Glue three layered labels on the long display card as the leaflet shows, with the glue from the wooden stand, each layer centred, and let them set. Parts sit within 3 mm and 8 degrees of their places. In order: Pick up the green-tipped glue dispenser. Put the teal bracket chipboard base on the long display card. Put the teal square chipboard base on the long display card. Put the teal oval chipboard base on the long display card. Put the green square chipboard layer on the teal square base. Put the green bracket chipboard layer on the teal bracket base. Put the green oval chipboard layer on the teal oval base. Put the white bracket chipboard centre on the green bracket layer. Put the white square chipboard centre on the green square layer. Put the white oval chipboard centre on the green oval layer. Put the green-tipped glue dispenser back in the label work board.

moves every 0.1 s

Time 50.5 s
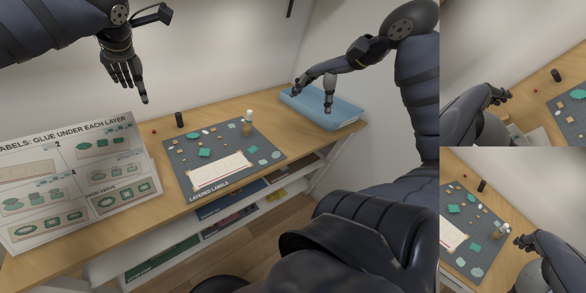C546 R565563360500600500446500584096t515488623i521606624m504606625r487607622l472604602e616570297 L441554356500600500555500416096t515512623i521394624m504394625r487393622l472396602e413518266 E467545

hold
E509501
E533504
E567509
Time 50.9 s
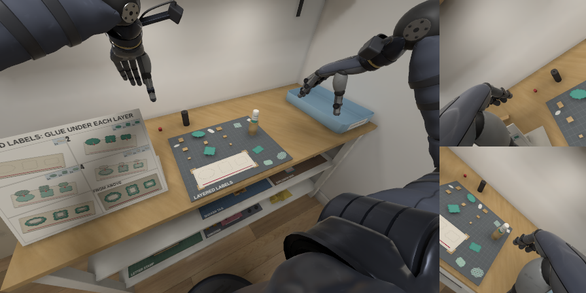C546 R570563357500600500449500586096t515488623i521606624m504606625r487607622l472604602e619570292 L446554358500600500551500414096t515512623i521394624m504394625r487393622l472396602e415518269 E469545

E600514
E624517
E633518
E627517
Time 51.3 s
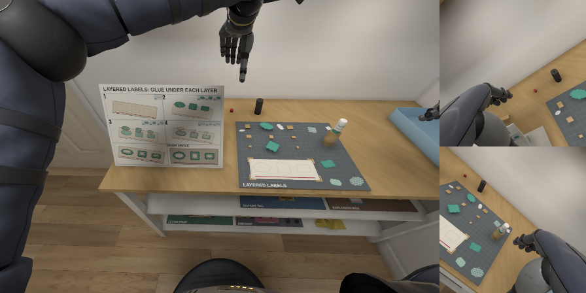C550 R627562302500600500501500600096t515488623i521606624m504606625r487607622l472604602e635568222 L521552367500600500500500400096t515512623i521394624m504394625r487393622l472396602e448517307 E501549

E606514
E572510
hold
hold
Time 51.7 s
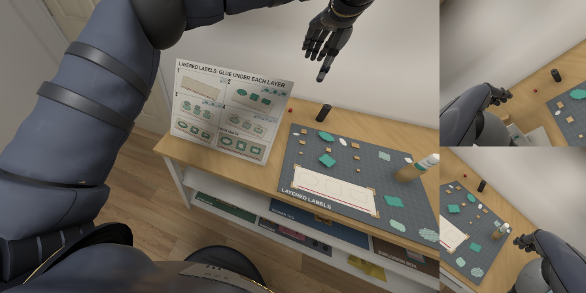C553 R643561260500600500531500595096t515488623i521606624m504606625r487607622l472604602e626567181 L562551354500600500469500405096t515512623i521394624m504394625r487393622l472396602e475516319 E518552

hold
hold
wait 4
R499501501
R499502502
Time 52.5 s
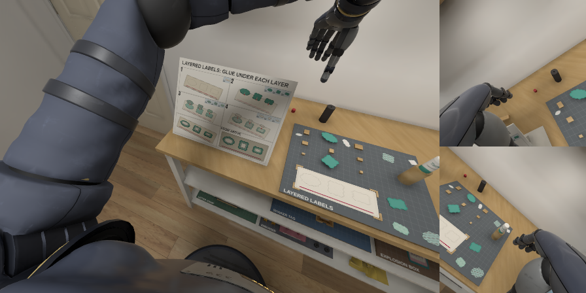C553 R643561259500600500532500595096t515488623i521606624m504606625r487607622l472604602e626567180 L563551353500600500468500405096t515512623i521394624m504394625r487393622l472396602e476516319 E519552

R499503503501500501500
R498504505501499502500e501505504
R497505507501499502500e502507507
R497506509501499502500e502506507
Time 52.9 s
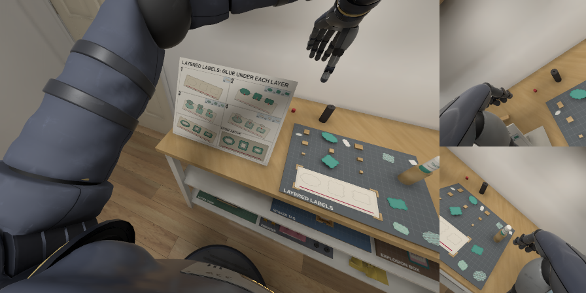C553 R642563261498600501531500595096t515488623i521606624m504606625r487607622l472604602e626569181 L563551353500600500468500405096t515512623i521394624m504394625r487393622l472396602e476516319 E519552

R496508510501499503500e501506505
R494508511502499503500e501507506
R493508513502498503500e501510507
R492509515502497503500e502509510
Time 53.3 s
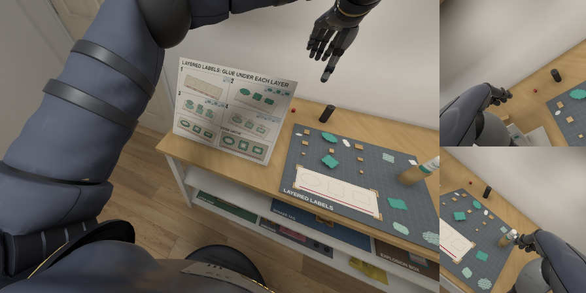C553 R640567267493600503528499596096t515488623i521606624m504606625r487607622l472604602e627572184 L563551353500600500468500405096t515512623i521394624m504394625r487393622l472396602e476516319 E519552

R491510517502497504500e502509511
R489510519502497504500e502509512
R487509521502496504500e503509514
R485508522502496504500e503509516
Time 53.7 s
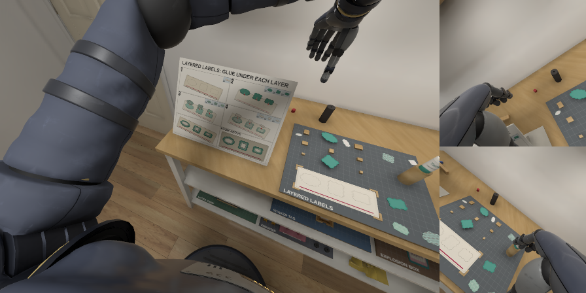C553 R634571275487599505523498597096t515488623i521606624m504606625r487607622l472604602e628575189 L563551353500600500468500405096t515512623i521394624m504394625r487393622l472396602e476516319 E519552

R483508524502496503500e503508517
R481507525502495503500e503508517
R479506526502494503500e504507520
R478504527502494503500e504505521
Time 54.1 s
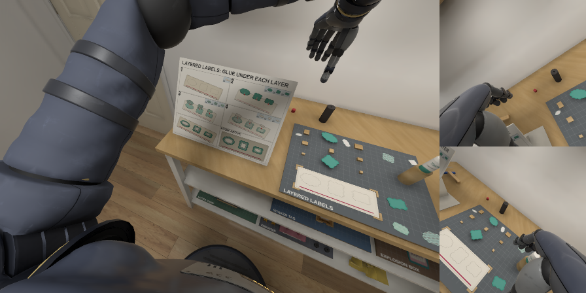C553 R627574285483598506517497599096t515488623i521606624m504606625r487607622l472604602e630578197 L563551353500600500468500405096t515512623i521394624m504394625r487393622l472396602e476516319 E519552

R477503526502494502500e504502522
R475502526502493501500e504501522
R473501525502493501500e503501523
R473500524502493500500e503498523
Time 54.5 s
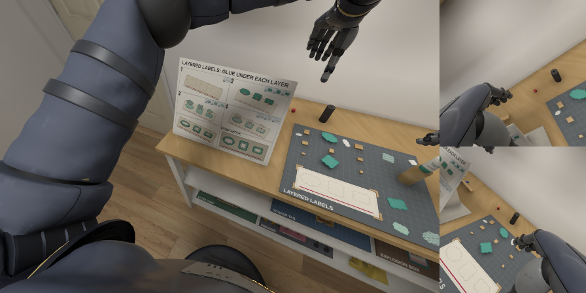C553 R616575296480598506507496600096t515488623i521606624m504606625r487607622l472604602e631578207 L563551353500600500468500405096t515512623i521394624m504394625r487393622l472396602e476516319 E519552

R473499523501493499500e503497524
R473499522501493499500e503494523
R473498520501494499500e503491521
R474499518500494498500e503490520
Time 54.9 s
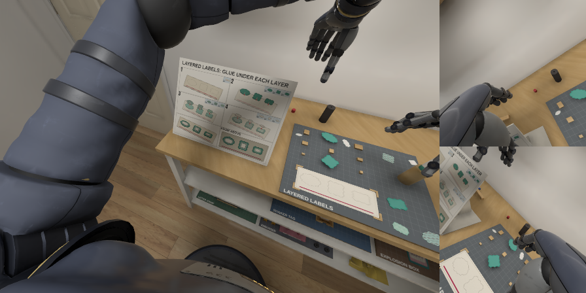C553 R605574305481598505497495600096t515488623i521606624m504606625r487607622l472604602e633575216 L563551353500600500468500405096t515512623i521394624m504394625r487393622l472396602e476516319 E519552

R476498516500494497500e503487518
R477498514500495497500e503485516
R479498512500495497500e502485515
R481499510500495496500e502485513
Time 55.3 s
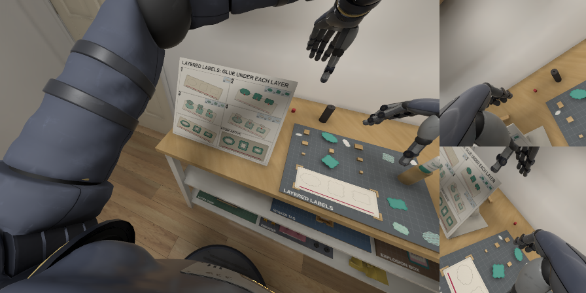C553 R595574311486599502488496599096t515488623i521606624m504606625r487607622l472604602e634569225 L563551353500600500468500405096t515512623i521394624m504394625r487393622l472396602e476516319 E519552

R483499509500496496500e501485513
R485499508500497496500e501485511
R487499507500497496500e501485509
R489500505500498496500e501487506
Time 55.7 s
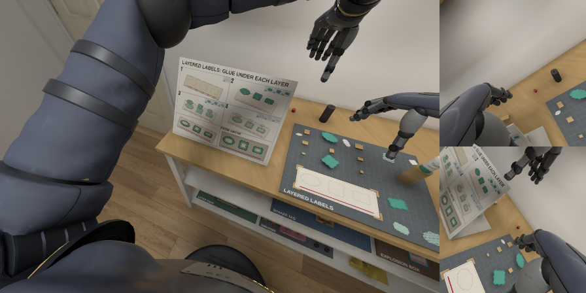C553 R588573315493600501482498598096t515488623i521606624m504606625r487607622l472604602e634562230 L563551353500600500468500405096t515512623i521394624m504394625r487393622l472396602e476516319 E519552

R491500504499498497500e500488507
R493500503499498497500e500489506
R494500503500499497500e500489504
R495500502500499497500e501490501
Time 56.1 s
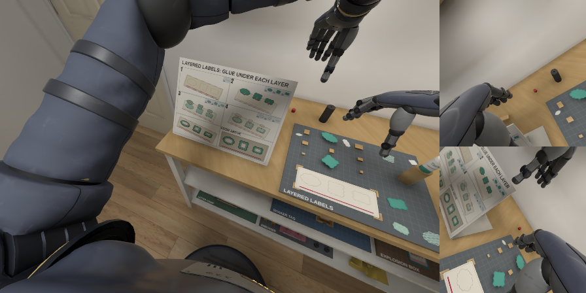C553 R585574316498600500480499598096t515488623i521606624m504606625r487607622l472604602e634558232 L563551353500600500468500405096t515512623i521394624m504394625r487393622l472396602e476516319 E519552

R497500501500499498500e500491501
R498500501e500494501
R498500501500500499500
hold
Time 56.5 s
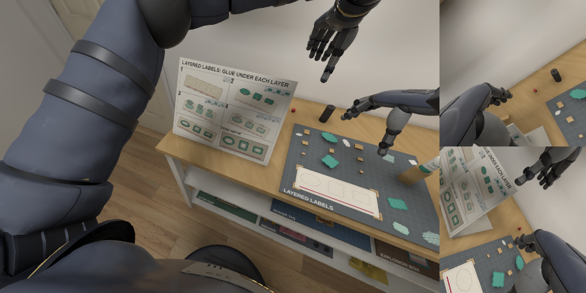C553 R585574317500600500479500598096t515488623i521606624m504606625r487607622l472604602e634555233 L563551353500600500468500405096t515512623i521394624m504394625r487393622l472396602e476516319 E519552

hold
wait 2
Li499500500m500505500r500501500
Li497500500m500529496r500518501l500505503
Li496500500m501553477r501547490l503533506
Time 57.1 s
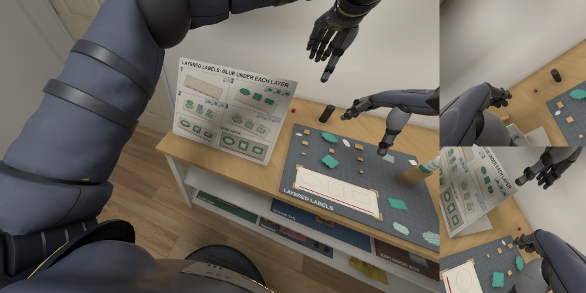C553 R585574317500600500479500598096t515488623i521606624m504606625r487607622l472604602e634555233 L563551353500600500468500405096t515512623i520394624m504404625r487398622l472397603e476516319 E519552

Li495500500m502551460r502562461l507560489
Lm502530456r502543450l507556460
Lr501516459l502528455
Ll501505473
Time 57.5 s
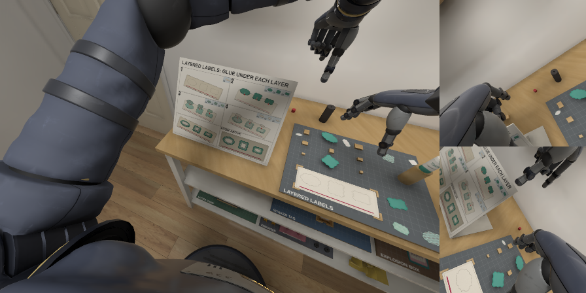C553 R585574317500600500479500598096t515488623i521606624m504606625r487607622l472604602e634555233 L563551353500600500468500405072t515512623i515395624m506456576r490460570l478462566e476516319 E519552

Lr501500494
Lm500500499r501500498l501500498
Ll501500498 B500500499
Lr500500499 B500500495
Ll500500498 B500500488
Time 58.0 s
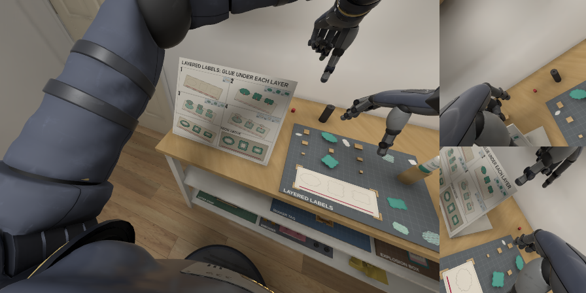C553 R585574317500600500479500598096t515488623i521606624m504606625r487607622l472604602e634555232 L563551353500600500468500405072t515512623i515395624m506456575r490460567l479462562e476516319 E519552

B500500480
R501500499 B500500473
Ll500499499 B500500466
R501500499 L501500499 B500500460
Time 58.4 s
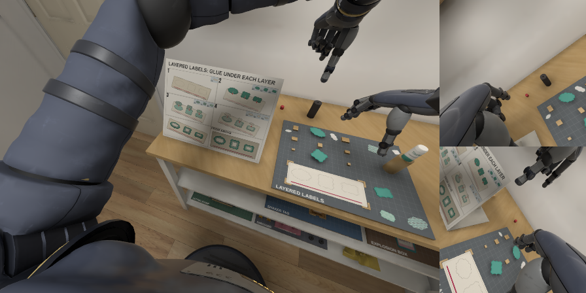C553 R585574317500600500479500598096t515488623i521606624m504606625r487607622l472604602e634555233 L563551353500600500468500405072t515512623i515395624m506456575r490460566l479461560e476516319 E519552

B500500454
B500500449
R500500499 B500500444
B500500438
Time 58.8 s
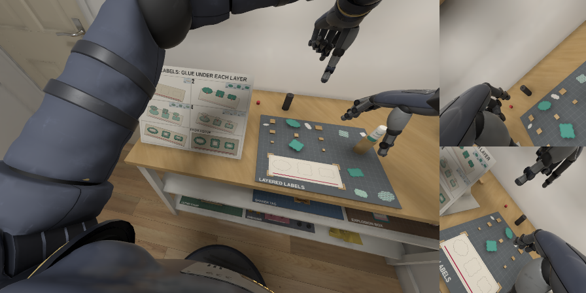C553 R585574317500600500479500598096t515488623i521606624m504606625r487607622l472604602e634555232 L564551353500600500468500405072t515512623i515395624m506456575r490460566l479461560e476516319 E519552

L500499499 B500500433
L501499499 B500500429
R501500499 B500500426
B500500422
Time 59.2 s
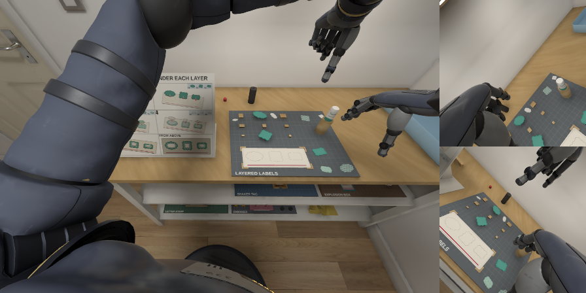C553 R585574317500600500479500598096t515488623i521606624m504606625r487607622l472604602e634555232 L564551353500600500468500405072t515512623i515395624m506456575r490460566l479461560e476516319 E519552

B500500420
B500500417
L500500499 B500500416
B500500414
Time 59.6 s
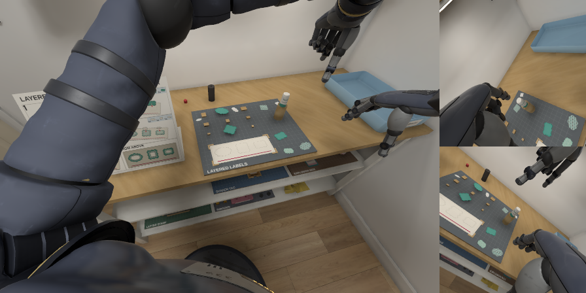C553 R585574317500600500479500598096t515488623i521606624m504606625r487607622l472604602e634555232 L564551353500600500468500405072t515512623i515395624m506456575r490460566l479461560e476516319 E519552

B500500414
B500500414
B500500415
B500500416
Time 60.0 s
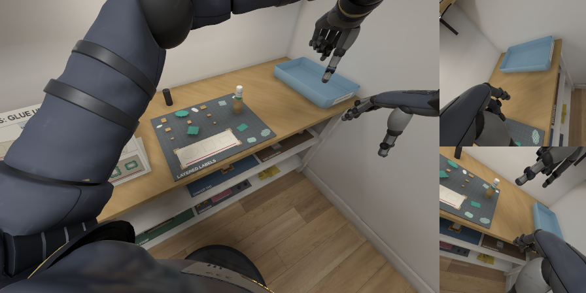C553 R585574317500600500479500598096t515488623i521606624m504606625r487607622l472604602e634555228 L564551353500600500468500405072t515512623i515395624m506456575r490460566l479461560e479516319 E519552

B500500417
B500500420
B500500423
B500500426
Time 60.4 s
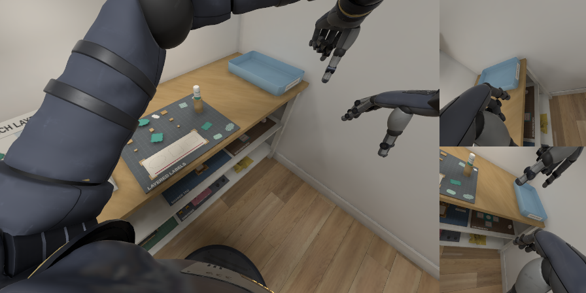C553 R585574317500600500479500598096t515488623i521606624m504606625r487607622l472604602e634555228 L564551353500600500468500405072t515512623i515395624m506456575r490460566l479461560e479516319 E519552

B500500430
L499499500 B500500435
R499499500 B500500440
B500500444
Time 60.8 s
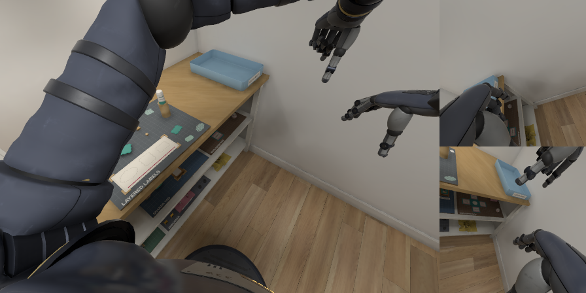C553 R585574317500600500479500598096t515488623i521606624m504606625r487607622l472604602e634555229 L564551353500600500468500405072t515512623i515395624m506456575r490460566l479461560e478516319 E519552

B500500450
R499500500 L499500500 B500500456
L498500500 B500500463
R499500501 L498500501 B500500469
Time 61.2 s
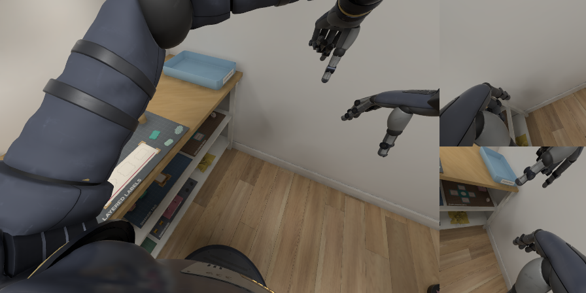C553 R585574317500600500479500598096t515488623i521606624m504606625r487607622l472604602e634555232 L564551353500600500468500405072t515512623i515395624m506456575r490460566l479461560e476516319 E519552

B500500476
B500500482
R498500501 L499500500 B500500489
B501500496
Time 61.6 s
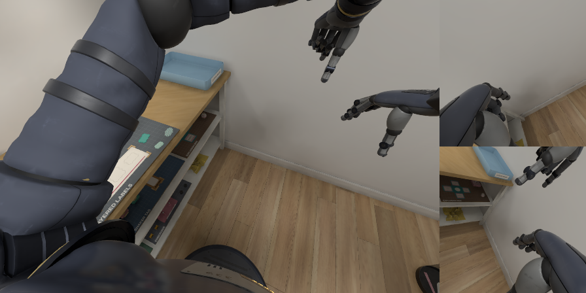C553 R585574317500600500479500598096t515488623i521606624m504606625r487607622l472604602e634555233 L563551353500600500468500405072t515512623i515395624m506456575r490460566l479461560e476516319 E519552

B506500500
B515500501
B527500500
R502502503 L501502504 B537500500
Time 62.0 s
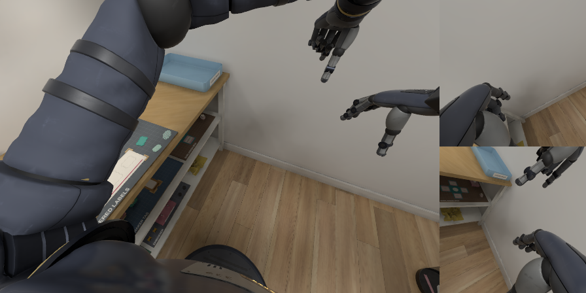C553 R585573317500600501479499598096t515488623i521606624m504606625r487607622l472604602e635555234 L564550353500600501468501405072t515512623i515395624m506456575r490460566l479461560e476516320 E519552

B546500500
B553500500
B560500500
B564500500
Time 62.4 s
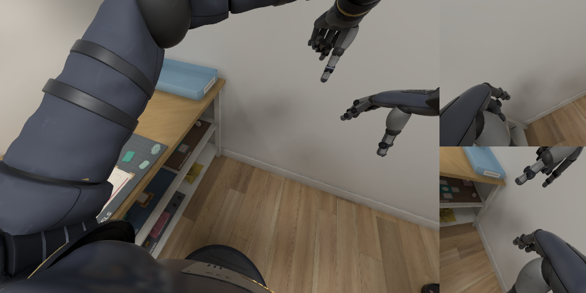C553 R585574317500600500479500598096t515488623i521606624m504606625r487607622l472604602e634555233 L563551353500600500468500405072t515512623i515395624m506456575r490460566l479461560e476516320 E519552

B567500500
B569500499
B568500499
B566500499
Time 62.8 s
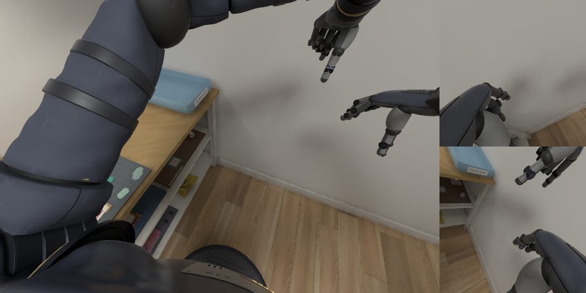C553 R585574317500600500479500598096t515488623i521606624m504606625r487607622l472604602e635555236 L563551353500600500468500405072t515512623i515395624m506456575r490460566l479461560e477516323 E519552

B562500500
B556500500
B548500500
B540500500
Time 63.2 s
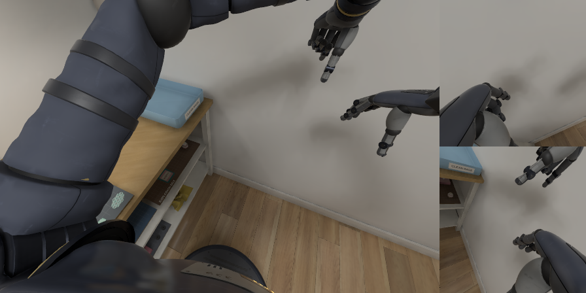C553 R585574317500600500479500598096t515488623i521606624m504606625r487607622l472604602e634555232 L563551353500600500468500405072t515512623i515395624m506456575r490460566l479461560e475516318 E519552

B530500500
B520500500
B509500500
B502500503
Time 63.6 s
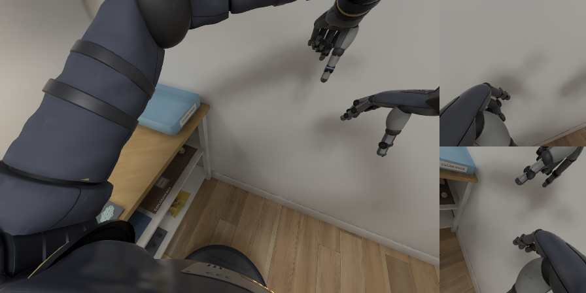C553 R585574317500600500479500598096t515488623i521606624m504606625r487607622l472604602e634555232 L563551353500600500468500405072t515512623i515395624m506456575r490460566l479461560e475516318 E519552

B499500509
B500500517
B500500525
L499501503 B500500532
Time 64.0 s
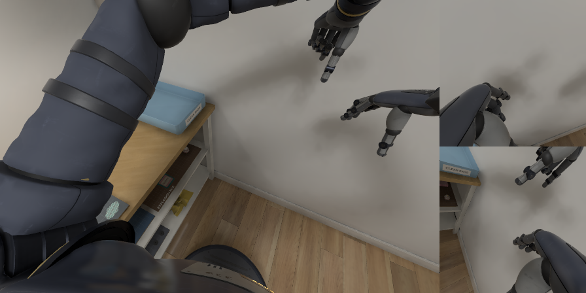C553 R585574317500600500479500598096t515488623i521606624m504606625r487607622l472604602e634555235 L563551353500600500468500405072t515512623i515395624m506456575r490460566l479461560e475516320 E519552

R499500501 B500500540
R498499500 L498499499 B500500546
R498499500 B500500553
B500500558
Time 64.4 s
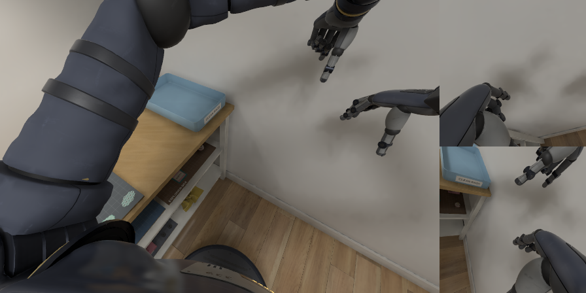C553 R584574317500600500479500598096t515488623i521606624m504606625r487607622l472604602e634555233 L563551353500600500468500405072t515512623i515395624m506456575r490460566l479461560e475516320 E519552

L499500501 B500500564
B500500569
B500500573
B500500577
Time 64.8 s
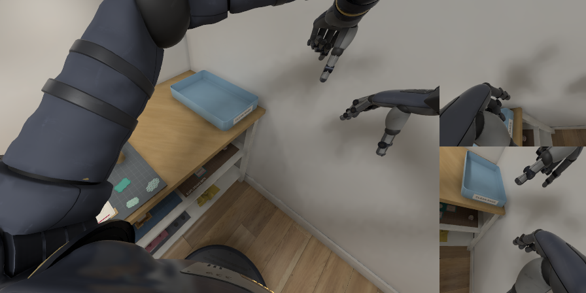C553 R584574317500600500479500598096t515488623i521606624m504606625r487607622l472604602e634555233 L563551353500600500468500405072t515512623i515395624m506456575r490460566l479461560e475516319 E519552

R499500500 L499500500 B500500580
B500500582
L499500500 B500500583
R499499500 B500500585
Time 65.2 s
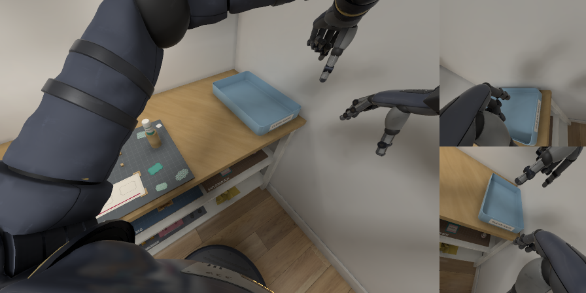C553 R584574317500600500479500598096t515488623i521606624m504606625r487607622l472604602e633555238 L563551353500600500468500405072t515512623i515395624m506456575r490460566l479461560e472516319 E519552

B500500585
B500500585
B500500583
B500500582
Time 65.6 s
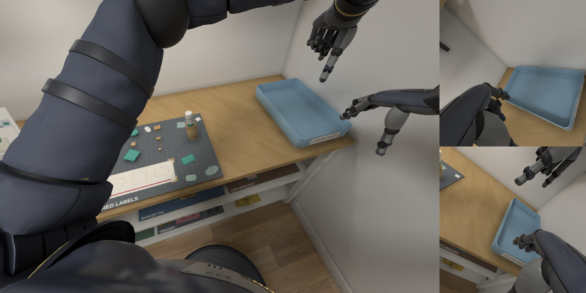C553 R584574317500600500479500598096t515488623i521606624m504606625r487607622l472604602e633555238 L563551353500600500468500405072t515512623i515395624m506456575r490460566l479461560e472516319 E519552

B500500579
B500500575
B500500571
B500500567
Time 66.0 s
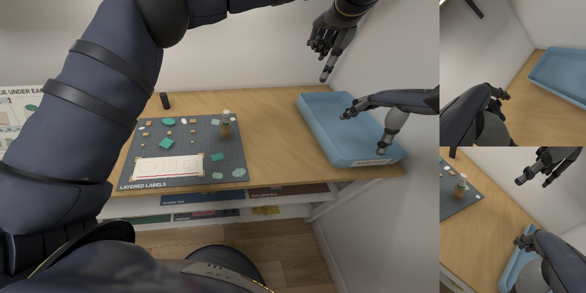C553 R584574317500600500479500598096t515488623i521606624m504606625r487607622l472604602e634555233 L563551353500600500468500405072t515512623i515395624m506456575r490460566l479461560e475516319 E519552

B500500561
R500500499 B500500555
R501500499 B500500549
L501500499 B500500543
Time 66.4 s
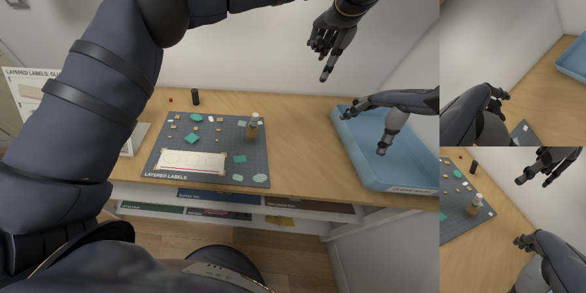C553 R584574317500600500479500598096t515488623i521606624m504606625r487607622l472604602e634555233 L563551353500600500468500405072t515512623i515395624m506456575r490460566l479461560e475516319 E519552

B500500536
B500500529
R501500499 B500500521
L501499499 B500500513
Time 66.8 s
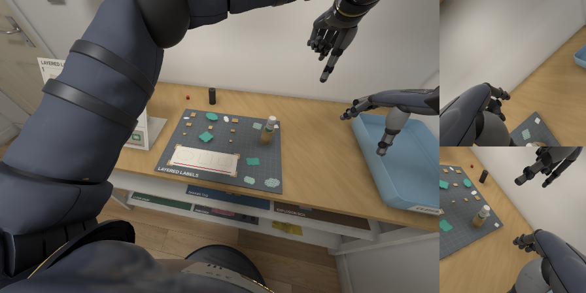C553 R584574317500600500479500598096t515488623i521606624m504606625r487607622l472604602e634555234 L563551353500600500468500405072t515512623i515395624m506456575r490460566l479461560e475516319 E519552

B500500506
hold
R500500499
L500500500
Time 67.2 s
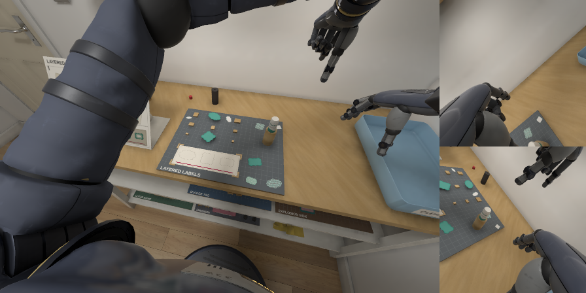C553 R585574317500600500479500598096t515488623i521606624m504606625r487607622l472604602e634555233 L563551353500600500468500405072t515512623i515395624m506456575r490460566l479461560e475516319 E519552

hold
hold
hold
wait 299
L494498504
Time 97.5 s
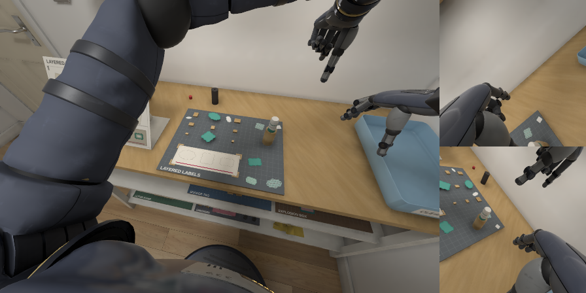C553 R585574317500600500479500598096t515488623i521606624m504606625r487607622l472604602e634555233 L563551353500600500468500405072t515512623i515395624m506456575r490460566l479461560e476516319 E519552

L486499509
L476509516
R498499501t500504501i500496501m500496500r500496500l500497502 L468522522
R495496505500499500500t500512501i500488501m500488500r500488500l500491505 L464530525
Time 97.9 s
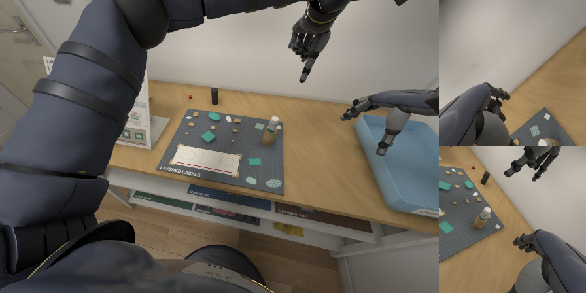C553 R584573317500600500479500598096t515491624i521602625m504604625r488604622l472603603e634555233 L552556361500600500468500405072t515512623i515395624m506456575r490460566l479461560e466518324 E519552

R489494511500497500500i500487501m500488500r500488500 L463531525
R480502521500494500500t500512500i500489500m500488500r500489500l501491504 L463531525
R472512530500492500500t500512500i500489500m500488500r500488500l501490503 L463530525
R468518534500491500500t500513500i500489500m500488500r500488500l501490502 L464531525
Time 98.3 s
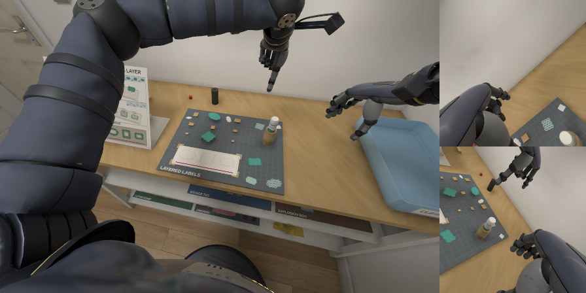C553 R575576327500600500470500595064t515507624i521586626m504587625r488587622l473589609e631556244 L536570371500600500468500405072t515512623i515395624m506456575r490460566l479461560e451525329 E519552

R468519535500491500500t500512500i500489500m500488500r500488500 L464530525
R468518534501491500500t500508500i500498500m500499500r500495500l500495500 L464530524
R467518533501491500500t500501500i500498500m500498500r500498500 L464530524
R467518534501491500500t500503500i500496500m500498500r500499500l500496500e476505536 L463530525
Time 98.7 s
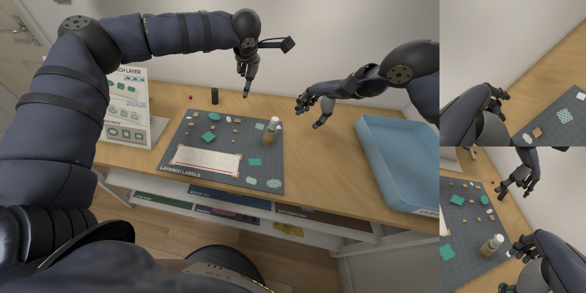C553 R563583340500600500459500591050t515516624i521580626m504581625r488579622l473582609e622560261 L523581380500600500468500405072t515512623i515395624m506456575r490460566l479461560e438533331 E519552

R467519534500492500500t501513498i500490499m500493499 L463530525
R469517534501492500500t500502500i500498500m500499500 L464530525
R471517531501492500500t500497500i500502500m500499500r500499500 L464530524
R479516522501494500500m500501500 L465529523
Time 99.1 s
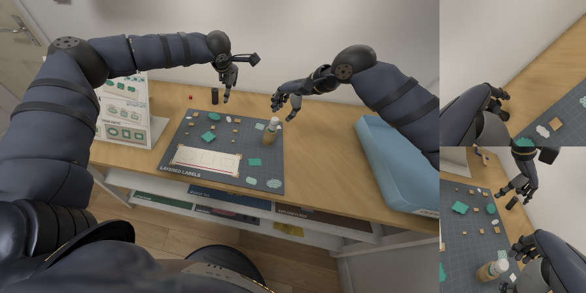C553 R548591355500600499447500585043t515519624i521576625m504577625r488578622l473580609e611563274 L505596392500600500468500405072t515512623i515395624m506456575r490460566l479461560e427540331 E519552

R488514512501497500500i500502500 L467527522
R496508505501499500500 L475521517
L483514511
L491507506
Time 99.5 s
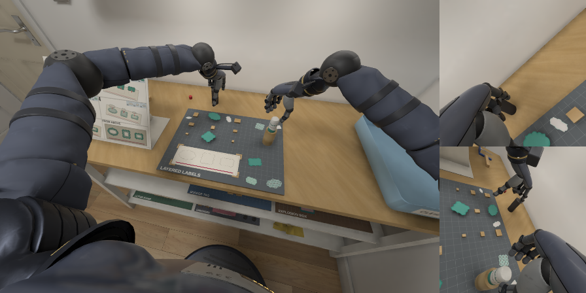C553 R546594357500600500445500584045t515517624i521577625m504577625r488578622l473580609e607565277 L495604399500600500468500405072t515512623i515395624m506456575r490460566l479461560e421546330 E519552

R501499499500500500500
hold
Lt500496501i500509502
Lt500488501i500517499
Li500516497
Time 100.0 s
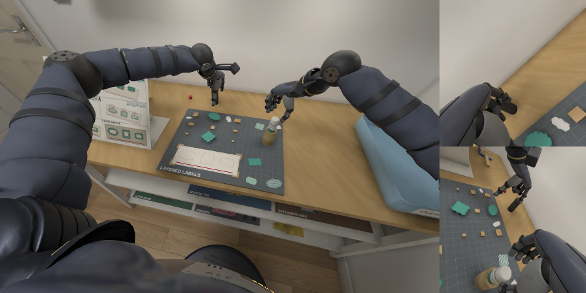C553 R546594357500600500445500584045t515517624i521577625m504577625r488578622l473580609e608565277 L495604399500600500468500405062t515507624i515405625m506456575r490460566l479461560e421546330 E519552

Lt500489499i500512489
Lt500490493i501511484
Lt500487486i500504492
Lt501489484i501503493
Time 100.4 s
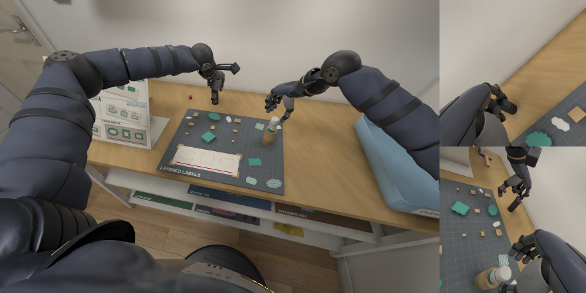C553 R546594357500600500445500584045t515517624i521577625m504577625r488578622l473580609e608565277 L495604399500600500468500405040t515493620i516421611m506456575r490460566l479461560e421546330 E519552

Lt500495491i500502497
Lt499499499i500501500
Lt500494499i501505499m500500498r500500498l500500498
Lt500498499i500502499m500500499r500500499l501500500
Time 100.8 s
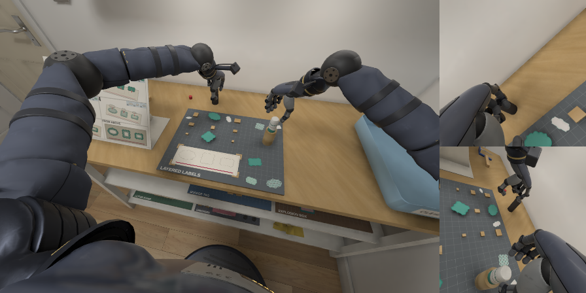C553 R546594357500600500445500584045t515517624i521577625m504577625r488578622l473580609e608565277 L495604399500600500468500405030t515484609i516423609m506456574r490460566l479461559e421546330 E519552

Lt501495498i501505497m500500498r500500498l500500499
Lt500502499i499497500m500500501r500500501l500500501
hold
Lt500502499
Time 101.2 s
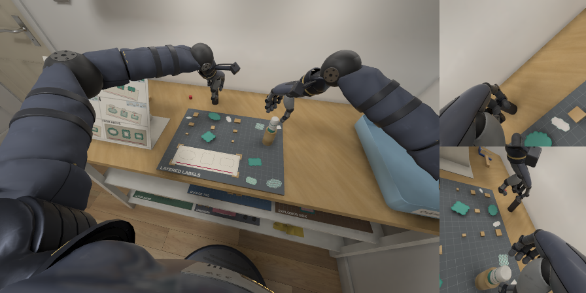C553 R546594357500600500445500584045t515517624i521577625m504577625r488578622l473580609e608565277 L495604399500600500468500405027t516482607i516425607m506456573r490460565l479461559e421546330 E519552

R500501500 Li500499500
R500507500
R500514500t500504500i500496500m500496500r500496500l500496500
R501518500i500498500m500499500
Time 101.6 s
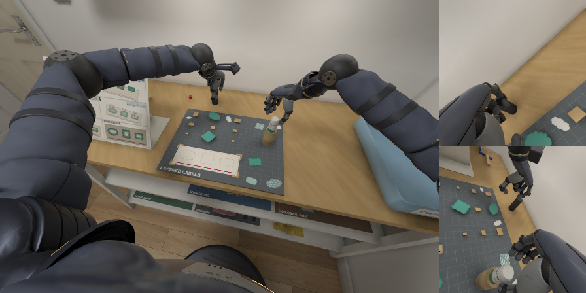C553 R546597357500600500445500584044t515517624i521576626m504576625r488577622l473579609e608566276 L495604399500600500468500405029t516483607i516422607m506456574r490460566l478461560e421546330 E519552

R501519501t501511499i500494499m500498500
R500517500t500502500i500498500
R500513500t500507499i500495499m500497500r500494500l500494500
R500507500t499502500i500496500m500496500l500495500
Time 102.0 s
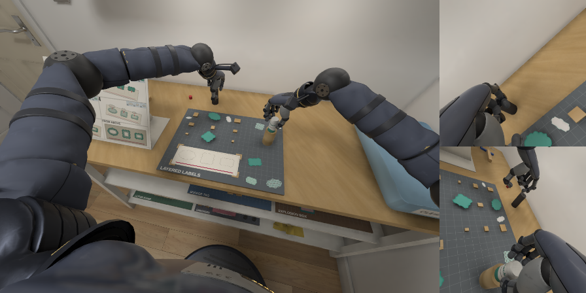C553 R546604358500600500445500584033t516524624i521571625m504574625r488573622l473575609e607570276 L495604399500600500468500405029t516483607i516422607m506456574r490460566l478461560e421546330 E519552

R500503500m500496500r500494500l500496500
Rt500501501i500497501m500496501r500494500l500495500
Rt500502501i500497501m500496501r500494500
Rt500503500i500496500m500495500r500494500l500495500
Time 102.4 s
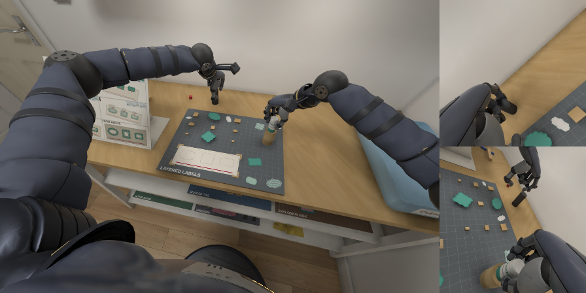C553 R546605358500600500445500584027t515527624i521567625m504570626r488565622l473569609e607570276 L495604399500600500468500405029t516483607i516422607m506456574r490460566l478461560e421546330 E519552

Rt500504500i500494500m500494500r500494500l500495500
Rt499500500i500494500m500494500r500494500l500495500
Rt500504499i500498499m500499499r500499500
R500498499t501515496i500495498m500498498 L499499500
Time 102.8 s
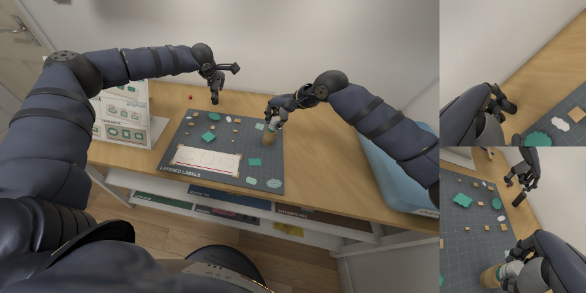C553 R546605358500600500445500584022t515526625i521562626m504565626r488558622l473562609e607570275 L495604399500600500468500405029t516483607i516422607m506456574r490460566l478461560e421546330 E519552

R500490499t502524493i499492497m500496498 L496494501
R500479500t502523492i499489496m500494497 L490490502
R500469500i499487496m500491497r500499500l500498500e501481504 L478494504
R500464500m501490497r500498500 L466501507
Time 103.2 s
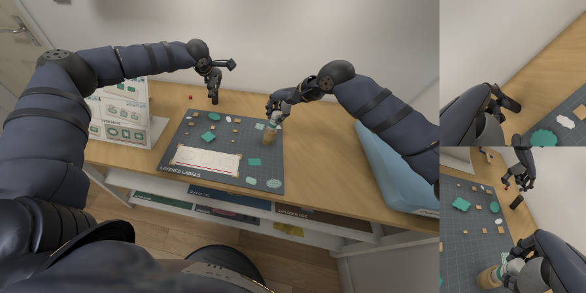C553 R546599358500600500445500584019t515531624i521564625m503567626r488560622l473562609e608566276 L492602400500600500468500405029t516483607i516422607m506456574r490460566l478461560e418545328 E519552

R500468500t502520493 L462505509
R498476500 L464505509e480500491
R495480499 L473504506
R487483497 L482503504
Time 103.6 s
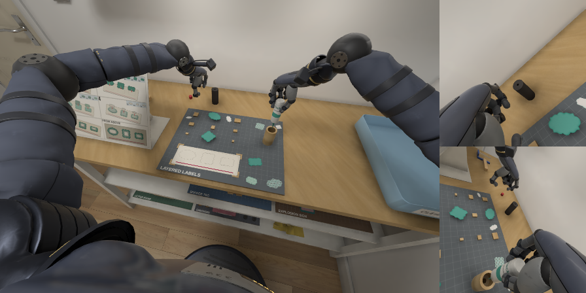C553 R546587358500600500445500584019t515531624i521563626m504566626r488558622l472560609e607560278 L477603403500600500468500405029t516483607i516422607m506456574r490460566l478461560e410546325 E519552

R471494493 L491502502
R457505491
R450511490
R449512489
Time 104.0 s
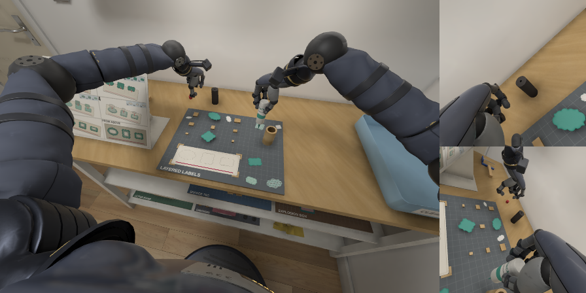C553 R532585355500600500445500584019t515531624i521563626m504566626r488558622l472560609e600560283 L473604404500600500468500405029t516483607i516422607m506456574r490460566l478461560e408546324 E519552

R449512489
R449511489e473500516
R449511489
R450511489
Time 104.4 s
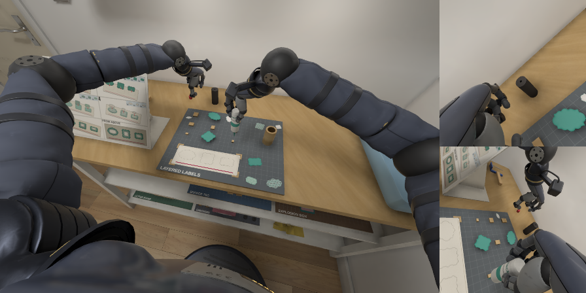C553 R510590350500600500445500584019t516531624i521563626m504566626r488558622l472560609e589561290 L473604404500600500468500405029t516483607i516422607m506456574r490460566l478461560e408546324 E519552

R450512489
R449511489
R449511489e463494512
R449511489e464479511
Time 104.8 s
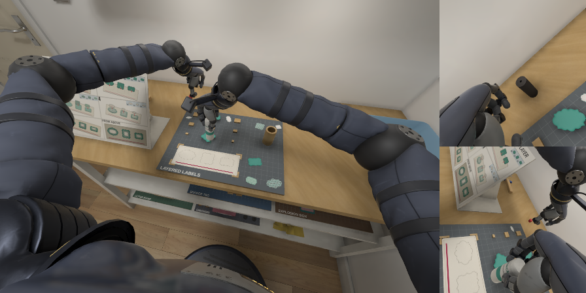C553 R488595345500600500445500584019t516531624i521563626m504566626r488558622l472560609e573561295 L473604404500600500468500405029t516483607i516422607m506456574r490460566l478461560e408546324 E519552

R451511490e463479509
R455511490e463492506
R467512493e472501503
R481512496
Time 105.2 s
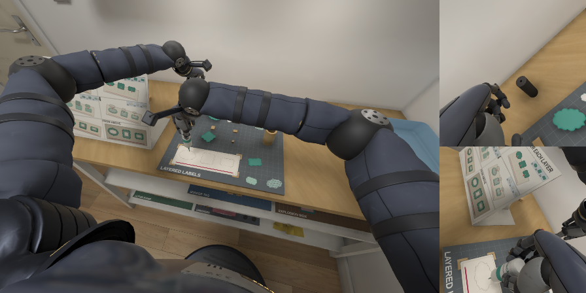C553 R467601341500600500445500584019t516531624i521563626m504566626r488558622l472560609e559556298 L474604404500600500468500405029t516483607i516422607m506456574r490460566l478461560e409546324 E519552

R493507498
R499502499
hold
hold
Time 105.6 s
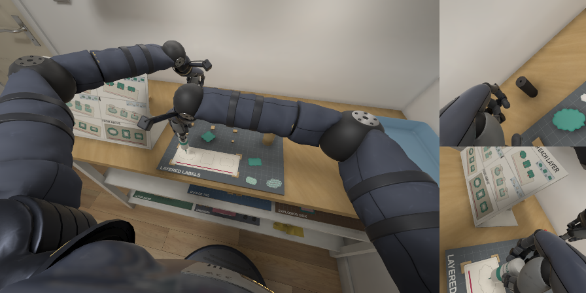C553 R465603340500600500445500584019t516531624i521563626m504566626r488558622l472560609e557557298 L473604404500600500468500405029t516483607i516422607m506456574r490460566l478461560e408546324 E519552

Rt501520494m500490496
hold
R500501500
R500504502
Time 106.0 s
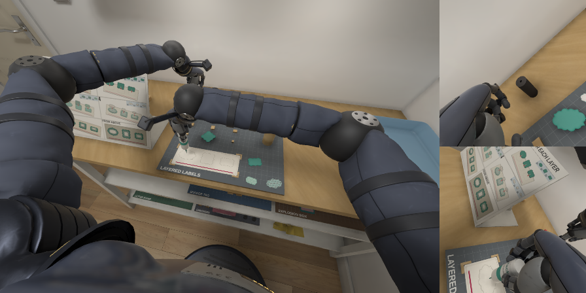C553 R465604340500600500445500584019t515530624i521563625m503566626r488558622l472560609e557557298 L473604404500600500468500405029t516483607i516422607m506456574r490460566l478461560e409546324 E519552

R500506502
R501506501
R501505500
hold
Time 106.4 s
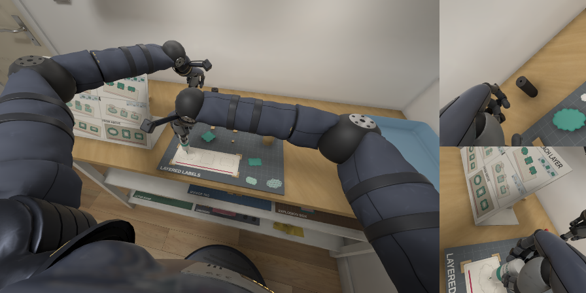C553 R465606341500600500445500584019t515530624i521563625m503566626r488558622l472560609e557559298 L473604404500600500468500405029t516483607i516422607m506456574r490460566l478461560e409546324 E519552

R500498500t500521493
R500493500
R506491499
R516493496
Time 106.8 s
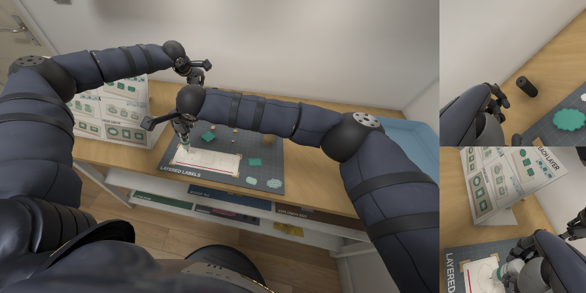C553 R466604341500600500445500584019t514530624i521563625m503566626r488558622l472560609e558558298 L474604404500600500468500405029t516483607i516422607m506456574r490460566l478461560e409546324 E519552

R526496494
R532498493
R534500493
R533504493e532499493
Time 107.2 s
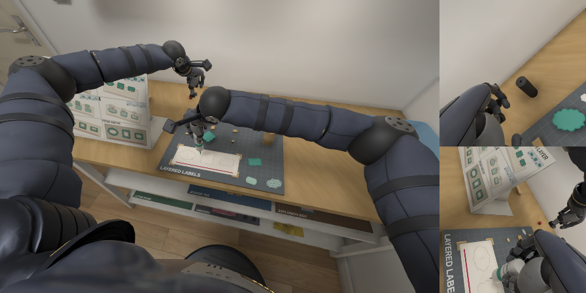C553 R480604338500600501445499584019t514530624i521563625m503566626r488558622l472560609e570559296 L473604404500600500468500405029t516483607i516422607m506456574r490460566l478461560e408546324 E519552

R525507494e526501493
R513507497
R503505499
hold
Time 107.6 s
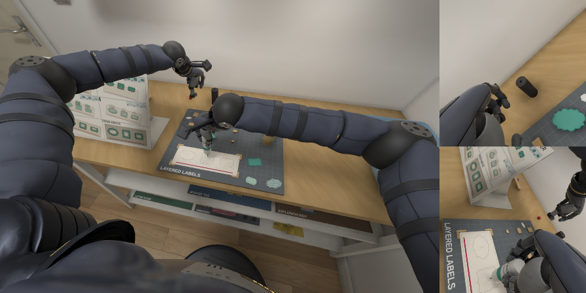C553 R485606337500600501445499584019t514530624i521563625m503566626r488558622l472560609e577560295 L473604404500600500468500405029t516483607i516422607m506456574r490460566l478461560e408546324 E519552

R499498500
R500494500
R506492498
R516493496
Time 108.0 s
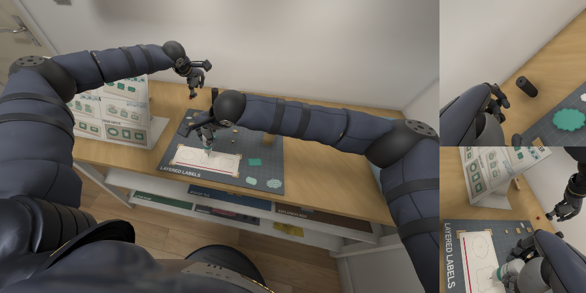C553 R486605336500600500445500584019t514530624i521563625m503566626r488558622l472560609e578559294 L474605404500600500468500405029t516483607i516422607m506456574r490460566l478461560e409546324 E519552

R524495495
R529498494
R531501493
R531504493
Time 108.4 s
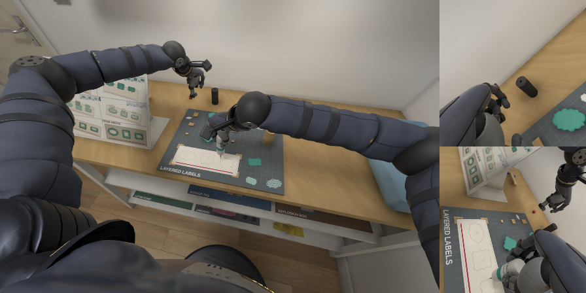C553 R497604334500600501445499584019t514530624i521563625m503566626r488558622l472560609e589559290 L473604404500600500468500405029t516483607i516422607m506456574r490460566l478461560e408546324 E519552

R524506494e520501489
R512507497e511499494
R502505500e502500499
R499503500e500502500 L499500500
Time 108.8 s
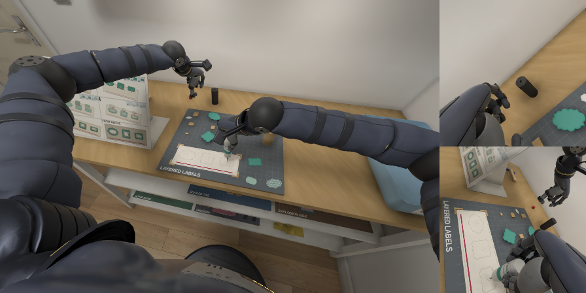C553 R504606333500600500445500584019t514530624i521563625m503566626r488558622l472560609e594559287 L473604404500600500468500405029t516483607i516422607m506456574r490460566l478461560e409546324 E519552

R499499500t502521493
R500494500
R500492500
hold
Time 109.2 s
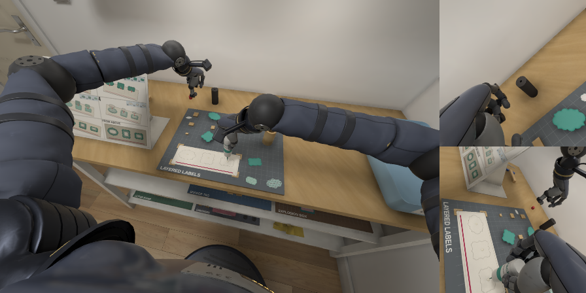C553 R503604333500600500445500584019t515530624i521563625m503566626r488558622l472560609e594559287 L473604404500600500468500405029t516483607i516422607m506456574r490460566l478461560e408546324 E519552

hold
hold
R504492505
R509485512
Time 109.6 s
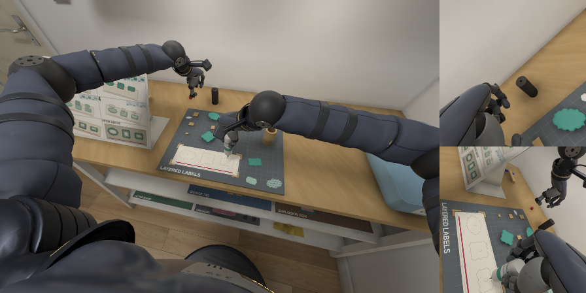C553 R504602334500600500445500584019t515530624i521563625m503566626r488558622l472560609e594558287 L473604404500600500468500405029t516483607i516422607m506456574r490460566l478461560e408546324 E519552

R518485524
R526489535
R530491542
R531492542
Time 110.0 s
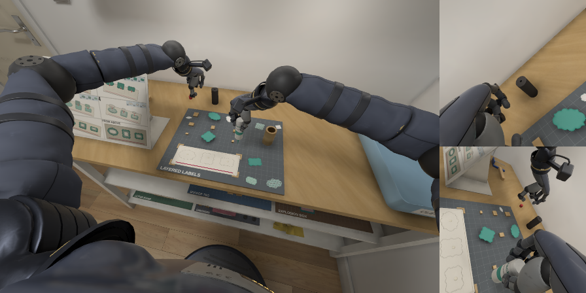C553 R515597350500600500445500584019t515530624i521563625m503566626r488558622l472560609e596556286 L473604404500600500468500405029t516483607i516422607m506456574r490460566l478461560e408546324 E519552

R530492541e499494501
R528492538
R521493530
R515495521 L501499499t500497500i500504500
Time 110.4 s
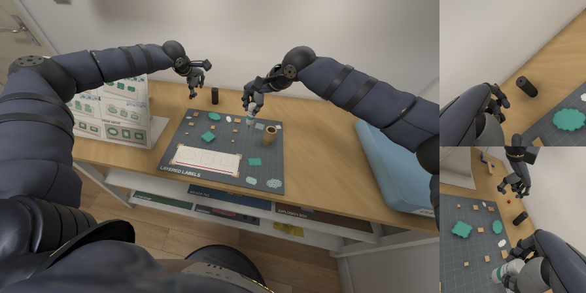C553 R526595364500600500445500583019t515530624i521563625m503566626r488558622l472560609e595554287 L473604404500600500468500405029t516483607i516423607m506456574r490460566l478461560e408546324 E519552

R511492513 L504495494500499500500t500496499i500504499m500500499l500500499
R511489510 L510492487500498500500t500498500i500503500m499500500l501500500
R519493514 L519499475500497500500t500496499i500503499m500500499r500500499
R528501520 L527509466500496500500t501492498i501507498m500500497r500500497l500500498
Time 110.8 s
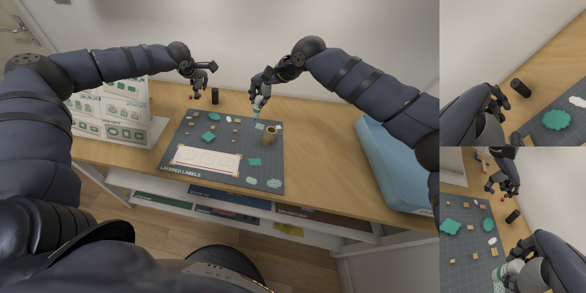C553 R533592371500600500445500584019t515530624i521563625m503566626r488558622l472560609e594554288 L479603397500600500472500404022t516479606i517428607m506456573r490460565l479461559e408545324 E519552

R532505523 L531515462500495500500t501500500i500501500m500500501r499500500l499500500
R530506523m502489496 L532516462500494500500t500503501i499497501r500500501l500500501
R523504518 L531516461499494500500m500500502r500500502
R515502512 L530515460499494500500
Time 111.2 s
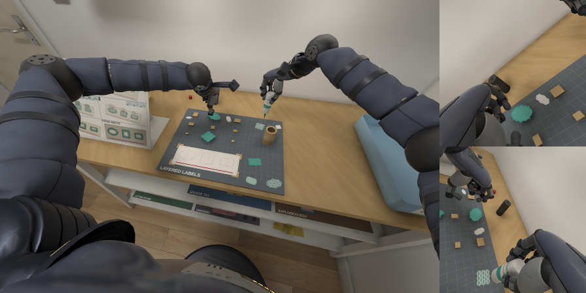C553 R543594378500600500445500583019t515530624i521563625m504566626r488558622l472560609e592556289 L491609382500600500479500402023t516479606i517427607m506456574r490460566l479461560e412546326 E519552

R508501505 L531514460500495500500
L532515461500495500500
L532516461499495500500
L532515461499494500500
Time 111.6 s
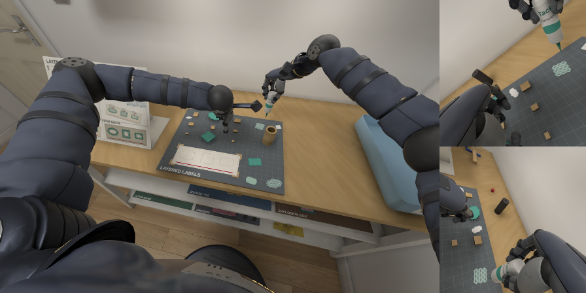C553 R545594380500600500445500584019t515530624i521563625m505566626r488558622l472560609e592556289 L506617363500600500488500401024t516480606i516426607m506456574r490460566l479461560e422549330 E519552

L531515460500494500500
L531515460500495500500e540507507
R500499500 L531515460500495500500
L531514462500495501500
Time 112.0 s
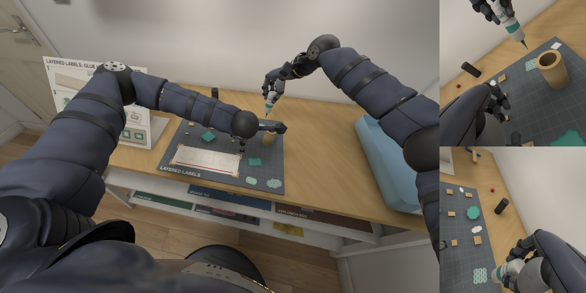C553 R545594380500600500445500584019t515530624i521563625m505566626r488558622l472560609e592556289 L520623346500600501496501400024t516480606i516426607m506456574r490460566l479461560e439553334 E519552

Rt503521493 L530515462499495501500
L528515465499495500500
L520515475500496500500
L511513486
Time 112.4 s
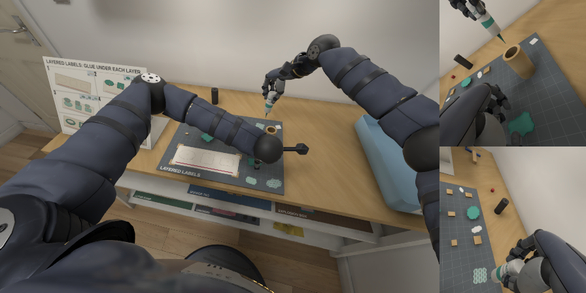C553 R545594380500600500445500584019t516530624i521563625m505566626r488558622l472560609e591556289 L530629334500600500503500400024t516480606i516426607m506456574r490460566l479461560e456559333 E519552

L504508494500499500500
L501503498
hold
hold
L499502500
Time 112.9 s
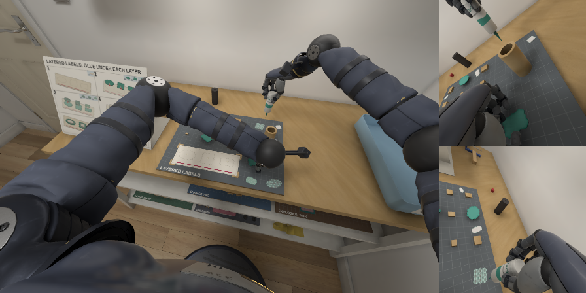C553 R545594380500600500445500584019t516530624i521563625m505566626r488558622l472560609e591556289 L531631333500600500503500400024t516480606i516426607m506456574r490460566l479461560e458561333 E519552

R500500500 L499505500
L499506500
L500505500
L500503500
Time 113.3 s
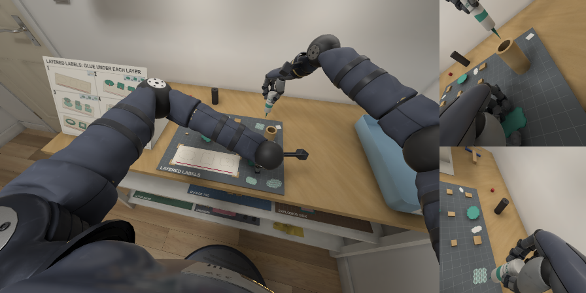C553 R545594380500600500445500584019t516530624i521563625m505566626r488558622l472560609e591556289 L531633333500600500503500400024t516480606i516426607m506456574r490460566l479461560e458562332 E519552

hold
Li500500501
Lt501496500i501503501
Lt501495500i501504501
hold
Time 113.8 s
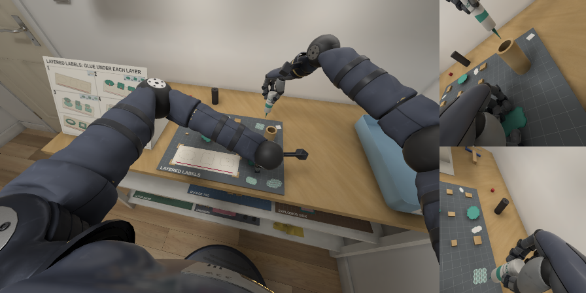C553 R545594380500600500445500584019t516530624i521563625m505566626r488558622l472560609e592556289 L531633333500600500503500400019t517476606i517428607m506456574r490460566l479461560e458562332 E519552

Li500505500
Lt500498500i500505500
Lt500501500i500502500l500500499
Lt500499499i501503499m500500497r500500497l500500497
hold
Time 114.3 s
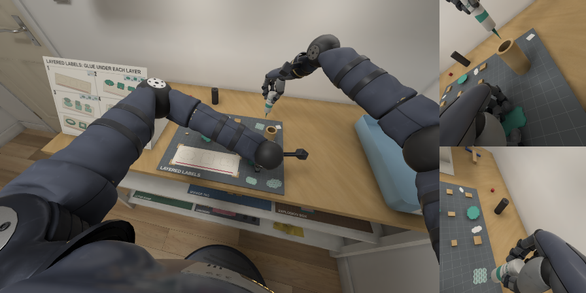C553 R545594380500600500445500584019t516530624i521563625m505566626r488558622l472560609e591556289 L531633333500600500503500400019t517476606i517429607m506456574r490460565l479461559e458562333 E519552

Lt500497499i501504499m500500497r500500497l501500497
L500499499m500500497r500500497l501499498
L499495499m500500497r500500497l501499498
L493489499500502500500t500496499m500500497r500500497l500500498
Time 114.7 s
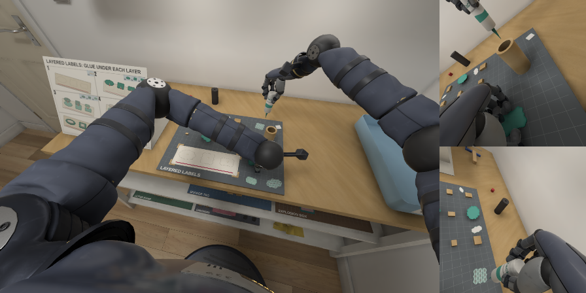C553 R545594380500600500445500584019t516530624i521563625m505566626r488558622l472560609e591556289 L530632333500600500503500400019t517476606i517430607m506456569r490460561l479460555e458562333 E519552

L483485500500504500500i500504499m500500497r500500497l500500498
L466489500500509500500m500500497r500499498l500500498
L453496500500512500500
L450501499500513500500m500499498r499499499l500499499
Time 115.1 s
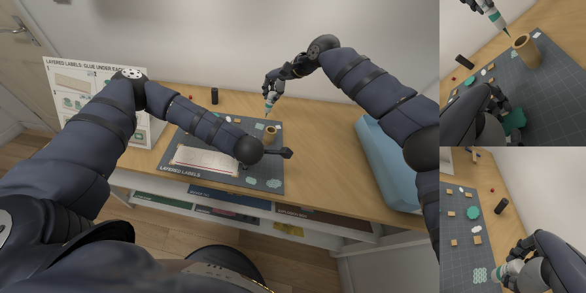C553 R545594380500600500445500584019t516530624i521563625m505566626r488558622l472560609e591556289 L520628333500600500494500400019t517476606i517430608m506456566r490459559l479460553e442557334 E519552

L457503499500512500500
L473507498499508500500
L487511499r500499499
L496509500
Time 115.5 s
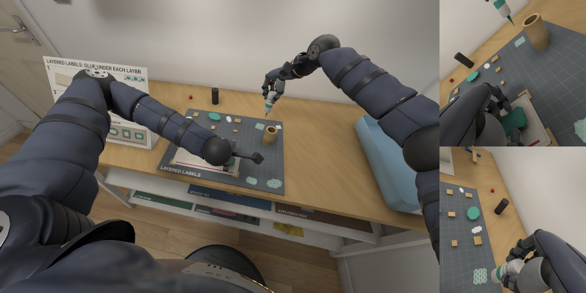C553 R545594380500600500445500584019t516530624i521563625m505566626r488558622l472560609e592556289 L505630332500600500480500402019t517476606i517430608m506455564r490459558l478459552e427556331 E519552

L499504500
hold
hold
L499501500
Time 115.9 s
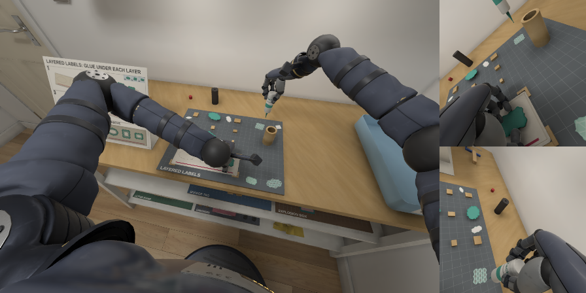C553 R545594380500600500445500584019t516530624i521563625m505566626r488558622l472560609e591556289 L504632332500600500480500402019t517476606i517430608m506455564r490458557l478459552e426557331 E519552

L499502500
L499502500500499500500
Lt500497499i500503499
L500501500t500499500i500501500
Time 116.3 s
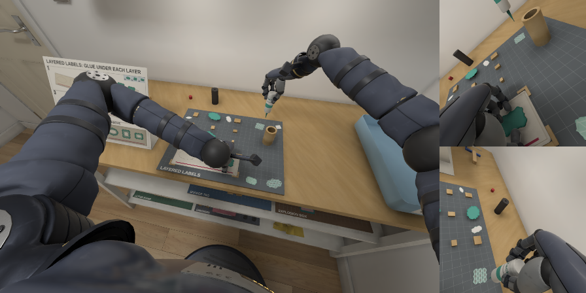C553 R545594380500600500445500584019t516530624i521563625m505566626r488558622l472560609e591556289 L504633332500600500480500402019t517476606i517430607m506455564r490458557l478459552e426557331 E519552

Lt500501500i500499500
Lt500502500i500497500
Lt500503500
Lt500502500
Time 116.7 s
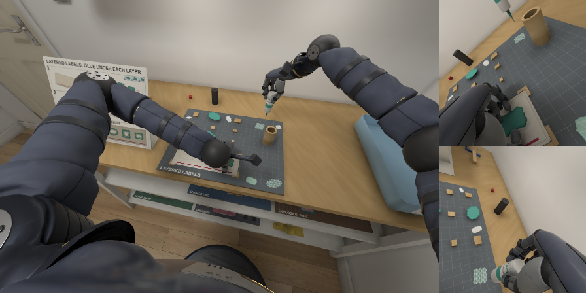C553 R545594380500600500445500584019t516530624i521563625m505566626r488558622l472560609e591556289 L504633332500600500480500402021t517478606i517429607m506455564r490458557l478459552e426557331 E519552

hold
L500498500
L499494500t499503500i499494501m500500501
L498488503500502500500t498509505i498490506m500501505r500500502l500500502
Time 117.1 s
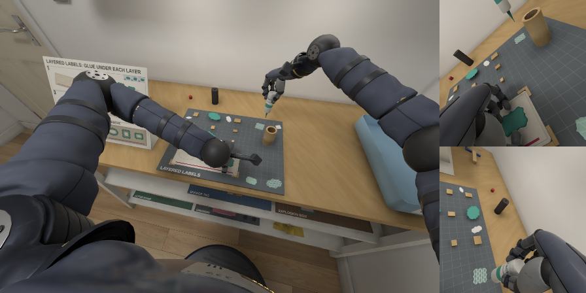C553 R545594380500600500445500584019t516530624i521563625m505566626r488558622l472560609e591556289 L504632332500600500480500402024t517479606i517427607m506455564r490458557l478459552e426556331 E519552

L495484508501504500500i498492505m500501507r500503504l500500503
L489488518501509500500i499497503m500501507r500502506l500501503
L484493526500514500500r500500504l500501502
L481496531500517500500m500500502r500499503l500500502
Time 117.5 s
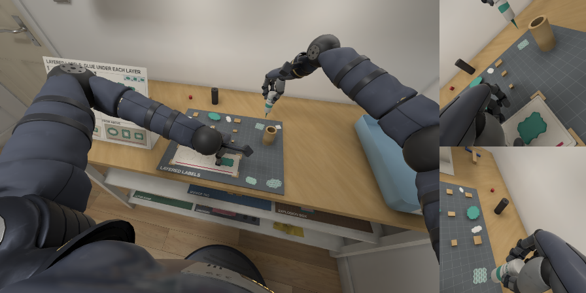C553 R545594380500600500445500584019t516530624i521563625m505566626r488558622l472560609e591556289 L501627338500600500471500404036t515488611i515418613m506457572r490460562l478460555e416551328 E519552

L481497532500518500500m500500501r500500502l500500502
L481497532500518500500m500500501r500500502
L481497532500517500500r500500502l500500501
L481497531500517500500l501500501
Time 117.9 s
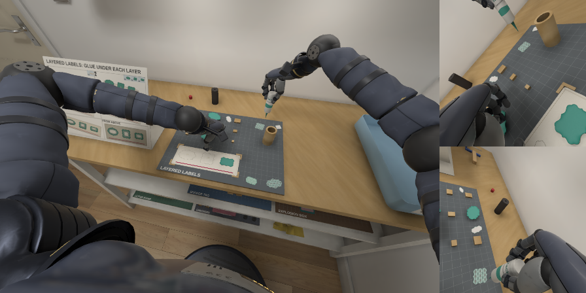C553 R545594380500600500445500584019t516530624i521563625m505566626r488558622l472560609e591556289 L492626353499600500445500417036t515488611i515419613m506457574r490460565l478460558e403548322 E519552

L482498529500516499500
L487502522500512499500
L492506514500507500500l500501501
L497505506
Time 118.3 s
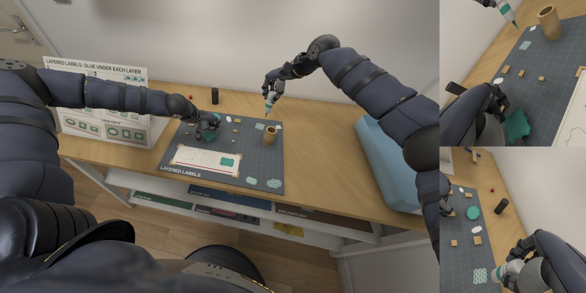C553 R545594380500600500445500584019t516530624i521563625m505566626r488558622l472560609e592556289 L486626362500600500431500427036t515488611i515419613m506457574r490460566l479460558e400545319 E519552

L499502501500501500500
hold
hold
L500506500
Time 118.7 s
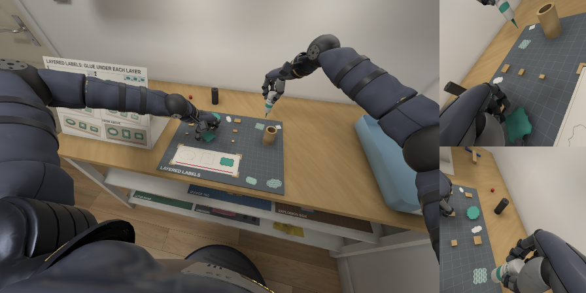C553 R545594380500600500445500584019t516530624i521563625m505566626r488558622l472560609e592556289 L485627363500600500430500429036t515488611i515419613m506457574r490460566l478461559e400546319 E519552

L500511500
L499510500
L500506500
L500503499
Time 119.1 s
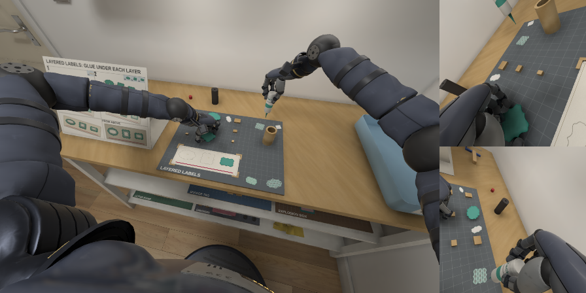C553 R545594380500600500445500584019t516530624i521563625m505566626r488558622l472560609e591556289 L485631363500600500430500429036t515488611i515419613m506457574r490460566l478461559e400548320 E519552

hold
L500500500
hold
Lt501495495i501505495
hold
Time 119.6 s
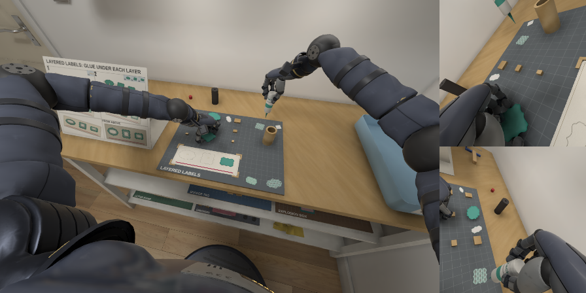C553 R545594380500600500445500584019t516530624i521563625m505566626r488558622l472560609e591556289 L485631363500600500430500429031t515485609i516422610m506457574r490460566l478461559e400548320 E519552

Lt501496496i501504496
Lt500500501i500500499
Lt499498502i500503500m500500498r500500498l501500499
Lm500500497r500500497l501500497
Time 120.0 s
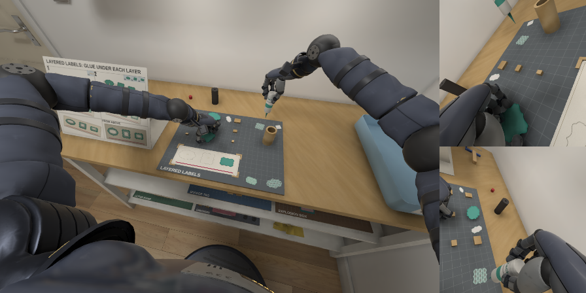C553 R545594380500600500445500584019t516530624i521563625m505566626r488558622l472560609e591556289 L485631363500600500430500429029t515484609i516423608m506457573r490460565l479461559e400548320 E519552

L500499500t500496498i500504499m500500497
L500497500m500500497r500500497l501500497
L500493497500498500500m500500497r500500497
L500489492500496500500t501496499i501503500m500500497r500500497l500500498e496495497
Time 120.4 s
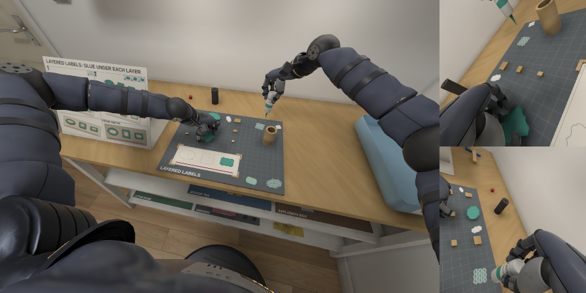C553 R545594380500600500445500584019t516530624i521563625m505566626r488558622l472560609e591556289 L485629362500600500431500427024t516480606i517427607m506457569r490460562l479461555e400547319 E519552

L500490485500492500500t501498500i500503501m500500505r500500504l500500504e494497496
L500496478500487500500t501497500i500504501e495503497
L500500484500490500500i500504500l500500504
Lt501497500i501505500
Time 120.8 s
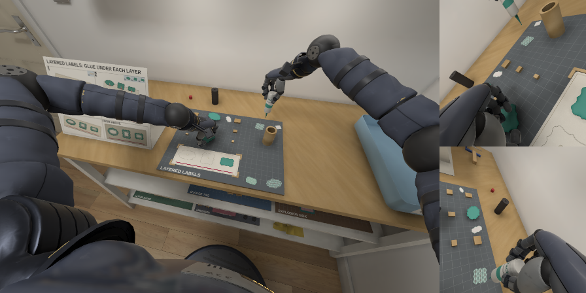C553 R545594380500600500445500584019t516530624i521563625m505566626r488558622l472560609e591556289 L485628356500600500442500419018t517477606i517432608m506457574r490460566l479461559e398548318 E519552

L500500500t501497500i501505500
L500500500500500500500t500497500i500505500
Lt500497500i500505500
Lt500497500i500505500
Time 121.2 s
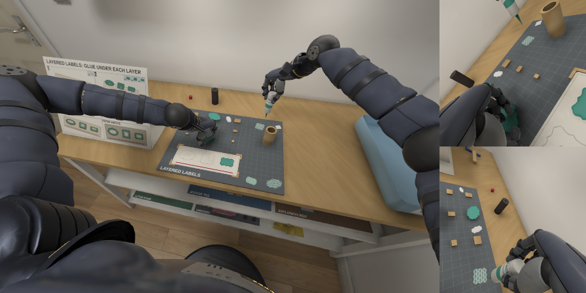C553 R545594380500600500445500584019t516530624i521563625m505566626r488558622l472560609e591556289 L485628356500600500442500419011t517473607i518438608m506457574r490460566l479461559e398548318 E519552

Lt500497500i500505500
Lt500496500i500505500
Lt500496500i500505500
Lt501496500i501505500
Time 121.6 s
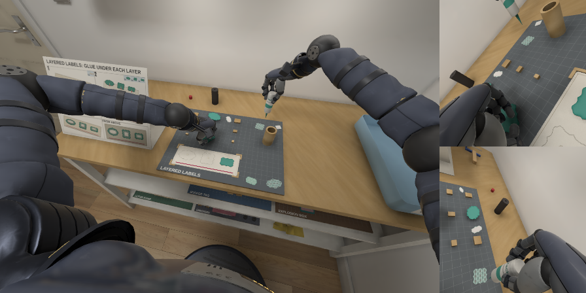C553 R545594380500600500445500584019t516530624i521563625m505566626r488558622l472560609e591556289 L485628356500600500442500419003t517468607i518443608m506457574r490460566l479461559e398548318 E519552

Lt501496500i501505500
Lt500496500i501505500
Lt500496500
L500497501500501500500t499505499i498489499
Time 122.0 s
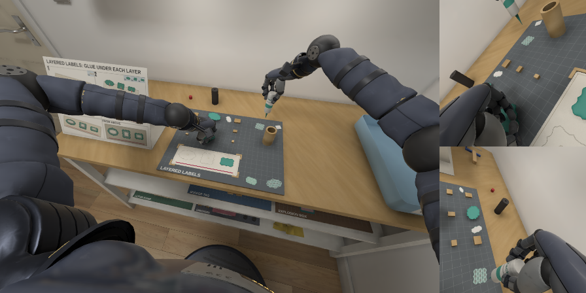C553 R545594380500600500445500584019t516530624i521563625m505566626r488558622l472560609e591556289 L485628356500600500442500419000t518464607i519448608m506457574r490460566l479461559e398548318 E519552

L500491503500503500500t499515500i497479500
L499489506500506500500t498521504i496475502
L499495512500510500500t497517505i497481504
L499501515500512500500t498510504
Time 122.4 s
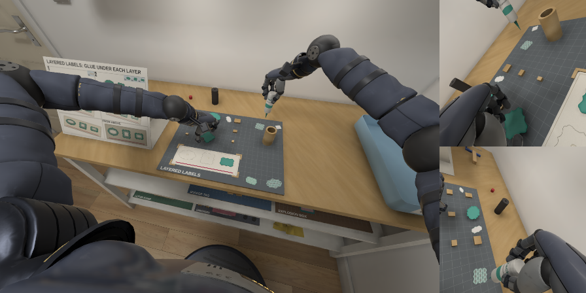C553 R545594380500600500445500584019t516530624i521563625m505566626r488558622l472560609e592556289 L485625360500600500433500426032t515485611i515420611m506457574r490460566l479461559e398546318 E519552

L499507512500510500500
L499508507500505500500i500499501
L500505502
L500502500
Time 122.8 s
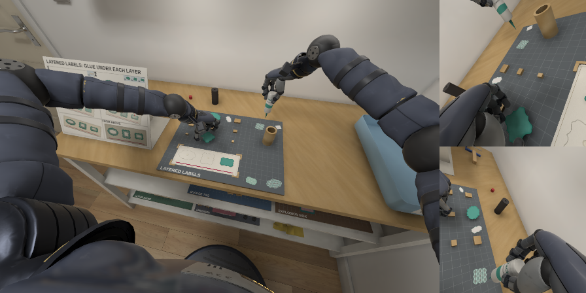C553 R545594380500600500445500584019t516530624i521563625m505566626r488558622l472560609e591556289 L485627362500600500428500431036t515488612i515418613m506457574r490460566l479461559e399545318 E519552

hold
L500500500
L500502500
L500507499
L500510499
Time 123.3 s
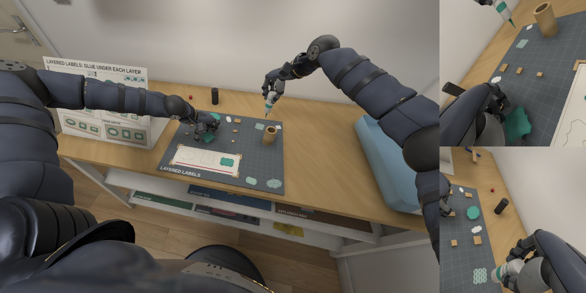C553 R545594380500600500445500584019t516530624i521563625m505566626r488558622l472560609e591556289 L485629362500600500428500430035t515487612i515418613m506457574r490460566l479461559e399546319 E519552

L500508500
L500505500
hold
L500501500
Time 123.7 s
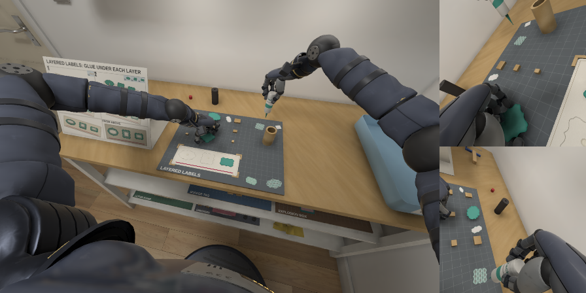C553 R545594380500600500445500584019t516530624i521563625m505566626r488558622l472560609e591556289 L485632362500600500428500430035t515487612i515418613m506457574r490460566l479461559e400548319 E519552

L500500500t501498497i501503496
Lt501495495i501505495
Li501505496
Lt500501501i500500501
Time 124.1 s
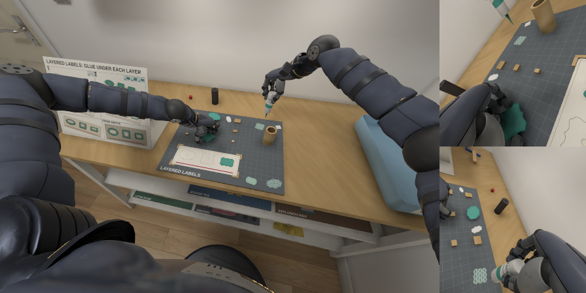C553 R545594380500600500445500584019t516530624i521563625m505566626r488558622l472560609e591556289 L485632362500600500428500430030t516484608i516422608m506457574r490460566l479461559e400548319 E519552

Lt500500502i500502501m500500499r500500499l500500499
Lt500498502i500503500m500500497r500500497l500500497
Lt500496499i500504497l501500497
Ri499489497m500489495 Lt500501498i500499498m500500501r500500501l500500502
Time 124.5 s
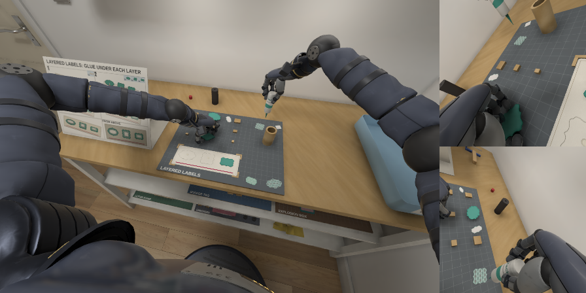C553 R545594380500600500445500584019t516530624i521563625m505566626r488558622l472560609e591556289 L485632362500600500428500430027t516483609i516425608m506456572r490460563l479461557e400548319 E519552

Lt501499497i501505499l500500503
Lt501499498
Lt501497499m500500501
Lt500495500i500504501
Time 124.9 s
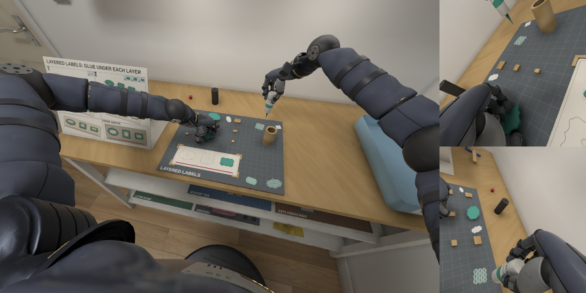C553 R545594380500600500445500584019t516530624i521563626m504565625r488558622l472560609e591556289 L485632362500600500428500430024t517481607i517429607m506457574r490460566l478461560e400548319 E519552

Li500504501
Li500505500
Lt501496500i500500499
Li500499499
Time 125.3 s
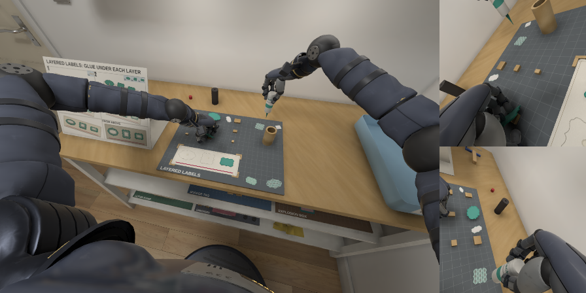C553 R545594380500600500445500584019t516530624i521563626m504565625r488558622l472560609e591556289 L485631363500600500428500430018t516477607i517432608m506457574r490460566l478461560e400548319 E519552

Lt501496500
Lt501497499
Lt500497499
Lt500497499
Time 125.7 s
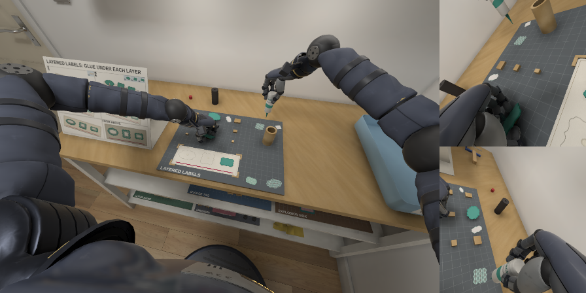C553 R545594380500600500445500584019t516530624i521563626m504565625r488558622l472560609e591556289 L485632362500600500428500430014t518472606i517431607m506457574r490460566l478461560e400548319 E519552

Lt500497500
Rt500521493i500488496
hold
Lt500499500
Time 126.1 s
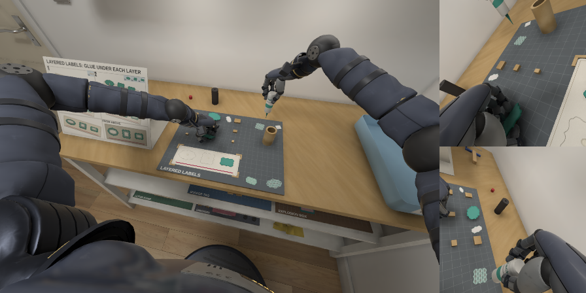C553 R545594380500600500445500584019t515530624i522562626m504566625r488558622l472560609e591556289 L485632362500600500428500430011t518469606i517431607m506457574r490460566l478461560e400548319 E519552

Lt500501500
Lt500501499i500502499m500500499l500500499
Lt500501500i500502500m500499500l501500500
Lt500497500i501504500m500500501
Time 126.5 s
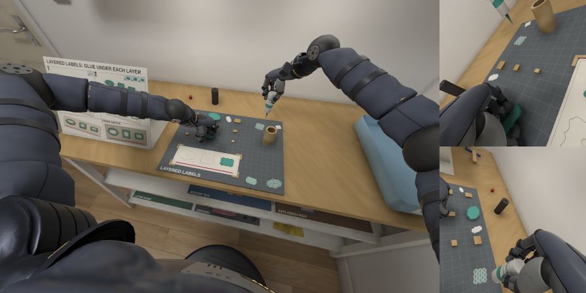C553 R545594380500600500445500584019t515530624i522562626m504566625r488558622l472560609e591556289 L485632362500600500428500430011t518470606i517432607m506457574r490460566l478461559e400548319 E519552

Li500504501m500500501
Li500500501
Li500499500
hold
Lt500503500i500502499
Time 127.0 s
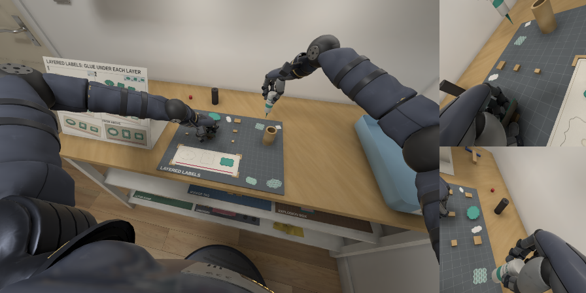C553 R545594380500600500445500584019t515530624i522562626m504566625r488558622l472560609e591556289 L485632362500600500428500430007t518467606i517433608m506456575r490460566l479461560e400548319 E519552

Lt500501499i500504499m500500498r500500499l500500499
Lt500498500i500502500m500500499r500500501l499500500
Li500499500
Li500499500m500500501r500500501
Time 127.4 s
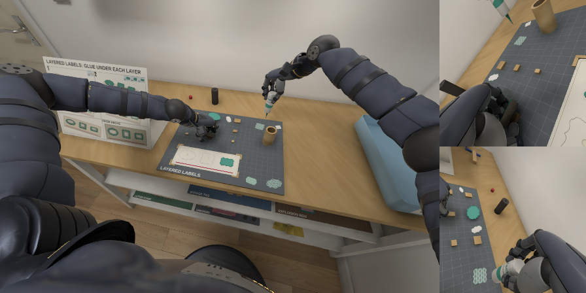C553 R545594380500600500445500584019t515530624i522562626m504566625r488558622l472560609e591556289 L485632362500600500428500430006t518466606i517434608m506457573r490460566l478461559e400548319 E519552

Ll501500500
hold
hold
Lt500502499i500502499m500500499r500500499
Lt500500499i500504499m500500497r500500497l500500497
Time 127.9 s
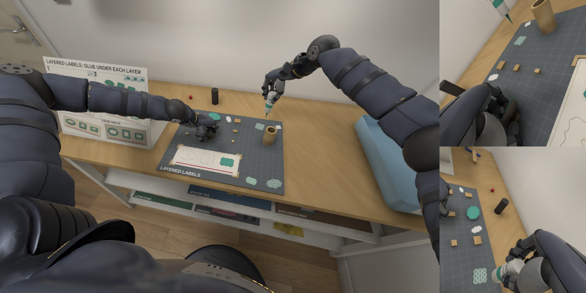C553 R545594380500600500445500584019t515530624i522562626m504566625r488558622l472560609e591556289 L485632362500600500428500430007t518466606i517433607m506457574r490460566l479461559e400548319 E519552

hold
Lm500500497r500500497
Lt500499500i500503499m500500497r500500497l501500498
Rt502521492 Lt500499500m500500497r500500497l501499498
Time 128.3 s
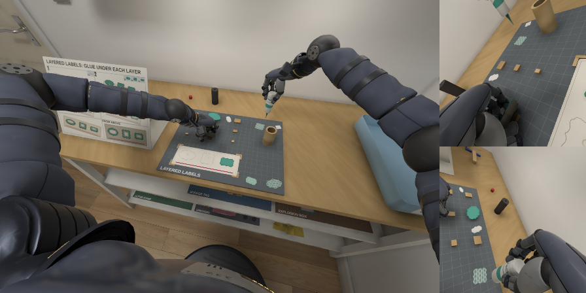C553 R545594380500600500445500584019t515530624i522562626m504566625r488558622l472560609e591556289 L485632363500600500428500430005t518465605i517435607m506456569r490460562l479461556e400548319 E519552

Lm500500497r500500497l500499498
Li500503499m500500497r500500497l500500498
Lt500499500m500500497r500499498l500500498
Lm500499498l500499498
Lm500499498r499499499
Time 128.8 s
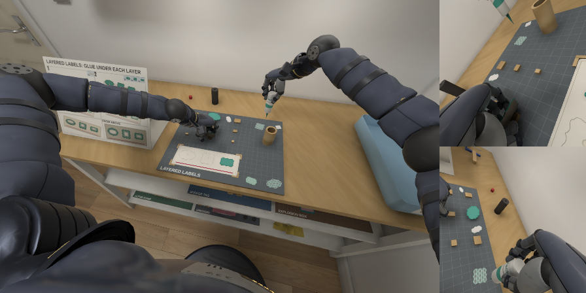C553 R545594380500600500445500584019t516530624i522562626m504566625r488558622l472560609e591556289 L485632363500600500428500430004t518464605i518435607m506456565r491459559l479460553e400548319 E519552

Li500503499r499499499
hold
Lr500499499
hold
Lt500499500i500503499
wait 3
Li501504499
hold
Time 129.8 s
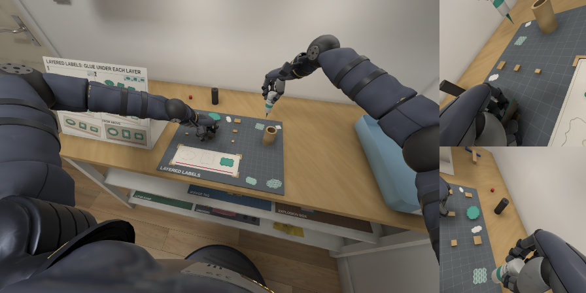C553 R545594380500600500445500584019t516530624i522562626m504566625r488558622l472560609e591556289 L485631363500600500428500430003t518463605i518436608m506455564r490458557l479459552e400548319 E519552

hold
hold
hold
hold
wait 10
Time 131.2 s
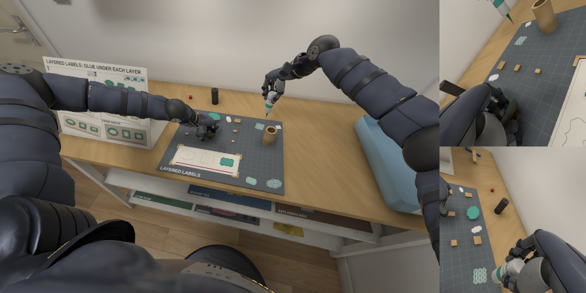C553 R545594380500600500445500584019t516530624i522562626m504566625r488558622l472560609e591556289 L485631363500600500428500430002t518463605i518436608m506455564r490458557l479459552e400548319 E519552

hold
hold
hold
hold
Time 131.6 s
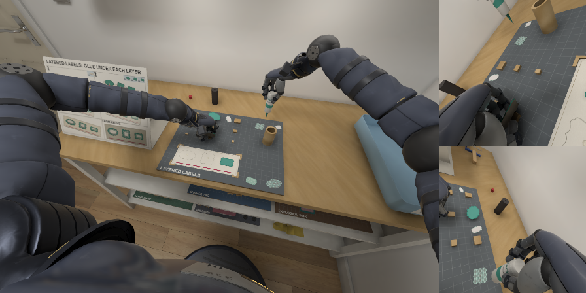C553 R545594380500600500445500584019t516530624i522562626m504566625r488558622l472560609e591556289 L485631363500600500428500430002t518463605i518437608m506455564r490458557l479459552e400548319 E519552

hold
hold
hold
hold
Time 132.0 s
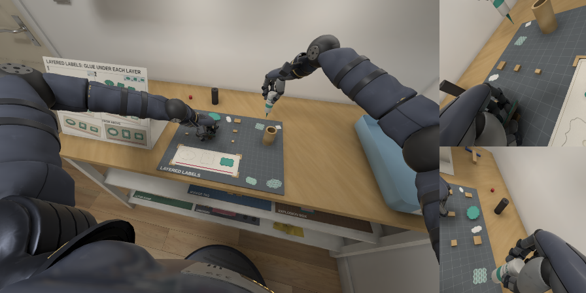C553 R545594380500600500445500584019t516530624i522562626m504566625r488558622l472560609e591556289 L485631363500600500428500430002t518463605i518437607m506455564r490458557l479459552e400548319 E519552

hold
L499495499
L499489498t499507504i499496502m500501503r500500502l501500502
L500487499t498518507i498486505m500501507r500501506l501502505
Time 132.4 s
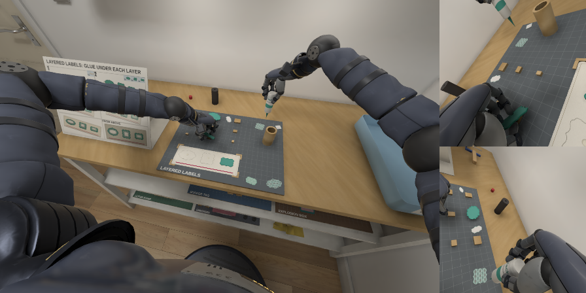C553 R545594380500600500445500584019t516530624i522562626m504566625r488558622l472560609e591556289 L484629362500600500428500430006t517467608i518435608m506456566r490458559l479459553e399547319 E519552

L500490500t497522506i497481505m500501509r500501505l500501504
L500494501t498515502m500500506
L500498500t499509500m500500503r500500502l500500502
Lr500500502
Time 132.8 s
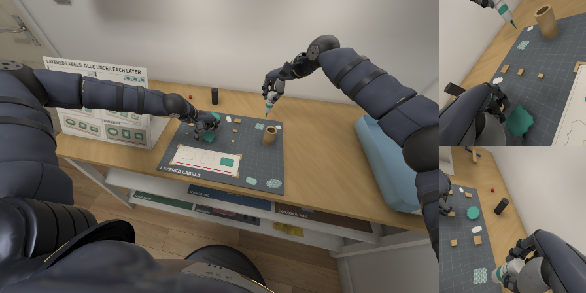C553 R545594380500600500445500584019t516530624i522562626m504566625r488558622l472560609e591556289 L485627362500600500428500430034t515486612i515419612m506457574r490459564l479460557e399545318 E519552

Lm500500501r500500502l500500502
Lt500501500r500500502
Rt502521493i498488495 Ll500500501
L501500500500499500500i500499501r500501501
L502498500500494500500
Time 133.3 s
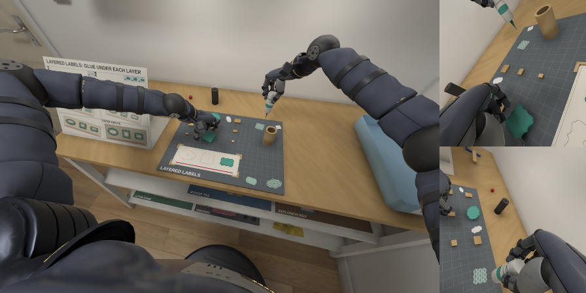C553 R545594380500600500445500584019t516530624i521562625m504565625r488558622l472560609e591556289 L485627362500600500429500430036t515488612i515418613m506457574r490459566l478460559e399545318 E519552

L503496500500489500500
L503500500500488500500
L503505500500491500500
L501505500500495500500
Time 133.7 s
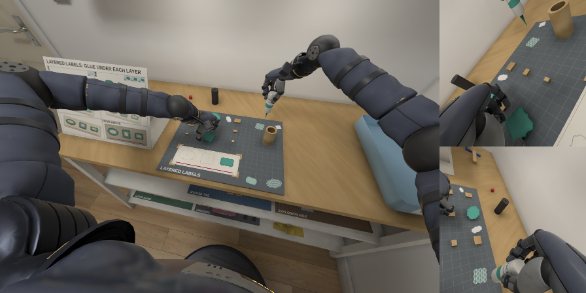C553 R545594380500600500445500584019t516530624i521562625m504565625r488558622l472560609e591556289 L486627363500600500440500420036t515488612i515418613m506457574r490460566l478460559e400547319 E519552

hold
L500499500
hold
hold
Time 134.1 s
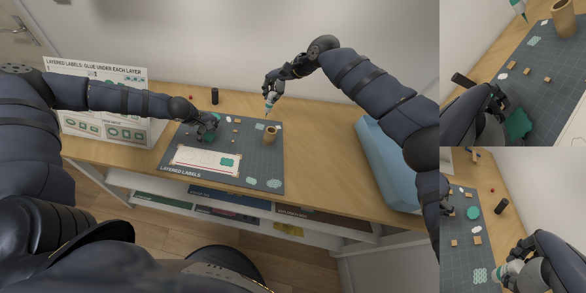C553 R545594380500600500445500584019t516530624i521562625m504565625r488558622l472560609e592556289 L486627363500600500441500419036t515488612i515418613m506457574r490460566l478460559e400548320 E519552

hold
L500506500
L499511500
L499511500
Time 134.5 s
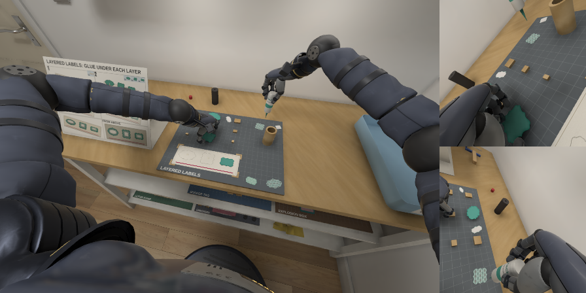C553 R545594380500600500445500584019t516530624i521562625m504565625r488558622l472560609e591556289 L486630363500600500441500419036t515488612i515418613m506457574r490460566l478460559e401549320 E519552

Rt501521493i500488496m501490496 L500507500
hold
hold
hold
Lt501495495i501505494
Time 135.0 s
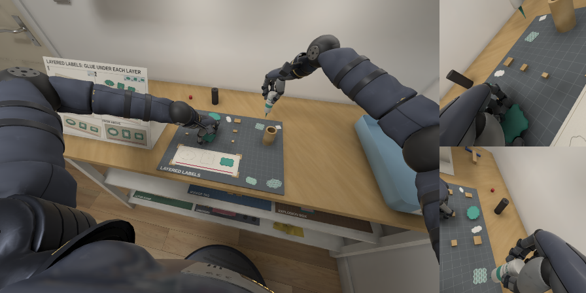C553 R545594380500600500445500584019t516530624i522562625m504565625r488558622l472560609e591556289 L486631363500600500441500419036t515488612i515418613m506457574r490460566l478460559e401550320 E519552

L500501500
Li501504496
Lt500501500i500499500
Lt500498500i500502500m500500499r500500499
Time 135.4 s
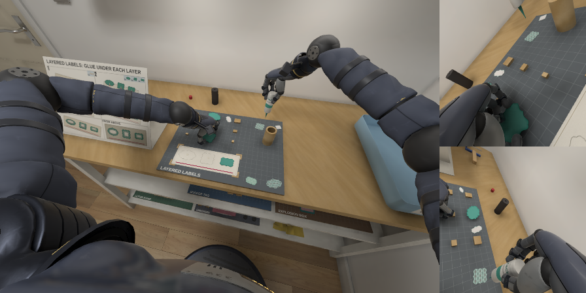C553 R545594380500600500445500584019t516530624i522562625m504565625r488558622l472560609e591556289 L486632363500600500441500419030t516484607i516422608m506457574r490460566l478460559e401550320 E519552

Lt500497500i500504500m500500497r500500497l500500497
L500498499i500504499l501500497
L500496500t500496499m500500497r500500497
L500492495501498500500m500500497r500500497l501499498
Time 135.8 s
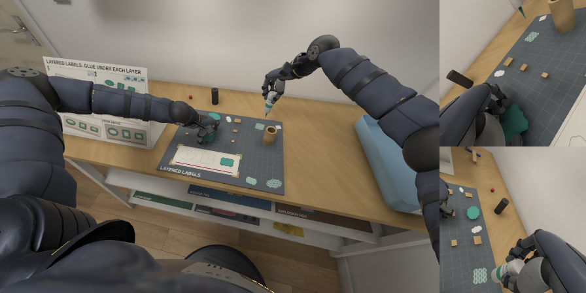C553 R545594380500600500445500584019t516530624i522562625m504565625r488558622l472560609e591556289 L486631363500600500441500419029t516484608i516423608m506457571r490460563l479460556e401550320 E519552

L500489487501496500500m500500497r500500497l500500498
L500491473500493501500m500500497r500500497l500500498e496498497
L500497458499488501500i501504499m500500497l500500498e496503498
L500501451500486500500e500508500
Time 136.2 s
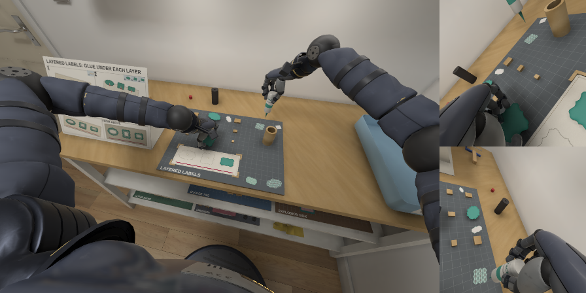C553 R545594380500600500445500584019t516530624i522562625m504565625r488558622l472560609e592556289 L486628352500600500450500413029t516484607i516423608m506456567r490460560l479460554e399550319 E519552

L500503454500486500500m500499498r500499499l500499498e504510504
L500506466500490500500e507510504
L500512480499495500500e507509504
L500512492m500500499r499499499
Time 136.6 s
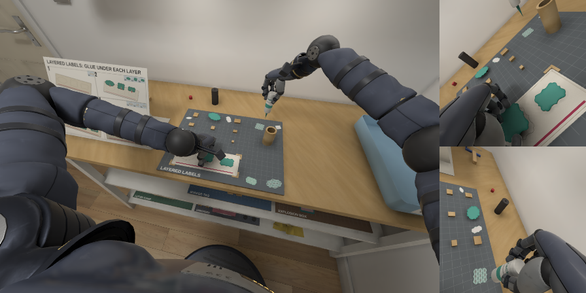C553 R545595380500600500445500584019t516530624i522562625m504565625r488558622l472560609e591556289 L486631337500600500464500407030t516484608i516423608m506455565r490459559l478459552e401554320 E519552

L500506498
hold
hold
L500501499499500498500
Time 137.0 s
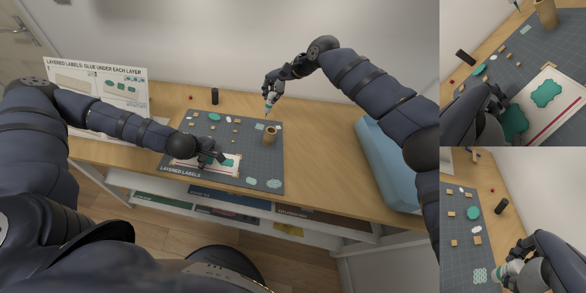C553 R545595380500600500445500584019t516530624i522562625m504565625r488558622l472560609e592556289 L486632336500600500464500407030t516484608i516423608m506456564r490459558l478459552e401555320 E519552

L499502500498500495500
L499502500
Li500502499r500499499
Lt500499500i500501500r500499500
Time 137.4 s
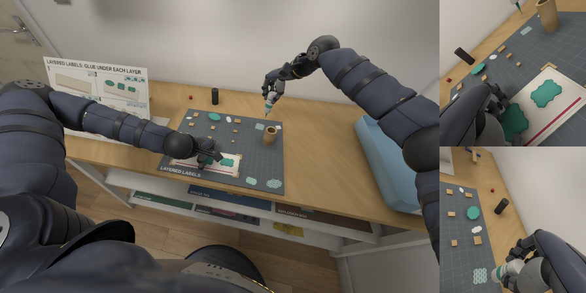C553 R545595380500600500445500584019t516530624i522562625m504565625r488558622l472560609e592556289 L486633336505600498464500407030t516483607i516423608m506456564r490458558l478459552e399555319 E519552

L500501500t500501500i500499500r500501500
L500501500t500503501i500498502r500501500
hold
hold
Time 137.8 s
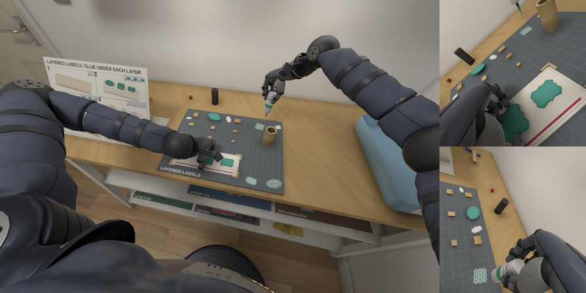C553 R545595380500600500445500584019t516530624i522562625m504565625r488558622l472560609e592556289 L486633336505600498464500407032t516485608i516422608m506456564r490459558l478459552e399555319 E519552

Lt499502501
L500499500
L500495500t499502502i499498502
L500490506i499498502
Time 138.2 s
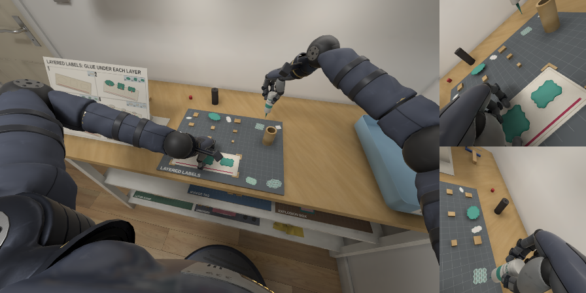C553 R545595380500600500445500584019t516530624i522562625m504565625r488558622l472560609e591556289 L486632336505600498464500407034t515487609i516420610m506456564r490459558l478459552e399555318 E519552

L501486514501502500500i499500500m500501504r500500502l500501502
L503489528501504500500t501499500i500501499m500500506l501503503
L505494541500506501500m500500506r500501506l500501505
L505498549500507501500t500499499m500500505l500500504
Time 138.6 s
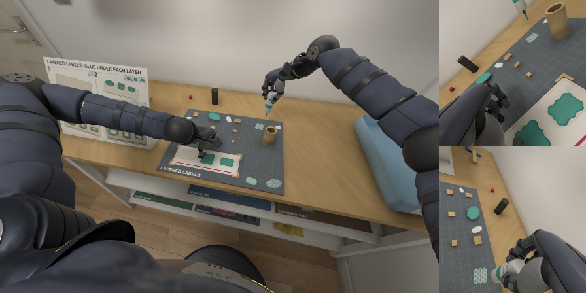C553 R545594380500600500445500584019t516530624i522562625m504565625r488558622l473560609e592556289 L487628348504600498459500409033t515486609i515421610m506456570r490460561l479461555e399551319 E519552

L505498551501507501500t500500499m500500504r500500504l500500502e513490508
L505497550501508501500t500500499r500500502l501500502
L505497550501508501500r500500502
L504497550501507501500l500500502
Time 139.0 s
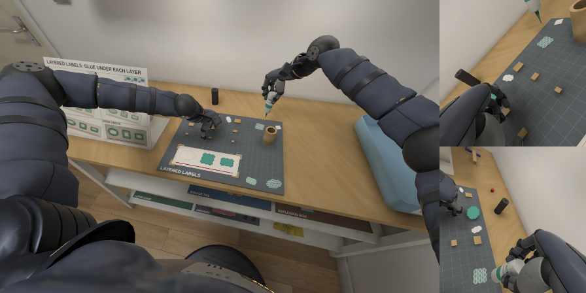C553 R545595380500600500445500584019t516530624i522562625m504565625r488558622l472560609e591556289 L489627369502600498449499414033t515486608i516421610m506456574r490460565l479461558e405548323 E519552

L504498550502507501500l500500501
L504498548502507501500
L504499544501506501500
L503503532501505500500
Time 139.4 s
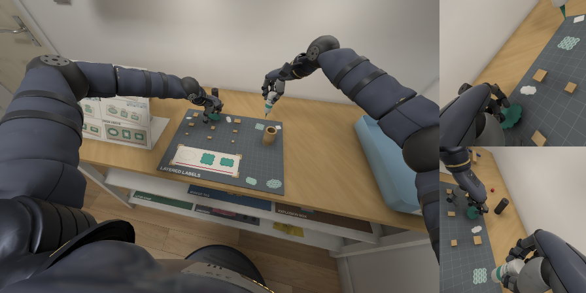C553 R545595380500600500445500584019t516530624i522562625m504565625r488558622l472560609e592556289 L490626390500600499441499420033t515486608i516421610m506456574r490460566l478461559e415547328 E519552

L502507519501503500500
L500506508
L500502502
hold
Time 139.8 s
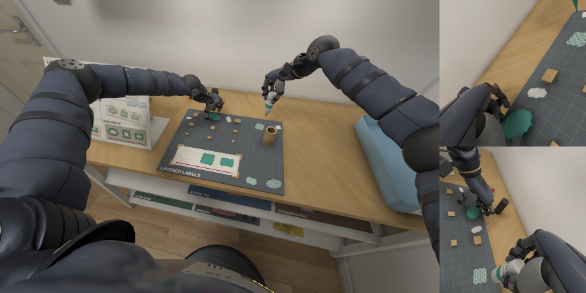C553 R545595380500600500445500584019t516530624i522562625m504565625r488558622l472560609e592556289 L491628395500600500438500421033t515486608i516421610m506456574r490460566l478461559e419550329 E519552

hold
L500504499
L500508499
L500508499
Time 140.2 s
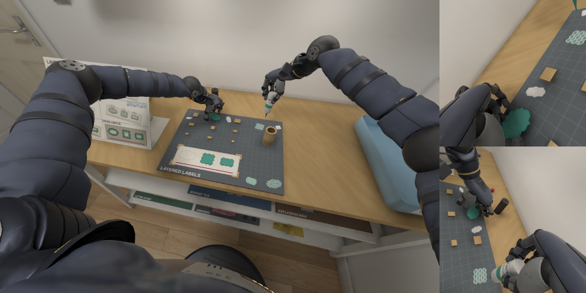C553 R545595380500600500445500584019t516530624i522562625m504565625r488558622l472560609e591556289 L491630395500600500439500421033t515486608i516421610m506456574r490460566l478461559e419550329 E519552

L499506500
L499503500
L500501500
hold
Lt501496498i501504498
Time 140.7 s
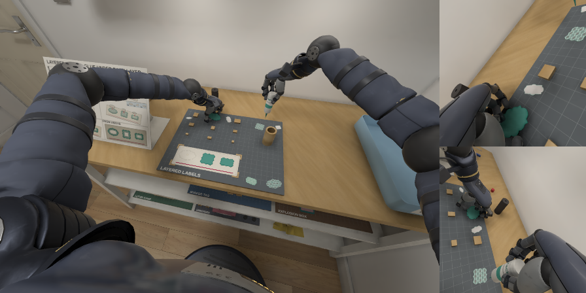C553 R545595380500600500445500584019t516530624i522562625m504565625r488558622l472560609e591556289 L491632395500600500439500421033t515486608i516421610m506456574r490460566l478461559e419551329 E519552

Lt501495498
Li501504499
Lt501495500i501505500
Li500502500
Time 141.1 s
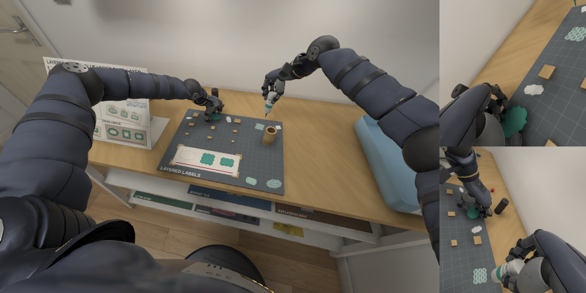C553 R545595380500600500445500584019t516530624i522562625m504565625r488558622l472560609e591556289 L491632395500600500439500421026t516481607i517425608m506456574r490460566l478461559e419551329 E519552

Lt500499500i500502499
Lt500497499i500503499m500500497r500500497l501500498
Li500504499
Lt500496499m500500497r500500497l501500497
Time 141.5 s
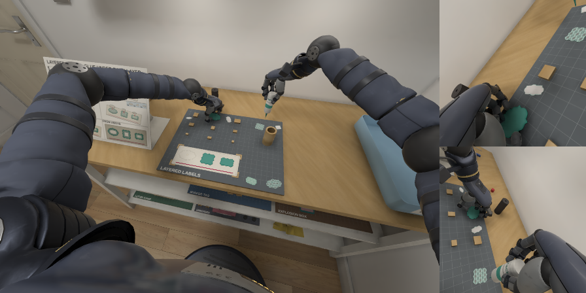C553 R545595380500600500445500584019t516530624i522562625m504565625r488558622l472560609e591556289 L491632395500600500439500421025t516481607i516426607m506456572r490460564l479461558e419551329 E519552

L500498500m500500497r500500497
L499495498m500500497l500500498
L496491492500498500500i501504499m500500497r500500497l500500498e493489497
L492489484500496500500
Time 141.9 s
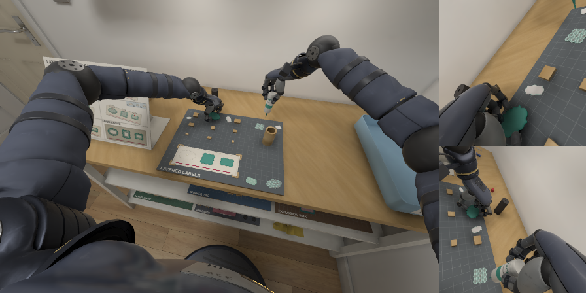C553 R545595380500600500445500584019t516530624i522562625m504565625r488558622l472560609e591556289 L490630393500600500439500420025t516480607i516426608m506456568r490460561l479461555e418549328 E519552

L486492470500493500500m500500497r500499498l500499498
L480497457500490500500
L478500451500489500500
L477501451499488500500r500499499l500499499
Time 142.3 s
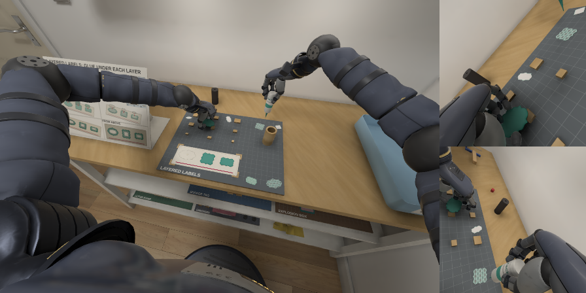C553 R545594380500600500445500584019t516530624i522562625m504565625r488558622l472560609e591556289 L483627378500600501450501413025t516480607i517426608m506456565r490459559l479460553e405546322 E519552

L477501451499488500500
L478501450499488500500
L477501450499488501500m500499499r500499499
L477502451499488501500e478504481
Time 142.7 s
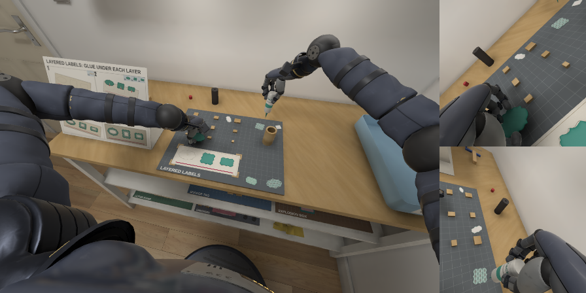C553 R545594380500600500445500584019t516530624i522562625m504565625r488558622l472560609e591556289 L473628356500600500467501406025t516481607i517426608m506456565r490458558l478459552e392550313 E519552

L480503457499489501500
L484504465499491500500
L489510477499495501500
L495513489
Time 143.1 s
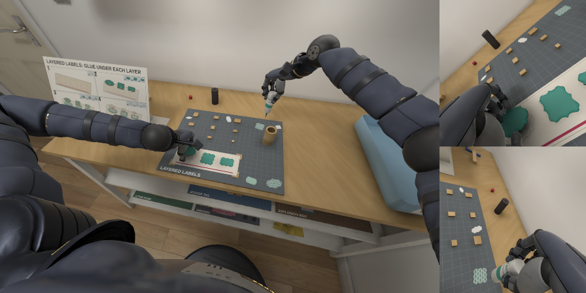C553 R545594380500600500445500584019t516530624i522562625m504565625r488558622l472560609e592556289 L466630342500600500479500402025t516481607i517426608m506455564r490458558l478459552e386552307 E519552

L499510496
hold
L500500499500500500500
hold
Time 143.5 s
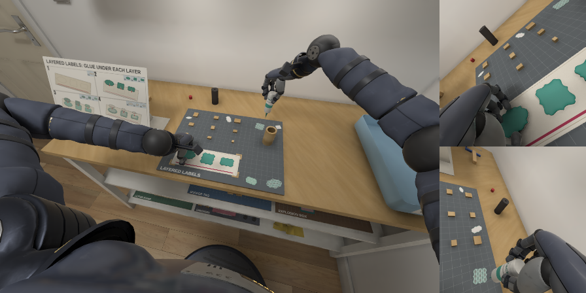C553 R545594380500600500445500584019t516530624i522562625m504565625r488558622l472560609e591556289 L466632340500600500479500402025t516481607i517426608m506455564r490458558l478459552e386553307 E519552

L500500500
hold
L500501500
L500502499
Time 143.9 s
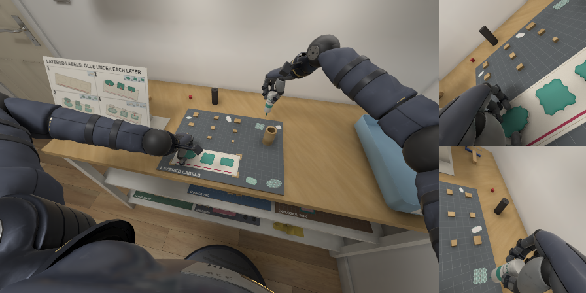C553 R545594380500600500445500584019t516530624i522562625m504565625r488558622l472560609e591556289 L466632341500600500479500402025t516481607i517426608m506455564r490458558l478459552e386553307 E519552

L500503499
Lt500497499i500503499
Lt500499500i500501500
Lt500501500i500499500
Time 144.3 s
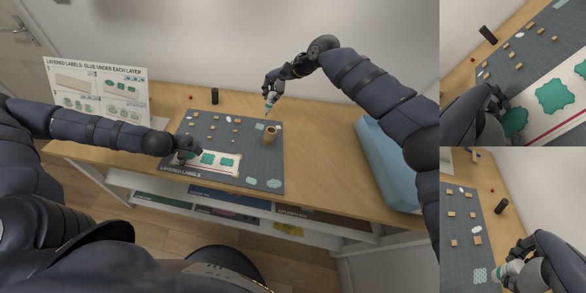C553 R545594380500600500445500584019t516530624i522562625m504565625r488558622l472560609e591556289 L466633341500600500479500402025t516481607i517426607m506455564r490458558l478459552e386553308 E519552

Lt499502500i500498500
Lt499504502i500496501
Lt499503502
Rt502522493i498489497m500491497 Lt499503502
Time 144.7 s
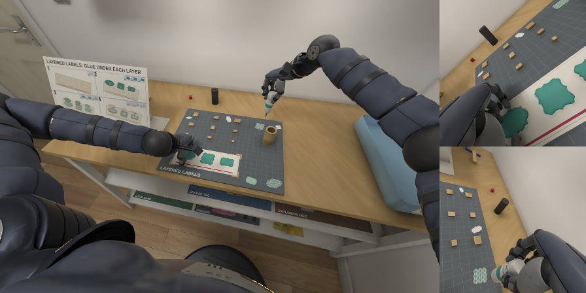C553 R545594380500600500445500584019t516530624i522562625m504565625r488558622l472560609e591556289 L466633341500600500479500402029t515482607i517423608m506455564r490458558l478459552e386553308 E519552

Li499498500
Lt499503501
Lt500503501
Rt501521493m501490496
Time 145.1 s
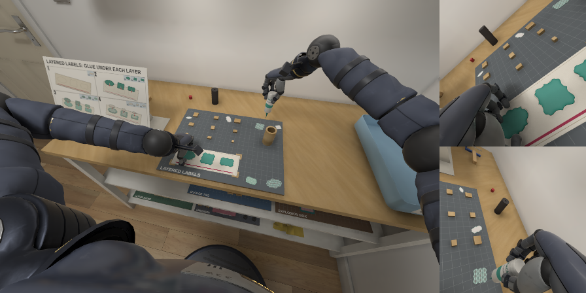C553 R545594380500600500445500584019t516531624i520563626m504566626r488558622l472560609e591556289 L466633341500600500479500402030t515483607i516422608m506455564r490458558l478459552e386553308 E519552

L499499500t501504501
L499495500
L500488504t501503501
L501482511t500499499m500501504r500501502l500501502
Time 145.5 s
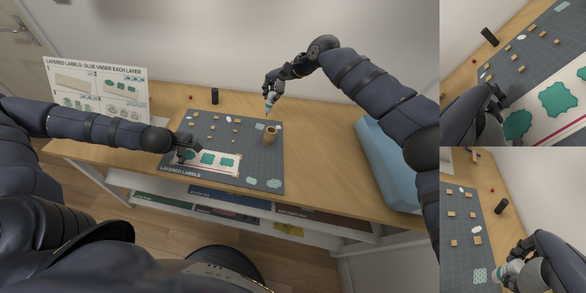C553 R545594380500600500445500584019t516530624i520563626m504566626r488558622l472560609e592556289 L466629342500600500479500402034t516487609i516422608m506455564r490458558l478459552e386552307 E519552

L501481525t500498499m500501507r500503503l501502503
L500482538m500501507r500501506l501503503
L500483545t500499499m500500505r500500505l500501504e507488507
L501483547m500500503e511488510
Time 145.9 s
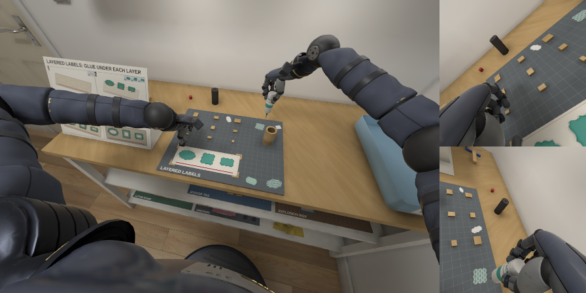C553 R545594380500600500445500584019t516530624i520563626m504566626r488558622l472560609e592556289 L466623355500600500479500402031t516485607i516422608m506456572r490460563l479462556e387548308 E519552

L501483547m500500502r500500502l500499503e512490511
R499500499 L501482546r500500502e513491511
R490500494 L501482546e515490512
R478502489 L500483546
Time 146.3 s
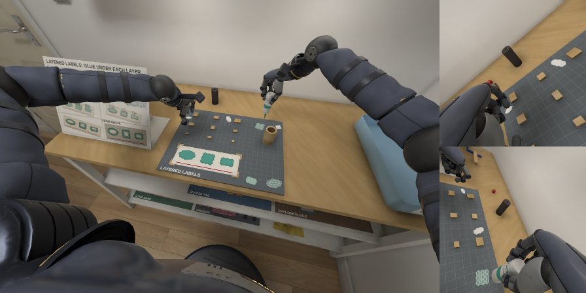C553 R542594378500600500445500584019t516530624i520563626m504566626r488558622l472560609e592556289 L466614378500600499479499402031t516484607i516422608m506456574r490460566l478461559e393544314 E519552

R466502483 L500482546
R457503478 L500483546
R452503476 L500483545
R451504476 L501485541
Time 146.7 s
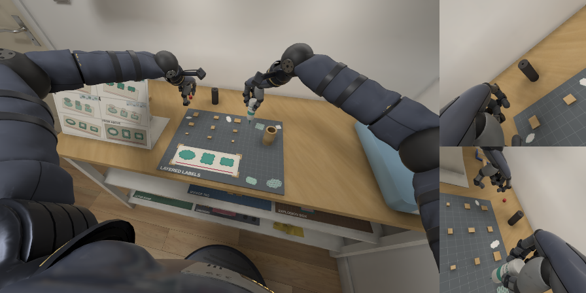C553 R524596369500600500445500584019t516530624i520563626m504566626r488558622l472560609e591556289 L466607398500600499479499402031t516484607i516422608m506456574r490459566l478461559e401541320 E519552

R452504476e488496506 L501488532
R452503476 L500492521
R452503476 L500495510
R451503475t500521493 L500498503
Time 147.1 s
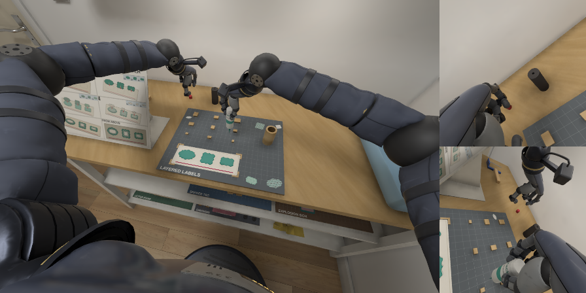C553 R503597359500600500445500584019t516530624i520563626m504566626r488558622l472560609e584555292 L466604405500600499479499402031t516484607i516422608m506456574r490459566l478461559e407541323 E519552

R452503475
R452503476
R452504476
R452504476e467497508
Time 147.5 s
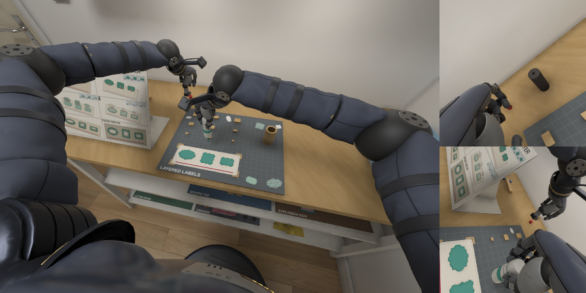C553 R483599349500600500445500584019t515530624i520563626m504566626r488558622l472560609e572555296 L466604406500600500479500402031t516484607i516422608m506456574r490459566l478461559e407541323 E519552

R453503476e465495507
R456503478
R468508484
R481510491
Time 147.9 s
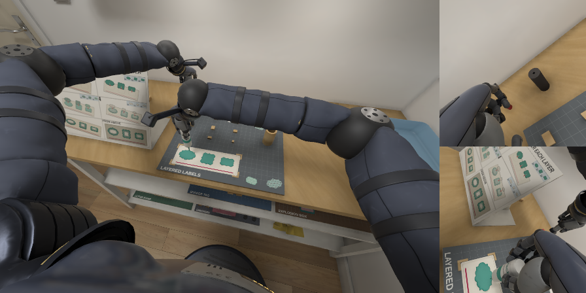C553 R467601341500600500445500584019t515530624i520563626m504566626r488558622l473560609e559555298 L466604406500600500479500402031t516484607i516422608m506456574r490459566l478461559e407541323 E519552

R493509496
R499508499
R500507499
R500506500
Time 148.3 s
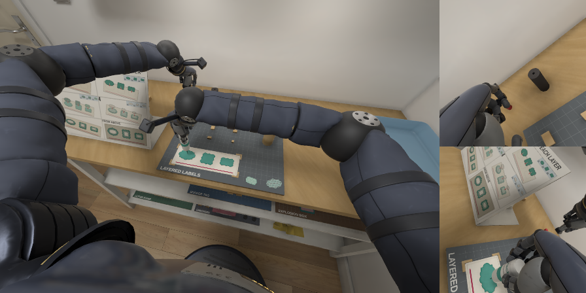C553 R465605340500600500445500584019t515530624i520563626m504566626r488558622l473560609e557557298 L466604406500600500479500402031t516484607i516422608m506456574r490459566l478461559e407541323 E519552

R500503500
hold
R500496500
R500492500
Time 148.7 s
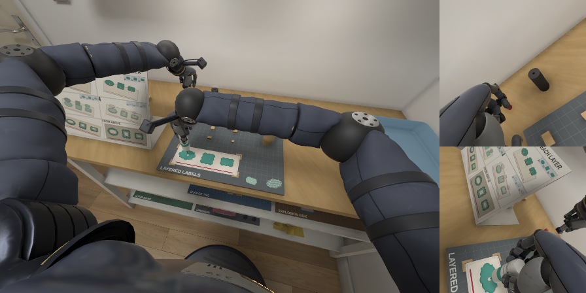C553 R465605340500600500445500584019t515530624i520563626m504566626r488558622l473560609e557558298 L466604405500600500479500402031t516484607i516422608m506456574r490459566l478461559e407541323 E519552

hold
R500497499
hold
hold
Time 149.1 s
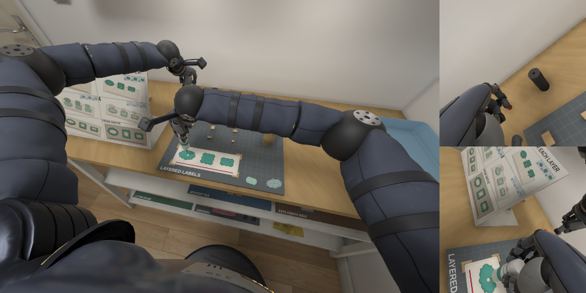C553 R465604340500600500445500584019t515530624i520563626m504566626r488558622l473560609e557557298 L466604406500600500479500402031t516484607i516422608m506456574r490459566l478461559e407541323 E519552

R512498498
R523497495
R531497493
R533499493e531499495
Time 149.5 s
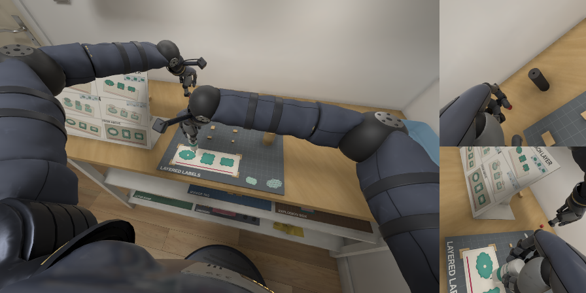C553 R473603338500600501445500584019t515530624i520563626m504566626r488558622l473560609e565557297 L466604405500600500479500402031t516484607i516422608m506456574r490459566l478461559e407541323 E519552

R533503493e533499493
R531506493
R520507495
R507506498
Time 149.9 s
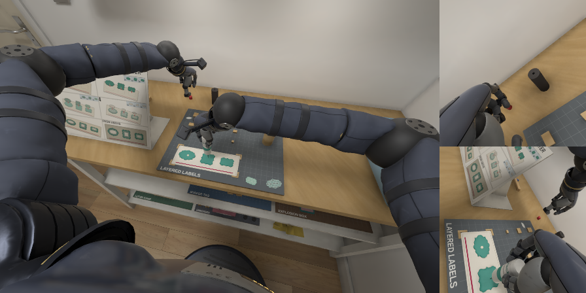C553 R485605336500600501445499584019t515530624i520563626m504566626r488558622l472560609e577558295 L466605406500600500479500402031t516484607i516422608m506456574r490459566l478461559e407541323 E519552

hold
hold
R500496500
R502492500
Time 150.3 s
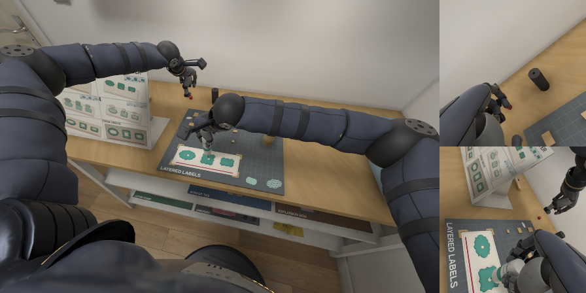C553 R485605336500600500445500584019t515530624i520563626m504566626r488558622l473560609e578558294 L466605405500600500479500402031t516484607i516422608m506456574r490459566l478461559e407541323 E519552

R511492498
R520494495
R527497494
R530499493
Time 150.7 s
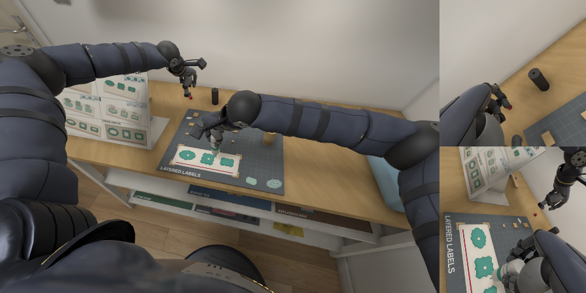C553 R494603334500600501445500584019t515530624i520563626m504566626r488558622l473560609e585557292 L466605406500600500479500402031t516484607i516422608m506456574r490459566l478461559e407541323 E519552

R531503493e527500487
R529506494e527500486
R518507496t502522493
R506506498
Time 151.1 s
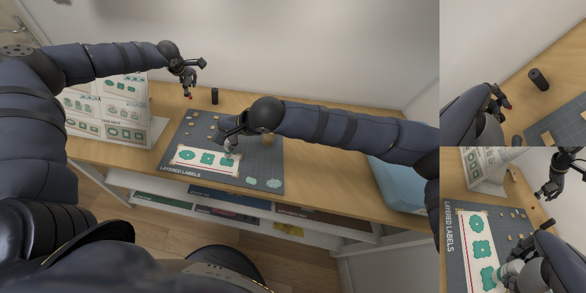C553 R504605332500600500445499584019t515530624i520563626m504566626r488558622l473560609e595558287 L466604406500600500479500402031t516484607i516422608m506456574r490459566l478461559e407541323 E519552

R500504500
hold
R500496500
R502491499 L501499499t500497500i500503500
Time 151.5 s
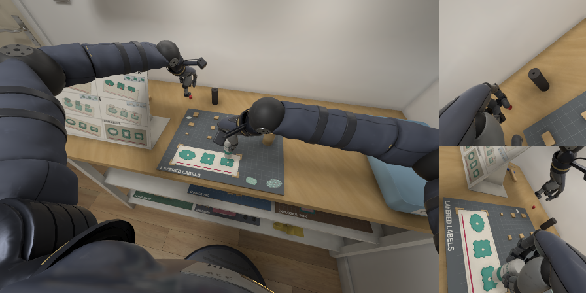C553 R504605332500600500445500584019t515530624i520563626m504566626r488558622l473560609e595558287 L466604405500600500479500402031t516484607i516422608m506456574r490459566l478461559e407541323 E519552

R507486499 L507495497t500498500i500502500
R516484499 L515493495500501500500i500503500
R531487498 L529500490500502500500t501498499
R546492497 L541511486500503500500t501499500i500501500e520498509
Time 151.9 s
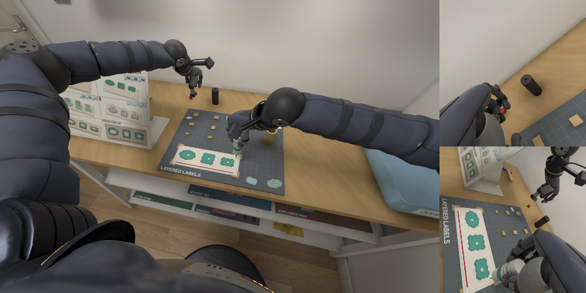C553 R511600331500600500445500584019t515530624i520563626m504566626r488558622l473560609e601555283 L473603403500600500478500402027t516482607i516425608m506456574r490459566l478461559e410540324 E519552

R553496497 L548517484500503500500
R554496497 L549517484500503500500
R553495497e532496465 L547517484500503500500
R553495497e530495463 L546517484500504500500
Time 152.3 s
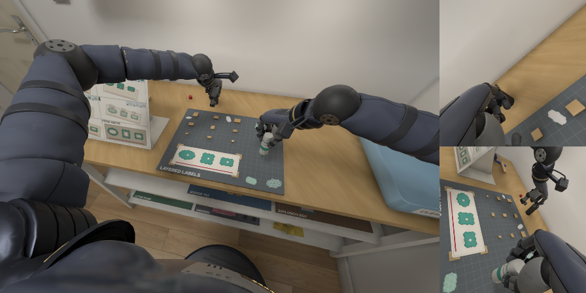C553 R537598330500600500445500584019t515530624i520563626m504566626r488558622l473560609e616555269 L495611396500600500473500404026t516481607i516425608m506456574r490459566l478461559e421541329 E519552

R553495497e528496462 L546517484500504500500
R554496496 L547517484500503500500
R554496497 L548517484501503500500
R553495497 L548516484501503499500e536507505
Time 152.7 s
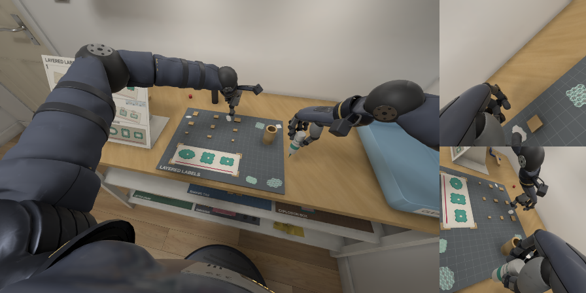C553 R560595329500600500445500584019t515530624i520563626m504566626r488558622l472560609e627553253 L516618389500600500468500405026t516481607i516425608m506456574r490459566l478461559e436544333 E519552

R552496497 L547516484500503499500e537508503
R549496497 L546517484500504500500e539510501
R538497498 L545518484500504500500
R526497499 L542516486500503500500
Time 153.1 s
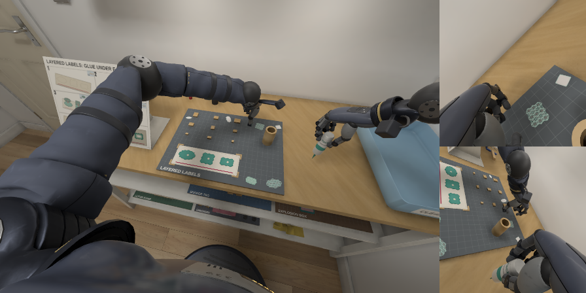C553 R578594328500600500445500584019t515530624i520563626m504566626r488558622l472560609e632554241 L536626383500600500463500407026t516481607i516425608m506456574r490459566l478461559e452550334 E519552

R513499499 L530515490
L516514494501501500500
R499499500 L506509497
hold
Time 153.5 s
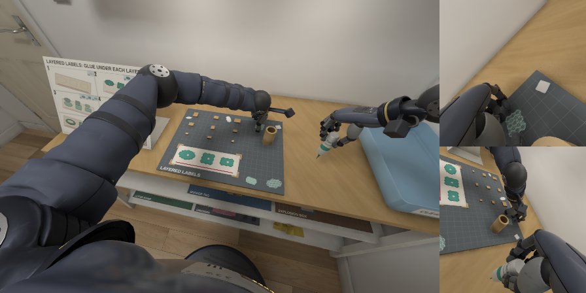C553 R580594328500600500445500583019t515530624i520563626m504566626r488558622l473560609e632554239 L542631381499600500462500408026t517481607i516425608m506456574r490459566l478461559e461554333 E519552

hold
hold
L500502500
R500500500 L499505500
L499506500
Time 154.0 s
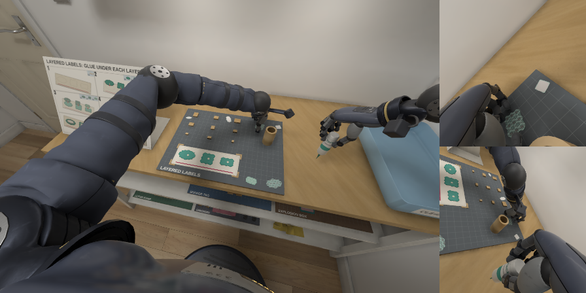C553 R580594328500600500445500584019t515530624i520563626m504566626r488558622l473560609e632554239 L542632381500600500462500408026t517481607i516425608m506456574r490459566l478461559e461555333 E519552

L499504501
L500502500
L500502500
Rt503522492i500488496
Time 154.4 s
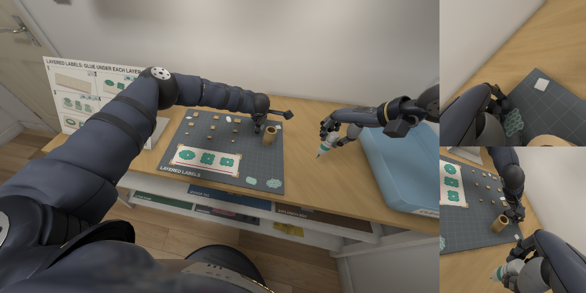C553 R580594328500600500445500584019t515530624i520563626m504566626r488558622l473560609e632554239 L542633381500600500462500408026t516481607i516425607m506456574r490459566l478461559e461555333 E519552

hold
Lt500496499i500504500
Lt500495500
Li500505500
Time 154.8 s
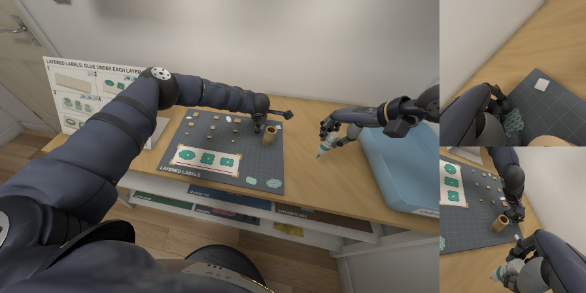C553 R580594328500600500445500584019t516531624i521563626m504566626r488558622l473560609e632554239 L542633381500600501462500408024t516480606i516426607m506456574r490459566l478461559e462555333 E519552

L500501499499500500500i500505500
Lt500501500i500502501
Lt500501499i500502499
Lt500499499i500503499m500500497r500500497l501500498
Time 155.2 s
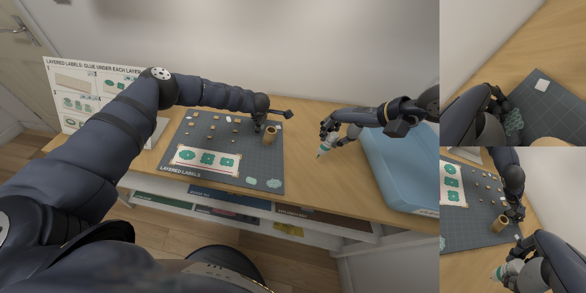C553 R580594328500600500445500584019t516531624i521563626m504566626r488558622l473560609e632554239 L542633381500600500462500408021t516478607i517429608m506456574r490459566l478461559e462555333 E519552

L500499499t501497499i501505499
L499495498t500496499m500500497r500500497l501500497
L494489495500499500500m500500497r500500497
L487485491m500500497l500500498
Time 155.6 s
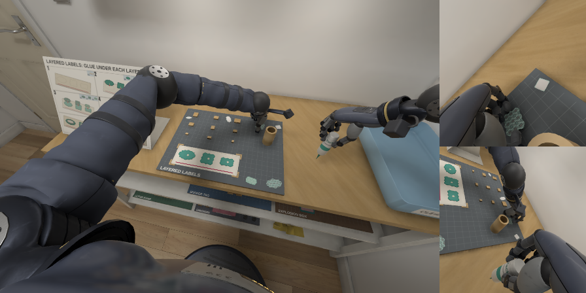C553 R580594328500600500445500584019t516531624i521563626m504566626r488558622l473560609e632554239 L542632380500600500462500408021t517478607i517429608m506456571r490460563l479461556e460554333 E519552

L475489481500498500500m500500497r500500497l500500498
L463496472500497500500m500500497l500500498
L457500468500496500500
L457500467500496500500m500499498r499499498l500499499
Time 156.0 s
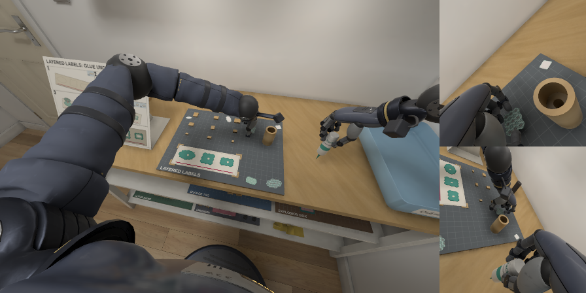C553 R580594328500600500445500584019t516531624i521563626m504566626r488558622l473560609e632554239 L530628371500600500465500406021t517478607i517429608m506456566r491460560l479461554e445549334 E519552

L457500466499496500500
L457500466499496501500
L456500467499496501500m500500499r500499499l500499499
L456500467499496501500
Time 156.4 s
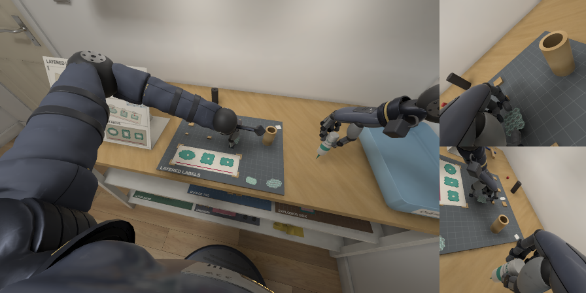C553 R580594328500600500445500584019t516531624i521563626m504566626r488558622l473560609e632554239 L512628357500600500471501404021t517478607i517429608m506455565r490459558l478460553e428547332 E519552

L456500467499496500500e464498489
L457501467500496500500e466497488
L461501470500496501500e469500488
L468503474499497501500
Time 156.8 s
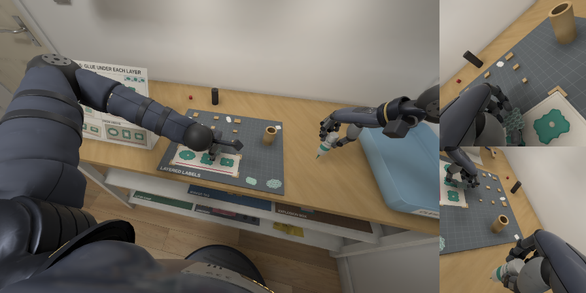C553 R580595328500600500445500584019t516531624i521563626m504566626r488558622l473560609e632554239 L494628343501600501477501403021t517478607i517429608m506455564r490458558l478459552e413547326 E519552

L479508483499498501500
L489511492
L496509498
hold
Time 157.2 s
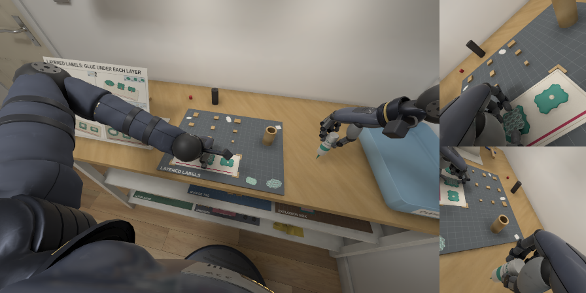C553 R580595328500600500445500584019t516531624i521563626m504566626r488558622l473560609e632554239 L486632336500600500479500402021t517478607i517429608m506455564r490458558l478459552e408549324 E519552

hold
hold
L499501500500499500500
L498502500500498500500
L498502500500498500500
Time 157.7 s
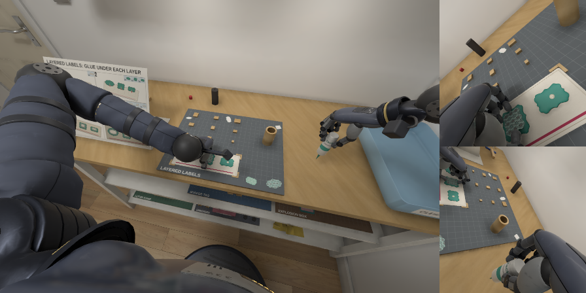C553 R580595328500600500445500584019t516531624i521563626m504566626r488558622l473560609e632554239 L485633336500600500481500402021t517478607i517429608m506455564r490458558l478459552e408550324 E519552

L499502500t500498499i500504498
Lt500499500i500501500
Lt500501500i500499500
Rt501521493 Lt500502500i500498501
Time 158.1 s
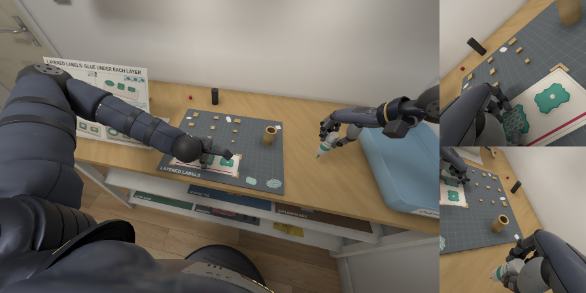C553 R580595328500600500445500584019t516531624i521563626m504566626r488558622l473560609e632554239 L485633337500600500482500402021t517478607i517429608m506455564r490458558l478459552e408550325 E519552

Lt500503500i500496501
hold
hold
L500501500i499497501
Li499497501
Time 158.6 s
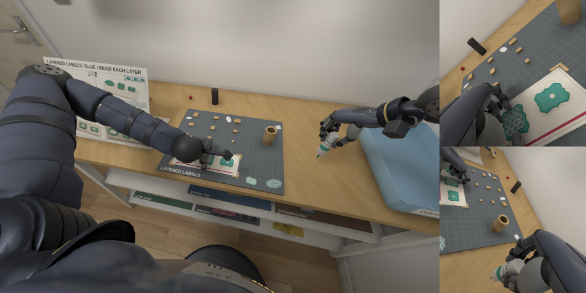C553 R580595328500600500445500584019t515530624i521563626m504566626r488558622l473560609e632554239 L485633336500600500482500402025t517481607i517427607m506455564r490458558l478459552e408550325 E519552

L500498500i499497501
L501495500t500496500i500503501m500501510r500502509l501502507
L505489497500501500500t500495500i500505500
L511487493500502500500
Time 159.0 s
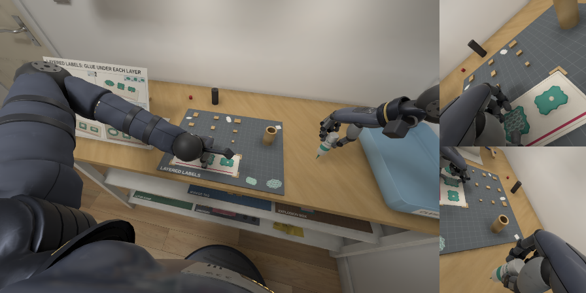C553 R580595328500600500445500584019t515530624i521563626m504566626r488558622l473560609e633554239 L487630335500600500481500402020t517478607i517429608m506457573r490460566l479461559e409549325 E519552

L524491486500504500500l500500502
L535496480500506500500
L541500476500507500500t500501499i501502499r500500499
L543501475500507500500t500498499i501505498m500500497r500500497l500500498e549503515
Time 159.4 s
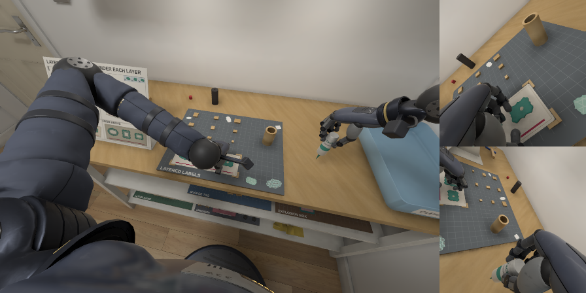C553 R580595328500600500445500584019t515530624i521563626m504566626r488558622l473560609e632554239 L502628327500600500472500404018t517477606i517431607m506456574r490460566l479461560e422549330 E519552

L542501475500507500500t500500499i500501500m499500500r500499500l501500500e551504511
L542501476500506500500t500499501i499498501m500500501r500500501l500500501e549505508
L540501476500506500500t500500501l500500501e548505504
L537501478500506500500
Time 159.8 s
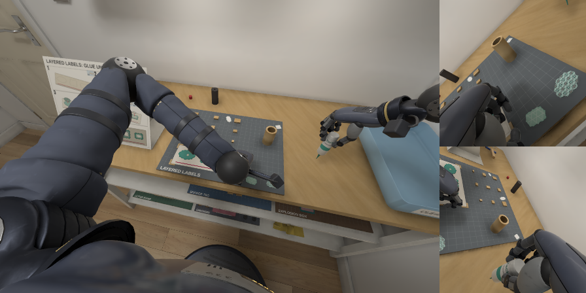C553 R580594328500600500445500584019t515530624i521563626m504566626r488558622l473560609e632554239 L519628317499600500463500407017t517475607i517431608m506456574r490460566l479461560e444551334 E519552

L527505484500505500500
L515508491
L505506497500501499500
L501502499
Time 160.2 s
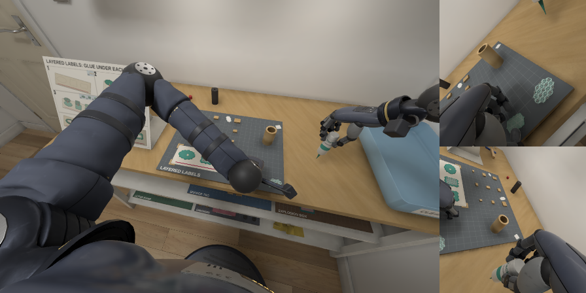C553 R580594328500600500445500584019t515530624i521563626m504566626r488558622l473560609e632554239 L525631314500600500460500408017t517475607i517431608m506456574r490460566l479461560e453553334 E519552

hold
hold
L499503500
L499506501
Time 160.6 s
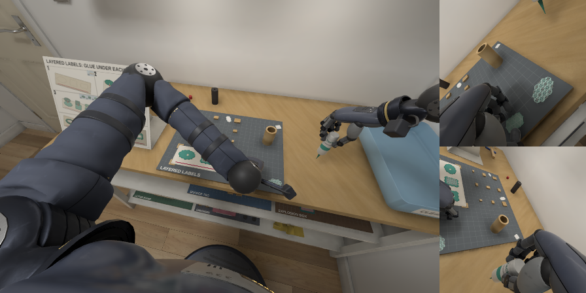C553 R580594328500600500445500584019t515530624i521563626m504566626r488558622l473560609e632554239 L525632313500600500460500408017t517475607i517431608m506456574r490460566l479461560e453554334 E519552

L499506501
L500505500
hold
L500502500
Lt501496499i501504500
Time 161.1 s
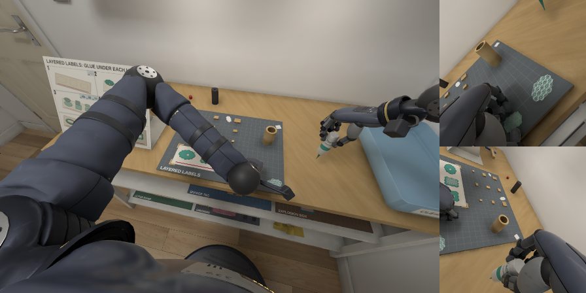C553 R580594328500600500445500584019t515530624i521563626m504566626r488558622l473560609e632554239 L525633314500600500460500408017t517475607i517431607m506456574r490460566l479461560e453555334 E519552

Lt501495500
Li501505500
Li500505500
Lt500501500i499500500
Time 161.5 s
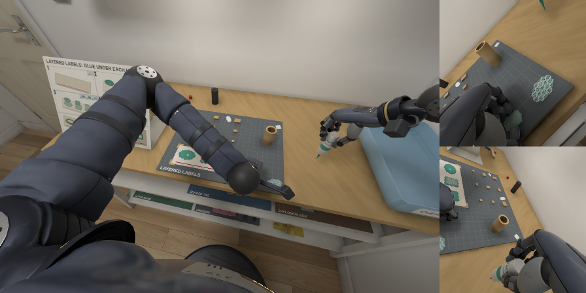C553 R580594328500600500445500584019t515530624i521563626m504566626r488558622l473560609e632554239 L525633314500600500460501408012t517471607i518434608m506456574r490460566l479461560e453555334 E519552

Lt500501499i500502499m500500499r500500499l500500499
Lt500499499i501503499m500500497r500500497l501500497
L499499499t500498499i501504499
L499495499t500497499m500500497r500500497l501500497
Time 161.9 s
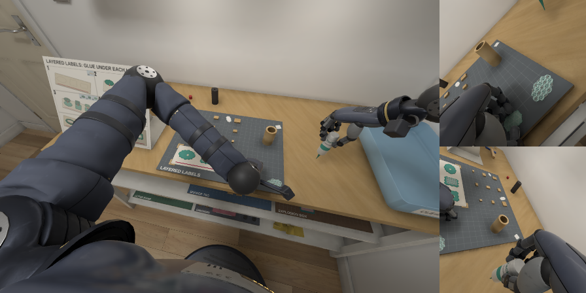C553 R580594328500600500445500584019t515530624i521563626m504566626r488558622l473560609e632554239 L525633314500600500460500408012t517472606i518435607m506456572r490460563l479461557e453555334 E519552

L497489502500499500500i500504499m500500497r500500497
L493486507500498500500m500500497r500500497l500500498
L482489516500495500500m500500497r500500497l500500498
L472495525500492500500m500500497l500499498
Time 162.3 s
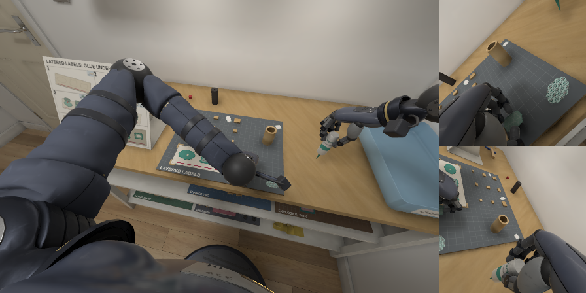C553 R580594328500600500445500584019t515530624i521563626m504566626r488558622l473560609e632554239 L520628318500600500465500406012t517472606i517435608m506456568r490460560l479461554e448551334 E519552

L467499530500491500500
L467500530500491500500m500500497r500499499l500499499
L472501526500492500500
L478503520500493500500
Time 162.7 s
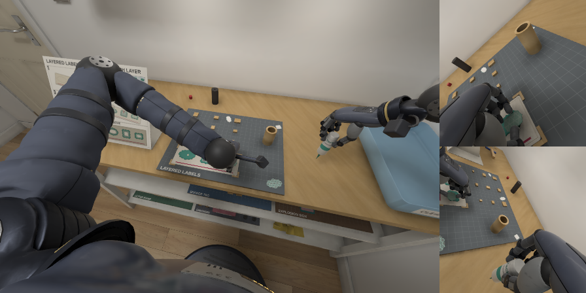C553 R580594328500600500445500584019t515530624i521563626m504566626r488558622l473560609e633554239 L507629330500600500477500403012t517472606i517435608m506456564r490460559l479460553e432550333 E519552

L487507512m500499500r500499499l500499499
L494510505
L498507502
Lr499499499
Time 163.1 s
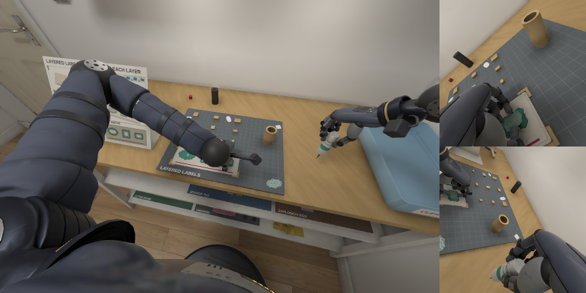C553 R580594328500600500445500584019t515530624i521563626m504566626r488558622l473560609e632554239 L504632333500600500479500402012t517472606i517435608m506455565r490459558l478459552e428551332 E519552

hold
hold
L499501499500501500500
L498503499500502500500
L498503500
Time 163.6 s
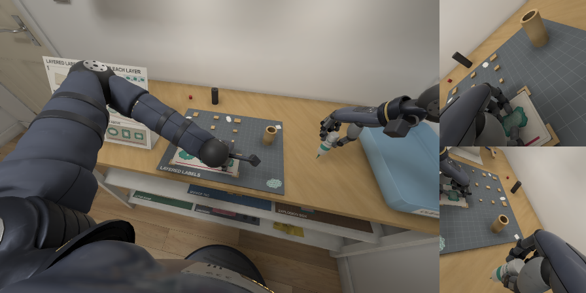C553 R580594328500600500445500584019t515530624i521563626m504566626r488558622l473560609e632554239 L504632332500600500477500403012t517472606i517435608m506455565r490458557l478459552e428551332 E519552

hold
Lt500499500i500501500
Lt500501500i500499500
Lt500503500i500498500
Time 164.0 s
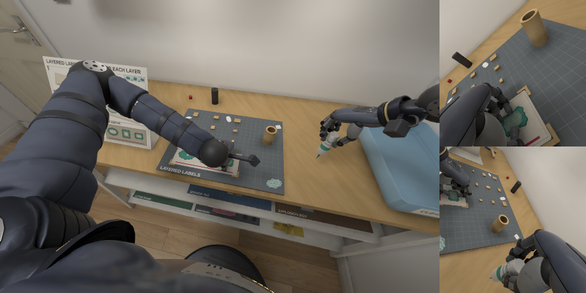C553 R580594328500600500445500584019t515530624i521563626m504566626r488558622l473560609e632554239 L504632332500600500477500403013t517472606i518435607m506455565r490458557l478459552e427552332 E519552

Li500497500
hold
hold
L500498500
L501494499t499504501i499494501m500500501r500500501l500500501
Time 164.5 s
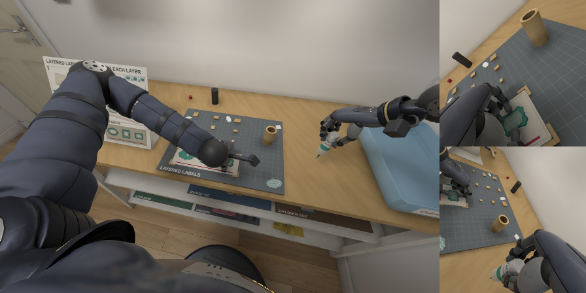C553 R580594328500600500445500584019t515530624i521563626m504566626r488558622l473560609e632554239 L504632332500600500477500403016t518475606i518432607m506455565r490458557l478459552e427551332 E519552

L505489497500499500500t499505500i499493500m500501505r500501504
L512487494500497500500i499495500m500501507l501503503
L524491487500494500500i500499500l501502504
L536497481500492501500m500500504r500500502l500501502
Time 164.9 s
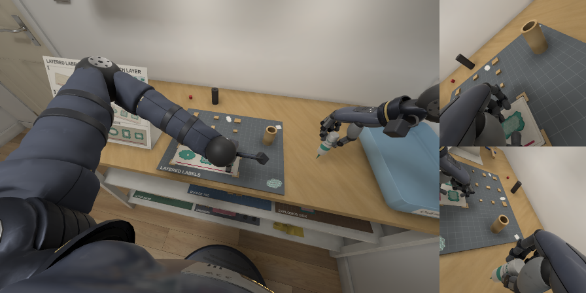C553 R580594328500600500445500584019t515530624i521563626m504566626r488558622l473560609e633554239 L507628331501600500481500402024t517480606i516426608m506456570r490459561l479460554e434550333 E519552

L543500478500490501500m500500503r500500502l500500502
L544501477500489500500r500500502l500500502
L543501476500490500500r500500502
L542501476500490500500r500500502l501500502
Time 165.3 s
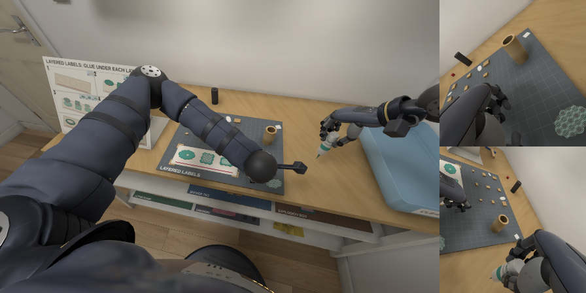C553 R580594328500600500445500584019t515530624i521563626m504566626r488558622l473560609e632554239 L527628320500600500497500400024t517480606i517426608m506456574r490459564l478461558e460556333 E519552

L541500478500490500500r500500502
L538501480500491500500
L527505485500494500500l500500501e531517486
L515509491500496499500r500501501e514522491
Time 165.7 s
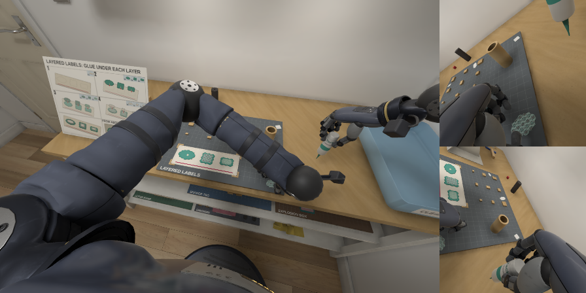C553 R580594328500600500445500584019t515530624i521563626m504566626r488558622l473560609e632554239 L543629312499600500510500400024t517480606i517426608m506456574r490459566l479461559e479561327 E519552

L506507497e504515496
Le501504499
hold
hold
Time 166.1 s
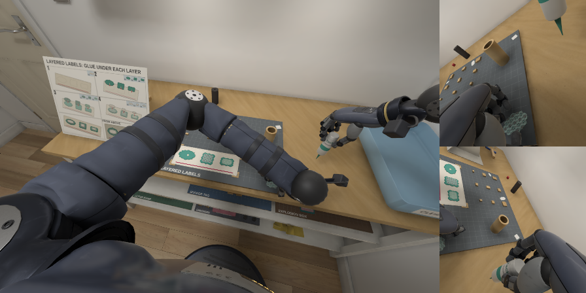C553 R580594328500600500445500584019t515530624i521563626m504566626r488558622l473560609e632554239 L545631311500600500511500401024t517480606i517426608m506456574r490460566l479461560e480565326 E519552

L499502500e499506499
L499505500e497512499
L499506500e498513498
L499505500e498512498
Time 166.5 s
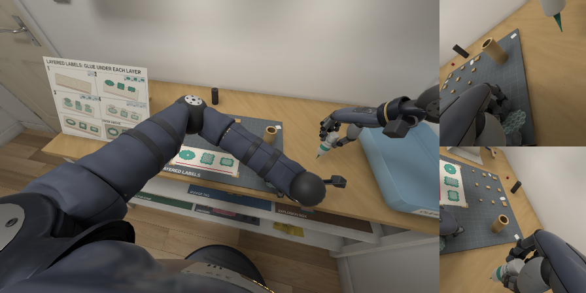C553 R580594328500600500445500584019t515530624i521563626m504566626r488558622l473560609e632554239 L545633311500600500511500401024t517480606i517426608m506456574r490460566l479461560e479569325 E519552

L500503500e498511498
L500502500e498508499
Le499506499
hold
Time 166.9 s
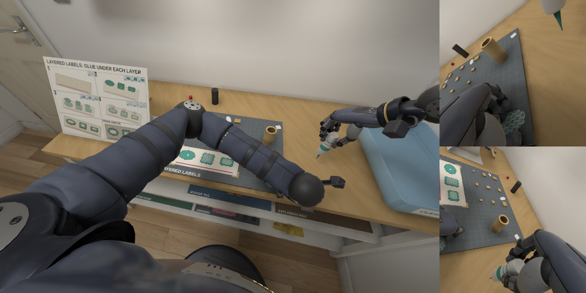C553 R580595328500600500445500584019t515530624i521563626m504566626r488558622l473560609e632554239 L545633311500600500512500401024t517480606i517427607m506456574r490460566l479461560e478572325 E519552

Li499499501
Lt500496500i500504501
Lt500495500
Li500505500
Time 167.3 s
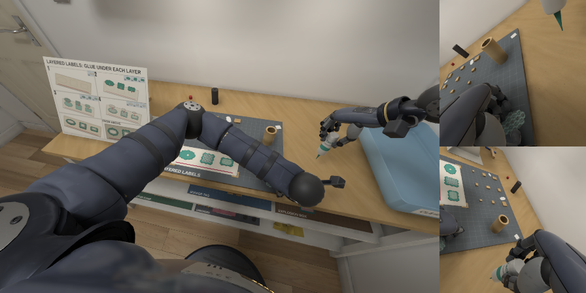C553 R580594328500600500445500584019t515530624i521563626m504566626r488558622l473560609e632554239 L545633311500600500512500401020t517477606i517428608m506456574r490460566l479461560e478572325 E519552

Lt501497500i501505500
Li501505500
Lt500501499i500502499r500500499
Lt499499499i500504499m500500497r500500497l500500497
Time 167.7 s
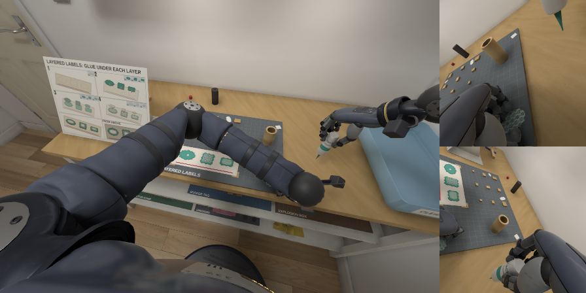C553 R580594328500600500445500584019t515530624i521563626m504566626r488558622l473560609e632554239 L545633311500600500512500401018t517476607i517430608m506456574r490460566l479461560e478572325 E519552

Ll501500497
Lt500496499m500500497r500500497
L500499499i500504499m500500497r500500497l501499498
L499495499m500500497l500500498
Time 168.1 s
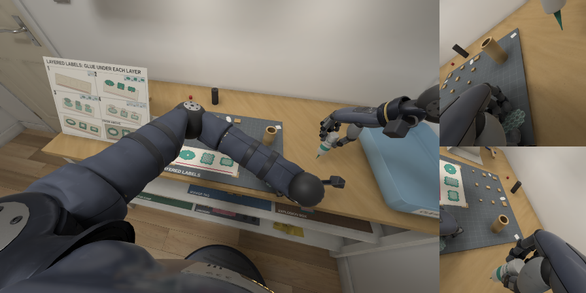C553 R580594328500600500445500584019t515530624i521563626m504566626r488558622l473560609e632554239 L545633311500600500512500401018t517476606i517430607m506456571r490460563l479461557e478572325 E519552

L494489502m500500497r500500497l500500498e496487505
L486485506500501500500i501504499m500500497r500500497l500500498e489476510
L470489512500504500500t500497499m500500497r500499498
L456495516500505500500t500498500i500503500l500499499
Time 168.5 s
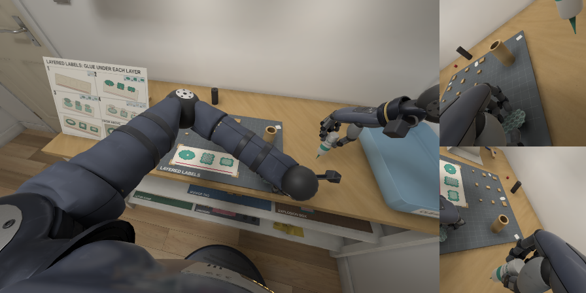C553 R580594328500600500445500584019t515530624i521563626m504566626r488558622l473560609e632554239 L538629314500600500509500400018t517476606i517430608m506456566r490460559l479460554e472565329 E519552

L449499519500506500500t500498499m500500501r500498500l500499500e449481515
L448500520500506501500e448473512
L449500519500506501500r500499501l501500501
L449500519500506500500i501503498
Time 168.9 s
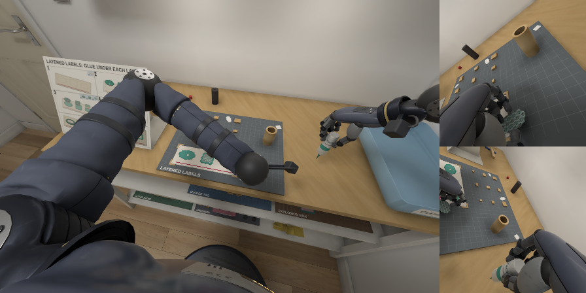C553 R580594328500600500445500584019t515530624i521563626m504566626r488558622l473560609e632554239 L516628322500600501500501400018t517476606i517430608m506456567r490458559l479459554e449556334 E519552

L449500519499506500500t501496499i501505498
L448499520499506500500m500500499r500500499l500500499
L448500520500506500500m500499498r500500498e430495483
L449500519500506501500l500499498e430498476
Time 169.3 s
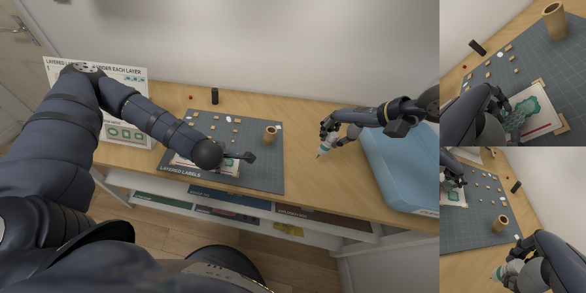C553 R580594328500600500445500584019t515530624i521563626m504566626r488558622l473560609e632554239 L497628329501600500492500400018t517476606i517430608m506456567r490458559l479460554e419552329 E519552

L449500519500506501500r500499498e432497468
L450500519500506500500m500500499e436495462
L454501517500505500500e445496461
L461502515500504500500e455503463
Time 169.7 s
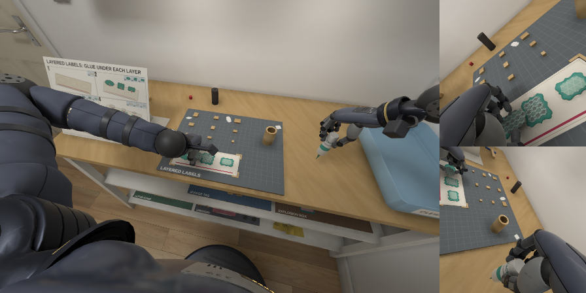C553 R580594328500600500445500584019t515530624i521563626m504566626r488558622l473560609e633554239 L473629338500600500482500402019t517476607i517430608m506455565r490458557l479459552e393551314 E519552

L474507510500503500500e472507475
L487511505e488507487
L496508502
hold
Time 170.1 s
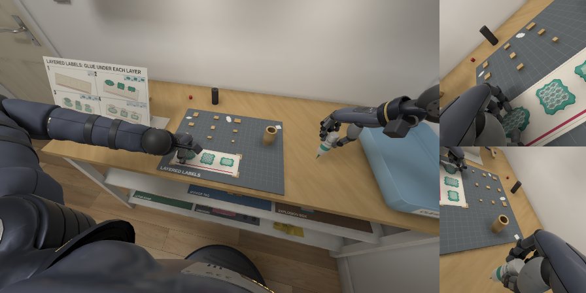C553 R580594328500600500445500584019t515530624i521563626m504566626r488558622l473560609e632554239 L466632340500600499479499402019t517476607i517430608m506455564r490458557l479459552e385553307 E519552

hold
L500499500
hold
L499501501
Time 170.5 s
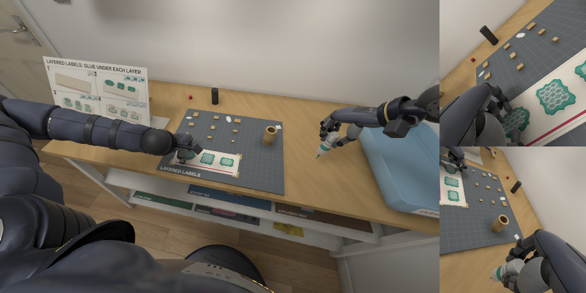C553 R580594328500600500445500584019t515530624i521563626m504566626r488558622l473560609e632554239 L466632341500600499479499402019t517476607i517430608m506455564r490458557l479459552e385553307 E519552

L499502501
L499502500
L500502499t500497499i501504499
Lt500499500i500501500
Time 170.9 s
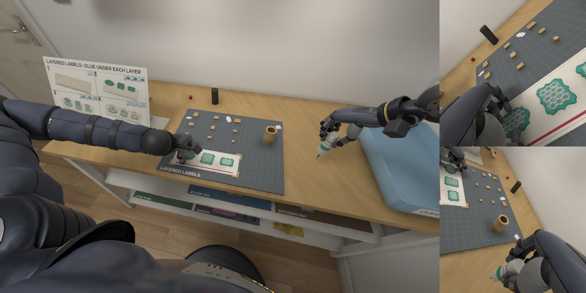C553 R580594328500600500445500584019t515530624i521563626m504566626r488558622l473560609e632554239 L465632341500600500480500402019t517476607i517430608m506455564r490458557l479459552e385554307 E519552

Lt500501500i500499500
L500501500t500502500i500498500
Lt500504500i500496500
Lt500503500
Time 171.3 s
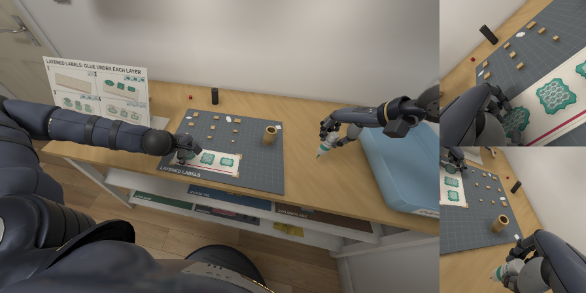C553 R580594328500600500445500584019t515530624i521563626m504566626r488558622l473560609e632554239 L465632341500600500480500402021t517478607i517429607m506455564r490458557l479459552e385554307 E519552

Li499497501
hold
Li499498501
L500498500
R498500500 L499494501
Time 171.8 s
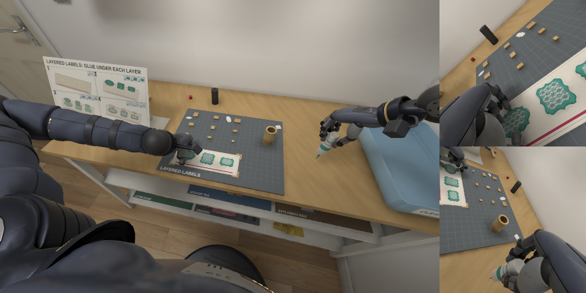C553 R580594328500600500445500584019t515530624i521563626m504566626r488558622l473560609e632554239 L465632341500600499480499402025t517480607i516426608m506455564r490458557l479459552e385553307 E519552

R488500501 L500487505m500500502r500501501l500501501
R475501503 L500481511i500501500m500501505r500501502l500502504
R460502504 L499480526t499499500m500500506r500503504l500501503
R450502505 L499480539i500501499m500500506r500501506
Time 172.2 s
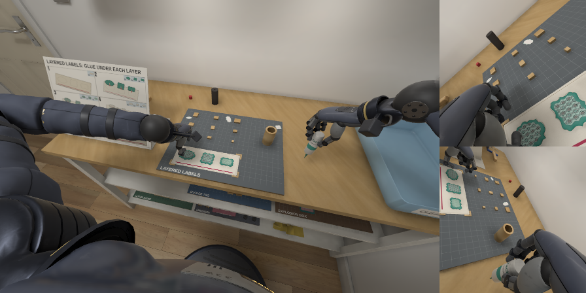C553 R568595329500600500445500584019t515530624i521563626m504566626r488558622l473560609e630554245 L465624349500600500480500402024t517480606i516427608m506456570r490460561l478460555e384551306 E519552

R445502506 L500480546m500500505l500500502
R445502507e482497537 L500480548r500499503
R445502506e479495538 L500480548r500500502
R445502505 L499480547501500500500l500500502e514489512
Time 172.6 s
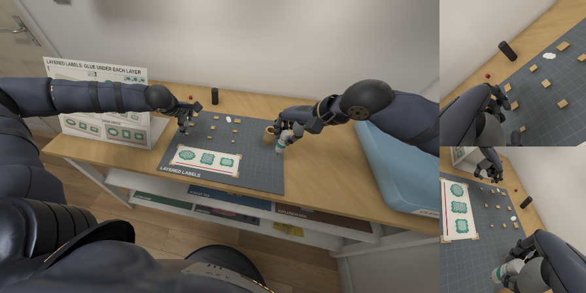C553 R547596332500600500445500584019t515530624i521563626m504566626r488558622l473560609e623553261 L465617366500600499480499402023t516479607i517427607m506456574r490460565l478460557e388547310 E519552

R445503505 L499480546e513489511
R445502506 L500480547l501501502e516490513
R445503506 L500481546e517492513
R445502506 L500482542
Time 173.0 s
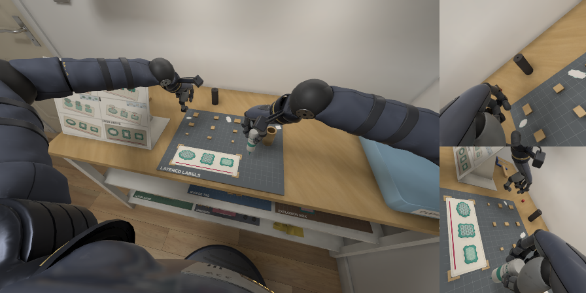C553 R523597334500600500445500584019t515530624i521563626m504566626r488558622l472560609e609553277 L465609386500600499479499402023t516479607i517427607m506456574r491460566l479461559e395543316 E519552

R445503505 L500486533
R445503505 L500490522
R445502505 L499495511
R445502505
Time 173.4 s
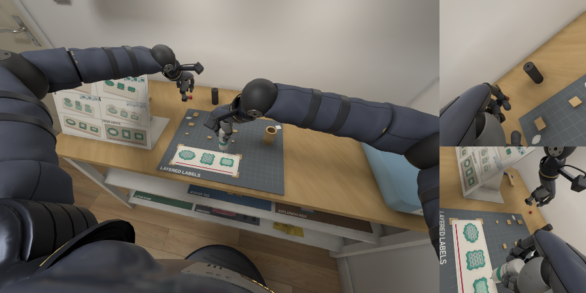C553 R496599336500600500445500584019t515530624i521563626m504566626r488558622l473560609e590554290 L464604397500600499479499402023t516479607i517427607m506456574r491460566l479461559e401542319 E519552

R445502505e451500520
R446503506e448499517
R447502506e449498513
R450503505e451500509
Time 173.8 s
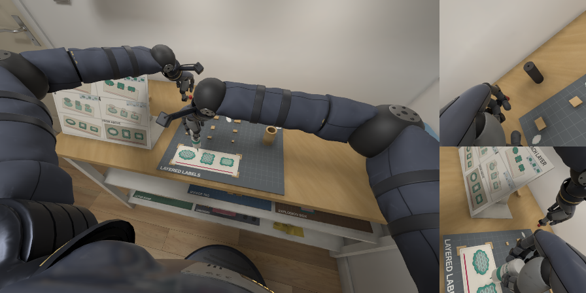C553 R473600339500600500445500584019t515530624i521563626m504566626r488558622l473560609e568553297 L464604397500600500479500402023t516479607i517427607m506456574r491460566l479461559e401542319 E519552

R463506504
R478509502
R491509501
R497508501
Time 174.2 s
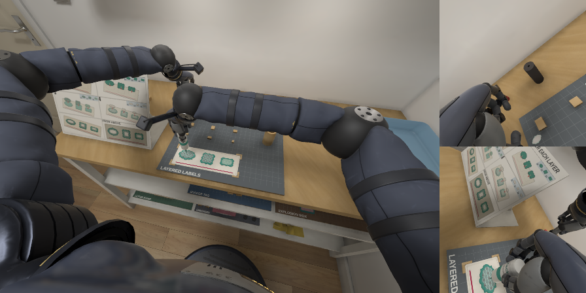C553 R465603340500600500445500584019t515530624i521563626m504566626r488558622l473560609e557555298 L464604397500600500479500402023t516479607i517427607m506456574r491460566l479461559e401542319 E519552

R499507501
R499506500
hold
hold
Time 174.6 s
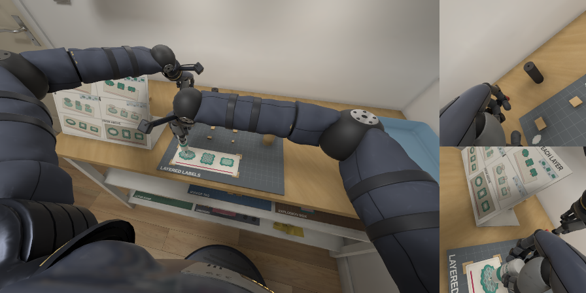C553 R464606340500600500445500584019t515530624i521563626m504566626r488558622l473560609e556557298 L464604397500600500479500402023t516479607i517427607m506456574r491460566l479461559e401542319 E519552

R501496499
R503492499 L500500499t501496500i501504500
R511492498 L499503499500498500500t501489500i501511501
R519494496 L497506498500497500500t500498500i500502500
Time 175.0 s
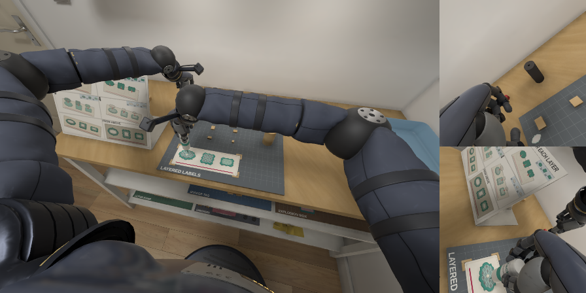C553 R466603339500600500445500584019t515530624i521563626m504566626r488558622l473560609e558556298 L464605397500600500481500402016t517475607i517432608m506456574r491460566l479461559e401542319 E519552

R516496497 L499505499500498500500t500501500i500502500
L500501500t500501500i500504500
Lt501498500i501505500
Lt501496500
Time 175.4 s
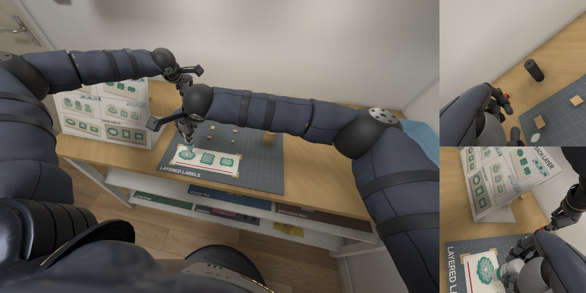C553 R470603339500600500445500584019t515530624i521563626m504566626r488558622l473560609e562555298 L464606397500600500482500402012t517473607i518437608m506456574r491460566l479461559e400542319 E519552

Lt500495500
Li500501500
R503500499 L500502499500499500500t500501499i500502499
R513500497 L497518498500496500500t500500499i500501500
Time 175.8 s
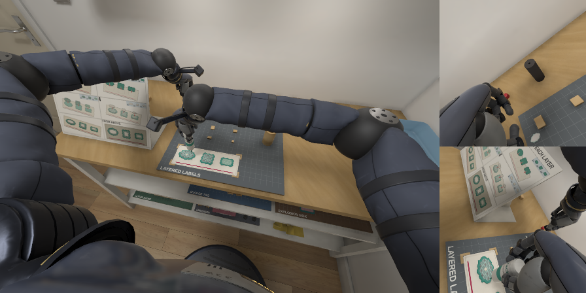C553 R471603338500600500445500584019t515530624i521563626m504566626r488558622l473560609e562555298 L463607396500600500484500401008t517470606i518438607m506456574r491460566l479461559e400542319 E519552

R526500494e525498496 L495538496500493500500i500502499
R533502494e531497494 L495548495500491500500t500497499i500503499m500500497r499500498l500499498
R533505494 L495546496500491500500t500500501i499500500m500500501r500500501l500499500
R521507495 L496537497500493500500t500499501i500498501m500500501r500500501l500500501
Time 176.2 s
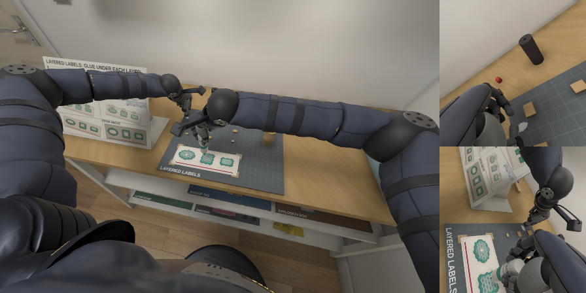C553 R482604336500600501445499584019t515530624i521563626m504566626r488558622l473560609e575555295 L461624395500600499495499400006t517468606i518440607m506456572r490460565l479460558e401549320 E519552

R507507497 L497525498
R500504499 L499513499501499500500
hold
R500496500
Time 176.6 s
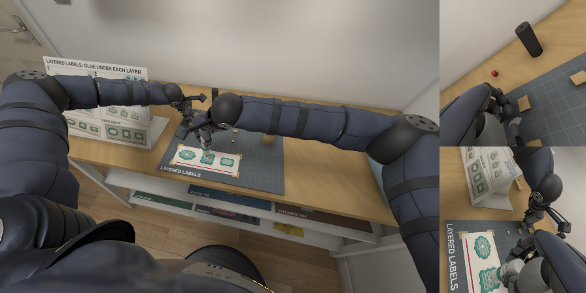C553 R484606336500600500445500584019t515530624i521563626m504566626r488558622l473560609e577556295 L461631394500600500498500400007t517468607i518438608m506456574r490460566l479461560e403552321 E519552

R502492499
R509492498
R519494496
R527496494
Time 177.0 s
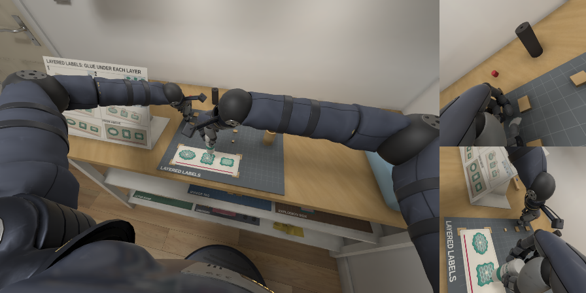C553 R490603335500600500445500584019t515530624i521563626m504566626r488558622l473560609e581555294 L461631394500600500498500400007t517468607i518438608m506456574r490460566l479461560e403552321 E519552

R530499494
R531503493
R529506493e528500486
R519507496e516501491
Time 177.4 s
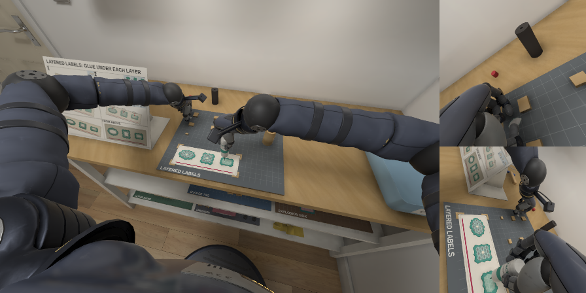C553 R502604332500600501445499584019t515530624i521563626m504566626r488558622l472560609e592556288 L461631394500600500498500400007t517468607i518438608m506456574r490460566l479461560e402552321 E519552

R508506499
hold
hold
R499497500
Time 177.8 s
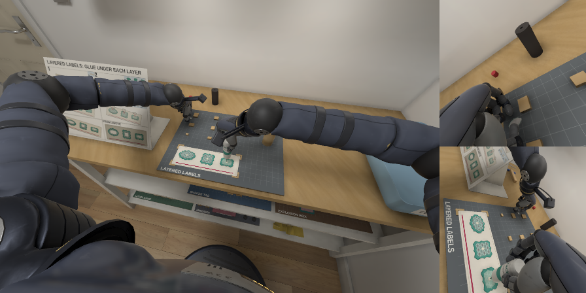C553 R503606332500600500445500584019t515530624i521563626m504566626r488558622l473560609e594557287 L461632394500600500498500400007t517468607i518438608m506456574r490460566l479461560e403552321 E519552

R500492499
R505487497
R511484495
R525487490
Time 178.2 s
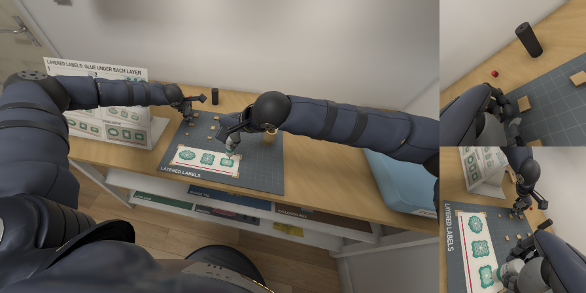C553 R506601330500600500445500584019t515530624i521563626m504566626r488558622l473560609e596555286 L461632394500600500498500400007t517468607i518438608m506456574r490460566l479461560e403552321 E519552

R537493483
R545496480e539496469
R546496479
R546495479
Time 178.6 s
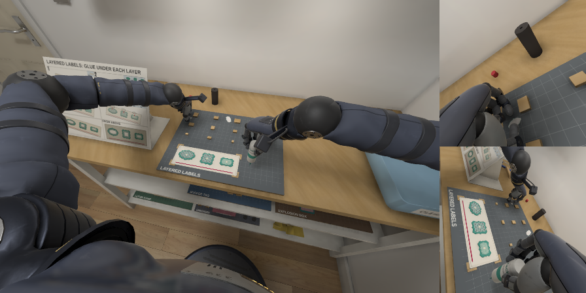C553 R523599323500600501445499584019t515530624i521563626m504566626r488558622l472560609e612553274 L461631394500600500498500400007t517468607i518438608m506456574r490460566l479461560e402552321 E519552

R545495480
R545496480
R546496480
R546496480e526496450
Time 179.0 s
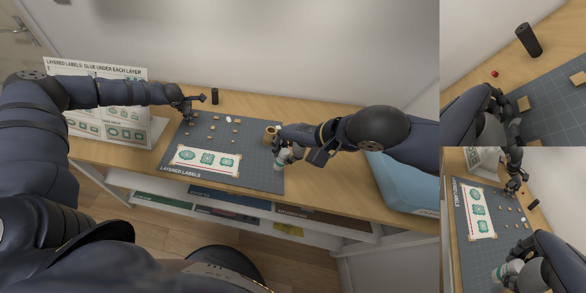C553 R545597314500600501445499584019t515530624i521563626m504566626r488558622l473560609e626553255 L461631394500600500498500400007t517468607i518438608m506456574r490460566l479461560e402552321 E519552

R545496480
R544496480
R541496481
R533497485
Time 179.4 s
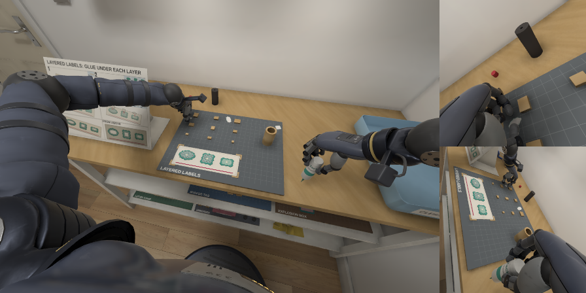C553 R563595306500600501445499584019t515530624i521563626m504566626r488558622l472560609e634553232 L461631395500600500498500400007t517468607i518438608m506456574r490460566l479461560e403552321 E519552

R523498490
R512499495 L499500500
hold
hold
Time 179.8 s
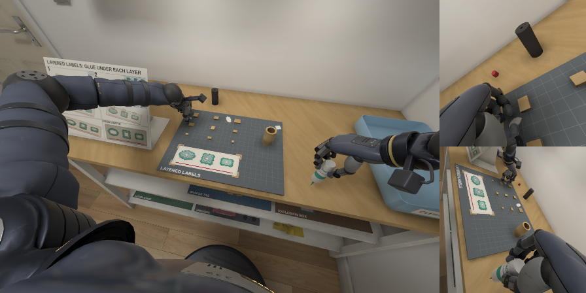C553 R568595304500600500445500584019t515530624i521563626m504566626r488558622l473560609e635553225 L461631394500600500498500400007t517468607i518438608m506456574r490460566l479461560e402552321 E519552

hold
L500503500500498500500
L500505500500497500500
L500506500
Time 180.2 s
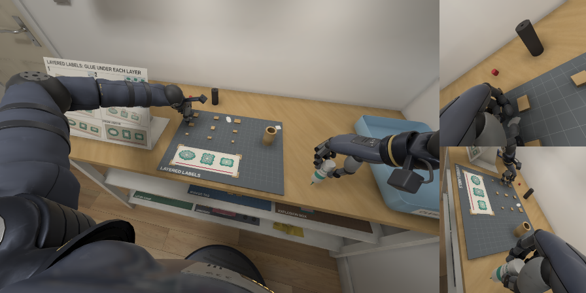C553 R568595304500600500445500584019t515530624i521563626m504566626r488558622l473560609e635553225 L460632395500600500500500400007t517468607i518438608m506456574r490460566l479461560e403553322 E519552

L500505500
L500504500
hold
hold
Lt500496500i500504500
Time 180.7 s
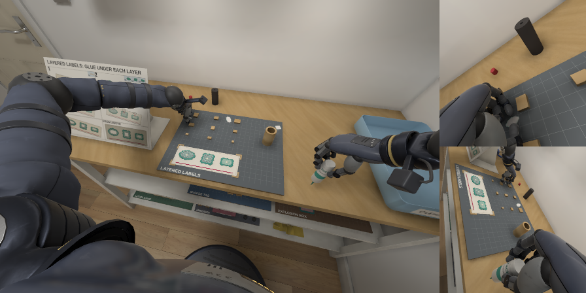C553 R568595304500600500445500584019t515530624i521563626m504566626r488558622l472560609e635553225 L461634395500600500501500400006t517468607i518438608m506456574r490460566l479461560e403553322 E519552

Lt500495500i500505500
hold
Lt500501499i500501500
Lt501498498i501503498m500500499r500500498l500500499
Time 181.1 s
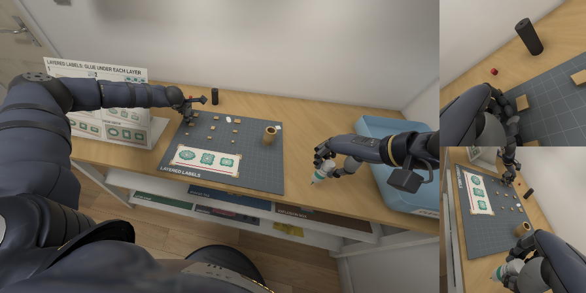C553 R568595304500600500445500584019t515530624i521563626m504566626r488558622l473560609e635553225 L461634395500600501501501400003t517466607i518439608m506456574r490460566l479461560e403553322 E519552

Li501504498m500500497r500500497l501500497
Lt501496498
L500499499m500500497r500500497l501500497
L501496498m500500497r500500497
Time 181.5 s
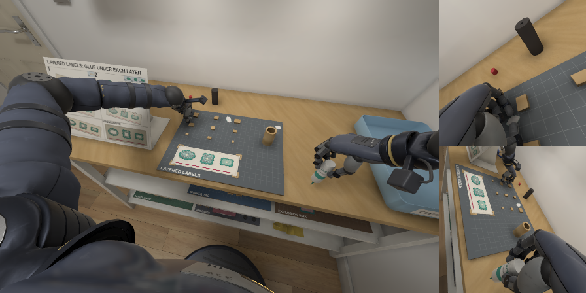C553 R568595304500600500445500584019t515530624i521563626m504566626r488558622l473560609e635553225 L461634395500600500501500400004t518466606i518440608m507456571r490460563l479461557e403553322 E519552

L504489493m500500497r500500497l500500498
L510485486500501500500m500500497r500500497l500500498
L519489472500503500500e497492498
L528495460500504500500m500500497r499499498l500499498e499494499
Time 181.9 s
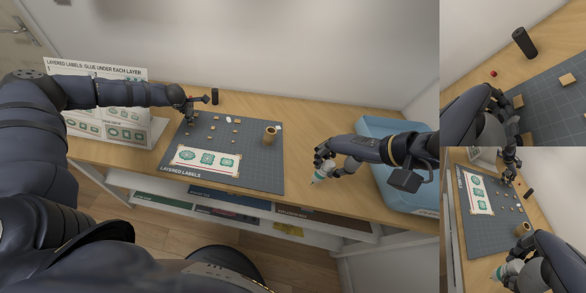C553 R568595304500600500445500584019t515530624i521563626m504566626r488558622l473560609e635553225 L464629390500600500499500400004t518466606i518440608m507456567r491460560l479461554e402551321 E519552

Re500499500 L532499454499505500500e504498502
L532500454499505500500
L532499454500504500500m500499499r500498499l500499499
L532500453500504500500
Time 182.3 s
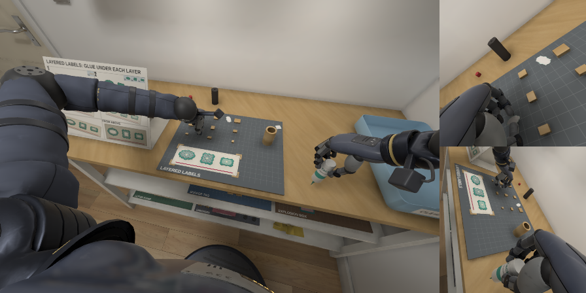C553 R568594304500600500445500584019t515530624i521563626m504566626r488558622l473560609e635552225 L479628368500600500492500400004t518466606i518440608m507456565r490459558l478460553e404550322 E519552

L533499453499505500500
Ri499487495 L533500454499505500500
L532500454499505500500e527502512
L532500454500505500500e531502514
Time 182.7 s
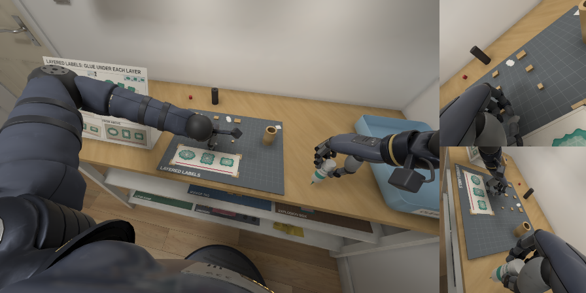C553 R568594304500600500445500584019t515530624i521562625m504566626r488558622l473560609e635552225 L491628351500600500486500401004t518466606i518440608m507455564r490458557l478459552e413551327 E519552

L529500457500504500500e533504513
L525502463499503500500
L516507476499502500500
L509510488500502500500
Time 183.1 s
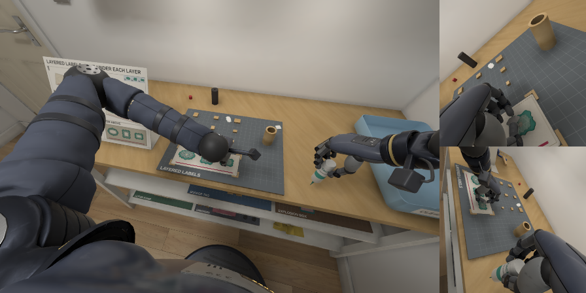C553 R568594304500600500445500584019t515530624i521562625m504566625r488558622l473560609e635552225 L503629334500600500480500402004t518466606i518440608m507455564r490458557l478459552e425554331 E519552

L503509496
hold
hold
hold
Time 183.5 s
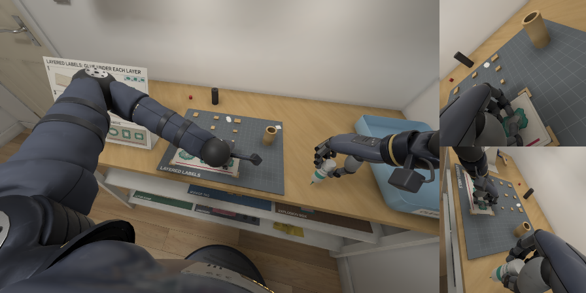C553 R568594304500600500445500584019t515530624i521562625m504566625r488558622l473560609e635552225 L504631332500600500479500402004t518466606i518440608m507455564r490458557l478459552e427555331 E519552

L498500500500494500500
L497501500500489500500
L498501500500492500500
L500501500500497500500
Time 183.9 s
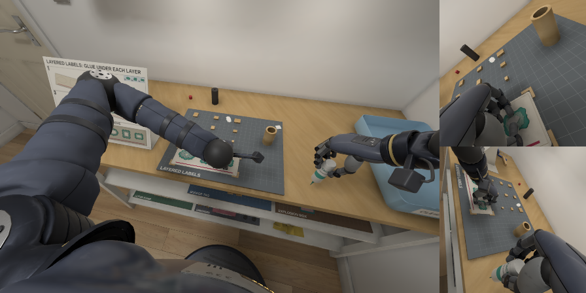C553 R568594304500600500445500584019t515530624i521562625m504566625r488558622l473560609e635552225 L503632333500600500490500401004t518466606i518440608m507455564r490458557l478459552e428557332 E519552

L500502500
Lt500498499
Lt500499500i500501500
Lt500501500i500499500
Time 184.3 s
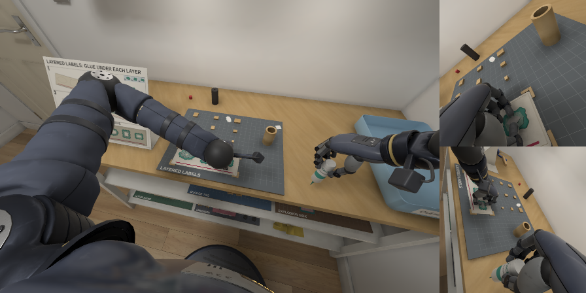C553 R568594304500600500445500584019t515530624i521562625m504566625r488558622l473560609e635552225 L504632333500600500490500401004t518467606i518440608m507455564r490458557l478459552e428557332 E519552

Lt500502500i500497500
Lt500503500
Lt500502500
hold
L500497500i499499501
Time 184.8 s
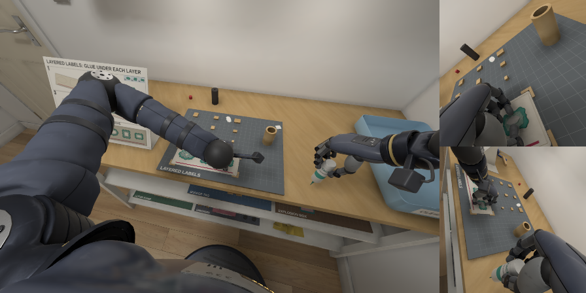C553 R568594304500600500445500584019t515530624i521562625m504566625r488558622l473560609e635552225 L504632333500600500490500401008t518469606i518438607m507455564r490458557l478459552e428557332 E519552

L500493500i499498501
L500484500m500501502r500500502l500500502
L501475500t500504500i500496499m500501505r500500503
L506466504500499500500m500501507r500500504l501503503
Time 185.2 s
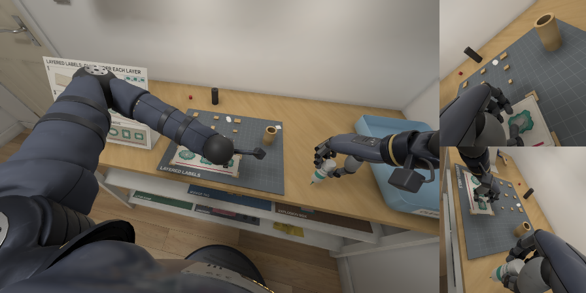C553 R568594304500600500445500584019t515530624i521562625m504566625r488558622l473560609e635552225 L504628332500600500490500401009t518469606i518436608m507456566r490458559l478459553e428553332 E519552

L513463510i500498500m500500506r500500504l501502503
L526474520500498500500m500500504r500500502l501501503
L536488529500496500500m500500503r500500502l500500502
L542495533500495500500r500500502l500500502
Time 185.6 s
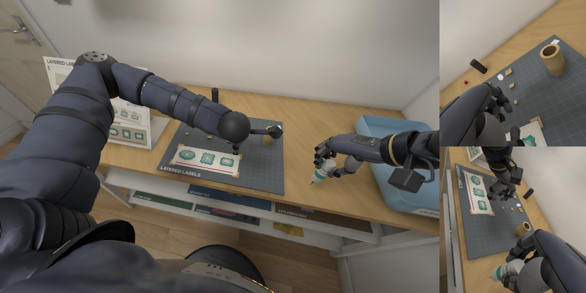C553 R568594304500600500445500584019t515530624i521562625m504566625r488558622l473560609e635552225 L514615341500600500494500400013t518473606i518433608m507456573r490458563l479461557e435548333 E519552

L543496533500496500500l500500502
L542495532500496500500r500501501
L541495532500495500500r500501501l500500501
L542496533501495500500
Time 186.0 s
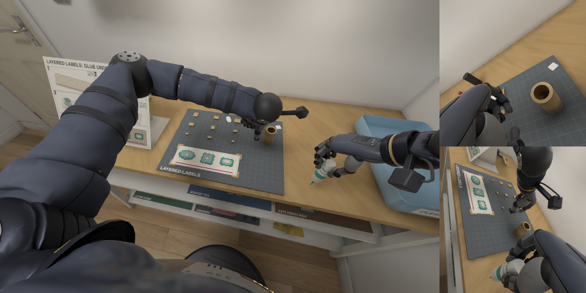C553 R568594304500600500445500584019t515530624i521562625m504566625r488558622l473560609e635552225 L532613355500600499500499400013t518473606i518433608m507456574r490459565l479461559e452548334 E519552

L542496533501496500500r500501501
L542496533501496499500
L542496533501496499500
L540495532501496499500
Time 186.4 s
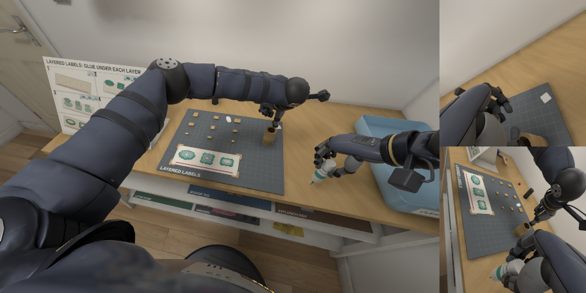C553 R568594304500600500445500584019t515530624i521562625m504566625r488558622l472560609e635552225 L550611369500600499507499400013t518473606i518433608m507456574r490460566l478461559e472550330 E519552

Re501500500 L538496530501496500500e551518478
L529504523502497500500e542524477
Re501500501 L518516515501498500500e533521480
R499499500 L508523508
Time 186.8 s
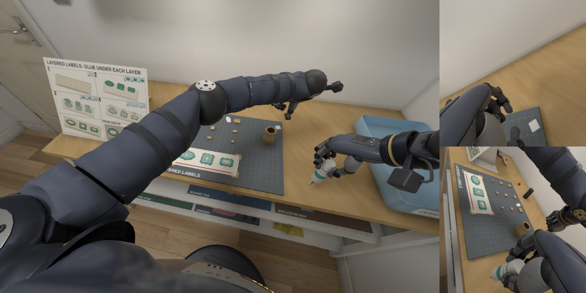C553 R568595304500600500445500584019t515530624i521562625m504566625r488558622l472560609e635551225 L562613379500600499511499401013t518473606i518433608m507456574r490460566l478461559e491557321 E519552

L502528503
L500528502
Rt502522492i499488496 L499529500
L500526500
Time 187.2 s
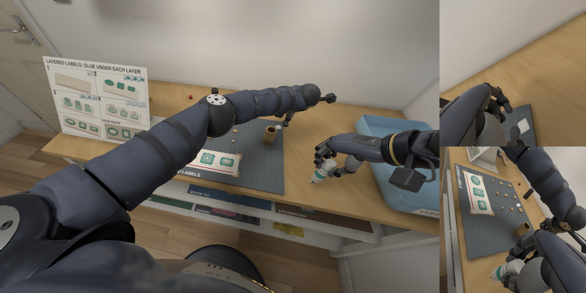C553 R568594304500600500445500584019t515530624i521562625m504566625r488558622l473560609e635551225 L563623380500600499511499401013t518473606i518433608m507456574r490460566l478461559e494564318 E519552

L500522500
L500514500
hold
hold
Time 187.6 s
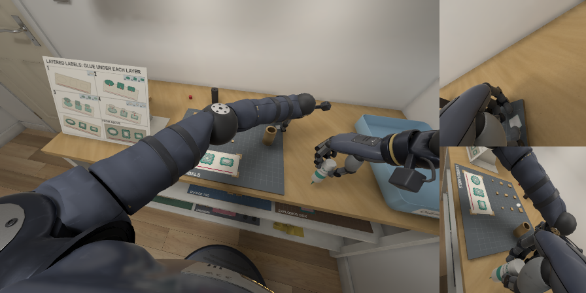C553 R568594304500600500445500584019t515530624i521562625m504566625r488558622l473560609e635551225 L563631380500600500511500401013t518473606i518433608m507456574r490460566l478461559e496567316 E519552

hold
L499503500500499500500
L499506499
L500507499
L500505500
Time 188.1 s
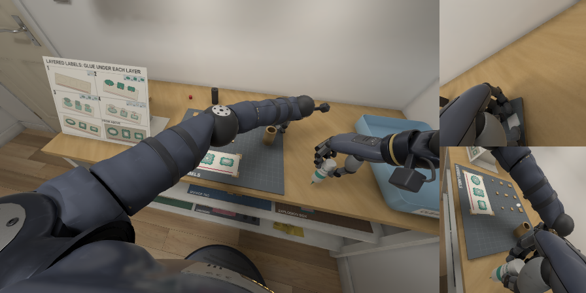C553 R568594304500600500445500584019t515530624i521562625m504566625r488558622l473560609e635551225 L563633380500600500512500401013t518473606i518433608m507456574r490460566l478461559e497568315 E519552

hold
L500502499
Lt500496500i500504500
Lt500495500
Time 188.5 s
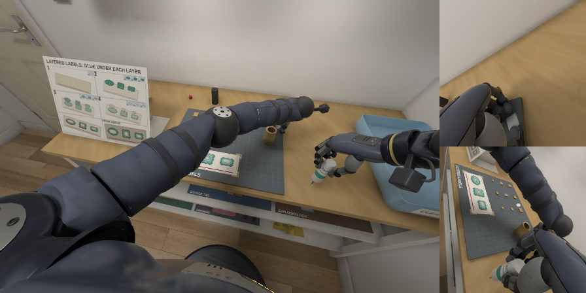C553 R568594304500600500445500584019t515530624i521562625m504566625r488558622l473560609e635551225 L563633380500600500512500401011t518471606i518435607m507456574r490460566l478461559e497568315 E519552

Li500505500
L500501499500500500500i501504501
Lt500502500i500501500
L500502499t500499498i500503498m500500498r500500498l501499498
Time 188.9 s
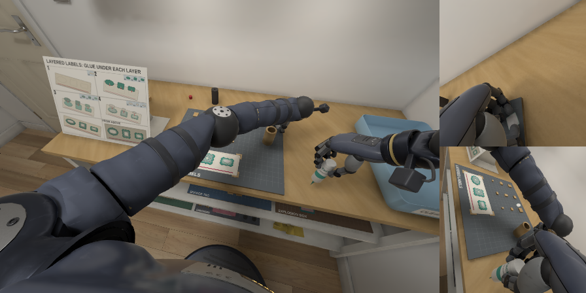C553 R568594304500600500445500584019t515530624i521562625m504566625r488558622l473560609e635551225 L563633380500600500512500401009t518470607i518437608m507456574r490460566l478461559e497568315 E519552

Li500503498m500500497r500500497
L500499499t500497499i500504499m500500497r500500497l501500497
L499495500m500500497r500500497l500500498
L492489501i501504499m500500497r500500497l500500498
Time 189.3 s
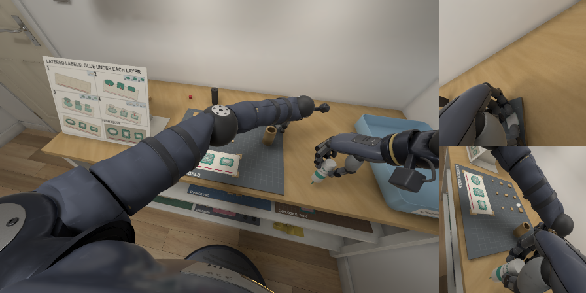C553 R568594304500600500445500584019t515530624i521562625m504566625r488558622l473560609e635551225 L562632380500600500512500401008t518470606i518437608m507456570r490460562l479461556e496568315 E519552

L483485501500501500500t500497499m500500497r500500497l500500498
L467490502500503500500m500500497r500500497l500499498
L453496503500504500500
L445499503499505500500t500496498i500505498m500500497r500499498l500499498e433497527
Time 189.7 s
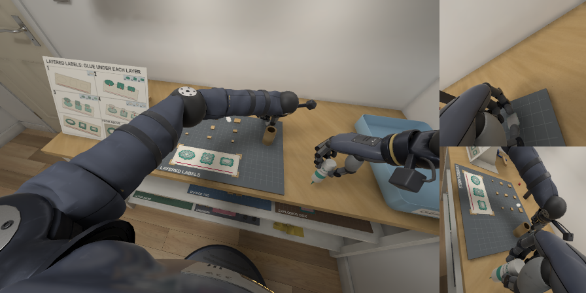C553 R568594304500600500445500584019t515530624i521562625m504566625r488558622l473560609e635551225 L550628380500600501508501400008t518470607i518437608m507456567r490460559l479460554e477564327 E519552

L443499503499505500500
L443499500499505500500
L444499495499506500500m500499499r499499499
L445500488499506500500
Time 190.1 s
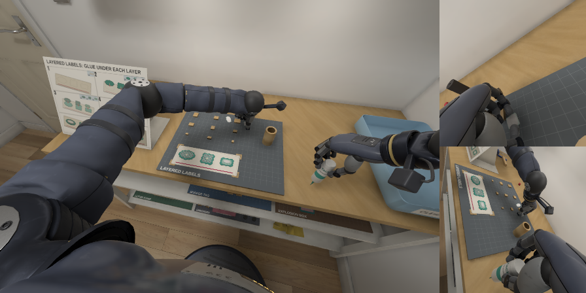C553 R568594304500600500445500584019t515530624i521562625m504566625r488558622l473560609e635552225 L526628380500600500501500400009t518470607i518437608m507456565r490459558l478459552e449563333 E519552

L447500481500506500500
L452500473500506500500
L456499466499506500500
L462500459499505501500
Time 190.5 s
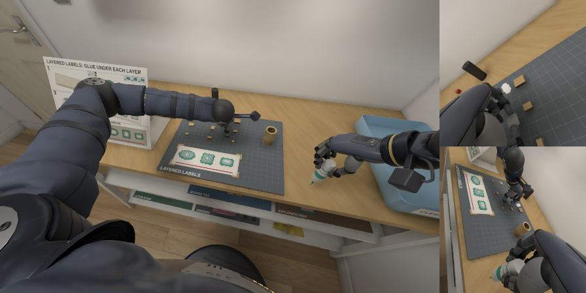C553 R568594304500600500445500584019t515530624i521562625m504566625r488558622l473560609e635552225 L506628369501600501492501400009t518470607i518437608m507455564r490458557l478459552e425561331 E519552

L467500455499505501500
L471500453499505501500
L472500452499505500500
L475501455499505500500
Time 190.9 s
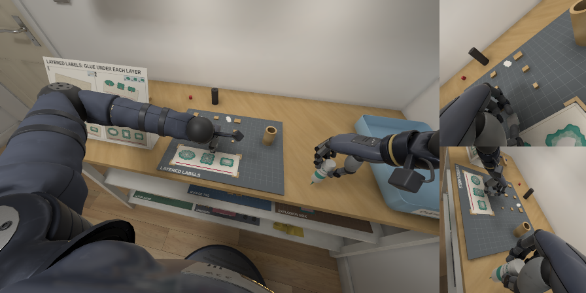C553 R568594304500600500445500584019t515530624i521562625m504566625r488558622l472560609e635552225 L491628346501600500484500401009t518470607i518437608m507455564r490458557l478459552e409560325 E519552

L478502460499505500500
L485507473
L492511486
L498509495
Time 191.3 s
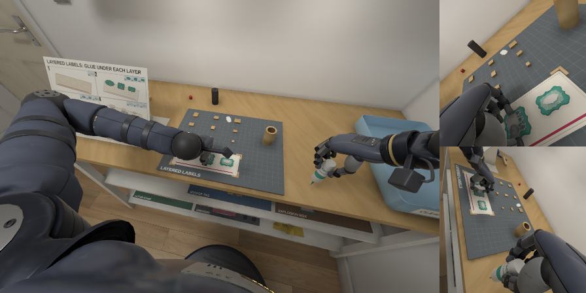C553 R568594304500600500445500584019t515530624i521562625m504566625r488558622l473560609e635552225 L486631336500600500480500402009t518470607i518437608m507455564r490458557l478459552e402562320 E519552

L500504499
hold
hold
L499502500500501497500
L498503500499502494500
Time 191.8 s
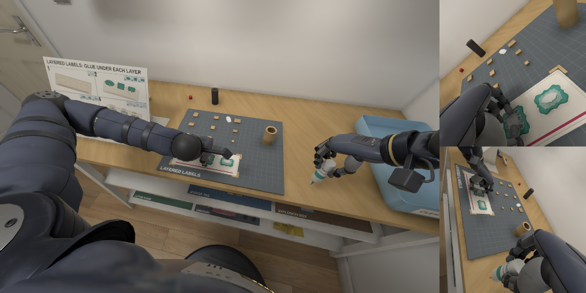C553 R568594304500600500445500584019t515530624i521562625m504566625r488558622l473560609e635552225 L486632336502600500480500402009t518470607i518437608m507455564r490458557l478459552e401563320 E519552

L498503500
Lt500497499i501504499
L500501500t500499500i500501500
Lt500501500i500499500
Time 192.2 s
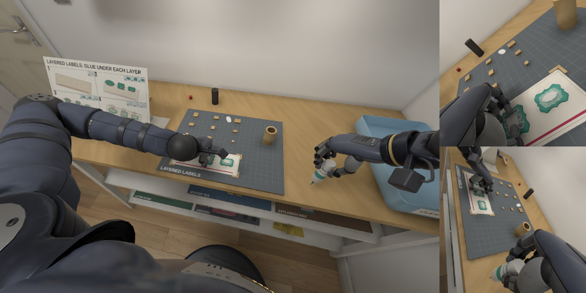C553 R568594304500600500445500584019t515530624i521562625m504566625r488558622l473560609e635552225 L486632336506600499478500402009t518470607i518437608m507455564r490458557l478459552e399563318 E519552

Lt500503501i500497500
hold
Lt500503500
hold
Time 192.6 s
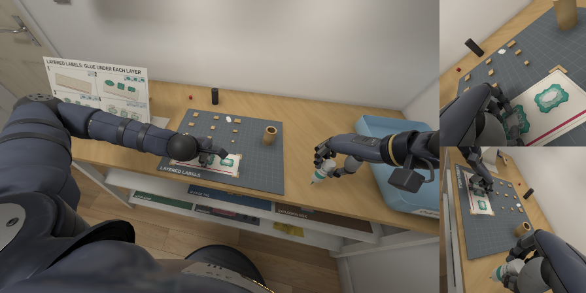C553 R568594304500600500445500584019t515530624i521562625m504566625r488558622l472560609e635552225 L486632336506600499478500402011t518471607i518435608m507455564r490458557l478459552e399563318 E519552

L500498500i499499500
L500494501t499505500i498495500m500500501r500500501l500500501
L502489506500502500500t499503500i499495500m500501505r500501504l500501504
L506487513500505500500i500497500m500500506l500501503
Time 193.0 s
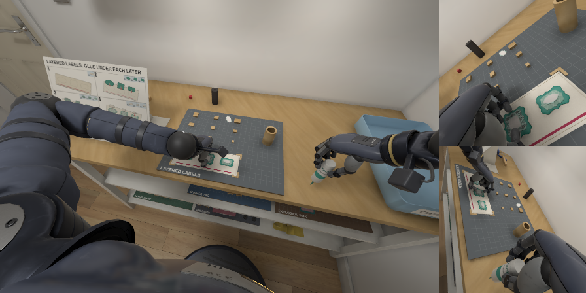C553 R568594304500600500445500584019t515530624i521562625m504566625r488558622l473560609e635552225 L486630337506600498477500403018t517476606i517431608m507456566r490459559l478460554e399562318 E519552

L512491527501509501500m500500506l500500503
L517497540501513502500m500500505r500500502l500500503
L519500547501515502500r500500502l501500502e516490511
L519500548502516501500r500500502l501500502e517491511
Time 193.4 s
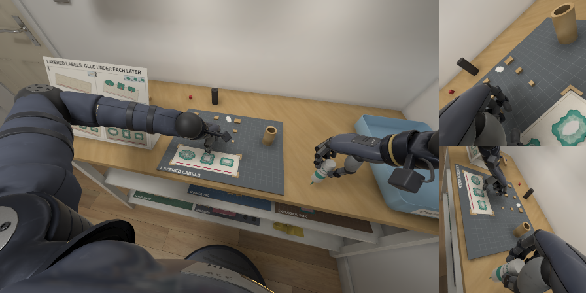C553 R568594304500600500445500584019t515530624i521562625m504566625r488558622l473560609e635552225 L492628352503600498461500408018t517476606i517430608m507456573r490459562l478460558e403558321 E519552

L519500547502516501500m500500501r500500502e521493512
L519500547502516502500r500500502l500500501
L520500547502516502500r500500502l500501501
L520501547502516502500
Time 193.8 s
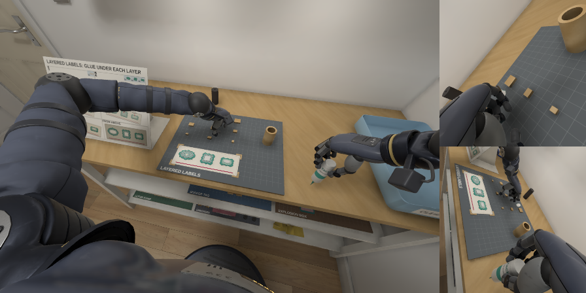C553 R568594304500600500445500584019t515530624i521562625m504566625r488558622l473560609e635552225 L499628370500600500443500418018t517476606i517430608m507456574r490459565l478460559e413555327 E519552

L519501546502515502500
L517501543502514501500l501500500
L512505531502510501500
L507509518501506500500
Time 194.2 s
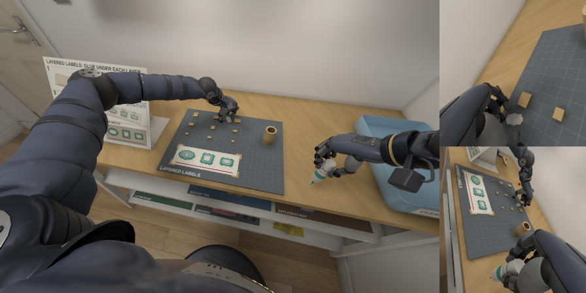C553 R568594304500600500445500584019t515530624i521562625m504566625r488558622l473560609e635551225 L506628389498600502427500432018t517476606i517430608m507456574r490459565l479461559e426556331 E519552

L503508507501503500500
Lr500501501
hold
L500500500500500500500
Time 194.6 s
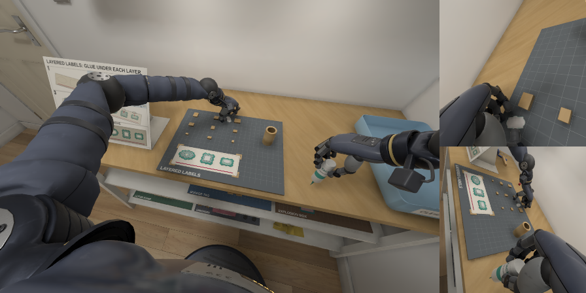C553 R568594304500600500445500584019t515530624i521562625m504566625r488558622l473560609e635552225 L508631392497600503424500435018t517476606i517430608m507456574r490460566l479461559e428558332 E519552

hold
hold
L500503499
L500506499
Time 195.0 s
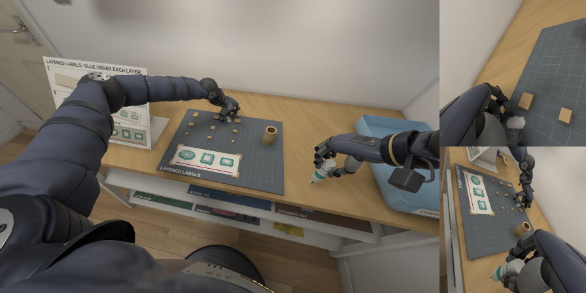C553 R568594304500600500445500584019t515530624i521562625m504566625r488558622l473560609e635552225 L508631392497600503424500435018t517476606i517430608m507456574r490460566l479461559e428558332 E519552

L500506500
L500505501
L500503500
hold
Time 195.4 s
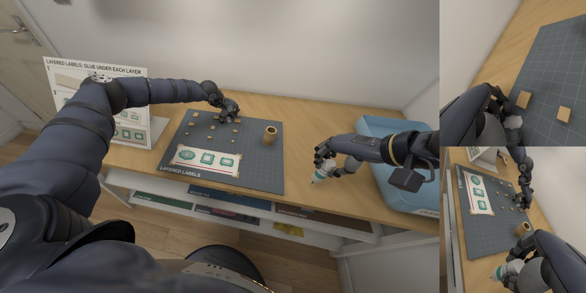C553 R568594304500600500445500584019t515530624i521562625m504566625r488558622l473560609e635552225 L508633392498600503424500435018t517476606i517430607m507456574r490460566l479461559e428559332 E519552

hold
Lt501496500i500504501
Lt501495500
Li500505500
Li501505500
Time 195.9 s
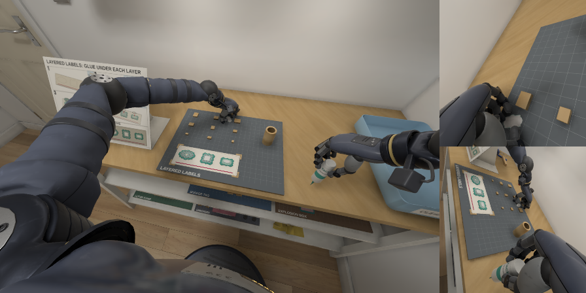C553 R568594304500600500445500584019t515530624i521562625m504566625r488558622l473560609e635552225 L508633392498600503424501435012t518472606i517433608m507456574r490460566l479461559e428559332 E519552

Lt500499500i501505500
Lt500499500i501505500
Lt500498500i499500500
Lt500497500i500499500
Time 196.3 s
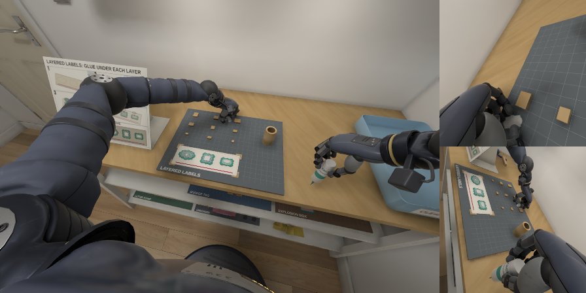C553 R568594304500600500445500584019t515530624i521562625m504566625r488558622l473560609e635552225 L508633392498600503424500435009t517470606i518437608m507456574r490460566l479461559e428559332 E519552

Lt500496500
L499502500
Lt500497500
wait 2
Lt500498501
Lt500502500i500501499r500500499
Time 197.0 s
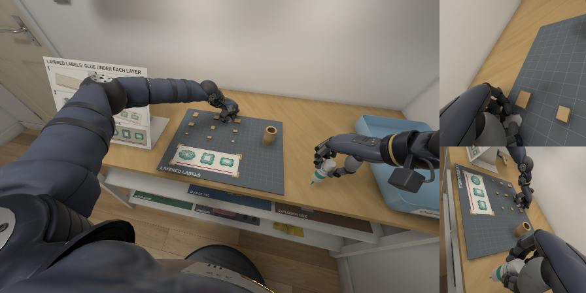C553 R568594304500600500445500584019t515530624i521562625m504566625r488558622l473560609e635552225 L508633392498600503424500435004t517465606i518435608m507456574r490460566l479461559e428559332 E519552

Lt500500499i500504498m500500498r500499498l500500498
Lm500500497r500500497
L499499500m500500497r500500497l501500497
L499495499t501499500m500500497r500500497
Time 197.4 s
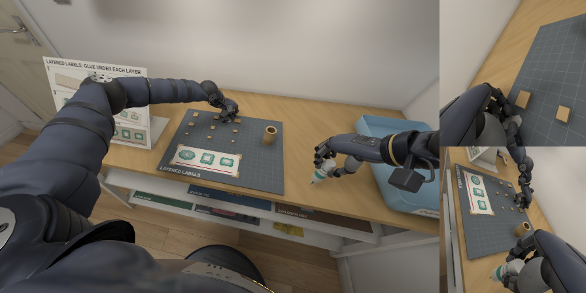C553 R568594304500600500445500584019t515530624i521562625m504566625r488558622l472560609e635552225 L507633392497600503424500435003t517465605i518439606m507456571r490460563l479461557e428559332 E519552

L496489496500498500500i500502500m500500497r500500497l501499498
L493484491500495500500t500499500m500500497r500500497l500500498
L484488481500489500500t500500502i500501502m499500505r500500504l500501504
L482495478500487500500t499498502i500503502
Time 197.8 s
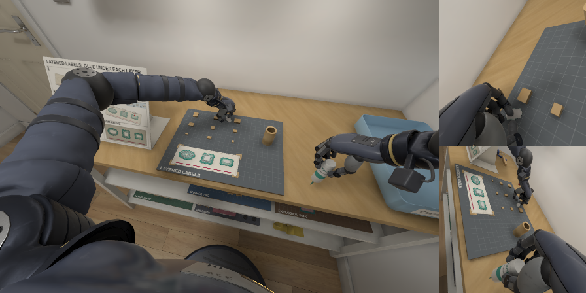C553 R568594304500600500445500584019t515530624i521562625m504566625r488558622l472560609e635552225 L504629388497600503430500429001t518464605i518440607m506456569r490460562l479461556e422555330 E519552

L489500487l500500504
Lt500497500i501505500
Li500505500
Lt500498500i500505500
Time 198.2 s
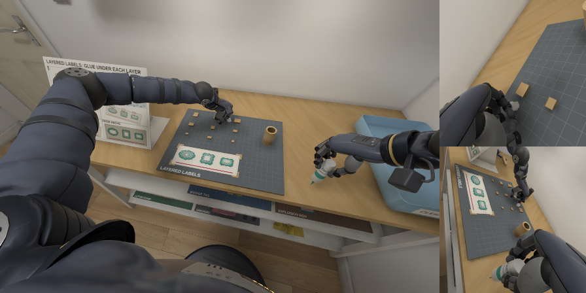C553 R568594304500600500445500584019t515530624i521562625m504566625r488558622l473560609e635552225 L501629385497600503435500424000t517461606i519445608m506456574r490460566l479461560e419554329 E519552

Lt500502500i500501500
Lt500499499i500503498m500500499r500500499l500500499
L505500506500504500500t500501499i500500498
L512501515499509499500t500506501i499493500m501500500r500499500
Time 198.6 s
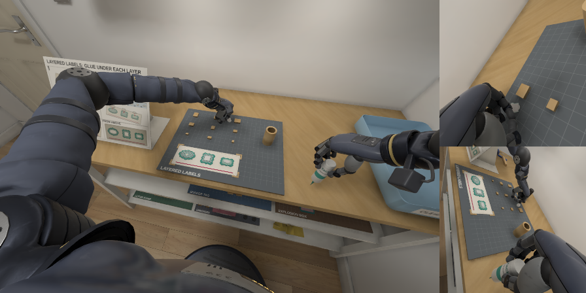C553 R568594304500600500445500584019t515530624i521562625m504566625r488558622l473560609e635552225 L503629387497600503432500427000t517462606i519447607m506456573r490460565l478461559e421554330 E519552

L514504519499511498500t500511500i498486501m500500501r500500501l500500501
L512507516499510499500t500511502i498487501
L507506510500506499500t500508501
L503502504t500503500
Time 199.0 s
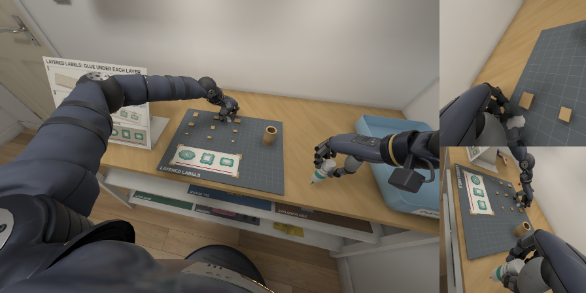C553 R568594304500600500445500584019t515530624i521562625m504566625r488558622l473560609e635552225 L507631392499600502424500436015t517474607i517432608m506456574r490460566l478461560e427558331 E519552

Lt500501499
hold
hold
L500503500
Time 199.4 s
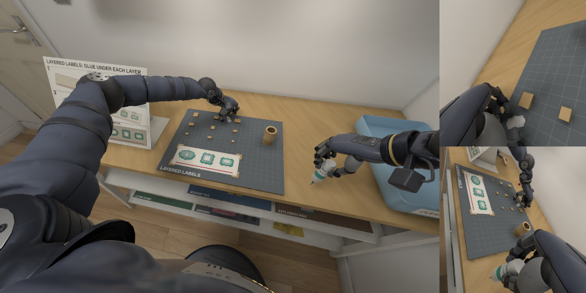C553 R568594304500600500445500584019t515530624i521562625m504566625r488558622l472560609e635552225 L507631392499600502424501436015t517474606i517432608m506456574r490460566l478461560e427558331 E519552

L500506500
L500507500
L500505500500501501500
L500503500
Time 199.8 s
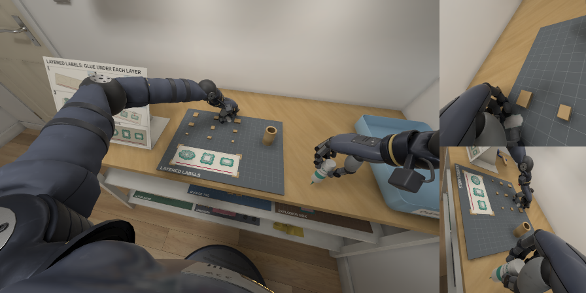C553 R568594304500600500445500584019t515530624i521562625m504566625r488558622l473560609e635552225 L507633393499600502423500436015t517474606i517432608m506456574r490460566l478461560e428559332 E519552

L500502500500500500500
hold
Li500499500
hold
Lt500495500i500504500
hold
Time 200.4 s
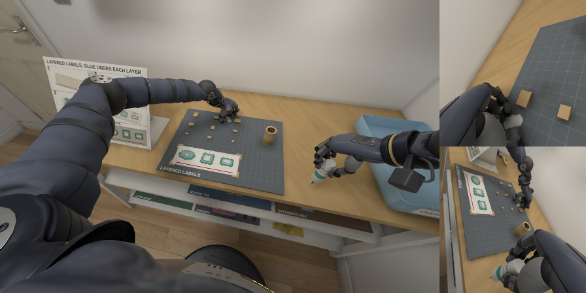C553 R568594304500600500445500584019t515530624i521562625m504566625r488558622l472560609e635552225 L507633393499600502423501436012t517472606i517434607m506456574r490460566l478461560e428560332 E519552

hold
Li500504501
Lt500498500i500504501
Lt500502500i500501500
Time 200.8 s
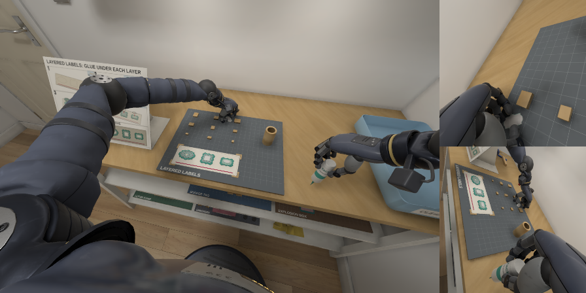C553 R568594304500600500445500584019t515530624i521562625m504566625r488558622l473560609e635552225 L507633393499600502423501436009t517470607i518436608m506457574r490460566l478461560e428560332 E519552

Lt500499498i500502498m500500498r500500498l501500498
Li500503498m500500497r500500497
Lt501496499i501504499m500500497r500500497l501500497
Lt500497499m500500497r500500497
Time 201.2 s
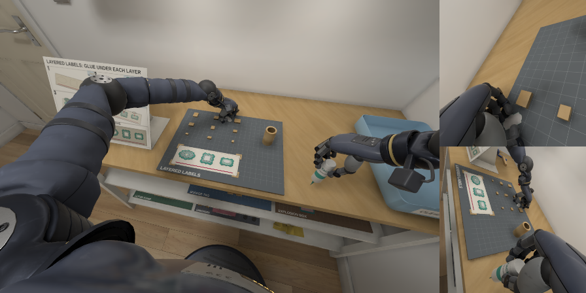C553 R568594304500600500445500584019t515530624i521562625m504566625r488558622l473560609e635552225 L507633393499600502423501436009t518470606i518436607m506456571r490460563l479461557e428560332 E519552

Lm500500497r500500497l501500497
Lm500500497r500500497
Lm500500497r500500497l500500498
hold
Lm500499498r500499498l500499498
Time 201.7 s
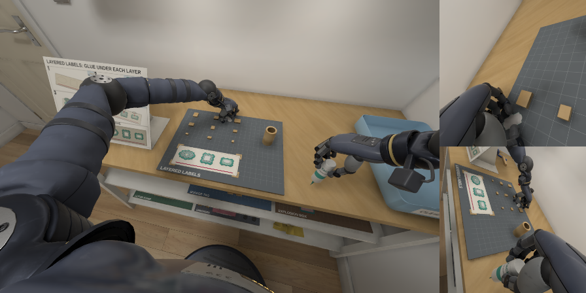C553 R568594304500600500445500584019t515530624i521562625m504566625r488558622l473560609e635552225 L507633393499600502423501436009t518470606i518436607m506456567r490460560l479461554e428560332 E519552

hold
L500499499
L500497499m500500499r499499499l500499499
L500494500
L497491497500499500500
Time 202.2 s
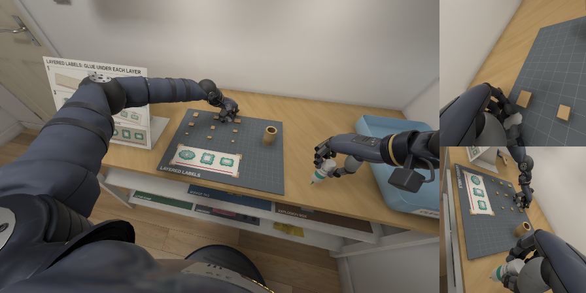C553 R568594304500600500445500584019t515530624i521562625m504566625r488558622l473560609e635552225 L507632392499600502423500436009t518470606i518436608m506456565r490459558l479459552e428559331 E519552

L493487492500497500500
L486488483500492500500
L477493472500487500500
L470498464499484499500
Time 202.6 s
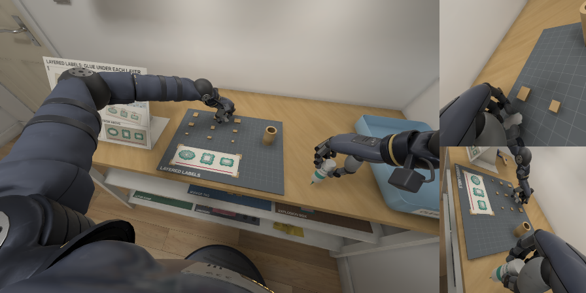C553 R568594304500600500445500584019t515530624i521562625m504566625r488558622l473560609e635552225 L501628385498600502431500428009t518470606i518436608m506456565r490459558l478459552e419554329 E519552

L468499461499482499500
L468500460499482500500
L468500460499482500500
L468501461499482500500
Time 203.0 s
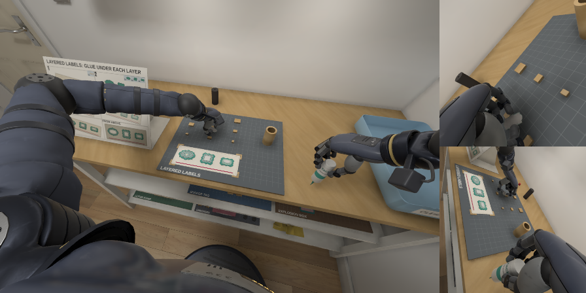C553 R568594304500600500445500584019t515530624i521562625m504566625r488558622l472560609e635552225 L488628368499600501452501412009t518470606i518436608m506456565r490459557l478459552e403554322 E519552

L468500461499482500500
L468500460499482500500
L468500460499482500500e476502481
L469501463499483500500e479500482
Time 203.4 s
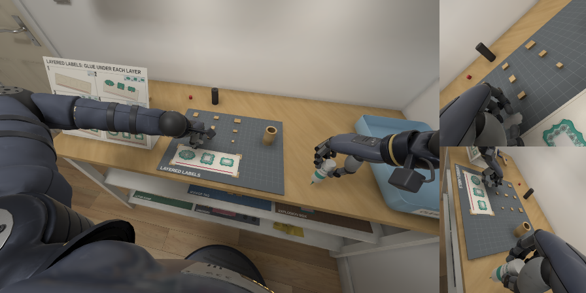C553 R568594304500600500445500584019t515530624i521562625m504566625r488558622l473560609e635552225 L476628353500600501474501404009t518470606i518436608m506456565r490459557l478459552e392556313 E519552

Rt503522492i499489497 L473502468499485500500
L480506476499489501500
L489511486499494501500
L496511495
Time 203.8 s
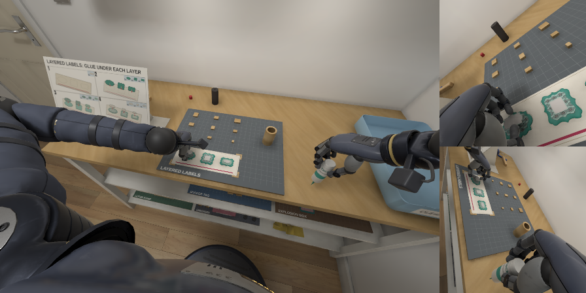C553 R568594304500600500445500584019t517531624i521563626m504566626r488558622l473560609e635552225 L466630341501600501493501400009t518470606i518436608m506456565r490459557l478459552e387558308 E519552

hold
L499501500
Rt501521493i499487496
hold
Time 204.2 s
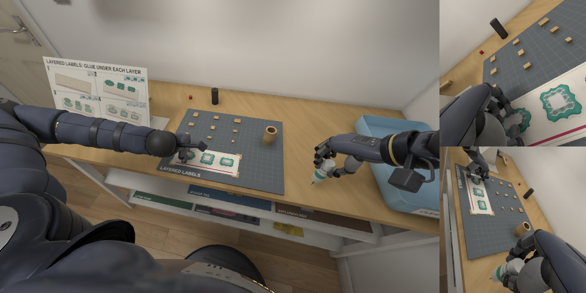C553 R568594304500600500445500584019t517531624i521563626m504566626r488558622l473560609e635552225 L465631340500600500493500400009t518470606i518436608m506456565r490459557l478459552e386558308 E519552

R497499506 L500501500
R493497517 L500502500
R488494530 L499503501
R483492542 L499503501
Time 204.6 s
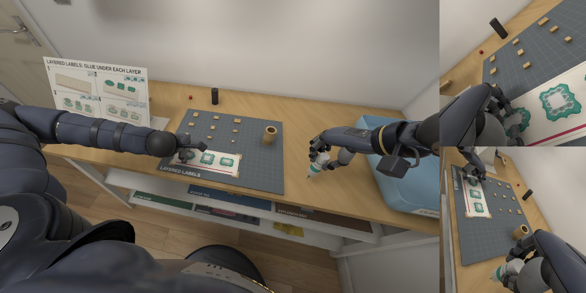C553 R565593311500600500445500584019t516530624i521563626m504566625r488558622l473560609e634551234 L465632341500600500493500400009t518470606i518436608m506456565r490459557l478459552e386558308 E519552

R480492549 Lt500499500i500502499
R480491552 Lt500499500i500500501
R480491552e477492549 L500499499t500502500i500498500
R479490552t500522492 L500497499t500503500i500497500
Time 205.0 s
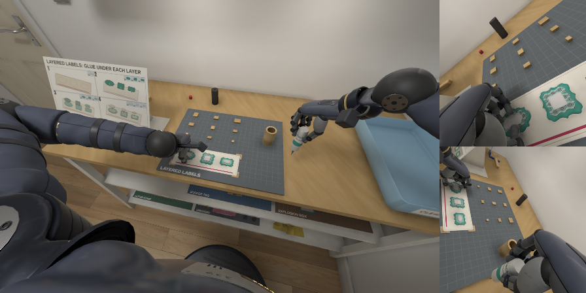C553 R556590332500600499445500583019t516530624i521563626m504566625r488558622l473560609e626549256 L465632340500600500493500400010t518470606i518436608m506456565r490459557l478459552e386558308 E519552

R479491551 L499489501t500501500i500499500
R480491549 L499479504t499508500i499492500m500501504r500501504l500501503
R484494542 L497467509t497514504i497485504m500500506
R488498530 L494458516t496516509i497483509m500500506
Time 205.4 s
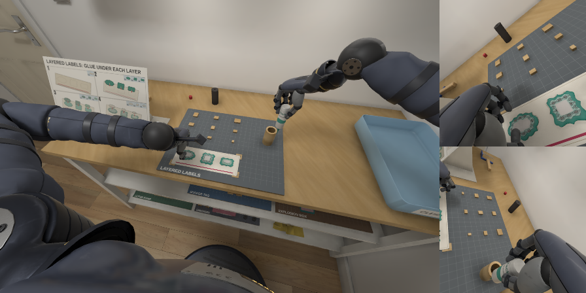C553 R548587350500600499445501583019t515531624i521563626m504566626r488558622l473560609e613548273 L465626341500600500493500400018t517476607i517430608m506456567r490460560l478460554e385555306 E519552

R494501517 L493452522t497511508i498489507m500500505r500500502l500500502
R498501507 L493451524m500500504r500500502
L493458521r500500502l500500502
L494469515m500500501r500500502
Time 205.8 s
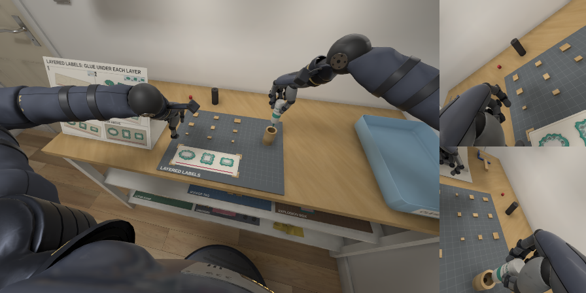C553 R546587357500600500445500583019t515531624i521563626m504566626r488558622l473560609e610548276 L461604352500600500493500400040t514490615i515416616m506456574r490460563l478460557e382550303 E519552

L497481509t501500500r500500502l501500502e500491499
L499492504r500500502
Lr500500502
Ll500501501
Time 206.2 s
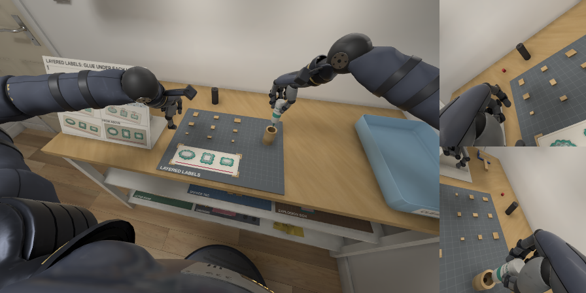C553 R546586357500600500445500584019t515531624i521563626m504566626r488558622l473560609e610548276 L460599354500600500493500400039t514490615i515416616m506456574r490460566l479460559e382547302 E519552

hold
R500504499
R501512499502500501500e505504495 L500500500
R501518499502500502500
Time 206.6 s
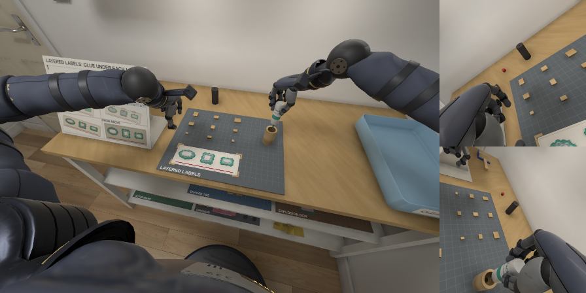C553 R546589357499600502445498584019t515531624i521563626m504566626r488558622l473560609e611548275 L460598354500600500493500400039t514490615i515416616m506456574r490460566l478461559e382547302 E519552

R501517499
R500515499501500501500
R500514499
R500514500
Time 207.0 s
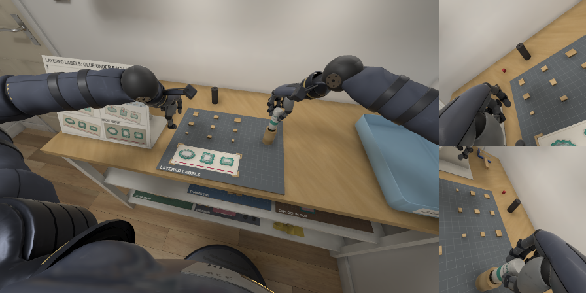C553 R546596357498600503445496584019t515531624i521563626m504566626r488558622l473560609e612552274 L460598354500600500493500400039t514490615i515416616m506456574r490460566l478461559e382547302 E519552

R500516500
R500517500
R500517500
R500512500
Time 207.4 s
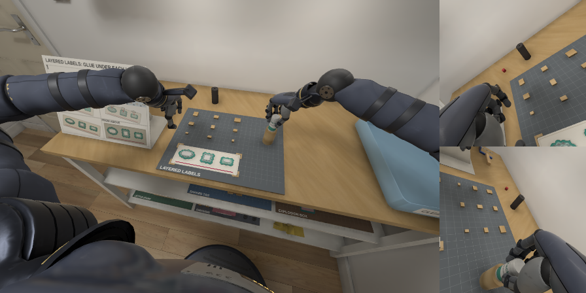C553 R546603357498600502445497584019t515531624i521563626m504566626r488558622l473560609e612556274 L460598354500600500493500400039t514490615i515416616m506456574r490460566l478461559e382547302 E519552

R500505500
hold
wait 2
Rt501511497i499494498m501495498
Rt500499500i500499500m500499500
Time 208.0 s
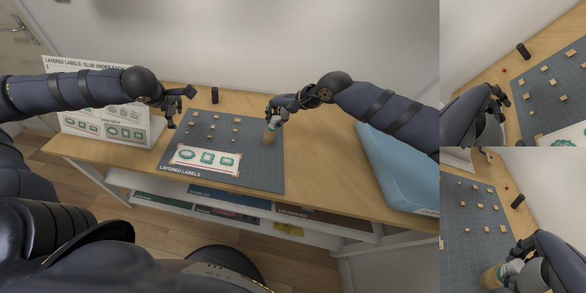C553 R546604357498600503445497584019t515530624i521563626m504566626r488558622l473560609e612556274 L460598354500600500493500400039t514490615i515416616m506456574r490460566l478461559e382547302 E519552

Rt500499500i500501500m500501500r500502500l500502500
Rt500498500i500503500m500503500r500503500l500503500
Rt500498500i500504500m500504500r500505500l500505500
Rt500493500i500509500m500508500r500512500l500512500
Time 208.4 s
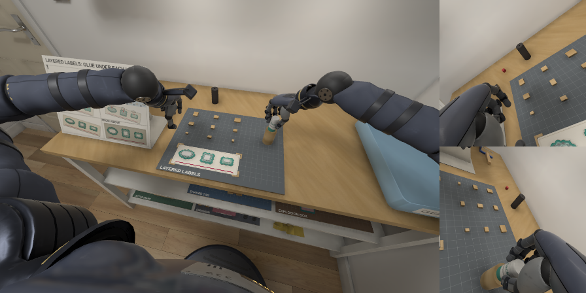C553 R546604357498600503445497584025t515527624i521566626m504569626r488561622l472563609e612556274 L460598354500600500493500400039t514490615i515416616m506456574r490460566l478461559e382547302 E519552

Rt500491500i500510500m500508500l499514500
Rm500504500r500509500l500511500
Rr500507500
hold
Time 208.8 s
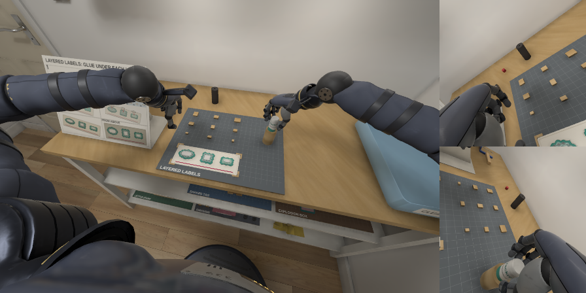C553 R546604357498600503445497584041t515519624i521575626m504576626r488572622l472577609e612556274 L460598354500600500493500400039t514490615i515416616m506456574r490460566l478461559e382547302 E519552

hold
hold
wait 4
R500494500
R500483500
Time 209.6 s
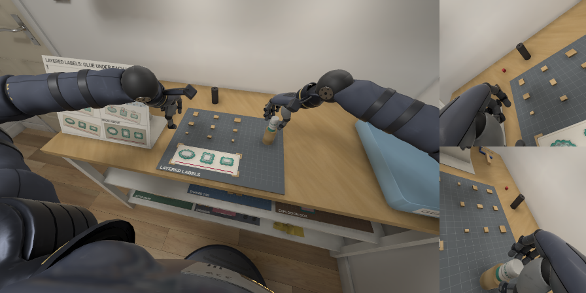C553 R546603357498600503445497584042t515518624i521576626m504576626r488576622l472577609e612556274 L460598354500600500493500400039t514490615i515416616m506456574r490460566l478461559e382547302 E519552

R500474500
R500473499
R503478497t500493500i500507500m500507500r500507500l500508500
R509484495t500491500i500508500m500509500r500509500l500509500
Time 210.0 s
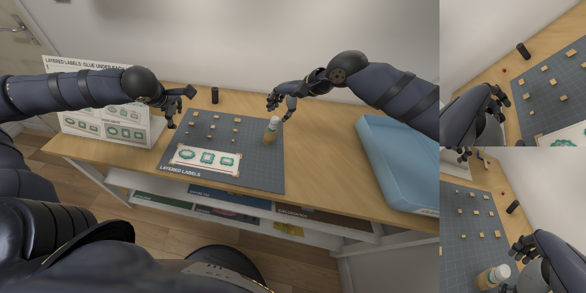C553 R547592356498600503445496584049t515515625i521580626m504579626r488580622l472582610e612552274 L460598354500600500493500400039t514490615i515416616m506456574r490460566l478461559e382547302 E519552

R520488490
R531491483e519496478
R537492480l500501500e523496471
R538493479
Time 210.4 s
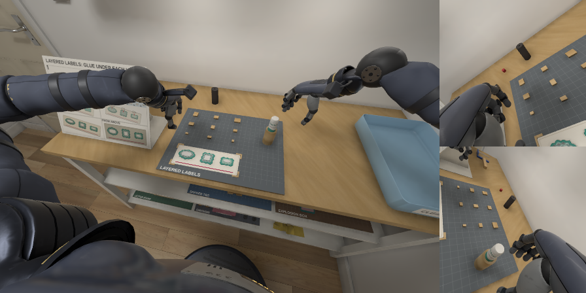C553 R558588350498600503445496584059t515510624i521584626m504584626r488585622l472587609e619550265 L460598354500600500493500400039t514490615i515416616m506456574r490460566l478461559e382547302 E519552

R532494482
R523496487
R514497492
R506499497
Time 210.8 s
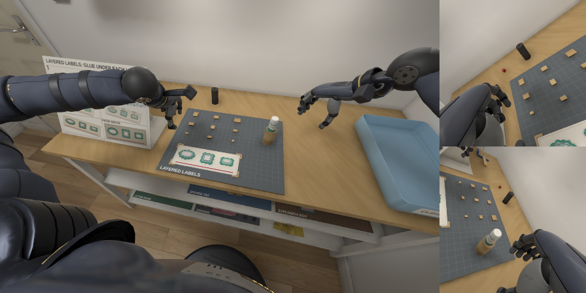C553 R569586344498600503445496584060t515509624i521584626m504584626r488585622l472587609e625551257 L460599354500600500493500400039t514490615i515416616m506456574r490460566l478461559e382547302 E519552

hold
hold
hold
hold
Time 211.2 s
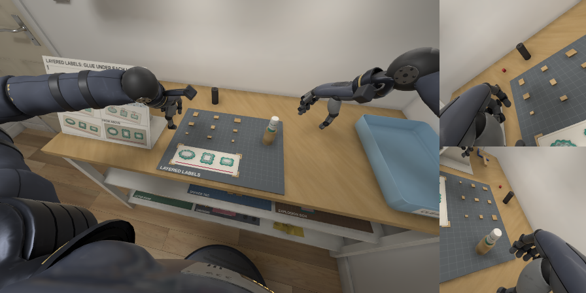C553 R569587344498600503445497584060t515509624i521584626m504584626r488585622l472587609e625551256 L460599354500600500493500400039t514490615i515416616m506456574r490460566l478461559e382547302 E519552

hold
hold
hold
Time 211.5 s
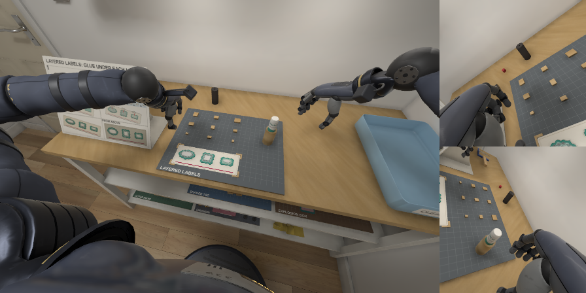C553 R569587344498600503445497584060t515509624i521584626m504584626r488585622l472587609e625551257 L460599354500600500493500400039t514490615i515416616m506456574r490460566l478461559e382547302 E519552

hold
hold
hold
hold
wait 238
done
